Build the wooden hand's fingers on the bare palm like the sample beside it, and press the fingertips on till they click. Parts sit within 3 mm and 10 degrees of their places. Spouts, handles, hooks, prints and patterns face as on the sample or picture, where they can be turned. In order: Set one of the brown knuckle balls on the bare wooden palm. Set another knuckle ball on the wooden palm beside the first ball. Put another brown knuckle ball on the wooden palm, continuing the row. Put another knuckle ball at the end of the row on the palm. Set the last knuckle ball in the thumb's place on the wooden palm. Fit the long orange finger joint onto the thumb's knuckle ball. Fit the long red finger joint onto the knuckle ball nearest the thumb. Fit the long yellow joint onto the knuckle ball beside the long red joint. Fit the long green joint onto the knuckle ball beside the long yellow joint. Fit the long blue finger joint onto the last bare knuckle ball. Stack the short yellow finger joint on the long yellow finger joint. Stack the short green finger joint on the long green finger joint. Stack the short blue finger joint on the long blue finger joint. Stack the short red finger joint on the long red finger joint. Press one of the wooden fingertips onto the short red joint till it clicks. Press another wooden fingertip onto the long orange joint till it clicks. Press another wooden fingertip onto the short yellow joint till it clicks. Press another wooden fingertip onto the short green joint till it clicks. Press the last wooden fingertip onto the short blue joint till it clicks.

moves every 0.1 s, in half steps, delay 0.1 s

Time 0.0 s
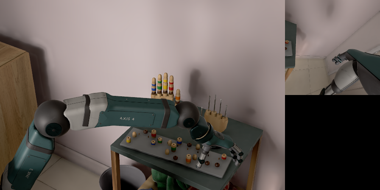C534 R555747520500600500599500517096t515488623i523605624m506606625e440686497

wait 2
Ri501500500
Ri502500500m501500500
Rm502500500
Rm502500500
hold
Ri501500500
hold
Rt500501500i501499500m500499500
R489500509500498500500t500511501i500485501m500488500
R470500522500494500500i500485501
R446498541500490500500t500515501i500487500m500488500
R428496556500488500500t500513500i500489500m500488500
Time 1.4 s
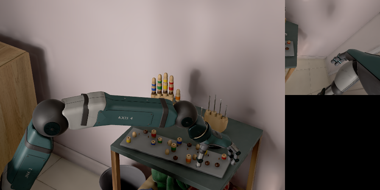C534 R552747522500600500598500519084t515496624i524594626m506597625e438685497

R417498566500484500500t500513500i500488500m500488500
R413498570500482500500t500513500i500487500m500488500
R413498570500482500500t500512500i500488500m500488500
R412498572500482503500t500510500i500488500m500488500
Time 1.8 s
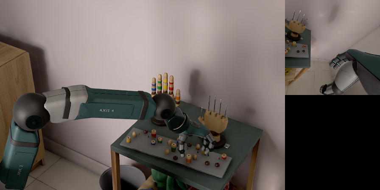C534 R536746535501600500595499530056t515511624i524580625m506584625e425681497

R413498573500480503500t500509500i500488500m500488500
R412498575502478501500t500509500i500495500m500488500
R410498573500478500500t500509500i500495500m500495500
R410498573502478501500t500503500m500495500
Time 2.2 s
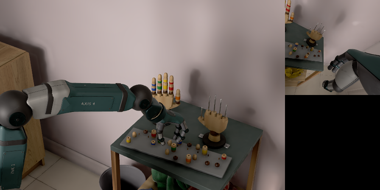C534 R518746549501600500590500543030t515523625i524566625m506569626e414678496

R412498575500476503500t500504500
R411498576500476503500t500503499i500498499m500496499
R409498575502474501500t501509498i499495499m500495498
R409498575502474501500t500501500i500501500m501500500
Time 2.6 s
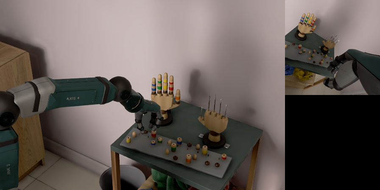C534 R500746563500600500582500558021t515528624i524564625m506564625e407677494

R409498575502474501500i500501501
R409498575502474501500m500502501
R408498573502472501500i500501500
R406498575499472502500
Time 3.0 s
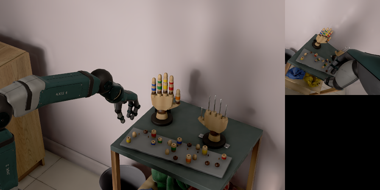C534 R482745578501600500569499572019t515530624i524564626m507564625e403677492

R409498575500474503500
R409498575502474501500
R420498566502476501500
R436498553502482501500
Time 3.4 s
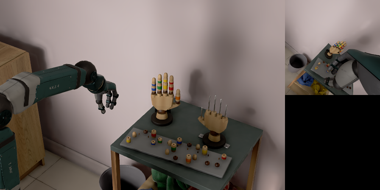C534 R463745592500600500554500584020t515529624i524564625m506564625e403677492

R457498534502490501500
hold
R492500506500498500500
R497500503
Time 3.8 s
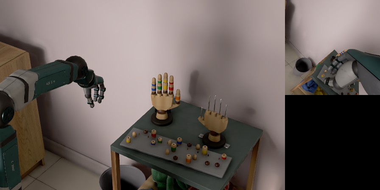C534 R455745599500600500546500589020t515529624i524564625m506564625e404677494

hold
B504500496
B515500485
B529499470
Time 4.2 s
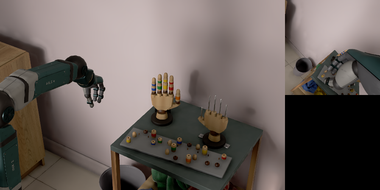C534 R455745599500600500546500589020t515529624i524564625m506564625e404677495

B543498457
R504502501 B553498448
B559497442
B561496438
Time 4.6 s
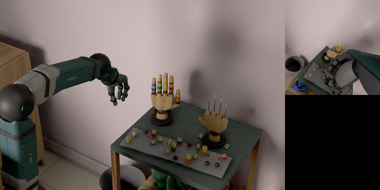C534 R485745602500600500558500582020t515529624i524564625m506564625e424677507

B560497440
B554497448
B545498456
B533499467
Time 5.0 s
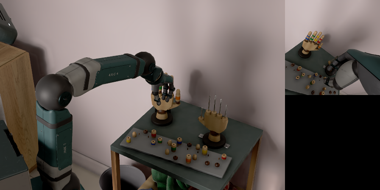C534 R524745600500600500571500571020t515529624i524564625m506564625e445677516

B518499483
hold
R496498499
hold
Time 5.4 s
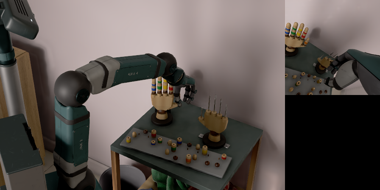C534 R534745599500600500574500567020t515529624i524564625m506564625e450677518

hold
hold
hold
hold
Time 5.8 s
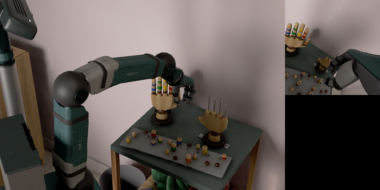C534 R533745599500600500574500567020t515529624i524564625m506564625e450677517

R499524497
R496552494
R491582490
R490600488
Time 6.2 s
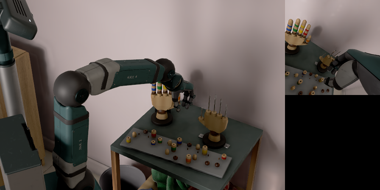C534 R533752598500600500574500567020t515529624i524564625m506564625e450677518

R490610488
R490610488
R490610488498498499500
R490606488
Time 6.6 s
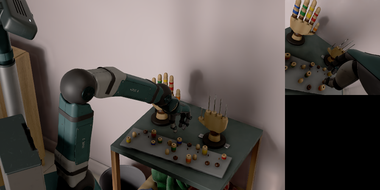C534 R531775595500600500574500567020t515529624i524564625m506564625e454678521

R491590490
R492566493
R495534496
hold
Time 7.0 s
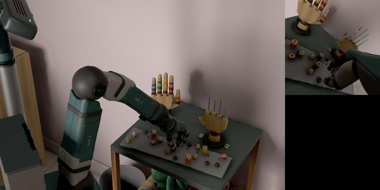C534 R529792593500600499573500568020t515529624i524564625m506564625e461679528

R501500498
hold
R500504500
R500524500
R500546500
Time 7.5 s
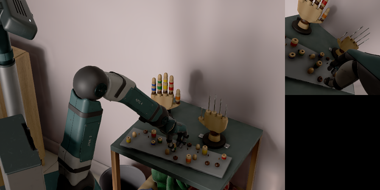C534 R529793593501600499573500568020t515529624i524564625m506564625e463680529

R500554500
R500548500
R500534500
R501524498
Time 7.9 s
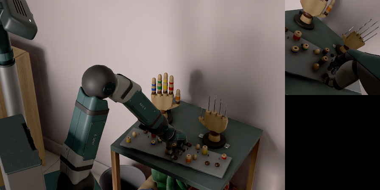C534 R529803593500600499573500568020t515529624i524564625m506564625e468682534

R501512498
hold
R498502499
hold
Rt500505500i500496500m500495500
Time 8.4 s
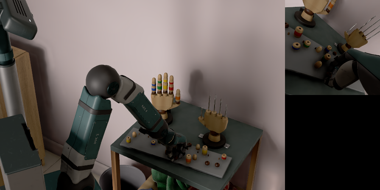C534 R529806593501600499573500568020t515529624i524564625m506564625e470683535

R500502500500500500500
Rt500505500m500495500
Rt500505500i500495500m500495500
Rt500501500i500499500m500499500
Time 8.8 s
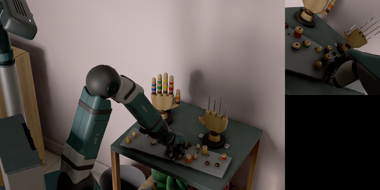C534 R529806593501600499573500568013t515533625i524562625m506560626e470683535

Rt500503499m500499499
hold
hold
R501500498
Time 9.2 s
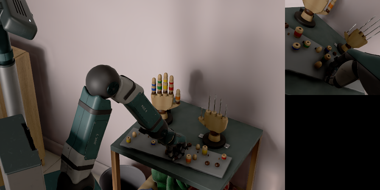C534 R529806593501600499573500568012t515533625i524561626m506559625e470683535

hold
hold
R500500500
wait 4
R500496500
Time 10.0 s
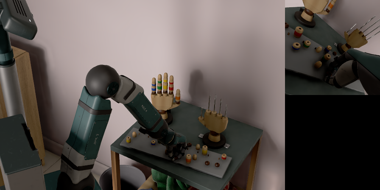C534 R529806593501600499573500568012t515533625i524561626m506560625e470683535

R500480500
R503458503
R517434517
R532420533
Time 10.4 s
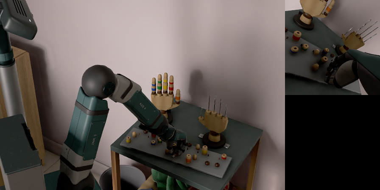C534 R530797595501600499573500568012t515533625i524562626m506560625e466681532

R543416544500498500500
R548418550498496499500
R548418550
R548418550501498498500
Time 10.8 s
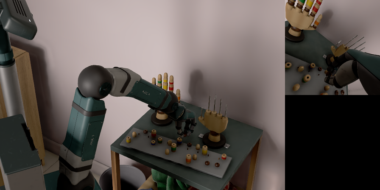C534 R540780604501600498572501569012t515533625i524562626m506560625e465681532

R548418550501498498500
R549420551
R549420551498496499500
R549422551
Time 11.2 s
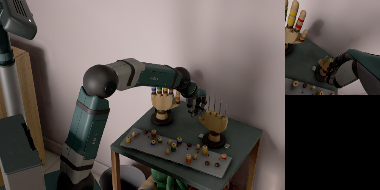C534 R550763615502600498571501571012t515533625i524562626m506560625e469683536

R552430556501498498500
R554444556501498498500
R545478547
R529508530501498498500
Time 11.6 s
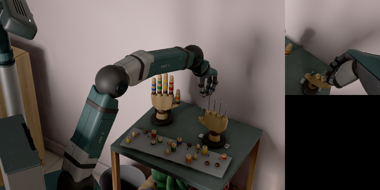C534 R559752625502600497570501572012t515533625i524562626m506560625e476687542

R513514516
hold
R500500500
hold
hold
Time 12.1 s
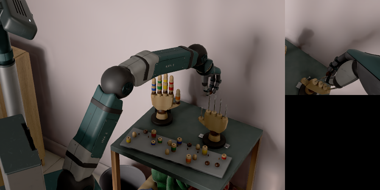C534 R562754628503600498569500572012t515533625i524562626m506560625e479690545

R501504498
R501510496
R501514496
R501512498
R500512500
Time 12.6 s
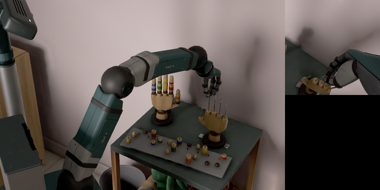C534 R562755627503600497569500572012t515533625i524562626m506560625e479690545

R500516500
R500522500
R501528498
R501532498
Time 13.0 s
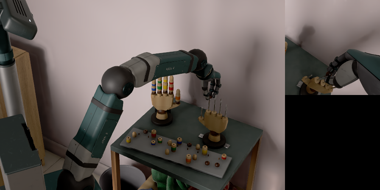C534 R562759627503600497569500572012t515533625i524562626m506560625e480691546

R500534500
R500536500
R500536500
R500534500
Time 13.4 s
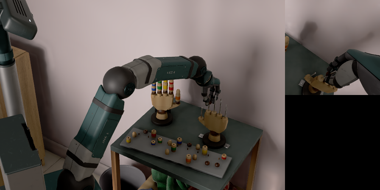C534 R562766627503600497569500572012t515533625i524562626m506560625e481691547

R500530500
R500524500
R500516500
R501508498
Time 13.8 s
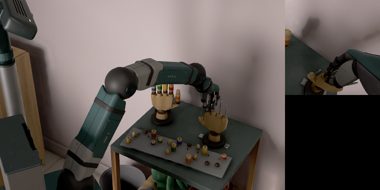C534 R562772627503600497569500572012t515533625i524562626m506560625e482693548

hold
hold
Rt500502499m500499500
Rt500501500m500499500
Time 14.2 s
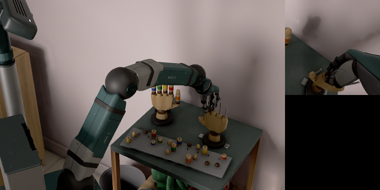C534 R562773627503600497569500572012t515533625i524562626m506560625e482693548

Rt500499500i500501500m500501500
R500500500t500497500i500504500m500503500
Rt500496500m500504500
Ri500502500
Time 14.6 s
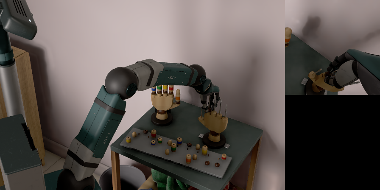C534 R562773627503600497569500572015t515532625i524563626m506561626e482693548

Rt500498500
hold
R500496500i500499500
R500478500
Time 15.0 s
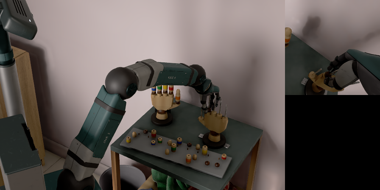C534 R562774627503600497569500572020t515529624i524565626m506564626e482693548

R500454500
R501426498
R499408497
R485406488500502500500
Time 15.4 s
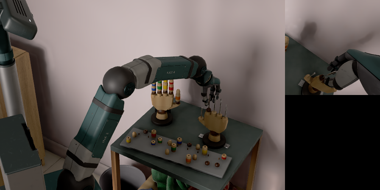C534 R562759627503600497569500572020t515529624i524564626m506564626e480690546

R470424476501502503500
R459484466501504503500
R456548464501504503500
R461586468501504503500
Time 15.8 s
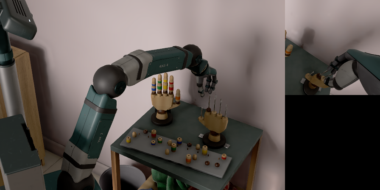C534 R556753622502600499571500571020t515529624i524564626m506564626e474686541

R466596472501504503500
R469600474
R469600474502502501500
R470600476502502501500
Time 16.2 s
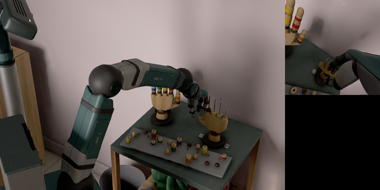C534 R549773616500600500572500569020t515529624i524564626m506564626e471684538

R474594479501502503500
R482580485
R490560492
R497532497
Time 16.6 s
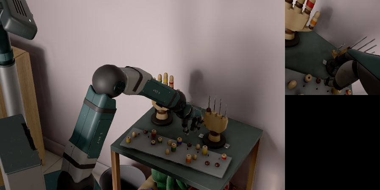C534 R544791612500600500573500568020t515529624i524564626m506564626e474686540

hold
hold
hold
hold
R502520501
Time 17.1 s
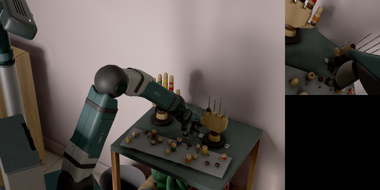C534 R544794612499600500573500568020t515529624i524564626m506564626e475687541

R502542501
R502550501
R500542500
R501530498
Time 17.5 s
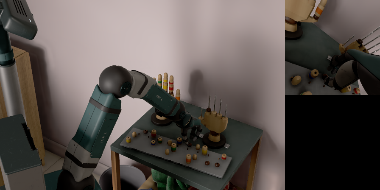C534 R544803612499600500573500568020t515529624i524564626m506564626e479690545

R500520500
R500512500
hold
hold
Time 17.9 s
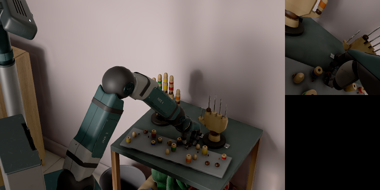C534 R544806612499600500573500568020t515529624i524564626m506564625e480691546

Rt500505500i500494500m500495500
hold
Rt500505500i500494500m500494500
Ri500495500m500494500
Rt500500499i500499500m500494500
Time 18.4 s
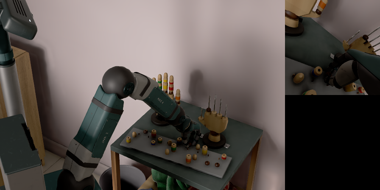C534 R544806612499600500573500568012t515532625i524559626m506559626e480691546

Rt500504499i499497499m500499499
hold
hold
hold
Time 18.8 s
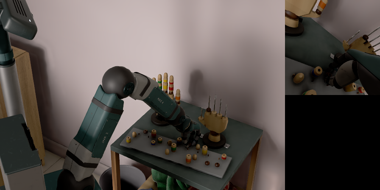C534 R544806612499600500573500568011t515532625i524558626m506558625e480691546

hold
hold
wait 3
R500496500
R500476500
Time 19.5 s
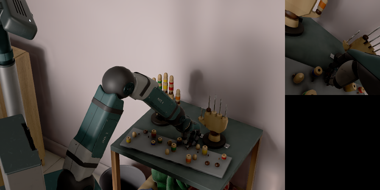C534 R544806612499600500573500568011t515532625i524558626m506558625e480691546

R504450501
R513420505500502500500
R524402511
R530392516500504500500
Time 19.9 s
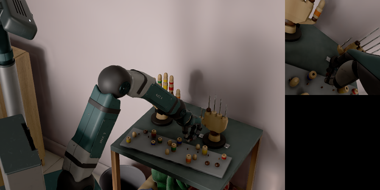C534 R545796613500600501573500568011t515533625i524558626m506558625e477688543

R534392517502504501500
R534392517502504501500
R534392517500504500500
R536392518500504500500
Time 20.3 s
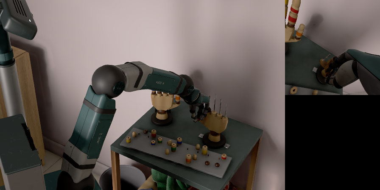C534 R553770617499600501575500566011t515533625i524558626m506558625e473685539

R538396518502504501500
R548408525502506501500
R558428528501506503500
R548476525
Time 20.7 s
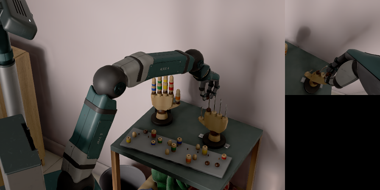C534 R560751621499600502577500564011t515533625i524558626m506558625e475686540

R530518516500502500500
R513524505
hold
hold
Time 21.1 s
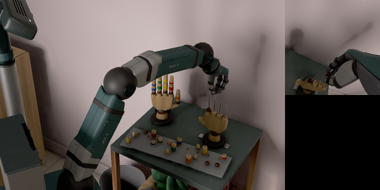C534 R567751624497600502578501562011t515533625i524558626m506558625e481691544

R500500500
hold
R502504501
R502508501
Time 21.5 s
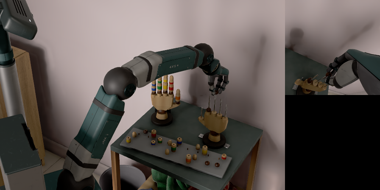C534 R567751624498600502578500562011t515533625i524558626m506558625e481691544

R502512501t502504499
R500512500
R500514500
R500518500
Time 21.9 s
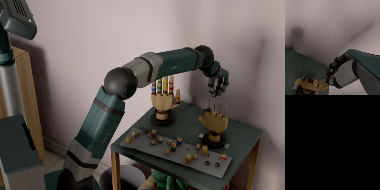C534 R568754624498600502578500562011t516533625i524558626m506558625e482691545

R500524500
R501530498
R500536500
R500540500
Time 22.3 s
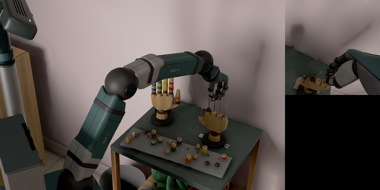C534 R568759624498600502578500562011t516532625i524558626m506558625e482691545

R500540500
R500540500
R500538500
R500534500
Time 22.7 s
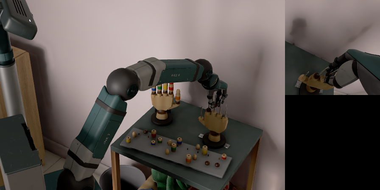C534 R568767624498600502578500562011t516532625i524558626m506558625e483692546

R500526500t500504499
R500518500
R500510500
hold
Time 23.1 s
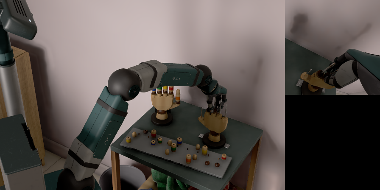C534 R567772624498600502578500562011t515533625i524558626m506558625e484693547

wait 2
Rt500502500i500499500
Rt500501500i500500501m500500501
Rt500498500i500502500m500502500
Rt500496500i500504500m500505500
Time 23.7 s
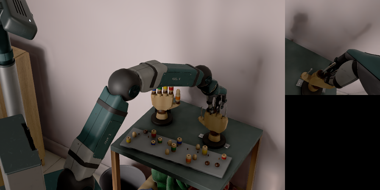C534 R567772624498600502578500562012t515532625i524559627m507559626e484693547

Rt500495499i500505499
Rt500497500i500506500m500504500
Rt500500499i500503500
Rt500501500i500501500
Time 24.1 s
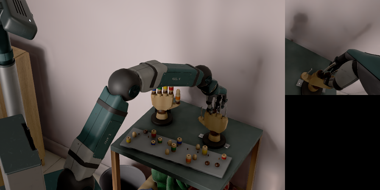C534 R568772624498600502578500562021t515528624i524564626m507563626e484693547

R501488498i500499499
R501468498t500501500
R500440500
R500416500
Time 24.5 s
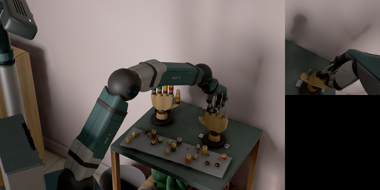C534 R568769624498600502578500562020t515529624i524564625m507564626e484693546

R498406489500502500500
R493410467
R487440444500504500500
R480484422498506499500
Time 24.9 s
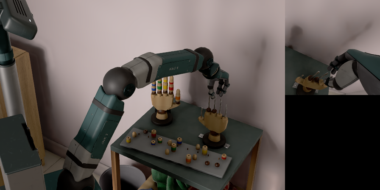C534 R567751621498600502579500561020t515529624i524564625m507564626e480689543

R480530416498506499500
R483564425498506499500
R487584438498506499500
R489592445498504499500
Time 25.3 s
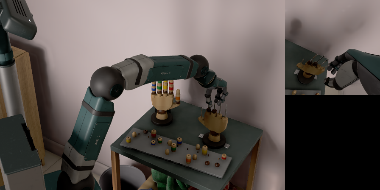C534 R563757604499600502582500557020t515529624i524564625m507564626e472683533

R489592445498504499500
R489592445498506499500
R490590447498506499500
R489590449498506499500
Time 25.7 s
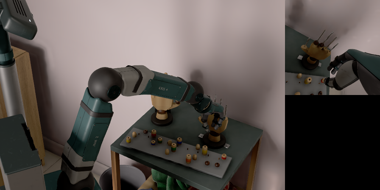C534 R560774594500600501584500554020t515529624i524564625m507564626e472683531

R492582459
R496566475500504500500
R498544489500502500500
R500520496
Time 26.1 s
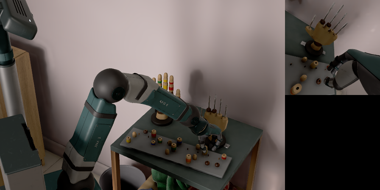C534 R559791586500600500586500552020t515529624i524564625m507564626e476684532

hold
hold
R500500500
R500512500
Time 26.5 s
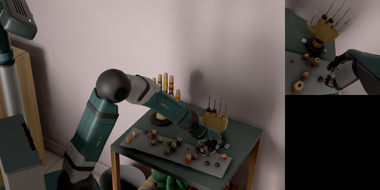C534 R559794586500600500586500551020t515529624i524564625m507564626e477685533

R500532500
R503546499
R503546499
R500536500
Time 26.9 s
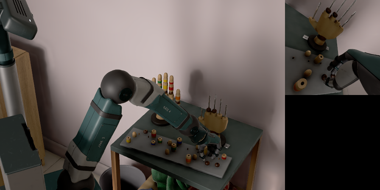C534 R559801586500600500586500551020t515529624i524564625m507564626e480687534

R500526500
R500514500
R500506500
hold
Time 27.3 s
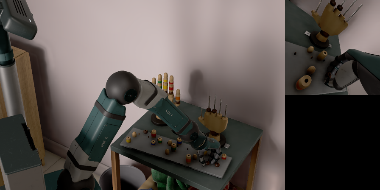C534 R559805586500600500586500551020t515529624i524564625m507564626e483689536

hold
Rt500504500i500496500m500494500
hold
Rt500504500i500495500m500494500
Rt500504500i500495500m500494499
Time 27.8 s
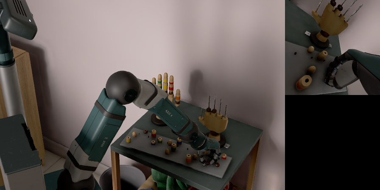C534 R559806586500600500586500551013t515532624i524561625m507559626e484689536

Rt500499500i500497500m500499499
Rt500503499i499500499m500498499
Rm500499499
Rt500505499i499500500m500498500
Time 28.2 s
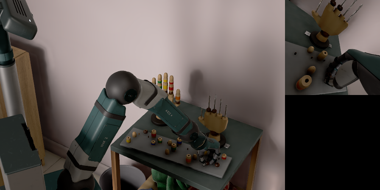C534 R559806586500600500586500551012t515531625i524559625m507558625e484689536

hold
hold
hold
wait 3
R500496500
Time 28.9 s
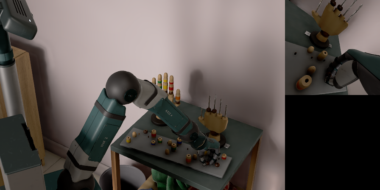C534 R559806586500600500586500551012t516532624i523560626m507558626e484689536

R500476500
R502450505
R509424522500498500500
R515408540500494500500
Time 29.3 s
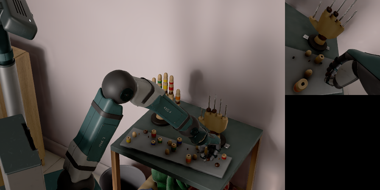C534 R559799586500600500586500552012t516533624i523560626m507558626e481687535

R519402552500492500500
R522402555500492500500
R521404557499494502500
R521404559500494500500i500498499
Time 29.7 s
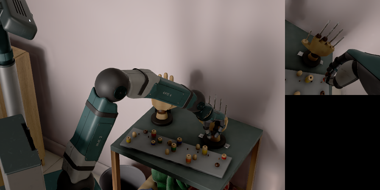C534 R563778597500600500583500556011t515533624i523560626m507558626e476685534

R521404559500494500500
R523406560500494500500
R524414567500492500500
R525428571501492498500
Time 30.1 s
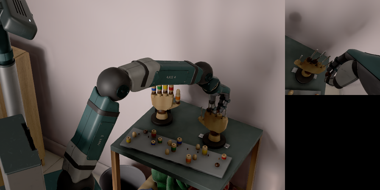C534 R569756611500600499580501561011t515533624i524560625m507558626e479687539

R522466562501494498500
R515502544
R508514524500498500500
hold
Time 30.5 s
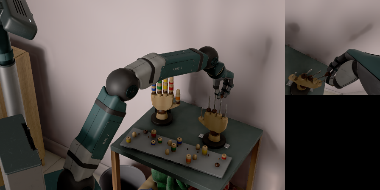C534 R572753621500600500577500563011t515533624i524560625m507558626e484692544

hold
hold
R503504499
R503508497
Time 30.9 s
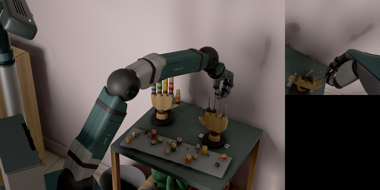C534 R572753621500600500577500563011t515533624i524560625m507558626e484692544

R503512497
R503512499
R500514500
R500516500
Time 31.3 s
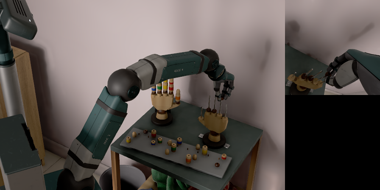C534 R573755621500600499577500563011t515533624i524560625m507557626e484692545

R500522500
R500528500
R500534500
R500536500
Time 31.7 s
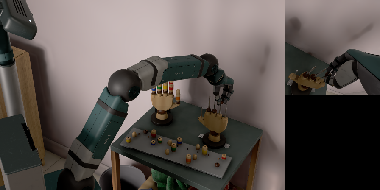C534 R573761621500600499577500563011t515533624i524560625m507557626e485693545

R500536500
R500536500
R501534498
R503532499
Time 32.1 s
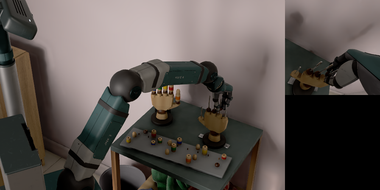C534 R573768621500600499577500563011t515533624i524560625m507557626e486694546

R500524500
R500518500
R500510500
hold
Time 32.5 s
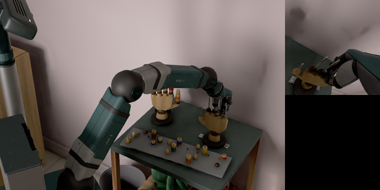C534 R573773621500600499577500563011t515533624i524560625m507557626e487695547

hold
Rt500502499
Rt500501500i500499500m500499500
Rt500499500i500501500m500501500
Rt500497500i500504500m500504500
Rt500496500i500505500m500505500
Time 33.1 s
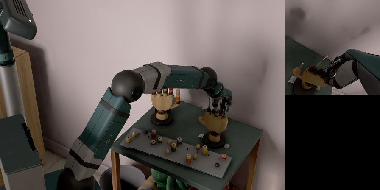C534 R573773621500600500577500563013t515531625i524560625m507558626e487695547

Ri500503500
Rt500499500m500505500
hold
R500496500t500501500m500502499
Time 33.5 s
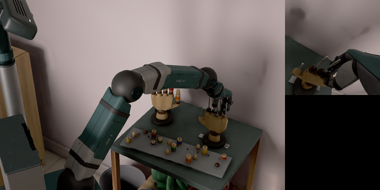C534 R573773621500600499577500563021t515528625i524564625m507563626e487695547

R500474500
R500448500
R501416498
R500400494500502500500
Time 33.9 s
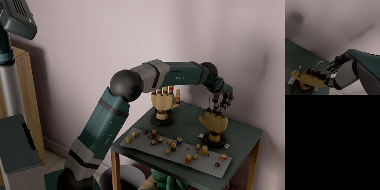C534 R573766621500600499577500563020t515529625i524564625m507564625e486694546

R496408471500504500500
R492438446500508500500
R490500430500510500500
R489556426500510500500
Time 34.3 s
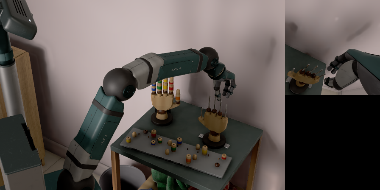C534 R572750613500600500580499560020t515529625i524564625m507565625e481689541

R491588426500510500500
R491594428500510500500
R492596431499510502500
R492594431499510502500
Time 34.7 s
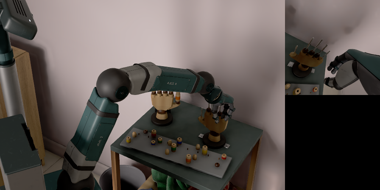C534 R569770597500600500585500553020t515529625i524564625m507565625e477685534

R492596431500510500500
R492592437500508500500
R495580456498506499500
R499564474
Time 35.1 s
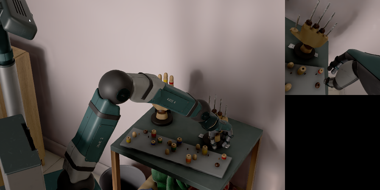C534 R568789585500600500588500548020t515529625i524564625m507565625e480686533

R500536489500502500500
R501512496
hold
hold
R501522498
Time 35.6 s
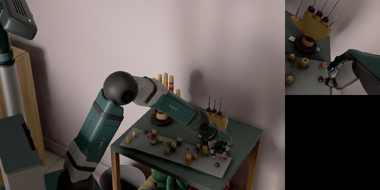C534 R568794583500600500588500547020t515529625i524564625m507565625e482687533

R501542498
R501548498
R500540500
R500530500
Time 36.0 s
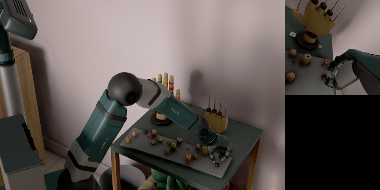C534 R568801583500600500588500547020t515529625i524564625m507565625e485690535

R500522500
R500512500
hold
hold
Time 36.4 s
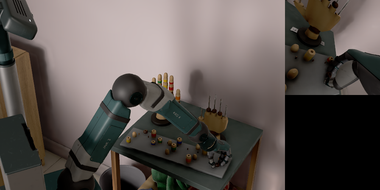C534 R568806583500600500588500547020t515529625i524564625m507565625e488691536

Rt500506500i500495500m500495500
hold
Ri500495500
Rt500506500i500494500m500495500
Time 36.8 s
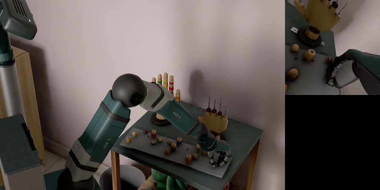C534 R568805583500600500588500547013t515533625i524560626m507560625e488691536

Rt500501499i500499500m500495500
Rt500503499i500498499m500499500
Rt500505498i499498499
hold
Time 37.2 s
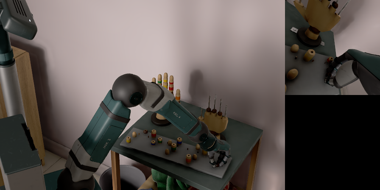C534 R568806583500600500588500547012t515532625i524559625m507559626e488691536

hold
Rt501505499m499499499
hold
hold
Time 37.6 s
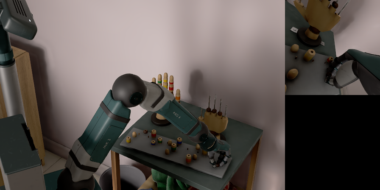C534 R568806583500600500588500547011t515534625i524559626m506559625e488691536

hold
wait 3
R500488500
R502466501
R505442510500498500500
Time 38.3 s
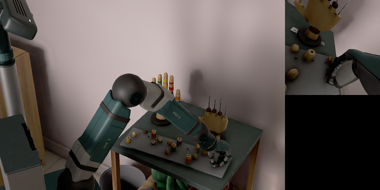C534 R568804583500600500588500547011t515534625i524559626m506559625e486690536

R508422529500496500500
R511410545500494500500
R515408552500492500500
R515410557500492500500
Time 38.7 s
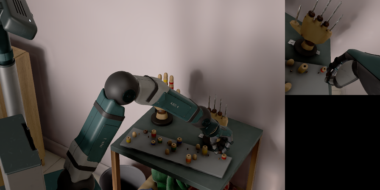C534 R570787590500600500587500550011t515534625i524559626m506559625e481687535

R514410559500492500500
R514410559500492500500
R514410559500492500500
R517416564500492500500
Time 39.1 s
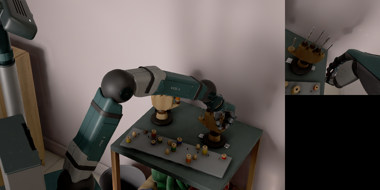C534 R573768602500600500583500555011t515534625i524559626m506559625e481688537

R518426571500492500500
R518454566500494500500
R513494552500494500500
R507514533
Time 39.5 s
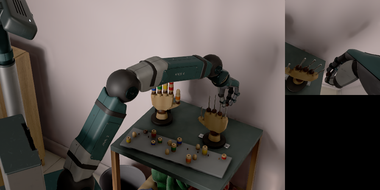C534 R577756615500600499580500560011t515534625i524559626m506559625e486693543

hold
hold
hold
R500506500
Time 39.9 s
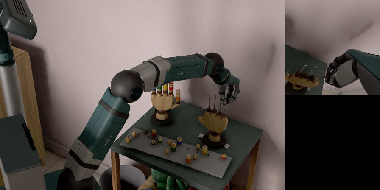C534 R577757618500600500580500561011t515534625i524559626m506559625e486693544

R500510500
R501512498
R501512498
R500514500
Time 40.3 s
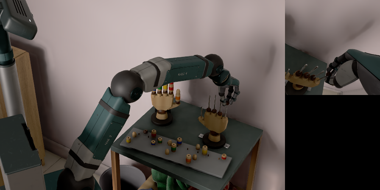C534 R577759618500600500580500561011t515534625i524559626m506559625e487694545

R500518500
R500524500
R500530500
R500534500
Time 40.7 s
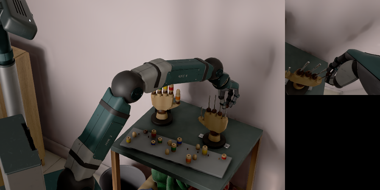C534 R577763618500600500580500561011t515534625i524559626m506559625e487694545

R500536500
R501536498
R500534500
R500528500
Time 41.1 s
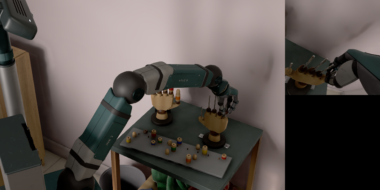C534 R577770618500600500580500561011t515534625i524559626m506559625e488695546

R500520500
R500510500
hold
hold
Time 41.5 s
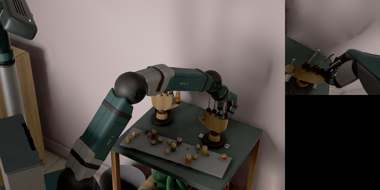C534 R577775618500600500580500561011t515534625i524559626m506559625e489696546

hold
Rt500502500i500498500
Rt500499500i500499500m500499500
Rt500498500i500502500m500502500
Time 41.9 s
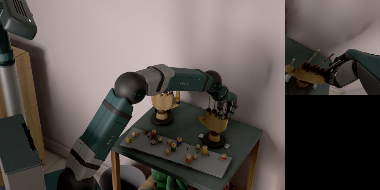C534 R577775618500600500580500561011t515533625i524559626m506559625e489696546

Rt500496500i500505500m500505500
Rt500496500
Rt500497500i500505500m500503500
Ri500502499
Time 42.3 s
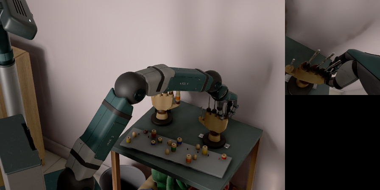C534 R577775618500600500580500561019t514529625i524564626m506564625e489696546

Rt501500499i500500499
R501486498
R500464500
R500434500
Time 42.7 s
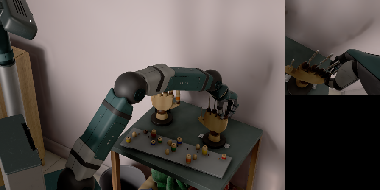C534 R577773618500600500580500560020t515529624i524564625m506564625e489696546

R500408500
R489398502500498500500
R468402505500496500500
R440432512500490500500
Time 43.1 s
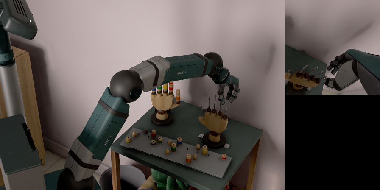C534 R576754618500600500579500561020t515529624i524564625m506564625e486693544

R415476517498486499500
R400516522498482499500
R398542522498480499500
R401554520497480497500
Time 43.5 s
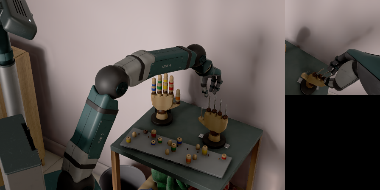C534 R558751621501600499572500569020t515529624i524564625m506564625e476687540

R402560521499480497500
R404562522498480499500
R404562522496478499500
R404562522496478499500
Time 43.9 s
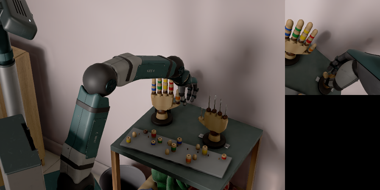C534 R536765626504600497559500581020t515529624i524564625m506564625e466683538

R404562522498478499500
R404562522499478497500
R404562522499478497500
R404562522498478499500
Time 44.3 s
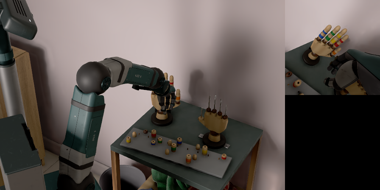C534 R519777629506600497547500588020t515529624i524564625m506564625e463682538

R405562520500478500500
R423560516500482500500
R451558512500490500500
R476544506
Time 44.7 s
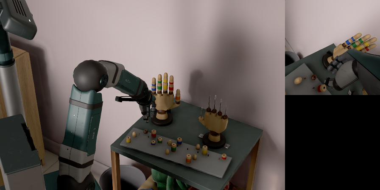C534 R502791633508600497534500594020t515529624i524564625m506564625e461684544

R489520502
R496504500500500500500
hold
hold
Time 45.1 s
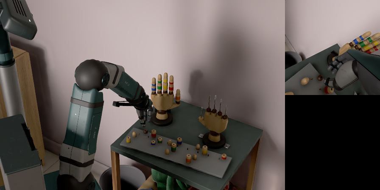C534 R500794633508600497533500594020t515529624i524564625m506564625e461684545

hold
R500520500
R500542500
R500548500
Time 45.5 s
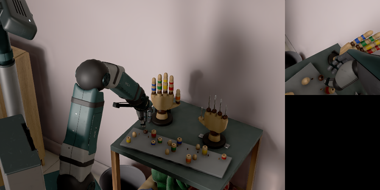C534 R500797633508600497533500594020t515529624i524564625m506564625e461685546

R500542500
R500530500
R500520500
R500510500
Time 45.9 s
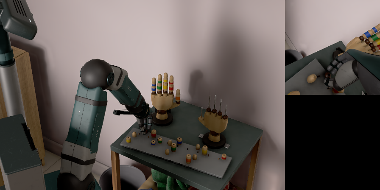C534 R500805633507600497533500594020t515529624i524564625m506564625e464688551

hold
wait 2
Rt500504500i500495500m500496500
hold
Rm501496500
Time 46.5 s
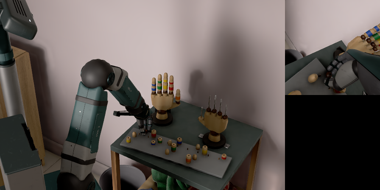C534 R500806633507600497533500594019t515529624i524564625m506563625e464688552

Rt500503500i500495500m501496500
Rt500498500i499500500m500496500
Rt500499500i499499500m499500500
Rt500502499i499498499m500500499
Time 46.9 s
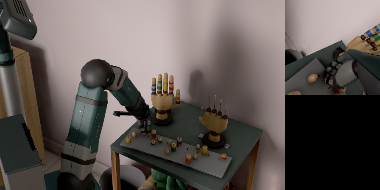C534 R500805634507600497533500594013t515531624i524560626m507558625e464688552

Rt500504499
Rm500499500
Rt500502500m500499500
hold
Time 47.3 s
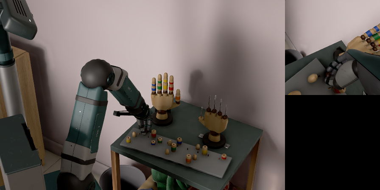C534 R500805633507600497533500594013t515532624i524560626m507559625e464688552

hold
hold
hold
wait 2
R503488499
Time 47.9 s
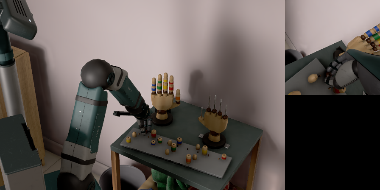C534 R500805633507600497533500594013t515532624i524560626m507559625e464688552

R504464500
R524444498500504500500
R556436498500510500500
R582438497500514500500
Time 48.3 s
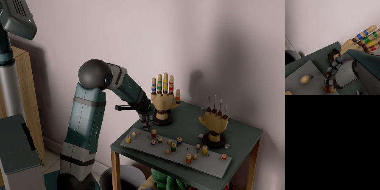C534 R504797633508600497536500593013t515532624i524560625m507559625e463686548

R597440498498516499500
R599444497499516497500
R602444495499516497500
R602444495499514497500
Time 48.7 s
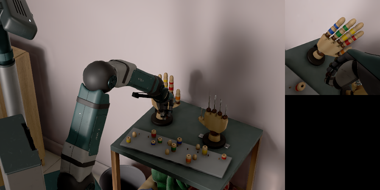C534 R526783633508600496547500588013t515532624i524560625m507559625e468686545

R602444495499514497500
R603446494499514497500
R603446494499512497500
R587460496501510498500
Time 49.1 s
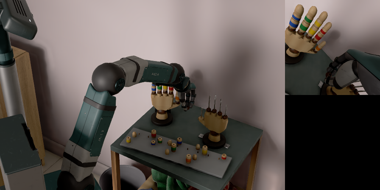C534 R547772632508599494555501583013t515532624i524560625m507559625e475689547

R563482496501508498500
R537498497
hold
hold
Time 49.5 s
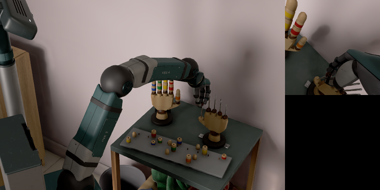C534 R556770632508599494558500581013t515532624i524560625m507559625e479691548

R501500498
hold
R503502499t501503499m500498499
R503506499
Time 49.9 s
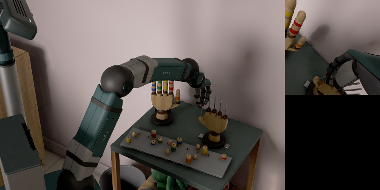C534 R556770632509599494558500581013t515532624i524560625m507559625e479691548

R502510501
R500512500
R500514500
R500518500
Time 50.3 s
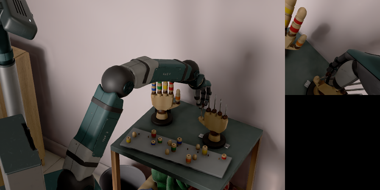C534 R556772632509599494558500581012t516532624i524560625m507559625e480692549

R500526500
R500532500
R501536498
R500538500
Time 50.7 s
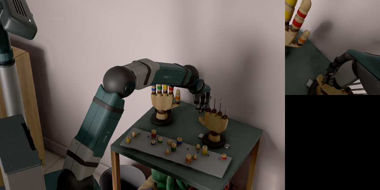C534 R556777632509599494558500581012t516532624i524560625m507558625e480693550

R500536500
R500528500
R501518498
hold
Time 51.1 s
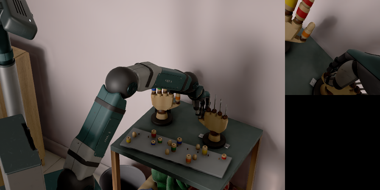C534 R556784632509599494558500581012t516532624i524560625m507558625e482694551

R500502500
hold
hold
Rt500501500i500499500m500499500
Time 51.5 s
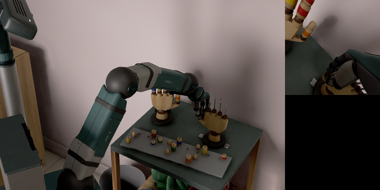C534 R556785632509599494558500581012t516532624i524560625m507558625e482695552

Rt501500500i500500501m500499500
Rt500498500i500502500m500502500
Rt500496500i500504500m500504500
hold
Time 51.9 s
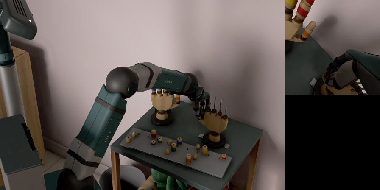C534 R556785632509599494558500581014t516531624i524560626m507559625e482695552

Rt500499500i500504500m500505500
hold
Rt500501500
R500486500
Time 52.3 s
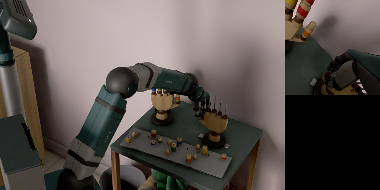C534 R556785632509599494558500581021t516529624i524565626m507565625e482695552

R500462500
R500432500t499500500
R500404500
R501390498
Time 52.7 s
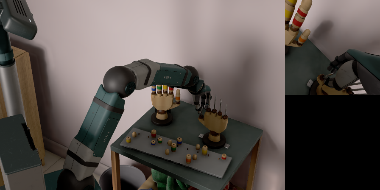C534 R556775632509599494558500581021t515529624i524565626m507565625e481693550

R500382496500502500500
R492406476
R480446445499506502500
R473496424501510503500
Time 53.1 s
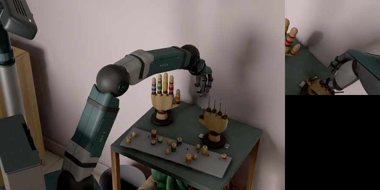C534 R554753626508599494560500580021t515529624i524565626m507565625e474687542

R471544419501510503500
R473574419501510503500
R474584422501510503500
R474584422501510503500
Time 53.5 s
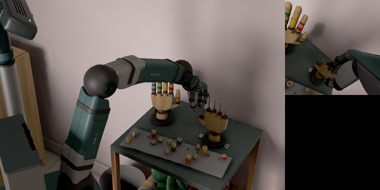C534 R548766610507600495566500575021t515529624i524565626m507565625e467682533

R476584423501512503500
R476584423501512503500
R475586424500510500500
R480580439500508500500
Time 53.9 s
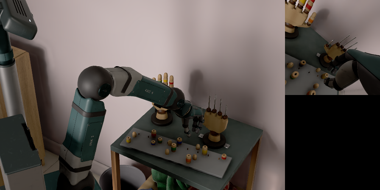C534 R543781596505600495572500570021t515529624i524565626m507565625e465681529

R489568462499506502500
R496548482
R499522491
hold
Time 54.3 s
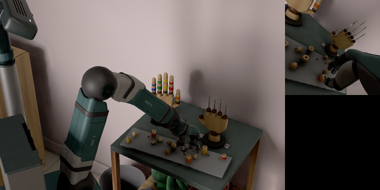C534 R541794589505600495574500567021t515529624i524565626m507565625e467681530

hold
hold
hold
R502514501
R502530501
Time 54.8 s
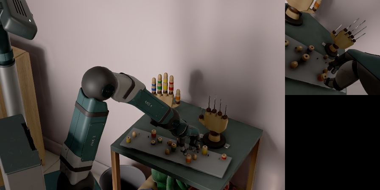C534 R541794589505600495574500567021t515529624i524565626m507565625e467681530

R502534501
R500530500
R500522500
R500516500
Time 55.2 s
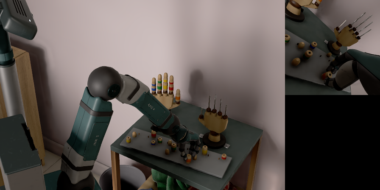C534 R541801589505600495574500567021t515529624i524565626m507565625e471683533

hold
hold
hold
Rt500504500i500494499m500496500
hold
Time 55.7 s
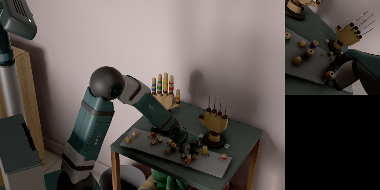C534 R541802589505600495574500567021t515529624i524565626m507565625e473684534

Rt500504500m500496500
Rt500501500i500498500m500496500
Rt500499500i500501500m500496500
Rm500495500
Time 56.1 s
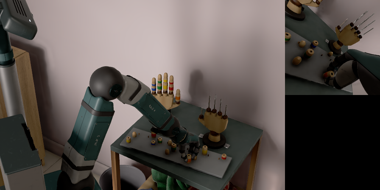C534 R541802589505600495574500567014t515531624i524560625m507560625e472684534

Rt501504499i500499500m499500500
Rt501509498i499497499m500499499
Rm500500499
Rt500505499
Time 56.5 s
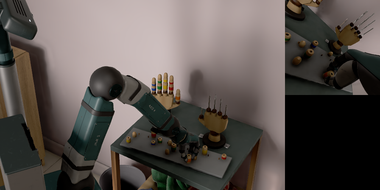C534 R541802589505600495574500567012t515533624i524561625m507560625e472684534

R500488500m500497499
R500466500t500505498i500496499
R506442513500498500500t500506498
R513426535500496500500
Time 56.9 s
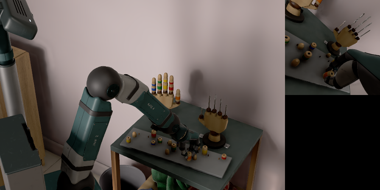C534 R541797589505600495574500567012t515533624i524560625m507559625e471683532

R520420555500494500500
R523418564500492500500
R523418569500492500500
R523420570500492500500
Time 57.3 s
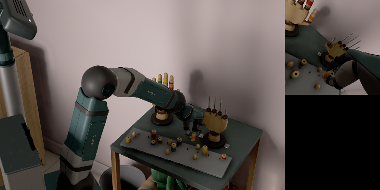C534 R545781600505600495570500571012t515533624i524560625m507559625e467681531

R523420570500492500500
R523420570500492500500
R523422570501494498500
R524424573503494499500
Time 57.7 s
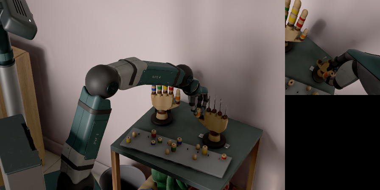C534 R550763615505600495566501575012t515533624i524560625m507559625e469683535

R524454573502494501500
R524500573500494500500
R519538556m499496498
R508552529501498498500t500507498
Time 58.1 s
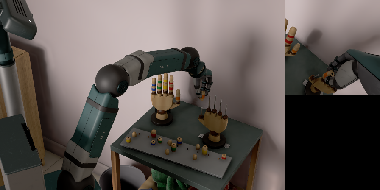C534 R556758630505600495563501578012t515533624i524560625m507559625e476688544

R500542506
Ri499496499
R498506499t500508498
hold
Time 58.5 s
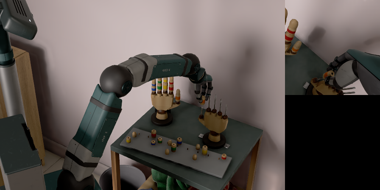C534 R556765632506600496562500578011t515533624i524560625m506559625e478691547

R501500498500500500500
R501506498m500496498
R500516500
R500520500t499508498
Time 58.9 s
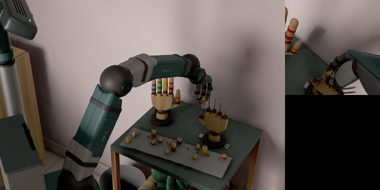C534 R556766632506600496562500578011t515533624i524560625m506559625e478691548

R500518500i499496499
R501514498
R500514500
R500518500
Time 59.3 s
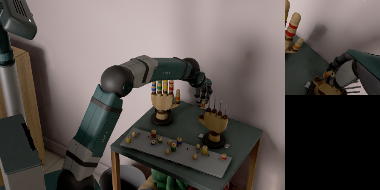C534 R556770632506600495562500578011t514533624i524559625m506559625e479691548

R500524500
R501528498
R501530498
R500526500
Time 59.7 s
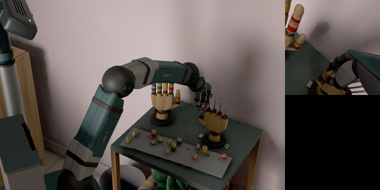C534 R556774632506600495562500578011t514533624i524559625m506559625e480692549

R500520500
R500514500
hold
hold
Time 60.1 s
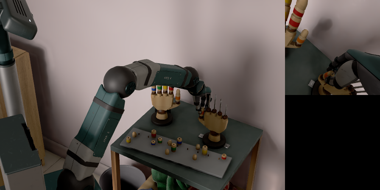C534 R556778632506600496562500578011t514533624i524559625m506559625e481693550

hold
Rt500504499i500498499m500498499
Rt500499500i500499500m500499500
Rt500498500i500502500m500502500
Rt500496500i500504500m500504500
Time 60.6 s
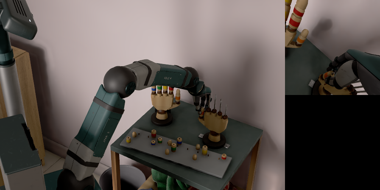C534 R556778632506600496562500578013t514532624i524560625m506559625e481693550

hold
Rt500498500
Ri500502500m500502500
Rt501500500
R500488500
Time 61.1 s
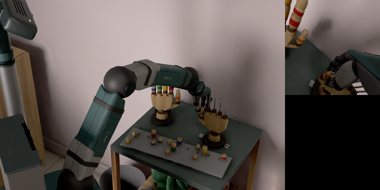C534 R556778632506600496562500578020t514529624i524564625m506563625e481693550

R500466500
R486450497m501501500
R459444495502496501500
R433466492502494501500
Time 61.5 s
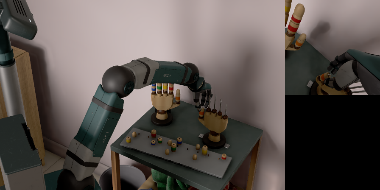C534 R555773632505600496562500578021t515529624i524564625m506564625e479691548

R414506489501494503500
R405538490502494505500
R405550492502494505500
R405552490502494505500
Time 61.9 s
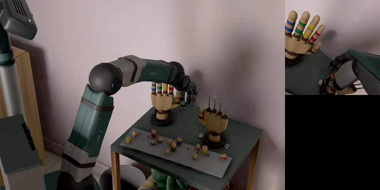C534 R539772630504600497559500581021t515529624i524565625m507565625e470685543

R405552490502492505500
R407554491502492505500
R410554494500490504500
R427554494501492503500
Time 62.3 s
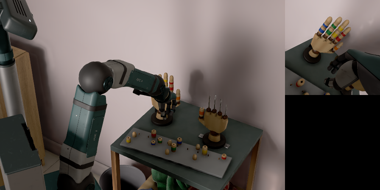C534 R519783627502600500555499584021t515529624i524565625m507565625e464683540

R454552498501494503500
R478540500
R493518502
hold
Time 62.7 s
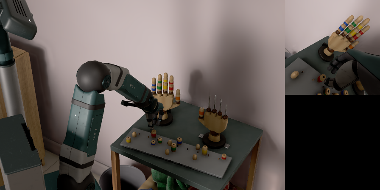C534 R509794627500600500551500586021t515529624i524565625m507565625e463684542

R498498499
hold
R500510500
R503528499
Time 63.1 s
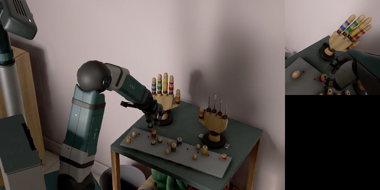C534 R508794627500600500551500586021t515529624i524565625m507565625e463684542

R503540499500500500500
R500538500
R500530500
R500522500
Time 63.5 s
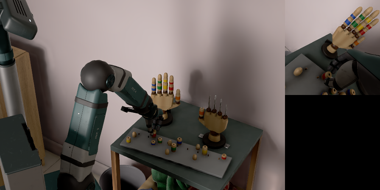C534 R508801626500600500551500586021t515529624i524565625m507565625e465686546

R500512500
hold
hold
hold
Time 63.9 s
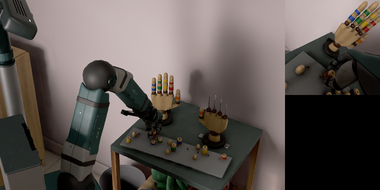C534 R508804627500600500551500586021t515529624i524565625m507565625e466687548

Rt500504500i500496500m500496500
hold
Rt500504500i500496500m500496500
Rt500504500i500496500m500496500
Rt500499500i500496500m499500500
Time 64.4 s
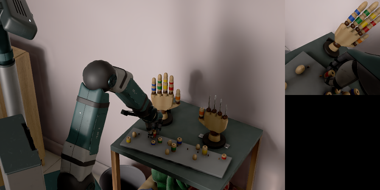C534 R508804626500600500551500586014t515532624i524561625m507561625e466687548

Rt501500500i499500500
Rt501505498i499499499m500499499
R500502500t501510498i499498499m500496499
R503488499t500506498i500498499m500497499
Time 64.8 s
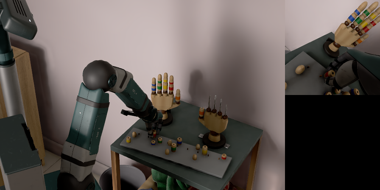C534 R508804626500600500551500586014t515532624i524560625m506561625e466687548

R504464500t500504499
R517440500500504500500t500504499
R542424501500508500500t501506499i499497499m500497499
R563416502500512500500
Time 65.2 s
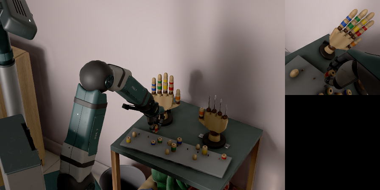C534 R513793627500600500553500585012t515533624i524560625m506561625e464684543

R574416502500512500500
R577416501500512500500t501507498i500496499m500496499
R579418500500512500500
R579418500500512500500
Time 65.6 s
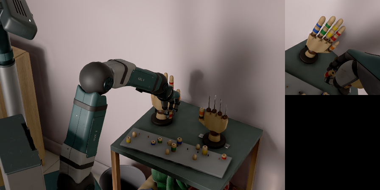C534 R526777627500600500560500580012t515533624i524560625m506560625e465683540

R579418500500512500500t500507498i499496499
R580420498500512500500t500508498
R582420499501510498500m500496498
R583424501501510498500t501508498
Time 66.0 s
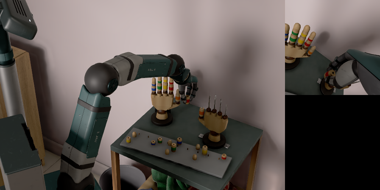C534 R542760627500600500567500574012t515534624i524560625m506560625e468684539

R587432501500512500500
R579458500500510500500t501509497i499496499
R562494500500508500500m499495498
R537512499
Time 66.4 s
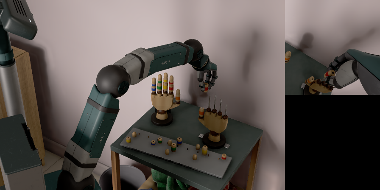C534 R560749628499600500573501569011t515534624i524560625m506560625e478689544

R516510497i499495498
R503502497501500498500m500495498
R501500498
hold
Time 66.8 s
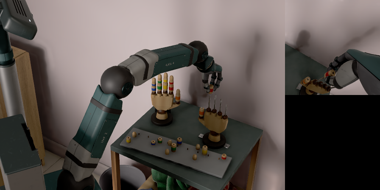C534 R562750628500600500573500568011t515534624i524559625m506560625e479690545

R500506500
R499516497
R499520497
R500518500
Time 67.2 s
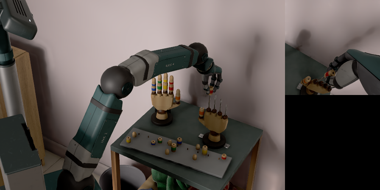C534 R562753627500600500573500568011t515534624i524559625m506560625e479690545

R500516500
R500516500
R500518500
R500524500
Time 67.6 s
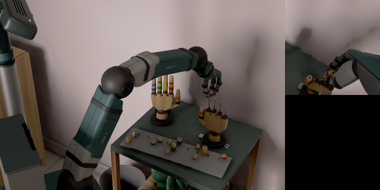C534 R562756627500600500573500568011t515534624i524559625m506560625e479690545

R500532500
R500536500
R500536500
R500532500
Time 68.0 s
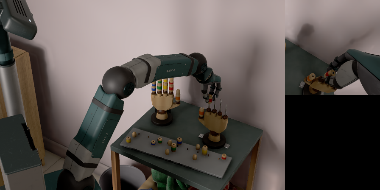C534 R562763628500600500573500568011t515534624i524559625m506560625e480691546

R501526498
R501522498
R500516500
hold
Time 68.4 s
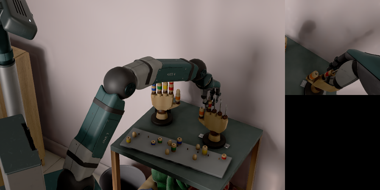C534 R562768627500600500573500568011t515534624i524559625m506560625e481692547

hold
hold
Rt501505499i500498500m500498499
Rt500499500i500499500m500499500
Rt500498500i500502500m500502500
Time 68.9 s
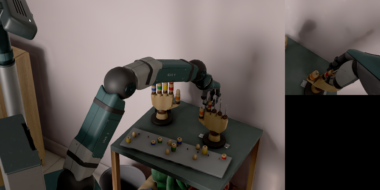C534 R562768628500600500573500568012t515533624i524560625m506560625e481692547

Rt500497500i500503500m500504500
hold
Ri500502500m500502500
Rt500499500i500502500m500501500
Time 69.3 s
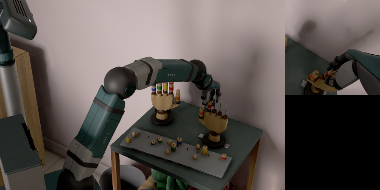C534 R562768628500600500573500568018t515530624i524563625m506564625e481692547

Rt500499500m500501500
R498488499t500498500i500502500
R498466499
R501436498
R501410498
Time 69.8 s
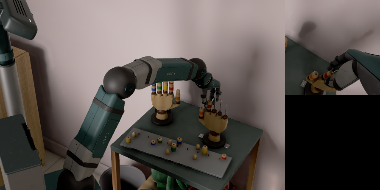C534 R562765628500600500573500568021t514529624i524565625m506565625e481691546

R497408484500502500500
R492428459500504500500t501500500
R489476443500506500500
R490538441500508500500
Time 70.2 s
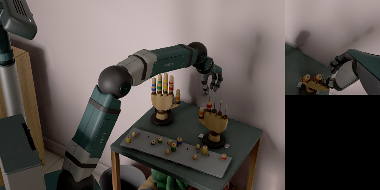C534 R561747622501600500574499567022t515528624i524565625m506565625e475686540

R492584446500506500500
R495600451500506500500
R494602453500506500500
R493602455499506502500
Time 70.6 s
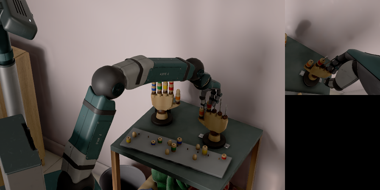C534 R559762612501600500577499564022t515528624i524565625m506565625e474685537

R493602455499506502500
R493600457500506500500
R494590464
R498572478500502500500
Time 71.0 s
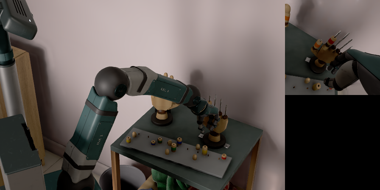C534 R558786602500600500580500560022t515528624i524565625m506565625e477686537

R499548491
R501522496
R501504498500500500500
hold
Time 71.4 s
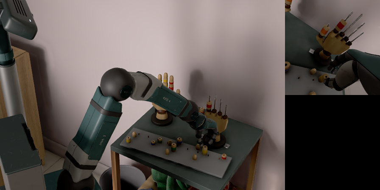C534 R557794600500600500581500559022t515528624i524565625m506565625e480688539

hold
hold
R500516500
R500534500
R500540500
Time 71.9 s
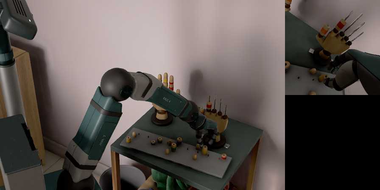C534 R557795600500600500581500559022t515528624i524565625m506565625e480688539

R500532500
R500524500
R500518500
hold
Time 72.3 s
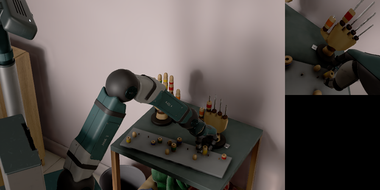C534 R557802600500600500581500559022t515528624i524565625m506565625e483690541

hold
hold
hold
Rt500504500i500496500m500496500
hold
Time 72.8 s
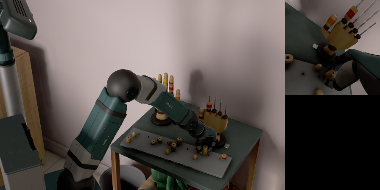C534 R557803600500600500581500559021t515529624i524564625m506564625e484691542

Ri500496500m500496500
Rt500503500i500495500m500496500
Rt500499500m500496500
Rt499500500i499500500m501500500
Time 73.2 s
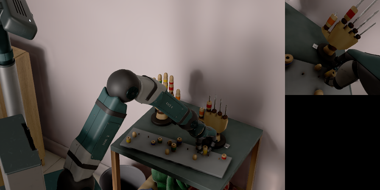C534 R557803600500600500581500559014t515531624i524560626m506560625e484691542

Rt500505499i499499499m500499499
Rt501510498i499498499m500499499
R500496500t501512497i499496499m499496498
R500476500t501510497
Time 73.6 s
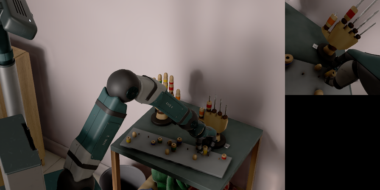C534 R557803600500600500581500559013t515532624i524560625m506560625e484691542

R501452503t501510497i499494498m500494498
R506426513500498500500
R511406523
R512396530500496500500
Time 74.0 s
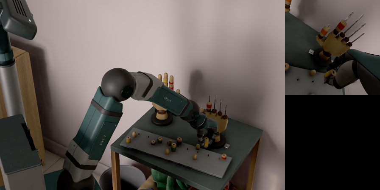C534 R558791602500600500580500560012t515533624i524560625m506560625e480688539

R513394533500496500500
R515394535500496500500
R515396535500496500500
R513396535500496500500
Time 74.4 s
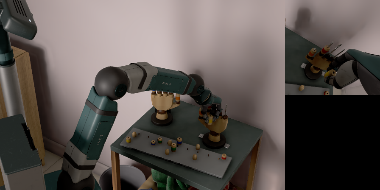C534 R562766610500600500578500562012t515533624i524560625m506560625e475685537

R514396537
R517406547500496500500
R521422553500494500500
R520462550
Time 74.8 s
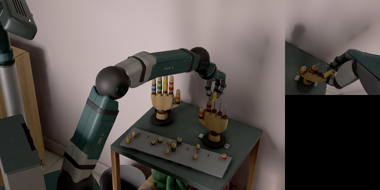C534 R565747619500600500576500565012t515533624i524560625m506559625e478688541

R515500540500498500500
R509514522500498500500
hold
hold
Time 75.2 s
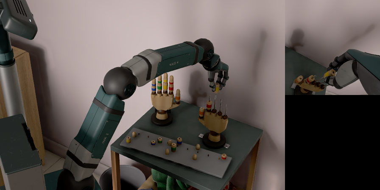C534 R567747624500600499575501566012t515533624i524560625m506559625e481691544

hold
R500510500
R500520500
R501520498
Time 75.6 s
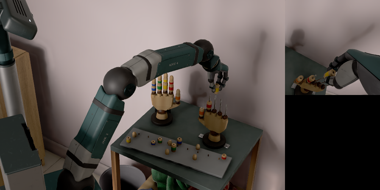C534 R567749624500600500575500566012t515533624i524560625m506559625e481691545

R501516498
R501516498
R500520500
R500526500
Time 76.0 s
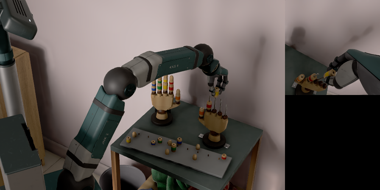C534 R567752624500600500575500566012t515533624i524560625m506559625e481691545

R500532500
R500538500
R500540500
R500538500
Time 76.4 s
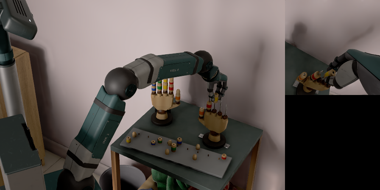C534 R567759624500600500575500566012t515533624i524560625m506559625e482691545

R500536500
R500530500
R501522498
hold
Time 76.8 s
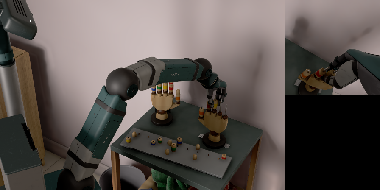C534 R567767624500600500575500566012t516533624i524560625m506559625e483692546

R500502500
hold
R500500500
Rt500507498i500496499m500497499
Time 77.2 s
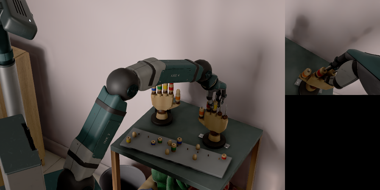C534 R567767624500600500575500566012t516533624i524560625m506559625e483692546

Rt500502500i500499500m500499500
Rt500499500i500501500m500501500
Rt500497500i499503500m500503500
Rt500497500i500504500m500504500
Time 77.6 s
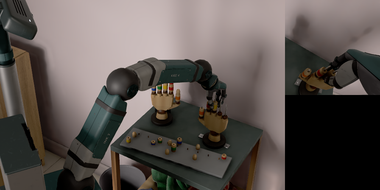C534 R567767624500600500575500566014t515531625i524561625m506560625e483692546

Ri500503500
Rt500499500i500502500m500503500
hold
R500496500
R500478500t500499500m500501500
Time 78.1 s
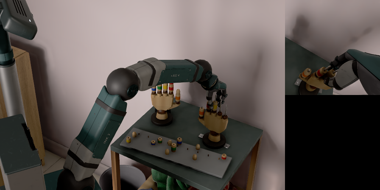C534 R567767624500600500575500566020t515529624i524564625m507564625e483692546

R500454500
R496428499
R489416494
R462428482499494497500
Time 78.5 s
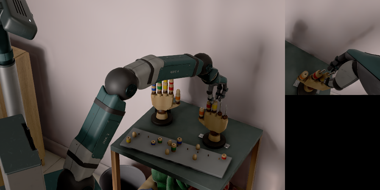C534 R567756624500600500575500566021t515529624i524565625m507565625e481690544

R433456468495488496500
R418498463494484493500
R418536463494482493500
R427564466494484493500
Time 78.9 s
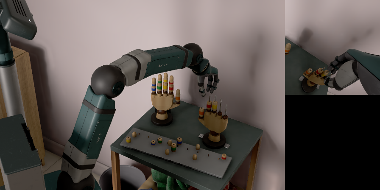C534 R555749619503600498570499571021t515529624i524565625m507565625e471684537

R432574470493484495500
R435580474493484495500
R438580472495486496500
R440580473497488497500
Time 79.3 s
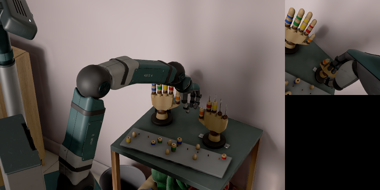C534 R541764612508599494561499579021t515529624i524565625m507565625e463680531

R441582474497488497500
R452588480496490499500
R467590486498494499500
R483578494
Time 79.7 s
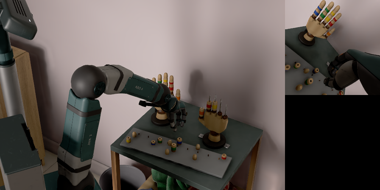C534 R530781606512599493554500584021t515529624i524565625m507565625e461680530

R492558499500498500500
R497530501
R500510500
hold
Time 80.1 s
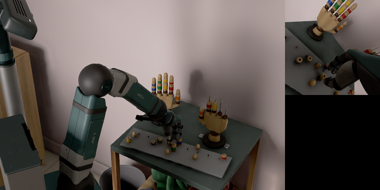C534 R527794605512599493553500585021t515529624i524565625m507565625e465682535

hold
R500516500
R501530498
R503534499
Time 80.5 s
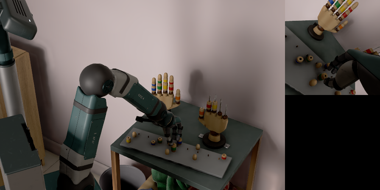C534 R527796605512599493553500585021t515529624i524565625m507565625e465682535

R500528500
R500522500
R500516500
hold
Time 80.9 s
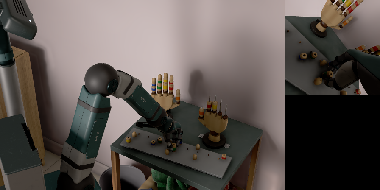C534 R527802605512599493553500585021t515529624i524565625m507565625e469684538

hold
hold
Rt500505500i500495500m500495500
hold
Rt500505500i500495500m500495500
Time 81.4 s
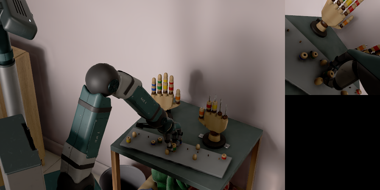C534 R527802605512599493553500585018t515530624i524563626m507563625e469684539

Rt499500500i500496500m500495500
Rt500502499i500498499m500499499
Rt501507498i499497499m500498499
Rt501512497i499497499m500497498
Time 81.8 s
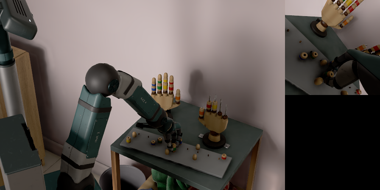C534 R527802605512599493553500585014t515531625i524559625m507560625e469684539

Rt501512497i499496499
R500488500i499494498m499495498
R502468501
R513442505500502500500
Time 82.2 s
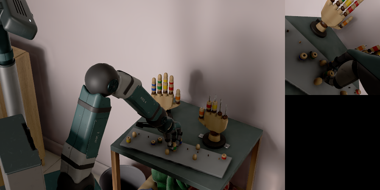C534 R527801605512599492553500585012t515533624i524560626m506560625e469684539

R534424511500504500500
R551416517500506500500
R561414521500506500500
R564414522500506500500
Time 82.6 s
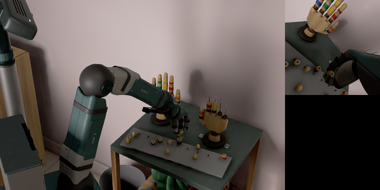C534 R535785608512599492555500583012t515533624i524560625m506560625e465682534

R564416522500506500500
R564416522500506500500
R564416522500506500500
R564416522500506500500
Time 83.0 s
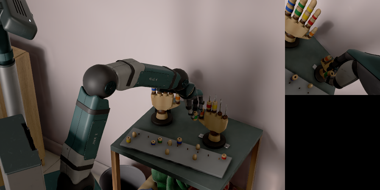C534 R548767613511599492559500581012t515533624i524560625m506560625e468682535

R566416523
R570422524501504498500
R574434525501506498500
R569458521
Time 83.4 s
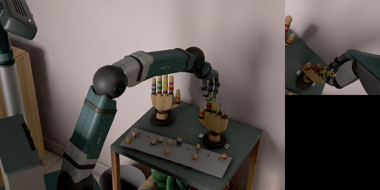C534 R562750618511599491562500579012t515533624i524560625m506560625e474686539

R554492516500504500500
R531512509
R513510505
hold
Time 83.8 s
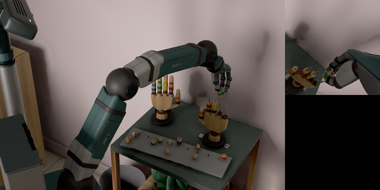C534 R572748621510599490564501577012t515533624i524560625m506560625e483691545

hold
hold
R500510500
R498520499
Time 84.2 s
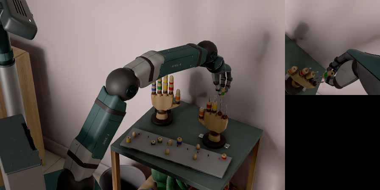C534 R572749621511599491564500577012t515533624i524560625m506560625e483692545

R501522498
R501516498
R500514500
R500518500
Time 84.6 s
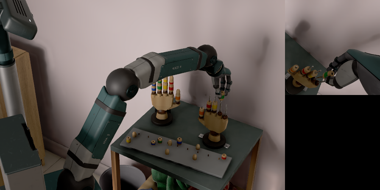C534 R572752621511599491564500577012t515533624i524560625m506560625e483692545

R500524500
R501530498
R500534500
R500536500
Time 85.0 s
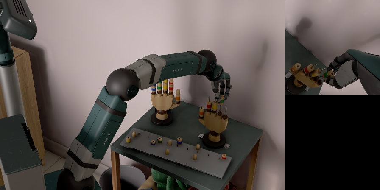C534 R572759621511599491564500577012t515533624i524560625m506560625e484692545

R500536500
R501532498
R500526500
R500520500
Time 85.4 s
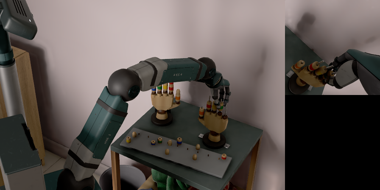C534 R572765621511599491564500577012t515533624i524560625m506560625e484693546

hold
hold
hold
R500500500t501505499i499497499m500498499
Rt500499500i500499500m500499500
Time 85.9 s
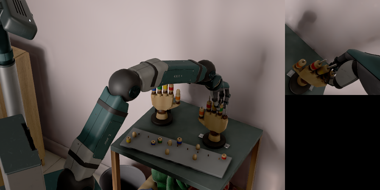C534 R572767621511599491564500577012t515533624i524560625m506560625e485693546

Rt500498500i500502500m500502500
Rt500496500i500504500m500504500
Ri500504500m500504500
Ri500504500m500503500
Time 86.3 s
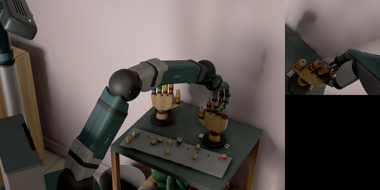C534 R572767621511599491564500577016t515530625i524561625m506562625e485693546

Ri500502500m500502500
hold
R500486500
R500464500
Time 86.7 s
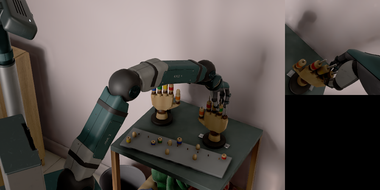C534 R572767621511599491564500577022t515528625i524565625m506565625e485693546

R496434499
R491410496
R468414494504502501500
R431448489505502504500
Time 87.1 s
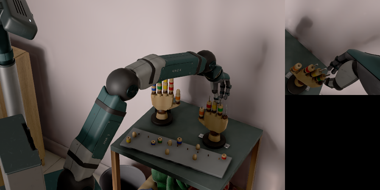C534 R571752621511599491564500577022t515528625i524565625m506565625e481690543

R411498486506504507500
R413544487505504508500
R427580490505504508500
R439594492506504507500
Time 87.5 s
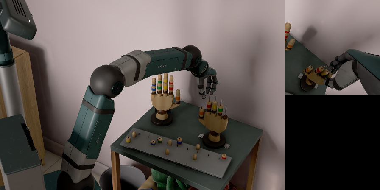C534 R554754618506600495566499575022t515528625i524565625m506565625e470684537

R443600492504504506500
R445600492504502506500
R447600493502502505500
R447598493502500505500
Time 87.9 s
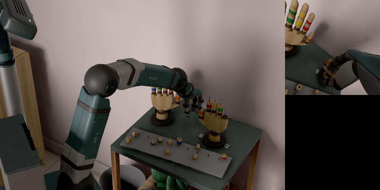C534 R542775616502600499568499574022t515528625i524565625m506565625e468683537

R457590495
R474574497
R487550500
R495522502500500500500
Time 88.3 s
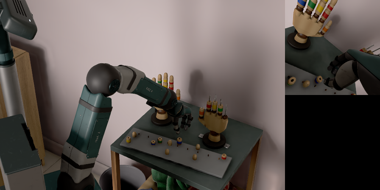C534 R535791615500600500567500574022t515528625i524565625m506565625e470685540

R497504501
hold
hold
R500518500
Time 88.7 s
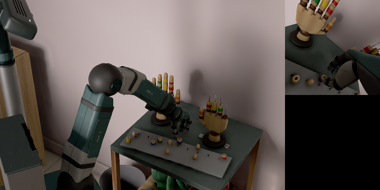C534 R534794616500600500567500574022t515528625i524565625m506565625e471685541

R500536500
R500542500
R500534500
R500524500
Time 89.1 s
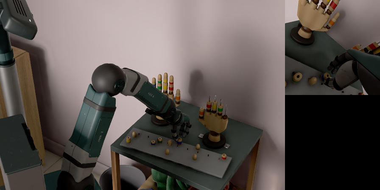C534 R534801616500600500567500574022t515528625i524565625m506565625e474688545

R500518500
R500510500
hold
hold
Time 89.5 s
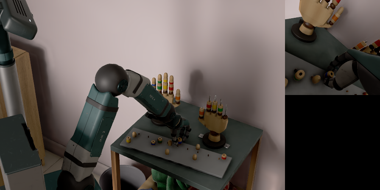C534 R534804616500600500567500574022t515528625i524565625m506565625e475689546

hold
Rt500506500i500495500m500495500
hold
Rt500506500i500495500m501495500
Rt500501500i500494500m501495500
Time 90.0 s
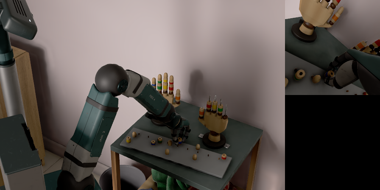C534 R534804616500600500567500574014t515532625i524561626m506561625e475689546

Ri500499500m500495500
Rt501505498i499498499m500499499
Rt501511497i499498498m499499498
Rt501513497i499496499m500498498
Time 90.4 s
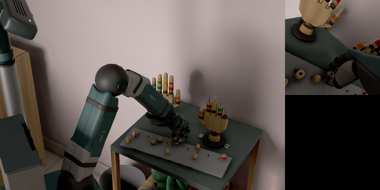C534 R534804616500600500567500574013t515531625i524559626m506559626e475689546

R502486501t501510498i500497499
R504464501t501510497i499496499
R511436500500502500500i499495498m500496498
R523412500500504500500
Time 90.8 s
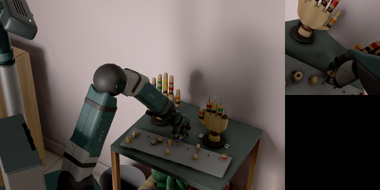C534 R535797616500600500568500574011t515534624i524560626m507560625e473686543

R535400503500506500500
R542396501500506500500
R547396500500506500500t500510498
R546396502500506500500t500510497
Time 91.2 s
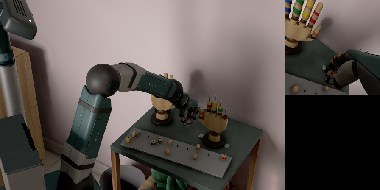C534 R542778616500600500570500571011t515534624i524560625m507559625e470684538

R548396503500506500500
R549398501500506500500
R559410501500508500500t501510497i499495498m499495498
R580432502500510500500
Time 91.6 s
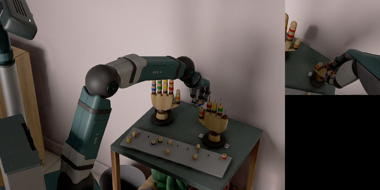C534 R552756617500600500574500568011t515534624i524560625m507560625e469683536

R599460505500510500500
R609486505500510500500
R591512502501510498500
R558532500
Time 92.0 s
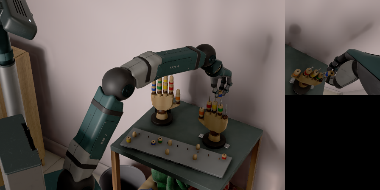C534 R574750618500600500579501561011t515534624i524560625m506559625e483691543

R526532499501502498500
hold
R503504499
hold
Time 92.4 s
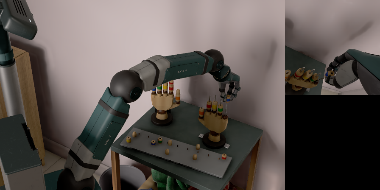C534 R577754618500600500580500561011t515534624i524560625m506559625e486693544

hold
R498512499
R499520497
R498520499
R500516500
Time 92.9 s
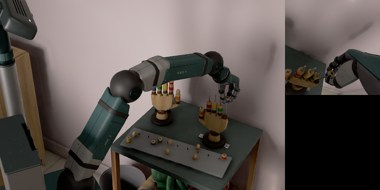C534 R577756618500600500580500561011t515534624i524560625m506559625e486693544

R500516500
R500520500
R500526500
R500532500
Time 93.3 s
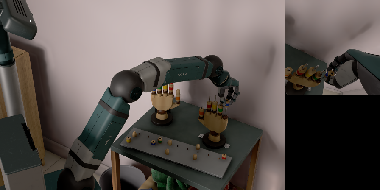C534 R577760618500600500580500561011t515534624i524560625m506559625e486693544

R500536500
R501534498
R500528500
R500522500
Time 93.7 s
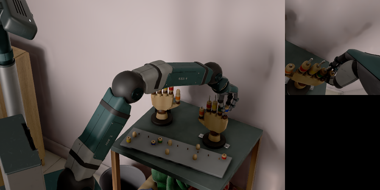C534 R577767618500600500580500561011t515534624i524560625m506559625e487694545

hold
hold
hold
R500500500t500508498i499496499m500497499
Rt500503500i500499500m500499500
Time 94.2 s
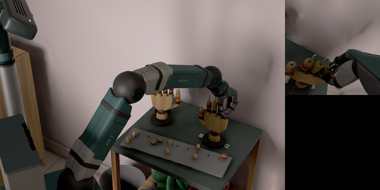C534 R577770618500600500580500561011t515534624i524560625m506559625e488695546

Rt500499500i500501500m500501500
Rt500497500i500503500m500503500
hold
Rm500502500
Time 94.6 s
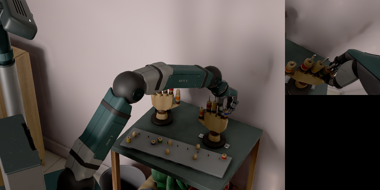C534 R577770618500600500580500561015t515532625i524562625m506561625e488695546

Rt500498500
Rm500501500
R500496500i500501500
R500478500
R500452500
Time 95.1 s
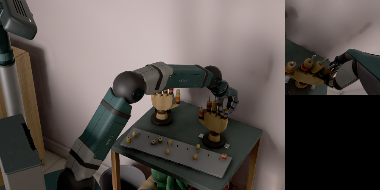C534 R577768618500600500580500561019t515530624i524564625m506563625e488695545

R498424499m501501500
R492408499
R464420499500498500500
R434448499500494500500
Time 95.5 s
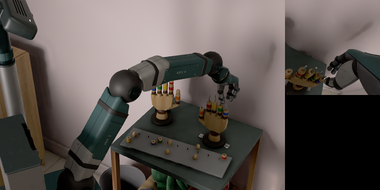C534 R576754618500600500579500561020t515530624i524564625m507564625e485693544

R413490499499492502500
R403524502501492503500
R401544503501490503500
R399548501501490503500
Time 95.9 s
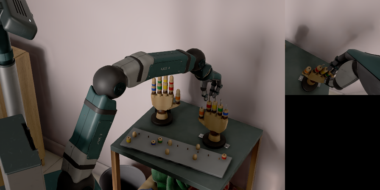C534 R557753618500600501576500565020t515530625i524564625m507564625e474686538

R401548501501490503500
R401548503501490503500
R399548503501488503500
R399546503501488503500
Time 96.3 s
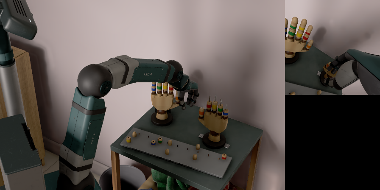C534 R534765618498600502570500572020t515530625i524564625m507564625e462680532

R401546503501488503500
R401548503501486503500
R399548503501486503500
R399546503501484503500
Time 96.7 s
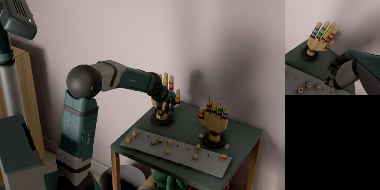C534 R516773618497600503563500578020t515530625i524564625m507564625e457679529

R400546505501484503500
R398548505501482503500
R401550503501482503500
R408550502501482503500
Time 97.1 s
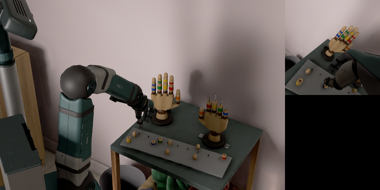C534 R496784618495600503553500585020t515530625i524564625m507564625e453678527

R435550503499488502500
R463546503499494502500
R484528503
R493510502
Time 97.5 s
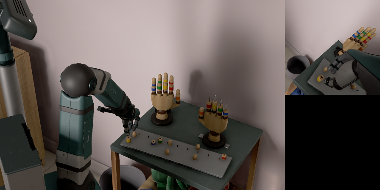C534 R484794618494600503546500589020t515530625i524564625m507564625e453679531

R497500501500500500500
R498500499
R500504500
R497520501
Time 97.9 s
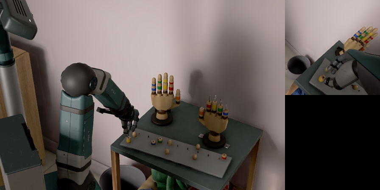C534 R484794618494600503546500589020t515530625i524564625m507564625e453679532

R497538503500498500500
R497544503
R497540501
R500530500
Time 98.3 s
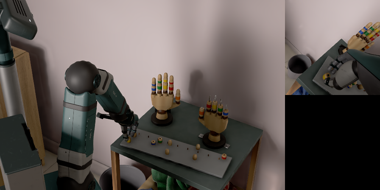C534 R483801619494600503545500589020t515530625i524564625m507564625e455681537

R500520500
hold
hold
hold
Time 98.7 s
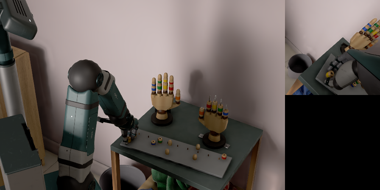C534 R483805619494600503545500589020t515530625i524564625m507564625e457682541

Rt501506500i500496500m500495500
hold
Ri500495500
Rt500501500i500495500
Rt500503499i500499500
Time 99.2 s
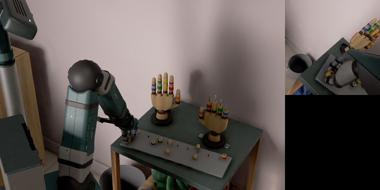C534 R483805619494600503545500589012t515533625i524560626m507561625e457682541

Rt500508498i499498499m499497499
Rt501511496i499498498m499496498
Rt501508498
R503488499t501508498i499496499
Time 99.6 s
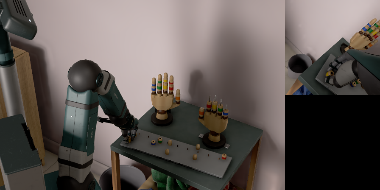C534 R483805619494600503545500589011t515535624i524560625m506560625e457682541

R504466500t500507498i499495499
R523446502500506500500
R554434503500512500500
R580434504500518500500t500508498m500496499
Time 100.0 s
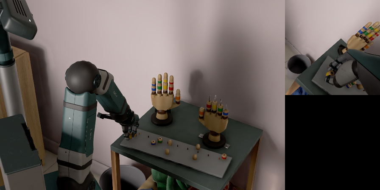C534 R485799619494600503547500588010t516535624i524560625m506560625e455680536

R592438505500520500500
R597442504500520500500t500509497i499495498
R600442506500518500500t500511497i499494498m500495498
R599442503500518500500
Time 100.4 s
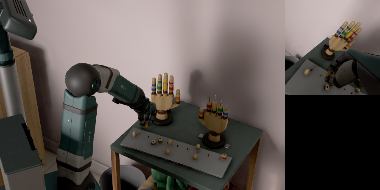C534 R503785620494600504558500581010t515535624i524560625m506559625e457680532

R599442503500516500500t500510497
R599442503501516498500
R601442504501516498500
R599442503500514500500
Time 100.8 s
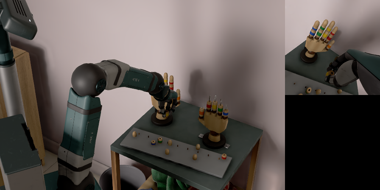C534 R525771622495600505569500572010t515535624i524560625m506559625e462681534

R599442505500514500500
R599442505501514498500
R599442503501512498500
R597442502501512498500
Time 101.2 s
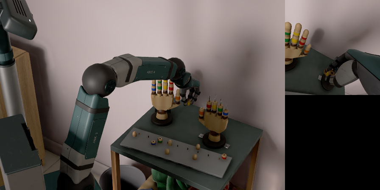C534 R543761623495600505576500566010t515535624i524560625m506559625e468683537

R597444504500512500500
R584458504500510500500
R561482502501506498500
R534498500
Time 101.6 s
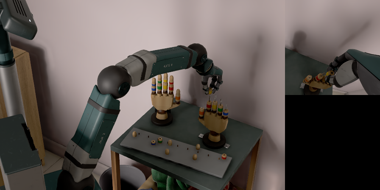C534 R564749624495600505581501559010t515535624i524560625m506559625e480690543

hold
R505500498
hold
hold
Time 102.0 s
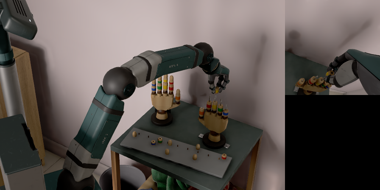C534 R567749624496600505581500558010t515535624i524560625m506559625e481690544

R498508499
R497514497
R497516497
R498516499
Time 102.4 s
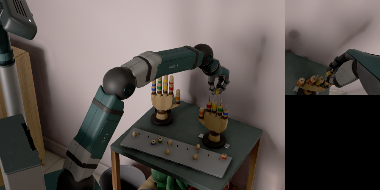C534 R567751624496600506581500558010t515535624i524560625m506559625e481690544

R500516500
R500518500
R500522500t499510497
R500524500
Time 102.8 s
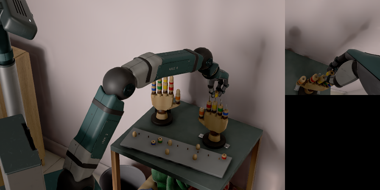C534 R567754624496600506581500558009t515535624i524560625m506559625e481690544

R500524500
R500520500
hold
hold
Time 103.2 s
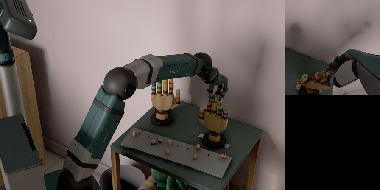C534 R567759624496600506581500558009t515535624i524560625m506559625e482691544

hold
R501500498
Rt500507498i499496499m500496499
Rt500502500i500499500m500499500
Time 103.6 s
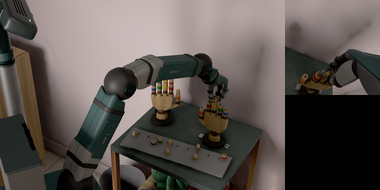C534 R567760624496600506581500558009t515535624i524560625m506559625e481691544

Rt500499500i500501500m500501500
Rt500497500i500503500m500503500
R500500500t500496500i500504500m500504500
hold
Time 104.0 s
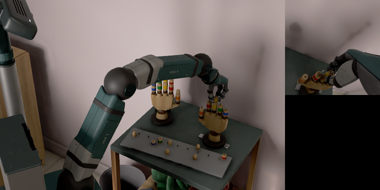C534 R567760624496600506581500558015t515532625i524563625m506562626e481691544

Rt500497500i500501500
hold
R500496500
R500474500
R496450499
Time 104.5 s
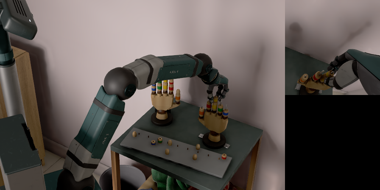C534 R567759624496600506581500558020t515530625i524564625m506564626e481691544

R474434497500496500500
R449440494498492499500
R426486492497486497500
R414540491495482496500
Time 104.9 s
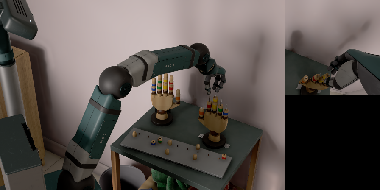C534 R560747623497600505579499561020t514529625i524564625m506564626e474686540

R411572492493480495500
R414580491493478495500
R415582492493478495500
R415582494495478496500
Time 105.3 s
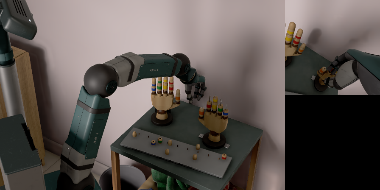C534 R544760621500600501570499571020t514529625i524564625m506564626e467683536

R413582493495478496500
R415582492495478496500
R415584492495478496500
R421582494497480497500
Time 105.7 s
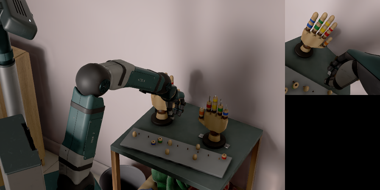C534 R527777619504600498558500582020t514529625i524564625m506564626e463681534

R444572496499488497500
R468558499500494500500
R487534501
R496512500
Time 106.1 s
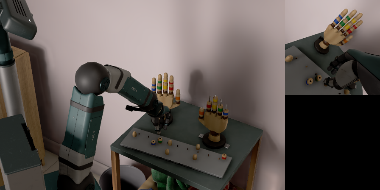C534 R515792618506600497549500587020t514529625i524564625m506564626e463682537

hold
hold
R500518500
R500536500
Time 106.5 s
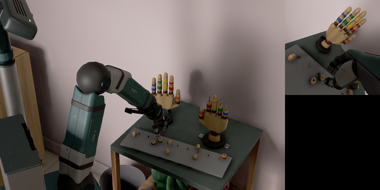C534 R514794618506600497549500587020t514529625i524564625m506564626e463682538

R500542500
R500534500
R501524498
R501518498
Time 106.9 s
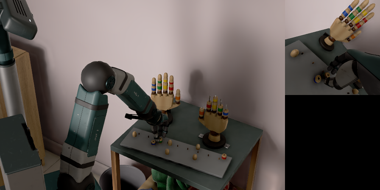C534 R514802618506600497549500587020t514529625i524564625m506564626e466685543

R500510500
hold
hold
hold
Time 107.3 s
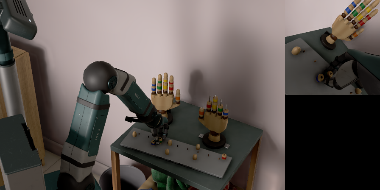C534 R514804617506600497549500587020t514529625i524564625m506564626e467685544

Rt501507500i500495500m500494500
hold
Ri500495500m500494500
Rt500502499i500498499m500499499
Rt500506498i499497499m500498498
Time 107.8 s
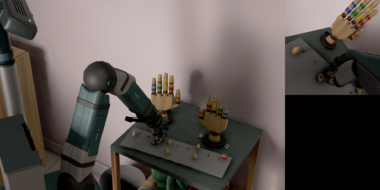C534 R514804617506600497549500587012t515533625i524560626m506559626e467685544

Rt501510497i499496499m500496498
Rt501512496i499495498m500495498
hold
R500488500i499494498m500495498
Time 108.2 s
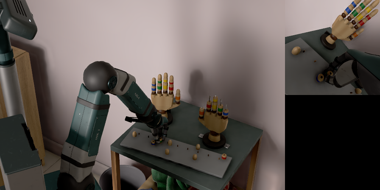C534 R514804617506600497549500587010t515535624i524560625m506559625e467685544

R502468501
R515444501500502500500
R536426501500506500500
R552420503500510500500
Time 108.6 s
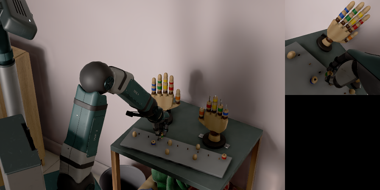C534 R516796618506600497550500587009t515536624i524560625m507559625e465683541

R564418505500510500500
R569420504500510500500
R571420503500510500500
R572420501500510500500
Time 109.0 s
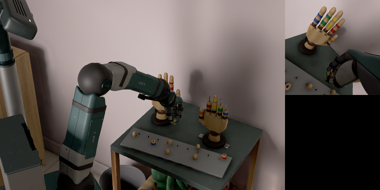C534 R529779619506600496557500582009t515535624i524560625m507559625e464682536

R572422501500510500500
R571422503500510500500
R571422503500510500500
R574424502500510500500
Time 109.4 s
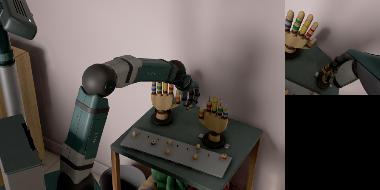C534 R544762620505600495563500578009t515535624i524560625m507559625e467683536

R578428503501510498500
R586444504501510498500
R594468505500510500500
R585494502500508500500
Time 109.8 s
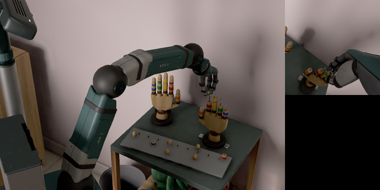C534 R561748621505600495568500573009t515536624i524560625m507559625e474686540

R559514501501506498500
R532516499
hold
R504504500
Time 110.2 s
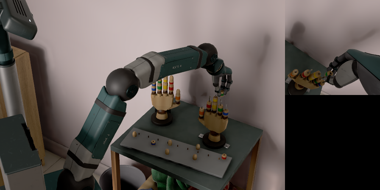C534 R572750621505600495571500571009t515536624i524560625m507559625e483692545

hold
hold
R499506497
R497514497
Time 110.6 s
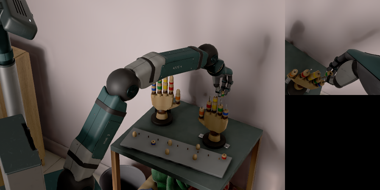C534 R572751621505600495571500571009t515536624i524560625m507559625e483692545

R499516497
R501514498
R501514498
R501516498
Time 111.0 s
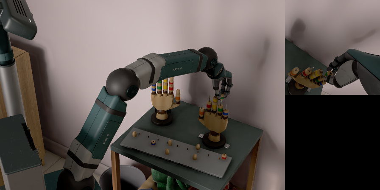C534 R572754621505600495571500571009t515536624i524560625m507559625e483692544

R500520500
R500524500
R500522500
R501518498
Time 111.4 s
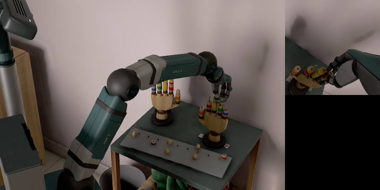C534 R572758621505600495571500571009t515536624i524560625m507559625e484692545

hold
R500504500
hold
hold
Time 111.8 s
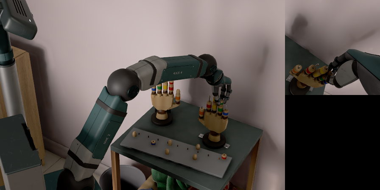C534 R572760621505600495571500571009t516535624i524560625m507559625e484692545

Rt500507498i499495498m500496498
Rt500502500i500498500m500499500
Rt500499500i500501500m500501500
Rt500497500i500504500m500504500
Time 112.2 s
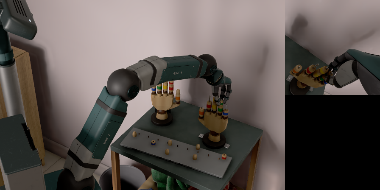C534 R572760621505600495571500571011t515534624i524561626m507559625e484692545

Rt500497500i500504500m500504500
hold
Rt500498500i500501500m500502500
hold
R500496500
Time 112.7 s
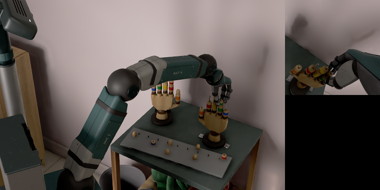C534 R572760621505600495571500571018t515531624i524564626m507563625e484692545

R500476500t500499500
R496454499
R474440497
R448444496502496501500
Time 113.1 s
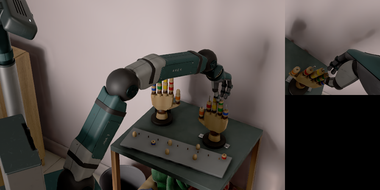C534 R570752621505600495571500571019t515530624i524564625m507564625e482690543

R424482493501494503500
R411528492501494503500
R409558492501494503500
R409564492501494503500
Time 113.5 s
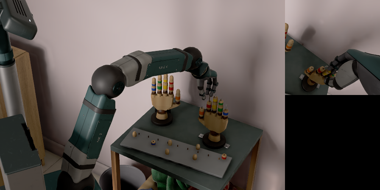C534 R555753619505600497568499573019t515530624i524564625m507564625e473685539

R411566492501494503500
R410566494503494503500
R410566494502492505500
R410566494500492504500
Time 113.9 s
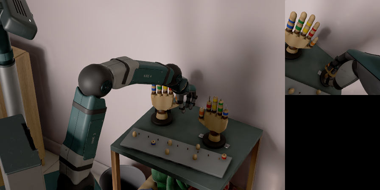C534 R537767617503600499565499576019t515530624i524564625m507564625e465681534

R410566494500490504500
R410566494501490503500
R411566492501490503500
R419566495501490503500
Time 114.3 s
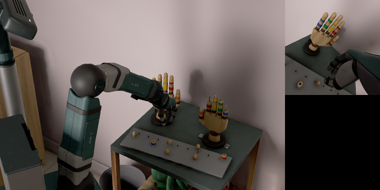C534 R518781615501600499559500581019t515530624i524564625m507564625e460680532

R443562498501492503500
R468554499
R487530501500498500500
R493510502
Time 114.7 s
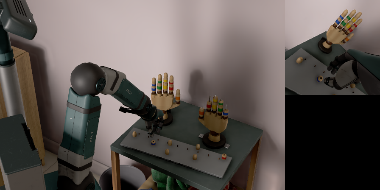C534 R508794615500600500555500583019t515530624i524564625m507564625e459680534

R497500501
hold
R500502500
R500520500
R500540500
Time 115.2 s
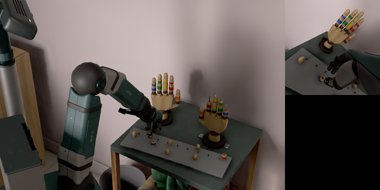C534 R508794615500600500555500584019t515530624i524564625m507564625e460681535

R502546501
R500540500500500500500
R500530500
R500522500
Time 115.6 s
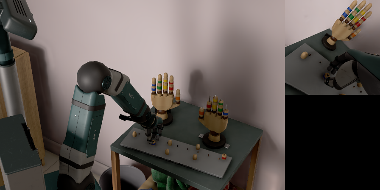C534 R508803615500600500555500584019t515530624i524564625m507564625e464684541

hold
hold
hold
R500500500t500505500i500495500m500495500
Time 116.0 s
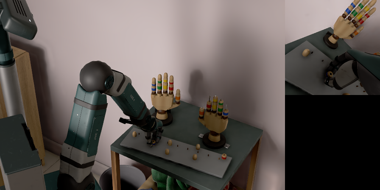C534 R508805615500600500555500584019t515530624i524564625m507564625e465684542

hold
Rt500505500i500495500m500495500
Rt500499500i500494500m500499500
Rt500499500i500494500
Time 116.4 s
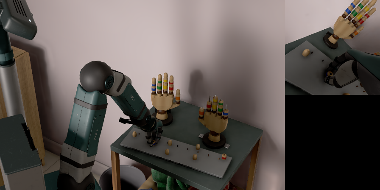C534 R508805615500600500555500584012t515533625i524560626m507560626e465684542

Rt500503499i499499499m500498499
Rt501510498i499499499m499496499
Ri499500499
R500488500t501507498
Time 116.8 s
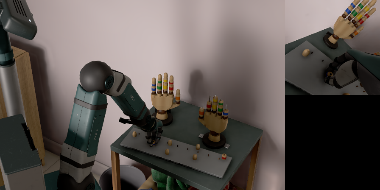C534 R508805615500600500555500584010t515534625i524558626m506559626e465684542

R500468500t501506498i499497499m500496498
R506442500500502500500t501507498i499496499
R519420501500504500500
R538412501500508500500t500508498
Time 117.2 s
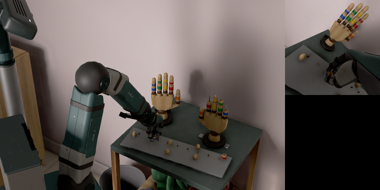C534 R509797615500600500555500583010t515534624i524559626m506559625e462682538

R559416501500510500500i499496498
R576424503500512500500m500496498
R582428503500514500500
R583430501500514500500
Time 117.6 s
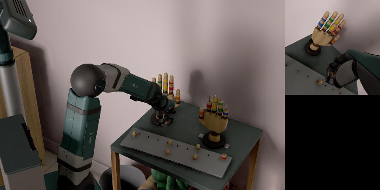C534 R521779616500600500562500579009t515534624i524558625m506559625e460680532

R583432501500512500500t501509497
R583432501500512500500
R583432501500512500500m500495498
R585432502500512500500i499495499
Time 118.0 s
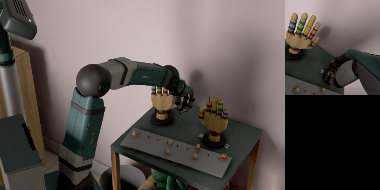C534 R538765616500600500569500572009t515535624i524559625m506559625e463681533

R587434501501510498500
R591446502501510498500
R597464502500512500500t501510497
R604484502500512500500
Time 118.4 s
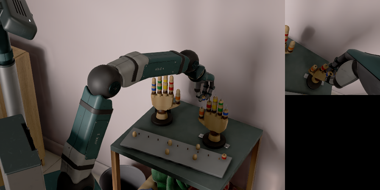C534 R556752617500600500575500567009t515535624i524558625m507559625e471684536

R606498501501512498500
R585514500501508498500
R551532500501504498500
R522532500501502498500
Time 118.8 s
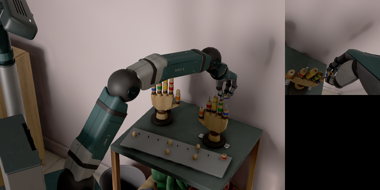C534 R576753618500600499579501561009t515535624i524558625m507559625e484692543

hold
hold
R501500498
hold
R500504500
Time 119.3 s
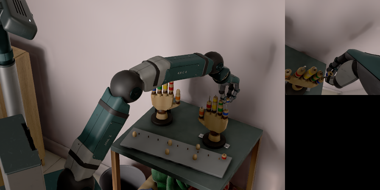C534 R577756618500600500580500561009t515535624i524558625m507559625e486693544

R498512499
R498516499
R498516499
R500514500
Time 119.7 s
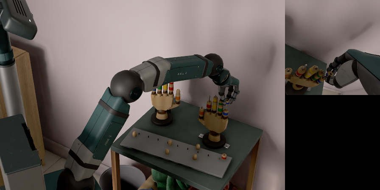C534 R577758618500600500580500561009t515535624i524558625m507559625e486693544

R500512500
R500514500
R500518500
R500520500
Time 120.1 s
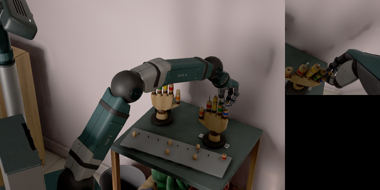C534 R577761618500600500580500561009t515535624i524558625m507559625e487694545

R500516500
R501510498
hold
hold
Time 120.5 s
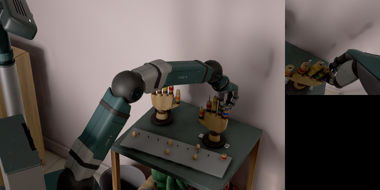C534 R577765618500600500580500561009t515535624i524558625m507559625e487694545

R500500500
hold
Rt501505499i500497499m500497499
Rt501500500i500500501m500499500
Rt500498500i500502500m500502500
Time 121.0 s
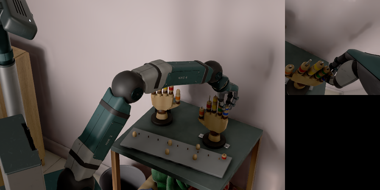C534 R577765618500600500580500561010t515534624i524558625m507559625e487694545

Rt500496500i500504500m500504500
Ri500504499
Rm500503500
Ri500503500
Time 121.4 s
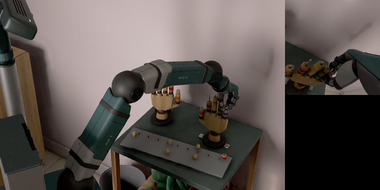C534 R577765618500600500580500561018t515530624i524562625m507563625e487694545

hold
R500486500i500501500
R498462499
R498448478
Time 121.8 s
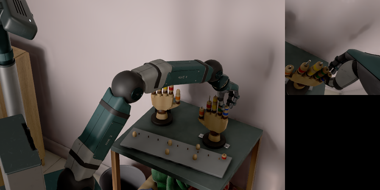C534 R577763618500600500580500561019t515530624i524564625m507564625e487694545

R495452440497502497500
R495486417495502496500
R494538419493500495500
R495584438494500498500
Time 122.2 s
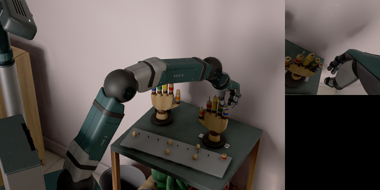C534 R576757605503600498580499560019t515530624i524564625m507564625e482689539

R498604454496502499500
R498610465
R499612468498502499500
R501602475
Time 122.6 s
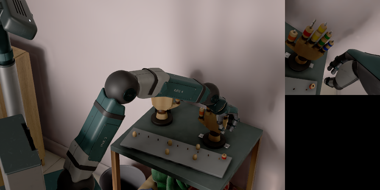C534 R575779596504600495581500559019t515530624i524564625m507564625e483689537

R499582485498500499500
R498554493
R501524498
hold
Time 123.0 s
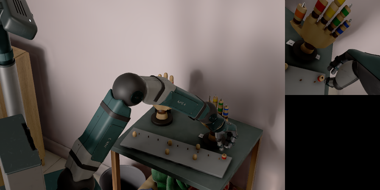C534 R575794593504600494581500559019t515530624i524564625m507564625e488692539

hold
hold
hold
R501518498
R501536498
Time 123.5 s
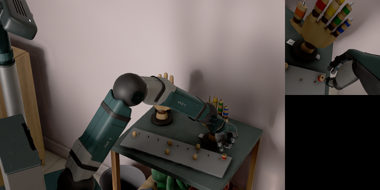C534 R575795593504600494581500559019t515530624i524564625m507564625e489693539

R500542500
R500536500
R500526500
R500520500
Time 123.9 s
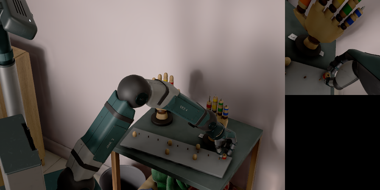C534 R575803593504600494581500559019t515530624i524564625m507564625e492696541

R500510500
hold
hold
Rt500505500i500495500m500495500
hold
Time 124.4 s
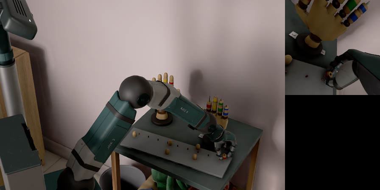C534 R575804593504600494581500559018t515531624i524563625m507563625e493696541

Rt500505500i500495500m500495500
Ri500495500m500494500
Ri499499499m500499499
Rt501507498i499498499m500498498
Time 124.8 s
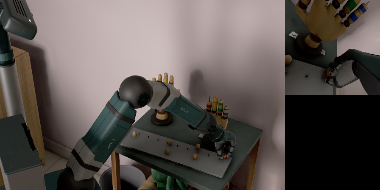C534 R575804593504600494581500559011t515533625i524559626m507558626e493696541

Rt502511496i499497498m499497497
Rt502512496i499496499m499496498
R500488500t501510497i499494499m499495499
R500466500i499494498m500495498
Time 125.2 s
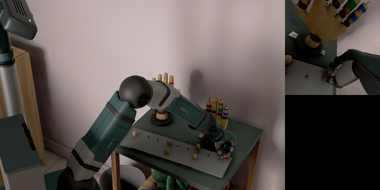C534 R575803593504600494581500559009t515536624i524560626m506559625e492696541

R497438507
R492418521500496500500
R488406532500494500500
R486402537500492500500
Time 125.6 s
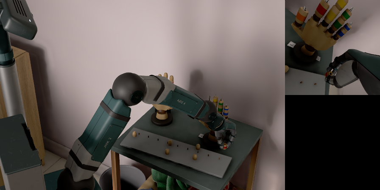C534 R574790596505600494580500560009t515535624i524559625m506558625e488692539

R483400539500492500500
R483400541500492500500
R484400543499492502500
R485400541499492502500
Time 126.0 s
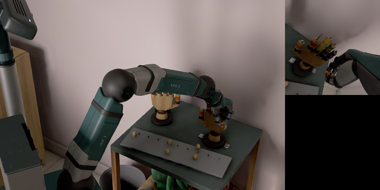C534 R571769604505600495576500565009t515535624i524559625m506558625e481688538

R483406545500492500500
R479408552500490500500
R473430567500488500500
R468464584500486500500
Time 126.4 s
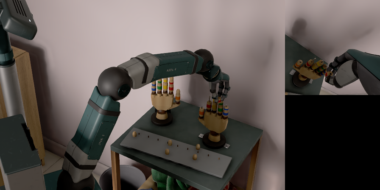C534 R567749614505600495572500570009t515535624i524559625m506558625e478687539

R471500579500488500500
R479528550500492500500
R490532522
R495518507
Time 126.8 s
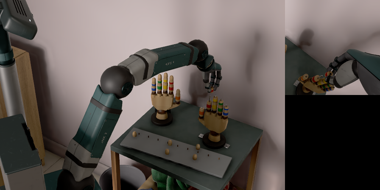C534 R562751627505600495566500575009t515535624i524559625m506558625e479690545

hold
hold
hold
R500506500500500500500
R498514499
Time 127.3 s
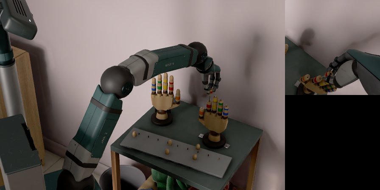C534 R562752628505600495566500575009t515535624i524559625m506558625e479690545

R499516497
R501514498
R501514498
R500516500
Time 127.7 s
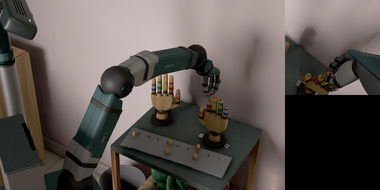C534 R562755627505600495566500575009t515535624i524559625m506558625e479690545

R500520500t500510497m500497499
R500522500
R500522500
R500516500
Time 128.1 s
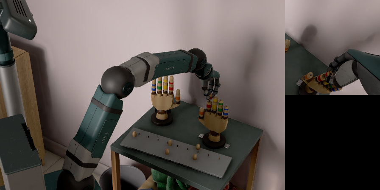C534 R562758627505600495566500575009t514535624i524559625m506559625e480690546

R500510500
hold
hold
hold
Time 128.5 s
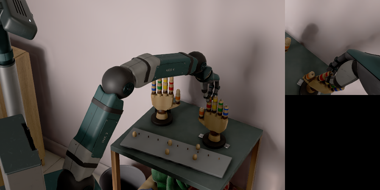C534 R562761627505600495566500575009t514535624i524559625m506559625e480691546

Rt501505498i499498499m500498499
Rt501500500i500499500m500499500
Rt500498500i500502500m500502500
Rt500497500i500503500m500503500
Rm500503500
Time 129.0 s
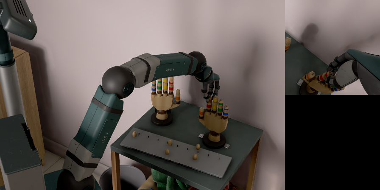C534 R562761627505600495566500575012t514533624i524560625m506560625e480691546

hold
Rt500499500
Rt501499500m500501500
R501486498
R501462498
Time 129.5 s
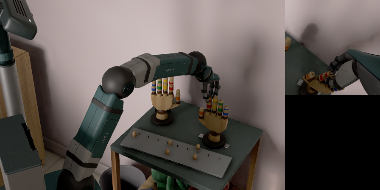C534 R562761627505600495566500575016t514532624i524562625m506562625e480691546

R479448492i500501500
R445452482502498501500
R419480472503498503500
R413522470503500503500
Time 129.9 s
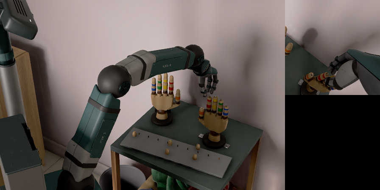C534 R555751625505600496565499576017t515531624i524563625m506563625e472685540

R421564472502500505500
R429586478502500505500
R439594479
R443596481501498503500
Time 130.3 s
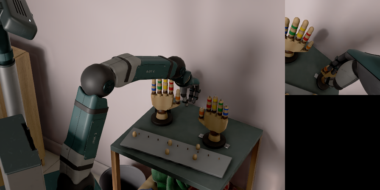C534 R540763620503600498565500576017t515531624i524563625m506563625e466682535

R441596482501498503500
R443596481501498503500
R454588485501498503500
R471572491
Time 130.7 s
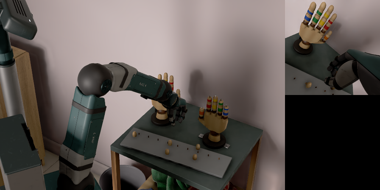C534 R527785615501600500564500577017t515531624i524563625m506563625e465682536

R486548497
R496522500
hold
R500500500
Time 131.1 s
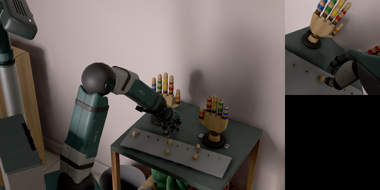C534 R524794615500600500564500577017t515531624i524563625m506563625e466683539

hold
R500510500
R502528501
R502540501
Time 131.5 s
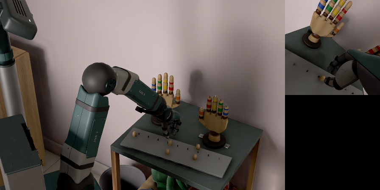C534 R524797615500600500564500577017t515531624i524563625m506563625e468684540

R502538501
R500530500
R501524498
R500514500
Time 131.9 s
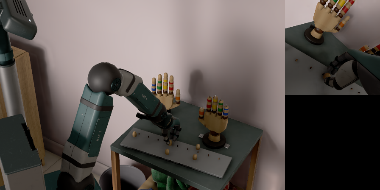C534 R525803615500600500564500577017t515531624i524563625m506563625e470686543

hold
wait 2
Rt500504501i500496501m500495500
hold
Rt500504500i500495500m500495500
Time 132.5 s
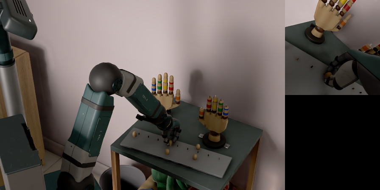C534 R525804615500600500564500577017t515531624i524563625m506562625e471686544

Rt500506500i500493500m500494500
Rt500502500i500493500m500499500
Rt500503499i500498499m500499499
Rt501507497i499498498m500498498
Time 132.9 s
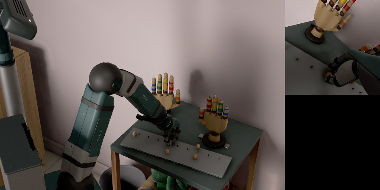C534 R525804615500600500564500577009t515534626i525557627m507558626e471686544

Rt502511496i499498498m500496498
R501488498t501508498m500497499
R503464499i499496498m500496498
R515436506500502500500i499495498
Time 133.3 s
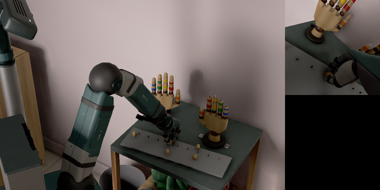C534 R525803615500600500564500577007t515536624i524558626m507558625e471686544

R534414513500504500500t501507498
R551404517500506500500
R557402519500506500500t501509497i499496499m499496499
R561402521500506500500
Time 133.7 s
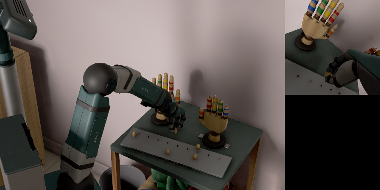C534 R532784617500600500566500575007t515535625i524557625m507557625e467683538

R563404521500506500500
R563404521500506500500
R561404521500506500500i498495498
R567408521501506498500
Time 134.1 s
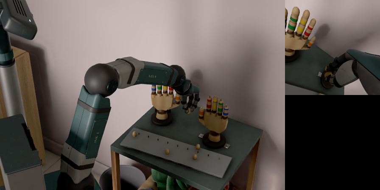C534 R543767621500600500569500572007t515536624i524558626m506557626e469684538

R573418523501506498500
R569446521500506500500m500496498
R556486517t502510497i499494498m500495498
R536510511501502498500
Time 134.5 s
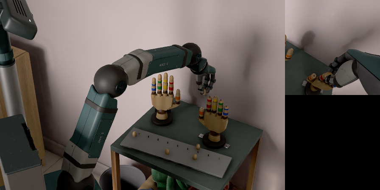C534 R558750626500600500572501569007t515536624i524558625m506557626e476688543

hold
Rt501510497
hold
hold
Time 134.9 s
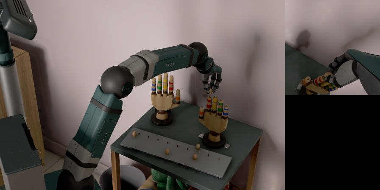C534 R562751628500600500573500569007t515536624i524558625m506557625e479690545

R501508498t502515495i499492498m500493497
R501514496t502521492i498489496m499490495
R501516498
R500514500i497489496
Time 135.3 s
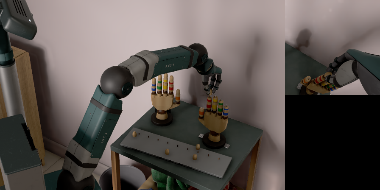C534 R562753627501600500573500569006t515536624i524557626m506557625e479690545

R500512500
R500516500t503520492
R500520500
R500526500
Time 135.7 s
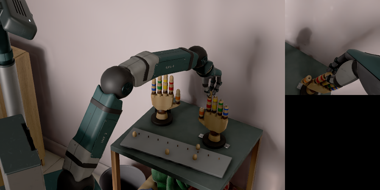C534 R562755627501600500573499569005t514537624i524557626m505556625e479690545

R500528500
R500530500
hold
hold
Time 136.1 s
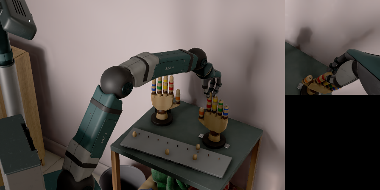C534 R562756627501600501573499569005t515537624i524557626m505556625e479690545

R501514498
R501504498
R503500499
R501496498
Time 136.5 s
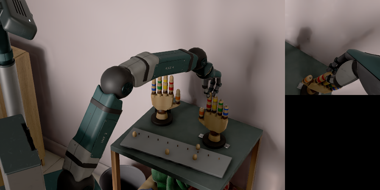C534 R562756627501600500573499569005t515537624i524557626m505556625e479690545

R501496498
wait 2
Rt501510497i499494498m500495498
Rt499500500i500499500m500500501
Rt500498500i500502500m500502500
Rt500496500i500504500m500504500
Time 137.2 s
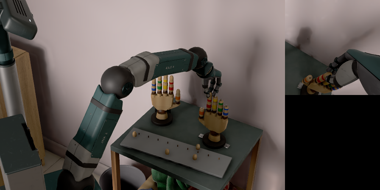C534 R562756627501600500573500569007t515535624i524558626m505557626e479690545

Rt500496499i500504499m500505499
Rt500497500
R500500500i500503500
Ri500501500
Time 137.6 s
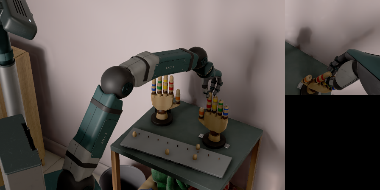C534 R562755627501600500573500569016t514532624i524562625m505562625e479690545

R497488501m501501500
R491468501t501499500
R466464500500494500500
R427478501499486497500
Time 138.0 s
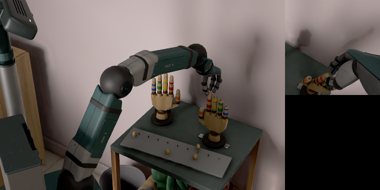C534 R559751627501600500572500570017t515531624i524563625m506563625e477688544

R401502501497480497500
R395526501497478497500
R399548503497478497500
R401558501495478496500
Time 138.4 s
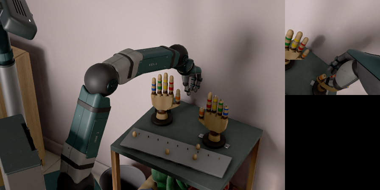C534 R541754627504600498562499578018t515530624i524563625m506563625e468684539

R403562502495476496500
R402564504495476496500
R404564505497476497500
R402564504498476495500
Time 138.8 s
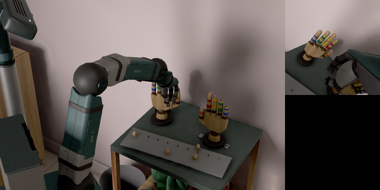C534 R522767627508600496548500588018t515530624i524563625m506563625e461681535

R403562502498474495500
R403562502497474497500
R405564503497476497500
R405564503499476497500
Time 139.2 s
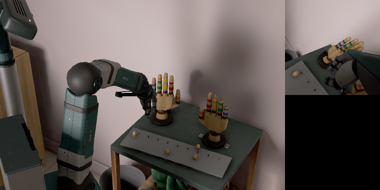C534 R502780627512599496530500595018t515530624i524563625m506563625e457680534

R422562503499480497500
R450558503500488500500
R476542502
R491520501
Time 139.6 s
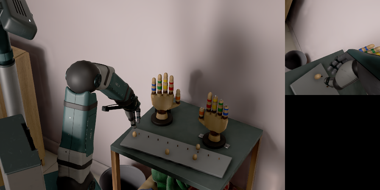C534 R489793628514599497519500598018t515530624i524563625m506563625e456681538

R496504500500500500500
hold
hold
hold
R501518503
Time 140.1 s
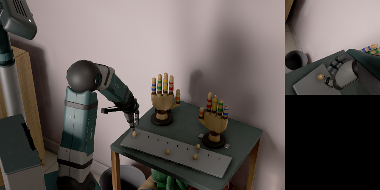C534 R489794628514599498519500598018t515530624i524563625m506563625e456681540

R503538503
R503544503
R502536501
R500526500
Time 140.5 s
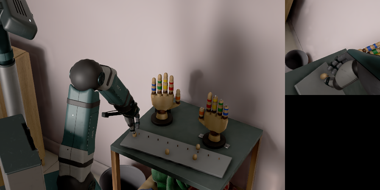C534 R489801628514599497519500598018t515530624i524563625m506563625e458684545

R500518500
hold
R500502500
hold
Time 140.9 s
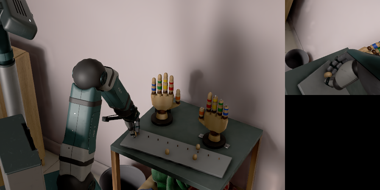C534 R489804628514599497519500598018t515530624i524563625m506563625e459685547

hold
Rt500504500i500495500m500496500
hold
Rt500504500i500495500m500496500
Rt500504500i500495500m500496500
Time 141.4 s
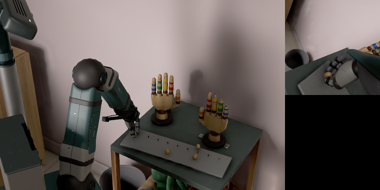C534 R489804628514599498519500598012t515533624i524559625m506559625e459685547

Rt500499500i499500500m500496500
Rm500495500
Rm500498500
Rt500506499i500496499m500500499
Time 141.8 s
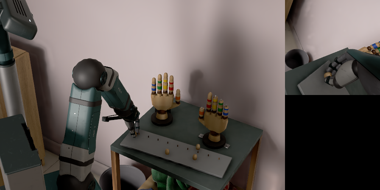C534 R489804628514599498519500598010t515532624i524559626m506556625e459685547

Rt501510498i500494499m500500499
Rt500507499i500496500
R500496500i499496499
R503478499t501506498i499495498m500498499
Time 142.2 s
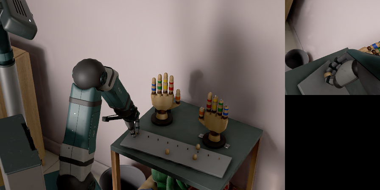C534 R489804628514599498519500598008t515534624i524558626m507557625e459685547

R511456500500502500500
R540442502500508500500
R573440504500514500500
R594446505500518500500
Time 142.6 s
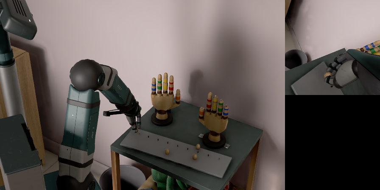C534 R494795629514599497523500597008t515534624i524557626m507556625e459682541

R601448504500520500500t502507498
R604450502500520500500t502508498i499495498m499497499
R604452502500518500500t502509498
R606452503500516500500i498494498
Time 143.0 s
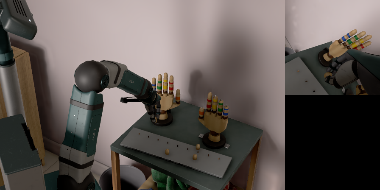C534 R512785630513599495535500594008t515534624i524557625m507556625e462683541

R606452503500516500500
R606452503501516498500
R604452503501514498500
R602454502501514498500
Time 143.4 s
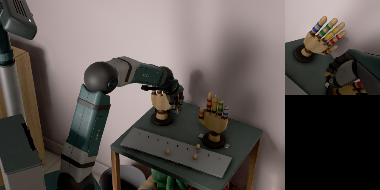C534 R534775631512599494546500589007t515535624i524558626m506556625e468685543

R597458502500512500500
R577476501500510500500
R551496500501506498500
R526504499
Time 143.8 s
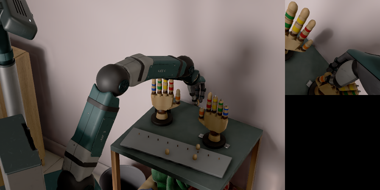C534 R553767632511599492554501584007t515535624i524558626m506556625e477690547

hold
hold
hold
R501506498t502514496i498490497m500495498
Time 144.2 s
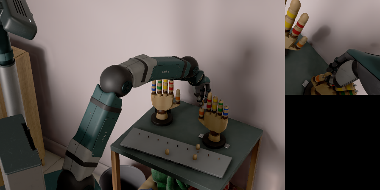C534 R556768632512599492554500584007t515535624i524558626m506556625e478691548

R503514499t503519492i498487495m500493496
R503514499t503520492
R500512500t503520492i497486494m500492496
R498512499i496486495
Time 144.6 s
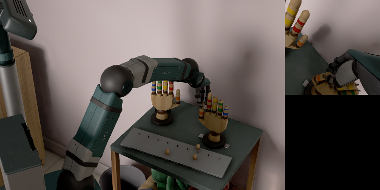C534 R556770632512599492554500584005t515536624i525557626m506555624e479691548

R498516499t503519493
R501520498
R501526498
R501528498
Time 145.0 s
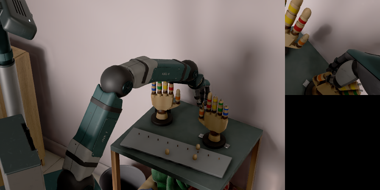C534 R556771632513599493554499584005t515536624i524557626m506555624e479691549

R501526498
hold
R500522500t502520492i498488495m499492496
R500514500
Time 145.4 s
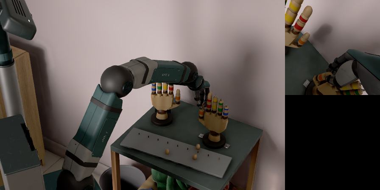C534 R556772632513599493554498584005t515536624i524557626m506555624e479692549

R501506498
R501500498
R501496498
hold
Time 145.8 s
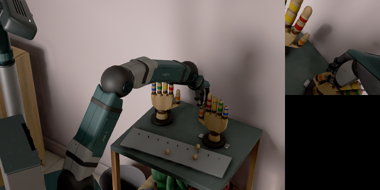C534 R556772632512599493554499584005t514536624i525557626m506555624e479692548

R500496500
hold
hold
Rt501510497i498494498m500496498
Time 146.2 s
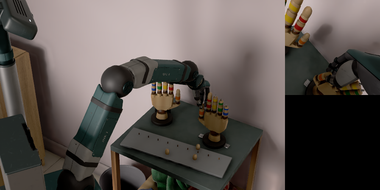C534 R556772632512599492554500584005t514536624i525557626m506555624e479691548

Rt501500500i500500501m500499500
Rt500498500i500502500m500502500
Rt500496500i500504500m500504500
Rt500496500i500505500m500505500
Ri500503500m500504500
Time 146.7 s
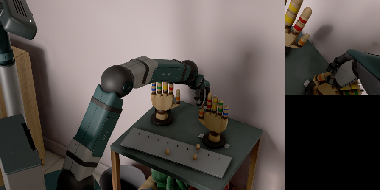C534 R556771632512599492554500584010t514534624i525559626m506557625e479691548

Rt500499500i500503499m500504500
Ri499501499
R501490498m501502500
R497472497t501500500
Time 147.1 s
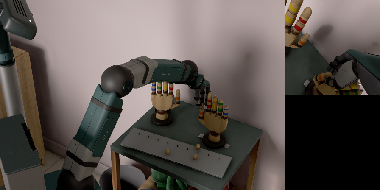C534 R556771632512599492554500584017t514531624i524563625m506562625e479691548

R481464482501502503500
R453474459502506505500
R436496442504508506500
R430518437506510507500
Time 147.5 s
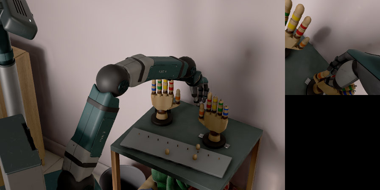C534 R550766626510599494557500582017t515531624i524563625m507563625e471685541

R433538441505510508500
R437552445504510508500
R439560445504510508500
R441562446504510508500t500499500
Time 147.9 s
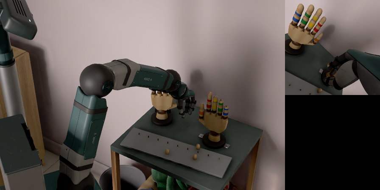C534 R536774614505600497563499578017t515531624i524563625m507563625e463681532

R440562448504508506500
R444562451502506505500
R455558460502504505500
R474554478
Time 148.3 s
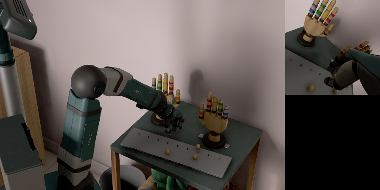C534 R523787603501600500567500574018t515530624i524563625m507563625e460679529

R490538492
R498518499
hold
R500500500500500500500
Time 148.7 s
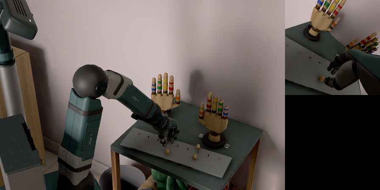C534 R521794601500600500567500574018t515530624i524563625m507563625e461680531

hold
R500510500
R500528500
R500540500
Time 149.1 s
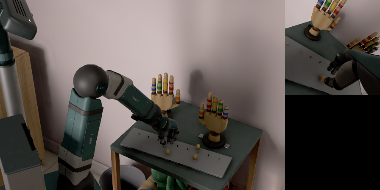C534 R521795601500600500567500574018t515530624i524563625m507563625e462680531

R500540500
R501530498
R501522498
R500514500
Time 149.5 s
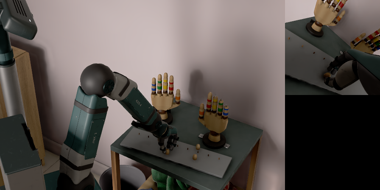C534 R521803601500600500567500574018t515530624i524563625m507563625e466682536

hold
hold
hold
Rt500504500i500495500m500496500
hold
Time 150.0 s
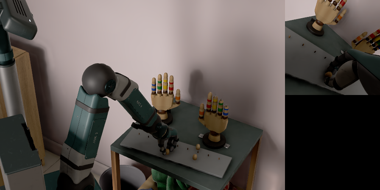C534 R521804601500600500567500574018t515530624i524563625m507563625e467683537

Ri500495500m500496500
Rt500503500i500495500m500496500
Rt500499500i500495500m500496500
Ri500500499m500495500
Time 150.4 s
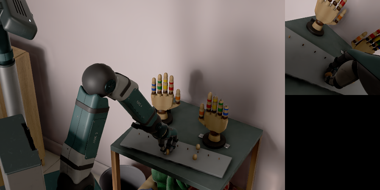C534 R521804601500600500567500574010t515533624i524558626m507558625e467683537

Rt500503499i499499499m500500499
Rt501509498i499498499m500500499
Ri499497499
Rt501505499
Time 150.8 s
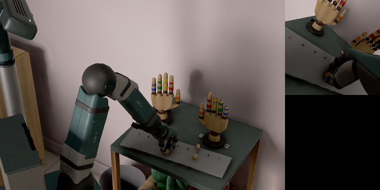C534 R521804601500600500567500574009t515534624i524557625m507558625e467683537

R502488501t500505499m499498499
R504466501i500496499
R514440507500502500500m500497499
R534422517500504500500t501506498
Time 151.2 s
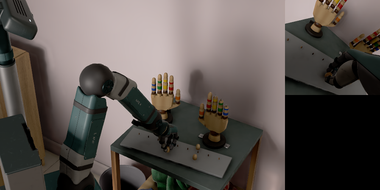C534 R522799601500600500567500574008t515534624i524557625m506558625e465682535

R554414527500506500500i499496499
R563412530500506500500t501507498i499495499m500497499
R565414531500506500500
R565416531500504500500
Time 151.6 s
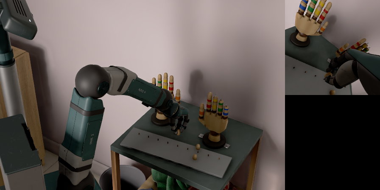C534 R533781607500600500570500571007t515535624i524556626m507557625e463680531

R567416532500504500500
R567414532500504500500t502508498
R567416533500504500500m499497499
R567416533501504498500
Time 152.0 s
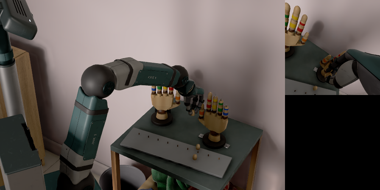C534 R547763614500600500573500569007t515535624i524556626m507557625e467682534

R571420533501504498500i498495498
R577428535500504500500
R568456534500504500500
R552494526
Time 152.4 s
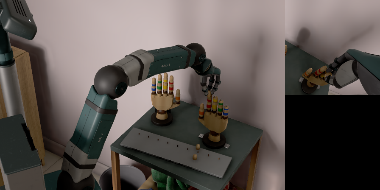C534 R563747622499600499575501566007t515535624i523556626m506557625e478688542

R531510514503502499500
R515508506i499494498
hold
hold
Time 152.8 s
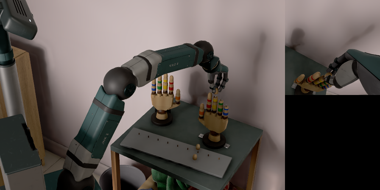C534 R567749624500600500575500566007t515535624i524556626m506557625e481691544

hold
R500508500t502514496i498492497m500494498
R502514501t502519493i498489495m500492496
R502516501t502519493
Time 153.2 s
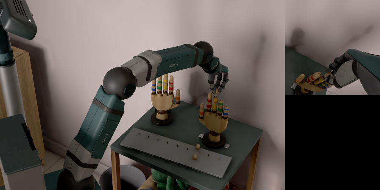C534 R567750624500600500575500566006t515535624i524556626m506557625e481691544

R500512500t502520492i498488495m500490495
R498512499t503520493
R498516499t503519493
R500522500
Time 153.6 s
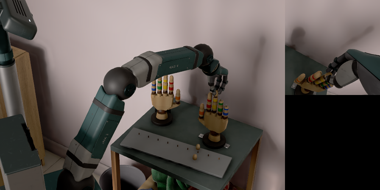C534 R567751624501600500575499566005t515536624i525555625m507557625e481691545

R500528500
R500530500
R500532500
Rt503520493i497491497
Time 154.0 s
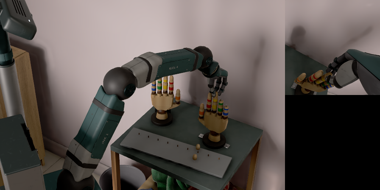C534 R567753624501600501575499566006t515535624i525555625m507557625e481691545

hold
R500516500
R500506500
R500502500
R500498500
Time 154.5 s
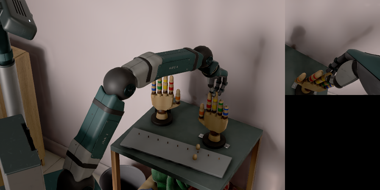C534 R567753624500600500575499566006t515536624i524555625m507557625e481691545

R500498500
hold
R500498500500500500500
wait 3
Rt501510497i499495498m499494498
Rt500500499i500499500m500499500
Rt500498500i500502500m500502500
Rt500496500i500504500m500505500
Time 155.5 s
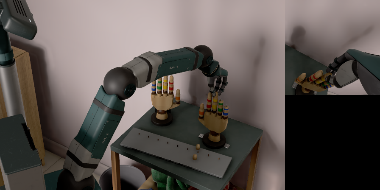C534 R567753624500600500575500566007t515535624i524556626m507557626e481691545

R500500500t500495500i500508500m500507499
Ri500508499
Rt501499500i499504500m500502500
hold
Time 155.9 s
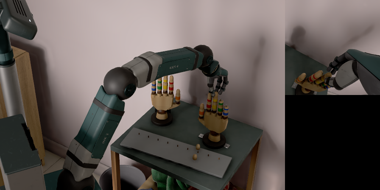C534 R567753625500600500575500566019t514530624i524563625m507564625e481691545

R499490497
R497470497i500499500m499499500
R482464480
R455476453
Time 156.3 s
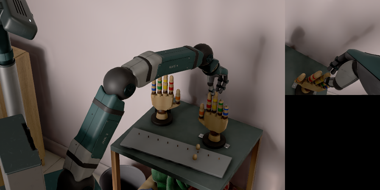C534 R567750624500600500575500566018t515530624i524563626m507563626e481690544

R443508440500502500500
R451548448
R468584465
R479600477
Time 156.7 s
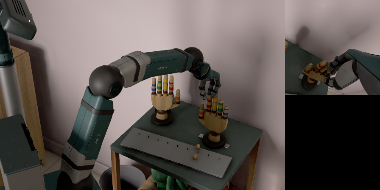C534 R557751614501600501576499565018t515531624i524563626m506563625e471684536

R485600484
R488602487
R488602487
R488602487
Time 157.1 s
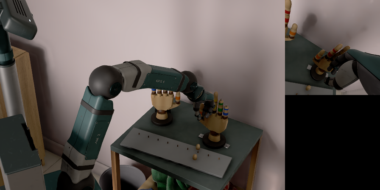C534 R554772610500600500576500565018t515531624i524563626m506563625e472684536

R491590490
R496572494
R497546497
hold
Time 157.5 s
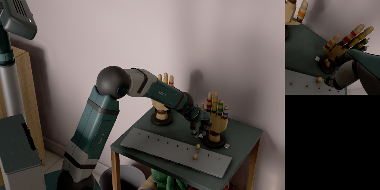C534 R552793608500600500576500565018t515531624i524563626m506563625e478688541

R500504500
hold
hold
R502518501
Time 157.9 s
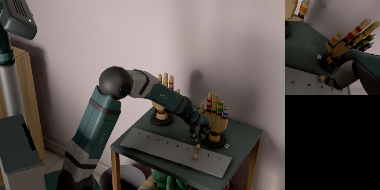C534 R552794608500600500576500565018t515531624i524563626m506563625e478688541

R502536501
R502542501
R500536500
R501526498
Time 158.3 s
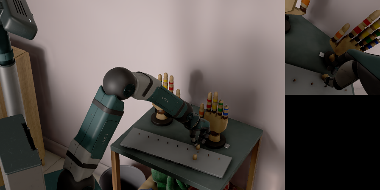C534 R552801608500600500576500565018t515531624i524563626m506563625e481690543

R500520500
hold
hold
hold
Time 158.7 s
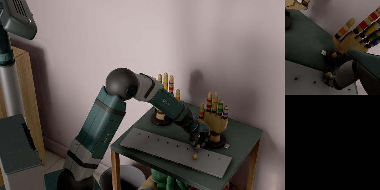C534 R552804608500600500576500565018t515531624i524563626m506563625e483692545

R501500498t500504500i500495500m500495500
hold
Ri500494500m500495500
Rt500504501i500494500m500494500
Rt500499500i500499500m500495500
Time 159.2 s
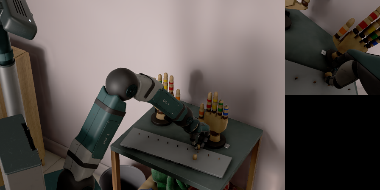C534 R552804608500600500576500565010t515533624i524559626m506558626e483692545

Rm500494500
Rt500505498i499497498m500499498
Rt501510497i499495498m500499498
R500490500t500507498i500496499m500501498
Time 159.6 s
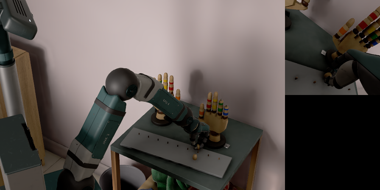C534 R552804608500600500576500565008t515533624i524557625m506556625e483692545

R500468500t500507498m500499499
R503442503i499496499m500497499
R507418505t501507499i499495499
R511404506500502500500
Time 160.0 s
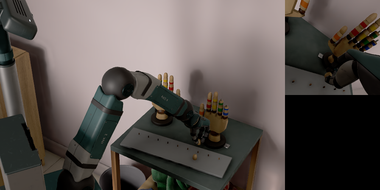C534 R552796609500600500576500565008t515534624i524557626m506556625e480689543

R514398507
R515398510
R515398510t502508497i498495498
R515398510
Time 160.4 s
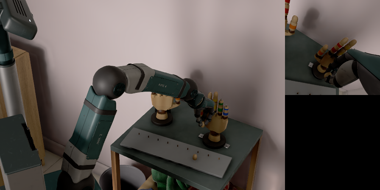C534 R555774610500600500577500564007t515534625i525556626m506556625e474685538

R515398510
R521402512
R530406518i499494498
R546430530500502500500t501508498m500497498
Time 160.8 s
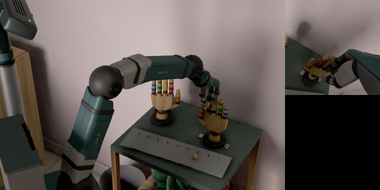C534 R559753613500600500577500564007t515535624i524557626m506556625e472684536

R567466542
R566502542500502500500t501509498
R541528526i498494498
R515528510
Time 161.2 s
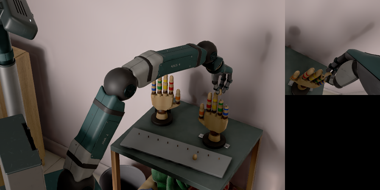C534 R572749621500600499577501563007t515535624i524556626m507556625e483691544

R504516501m500496499
hold
hold
hold
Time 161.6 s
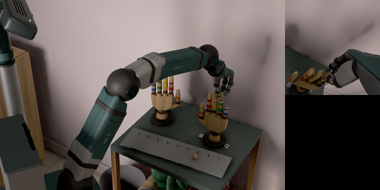C534 R572751621500600500577500563007t515535624i524557626m507556625e483692544

R501506498t502515495i498491497m499494497
R503514499t503520492i497488495m499491495
R503514499t503521492
R500512500i497487495m499490495
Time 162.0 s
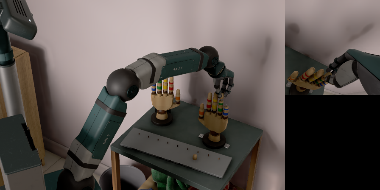C534 R573753621500600500578500563005t515536624i524556626m506556625e484692544

R498512499
R498516499
R500522500
R500526500
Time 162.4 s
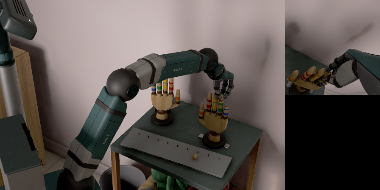C534 R572754621501600500578499563005t515536624i524557626m506555625e484692544

R500528500
R500528500
hold
hold
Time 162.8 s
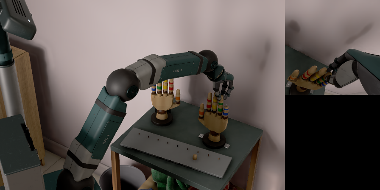C534 R572755621501600501578498563005t515536624i524556626m505555625e484692544

R500514500
R500506500
R500500500
R500496500
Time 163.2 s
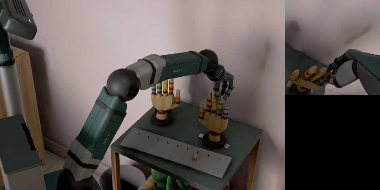C534 R572755621501600500578499563005t515536624i524556626m505555625e484692544

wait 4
Rt501511497i499494498m500495498
Rt500501500i500500501m500500501
Rt500498500i500502500m500502500
Rt500496500i500504500m500505500
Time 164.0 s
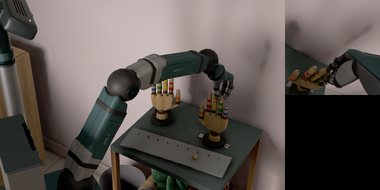C534 R572755621500600500577500563007t515535624i524558627m505555626e484692544

Rt500495499i500508499m500508499
Rt500495500
Rt500499500i500503499m501504500
hold
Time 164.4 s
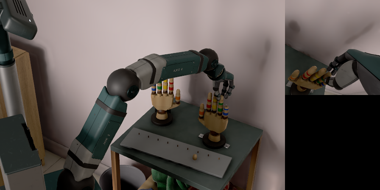C534 R572755621500600500577500563018t515530624i524564626m505562625e484692544

R499488497
R494468493i500499500
R478464475500502500500
R453480448
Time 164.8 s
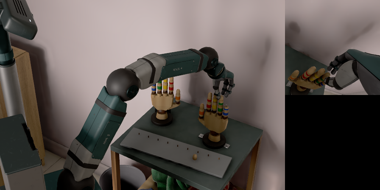C534 R571751620500600500578500563018t515531624i524564625m506563625e481690542

R440512433500502500500
R443548436500502500500
R452576446499502502500
R459590455499502502500
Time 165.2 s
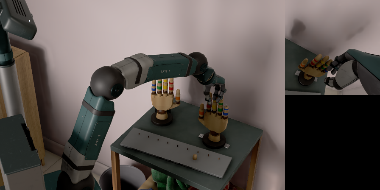C534 R561754609501600500579499562018t515531624i524563625m506563625e472684534

R464594459499502502500
R466596460500502500500
R465598461500502500500
R465596461
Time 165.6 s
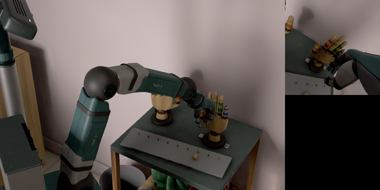C534 R553773600501600500580500561018t515531624i524563625m506563625e469682531

R475586469499502502500
R485570482
R494548493
hold
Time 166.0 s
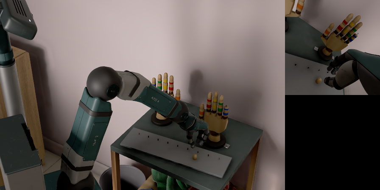C534 R548791593500600500580500559018t515531624i524563625m506563625e471683533

R499504497
hold
R500500500
R502510501
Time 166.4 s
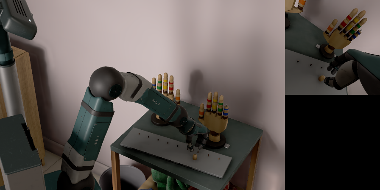C534 R547794593500600500580500559018t515531624i524563625m506563625e472683533

R502528501
R503540499
R501540498
R500530500
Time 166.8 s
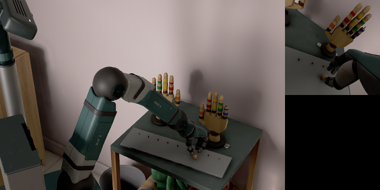C534 R548800593500600500580500559018t515531624i524563625m506563625e476686536

R500522500
R500514500
hold
hold
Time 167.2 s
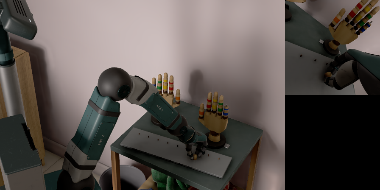C534 R547804593500600500580500559018t515531624i524563625m506563625e478687537

hold
Rt500504500i500495500m500495500
hold
Rt500504500i500495500m500495500
Rt500504500i500495500m500495500
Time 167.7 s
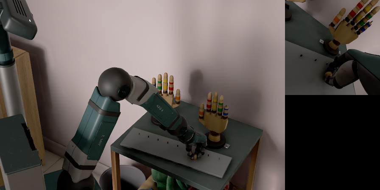C534 R547804593500600500580500559011t515534624i524559626m506559625e478687538

Rt500499500i500499500m500495500
Rm500494500
Rt500505499i499497499m500499499
Rt501510497i499496498m500499498
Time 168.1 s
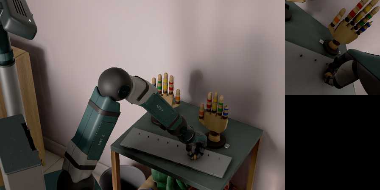C534 R547804593500600500580500559010t515532625i524558626m507555626e478687537

R500490500t500507498i499497499m500501498
R500468500t501506498m500499499
R507442505t501506499i499496499m499497499
R518422515
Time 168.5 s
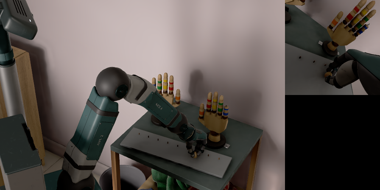C534 R547800593500600500580500559008t515535624i524558625m507557625e476686536

R530410524
R534404528t501507498
R536406529
R536406530i499495499
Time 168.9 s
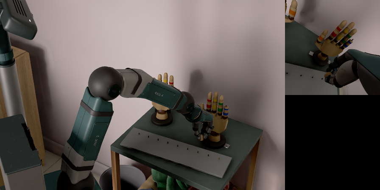C534 R554781598500600500580500559007t515535624i524558626m506556625e472683533

R536406530t501507498
R536406530i499495498
R541412534
R547418539i499495498
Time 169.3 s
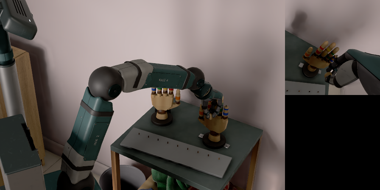C534 R561761605500600500580500560007t515535624i524557626m506556625e472683533

R559438548501498498500t501508498
R569470556
R562504551t502509497i499494498m500497498
R537528531
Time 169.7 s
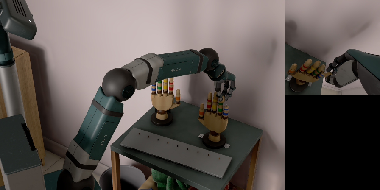C534 R574751615500600500580500560007t514535624i524558626m506556625e481689540

R515530512
Ri498494498m500497499
hold
R500500500
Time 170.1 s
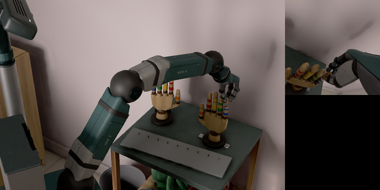C534 R577755618500600500580500560006t515536624i524558626m506556625e486693544

hold
R500504500t502513496i498491497m500495498
R501510498t503519493i498488496m500492497
R501514496m500492496
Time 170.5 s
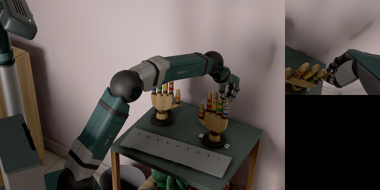C534 R577756618500600500580500560006t515536624i524557626m506556625e486693544

R501514498t503520492i497488495m500491496
R500514500i497488495
R500514500
R498518499
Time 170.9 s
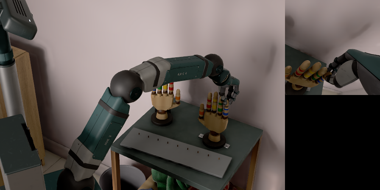C534 R577758617501600500580499560005t515537624i524557626m507556625e486693544

R498524499
R498528499
R498530499
R499530502
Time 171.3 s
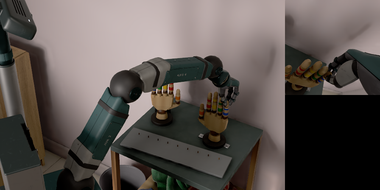C534 R577760617501600501580498560005t515537623i525557625m507556625e486693544

hold
R500520500i497489496m499491495
R498510499
R498502499
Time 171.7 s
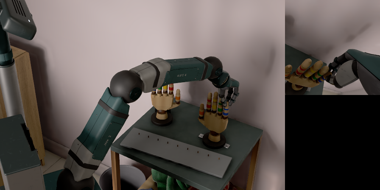C534 R577760617501600501580498560005t515537624i525557625m507556625e486693544

R500498500
R500496500
Rt502516494i497490496m499492496
Rt502513496i497492497m499493497
Rt502515495i497491497
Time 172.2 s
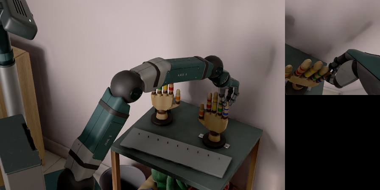C534 R577760617501600500580500560005t514537624i525557625m506556625e486693544

Rt503517494i497489496m499491496
Rt501509497i499495498m500496498
Rt501500500i501500500m501500500
Rt500498500i500502500m501503500
Rt500496500i500504500m500505500
Rt500490500i500511500m500512500
Rt501478500i499522499m499524499
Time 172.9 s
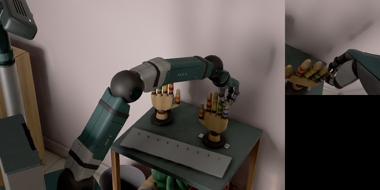C534 R577759617501600500580499560012t514533624i525560626m506559625e486693544

Rt501481501m500520500
Rt501487500i499512500m500512500
hold
hold
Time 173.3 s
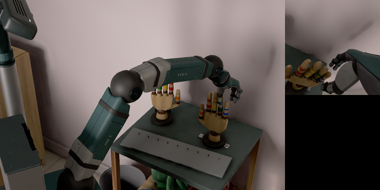C534 R577759617501600500580500560052t515514624i524581626m506580625e486693544

hold
hold
R500488500
R498468499
R484454486
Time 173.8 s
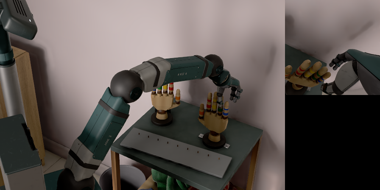C534 R577758617500600500580500560052t515513624i524581626m506580625e486693544

R462450460500502500500
R441454440
R433462432500502500500
R432468432499504502500
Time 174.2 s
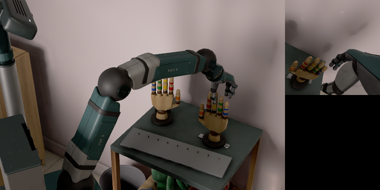C534 R568748608501600500580499559052t515513624i524581626m506580625e478687538

R432470430
R440472437
R454478451499502502500
R471488468499502502500
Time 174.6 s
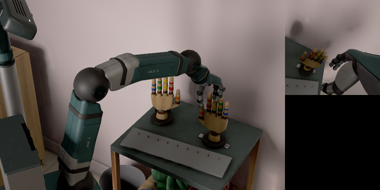C534 R555742595501600500582499558052t515513624i524580626m506580625e463679526

hold
hold
R502500501
hold
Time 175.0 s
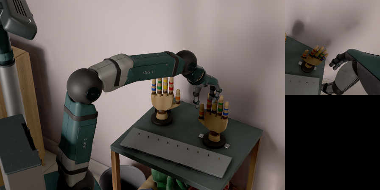C534 R553741592500600500582500557052t515513624i524580626m506580625e458678523

hold
R500500500
hold
hold
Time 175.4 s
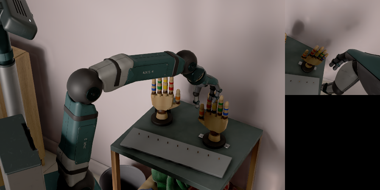C534 R553741592500600500582500557052t515513624i524580626m506580625e458678523

hold
hold
hold
hold
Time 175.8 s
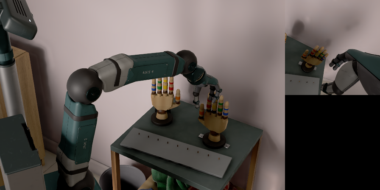C534 R553741592500600500582500557052t515513624i524580626m506580625e458678523

done
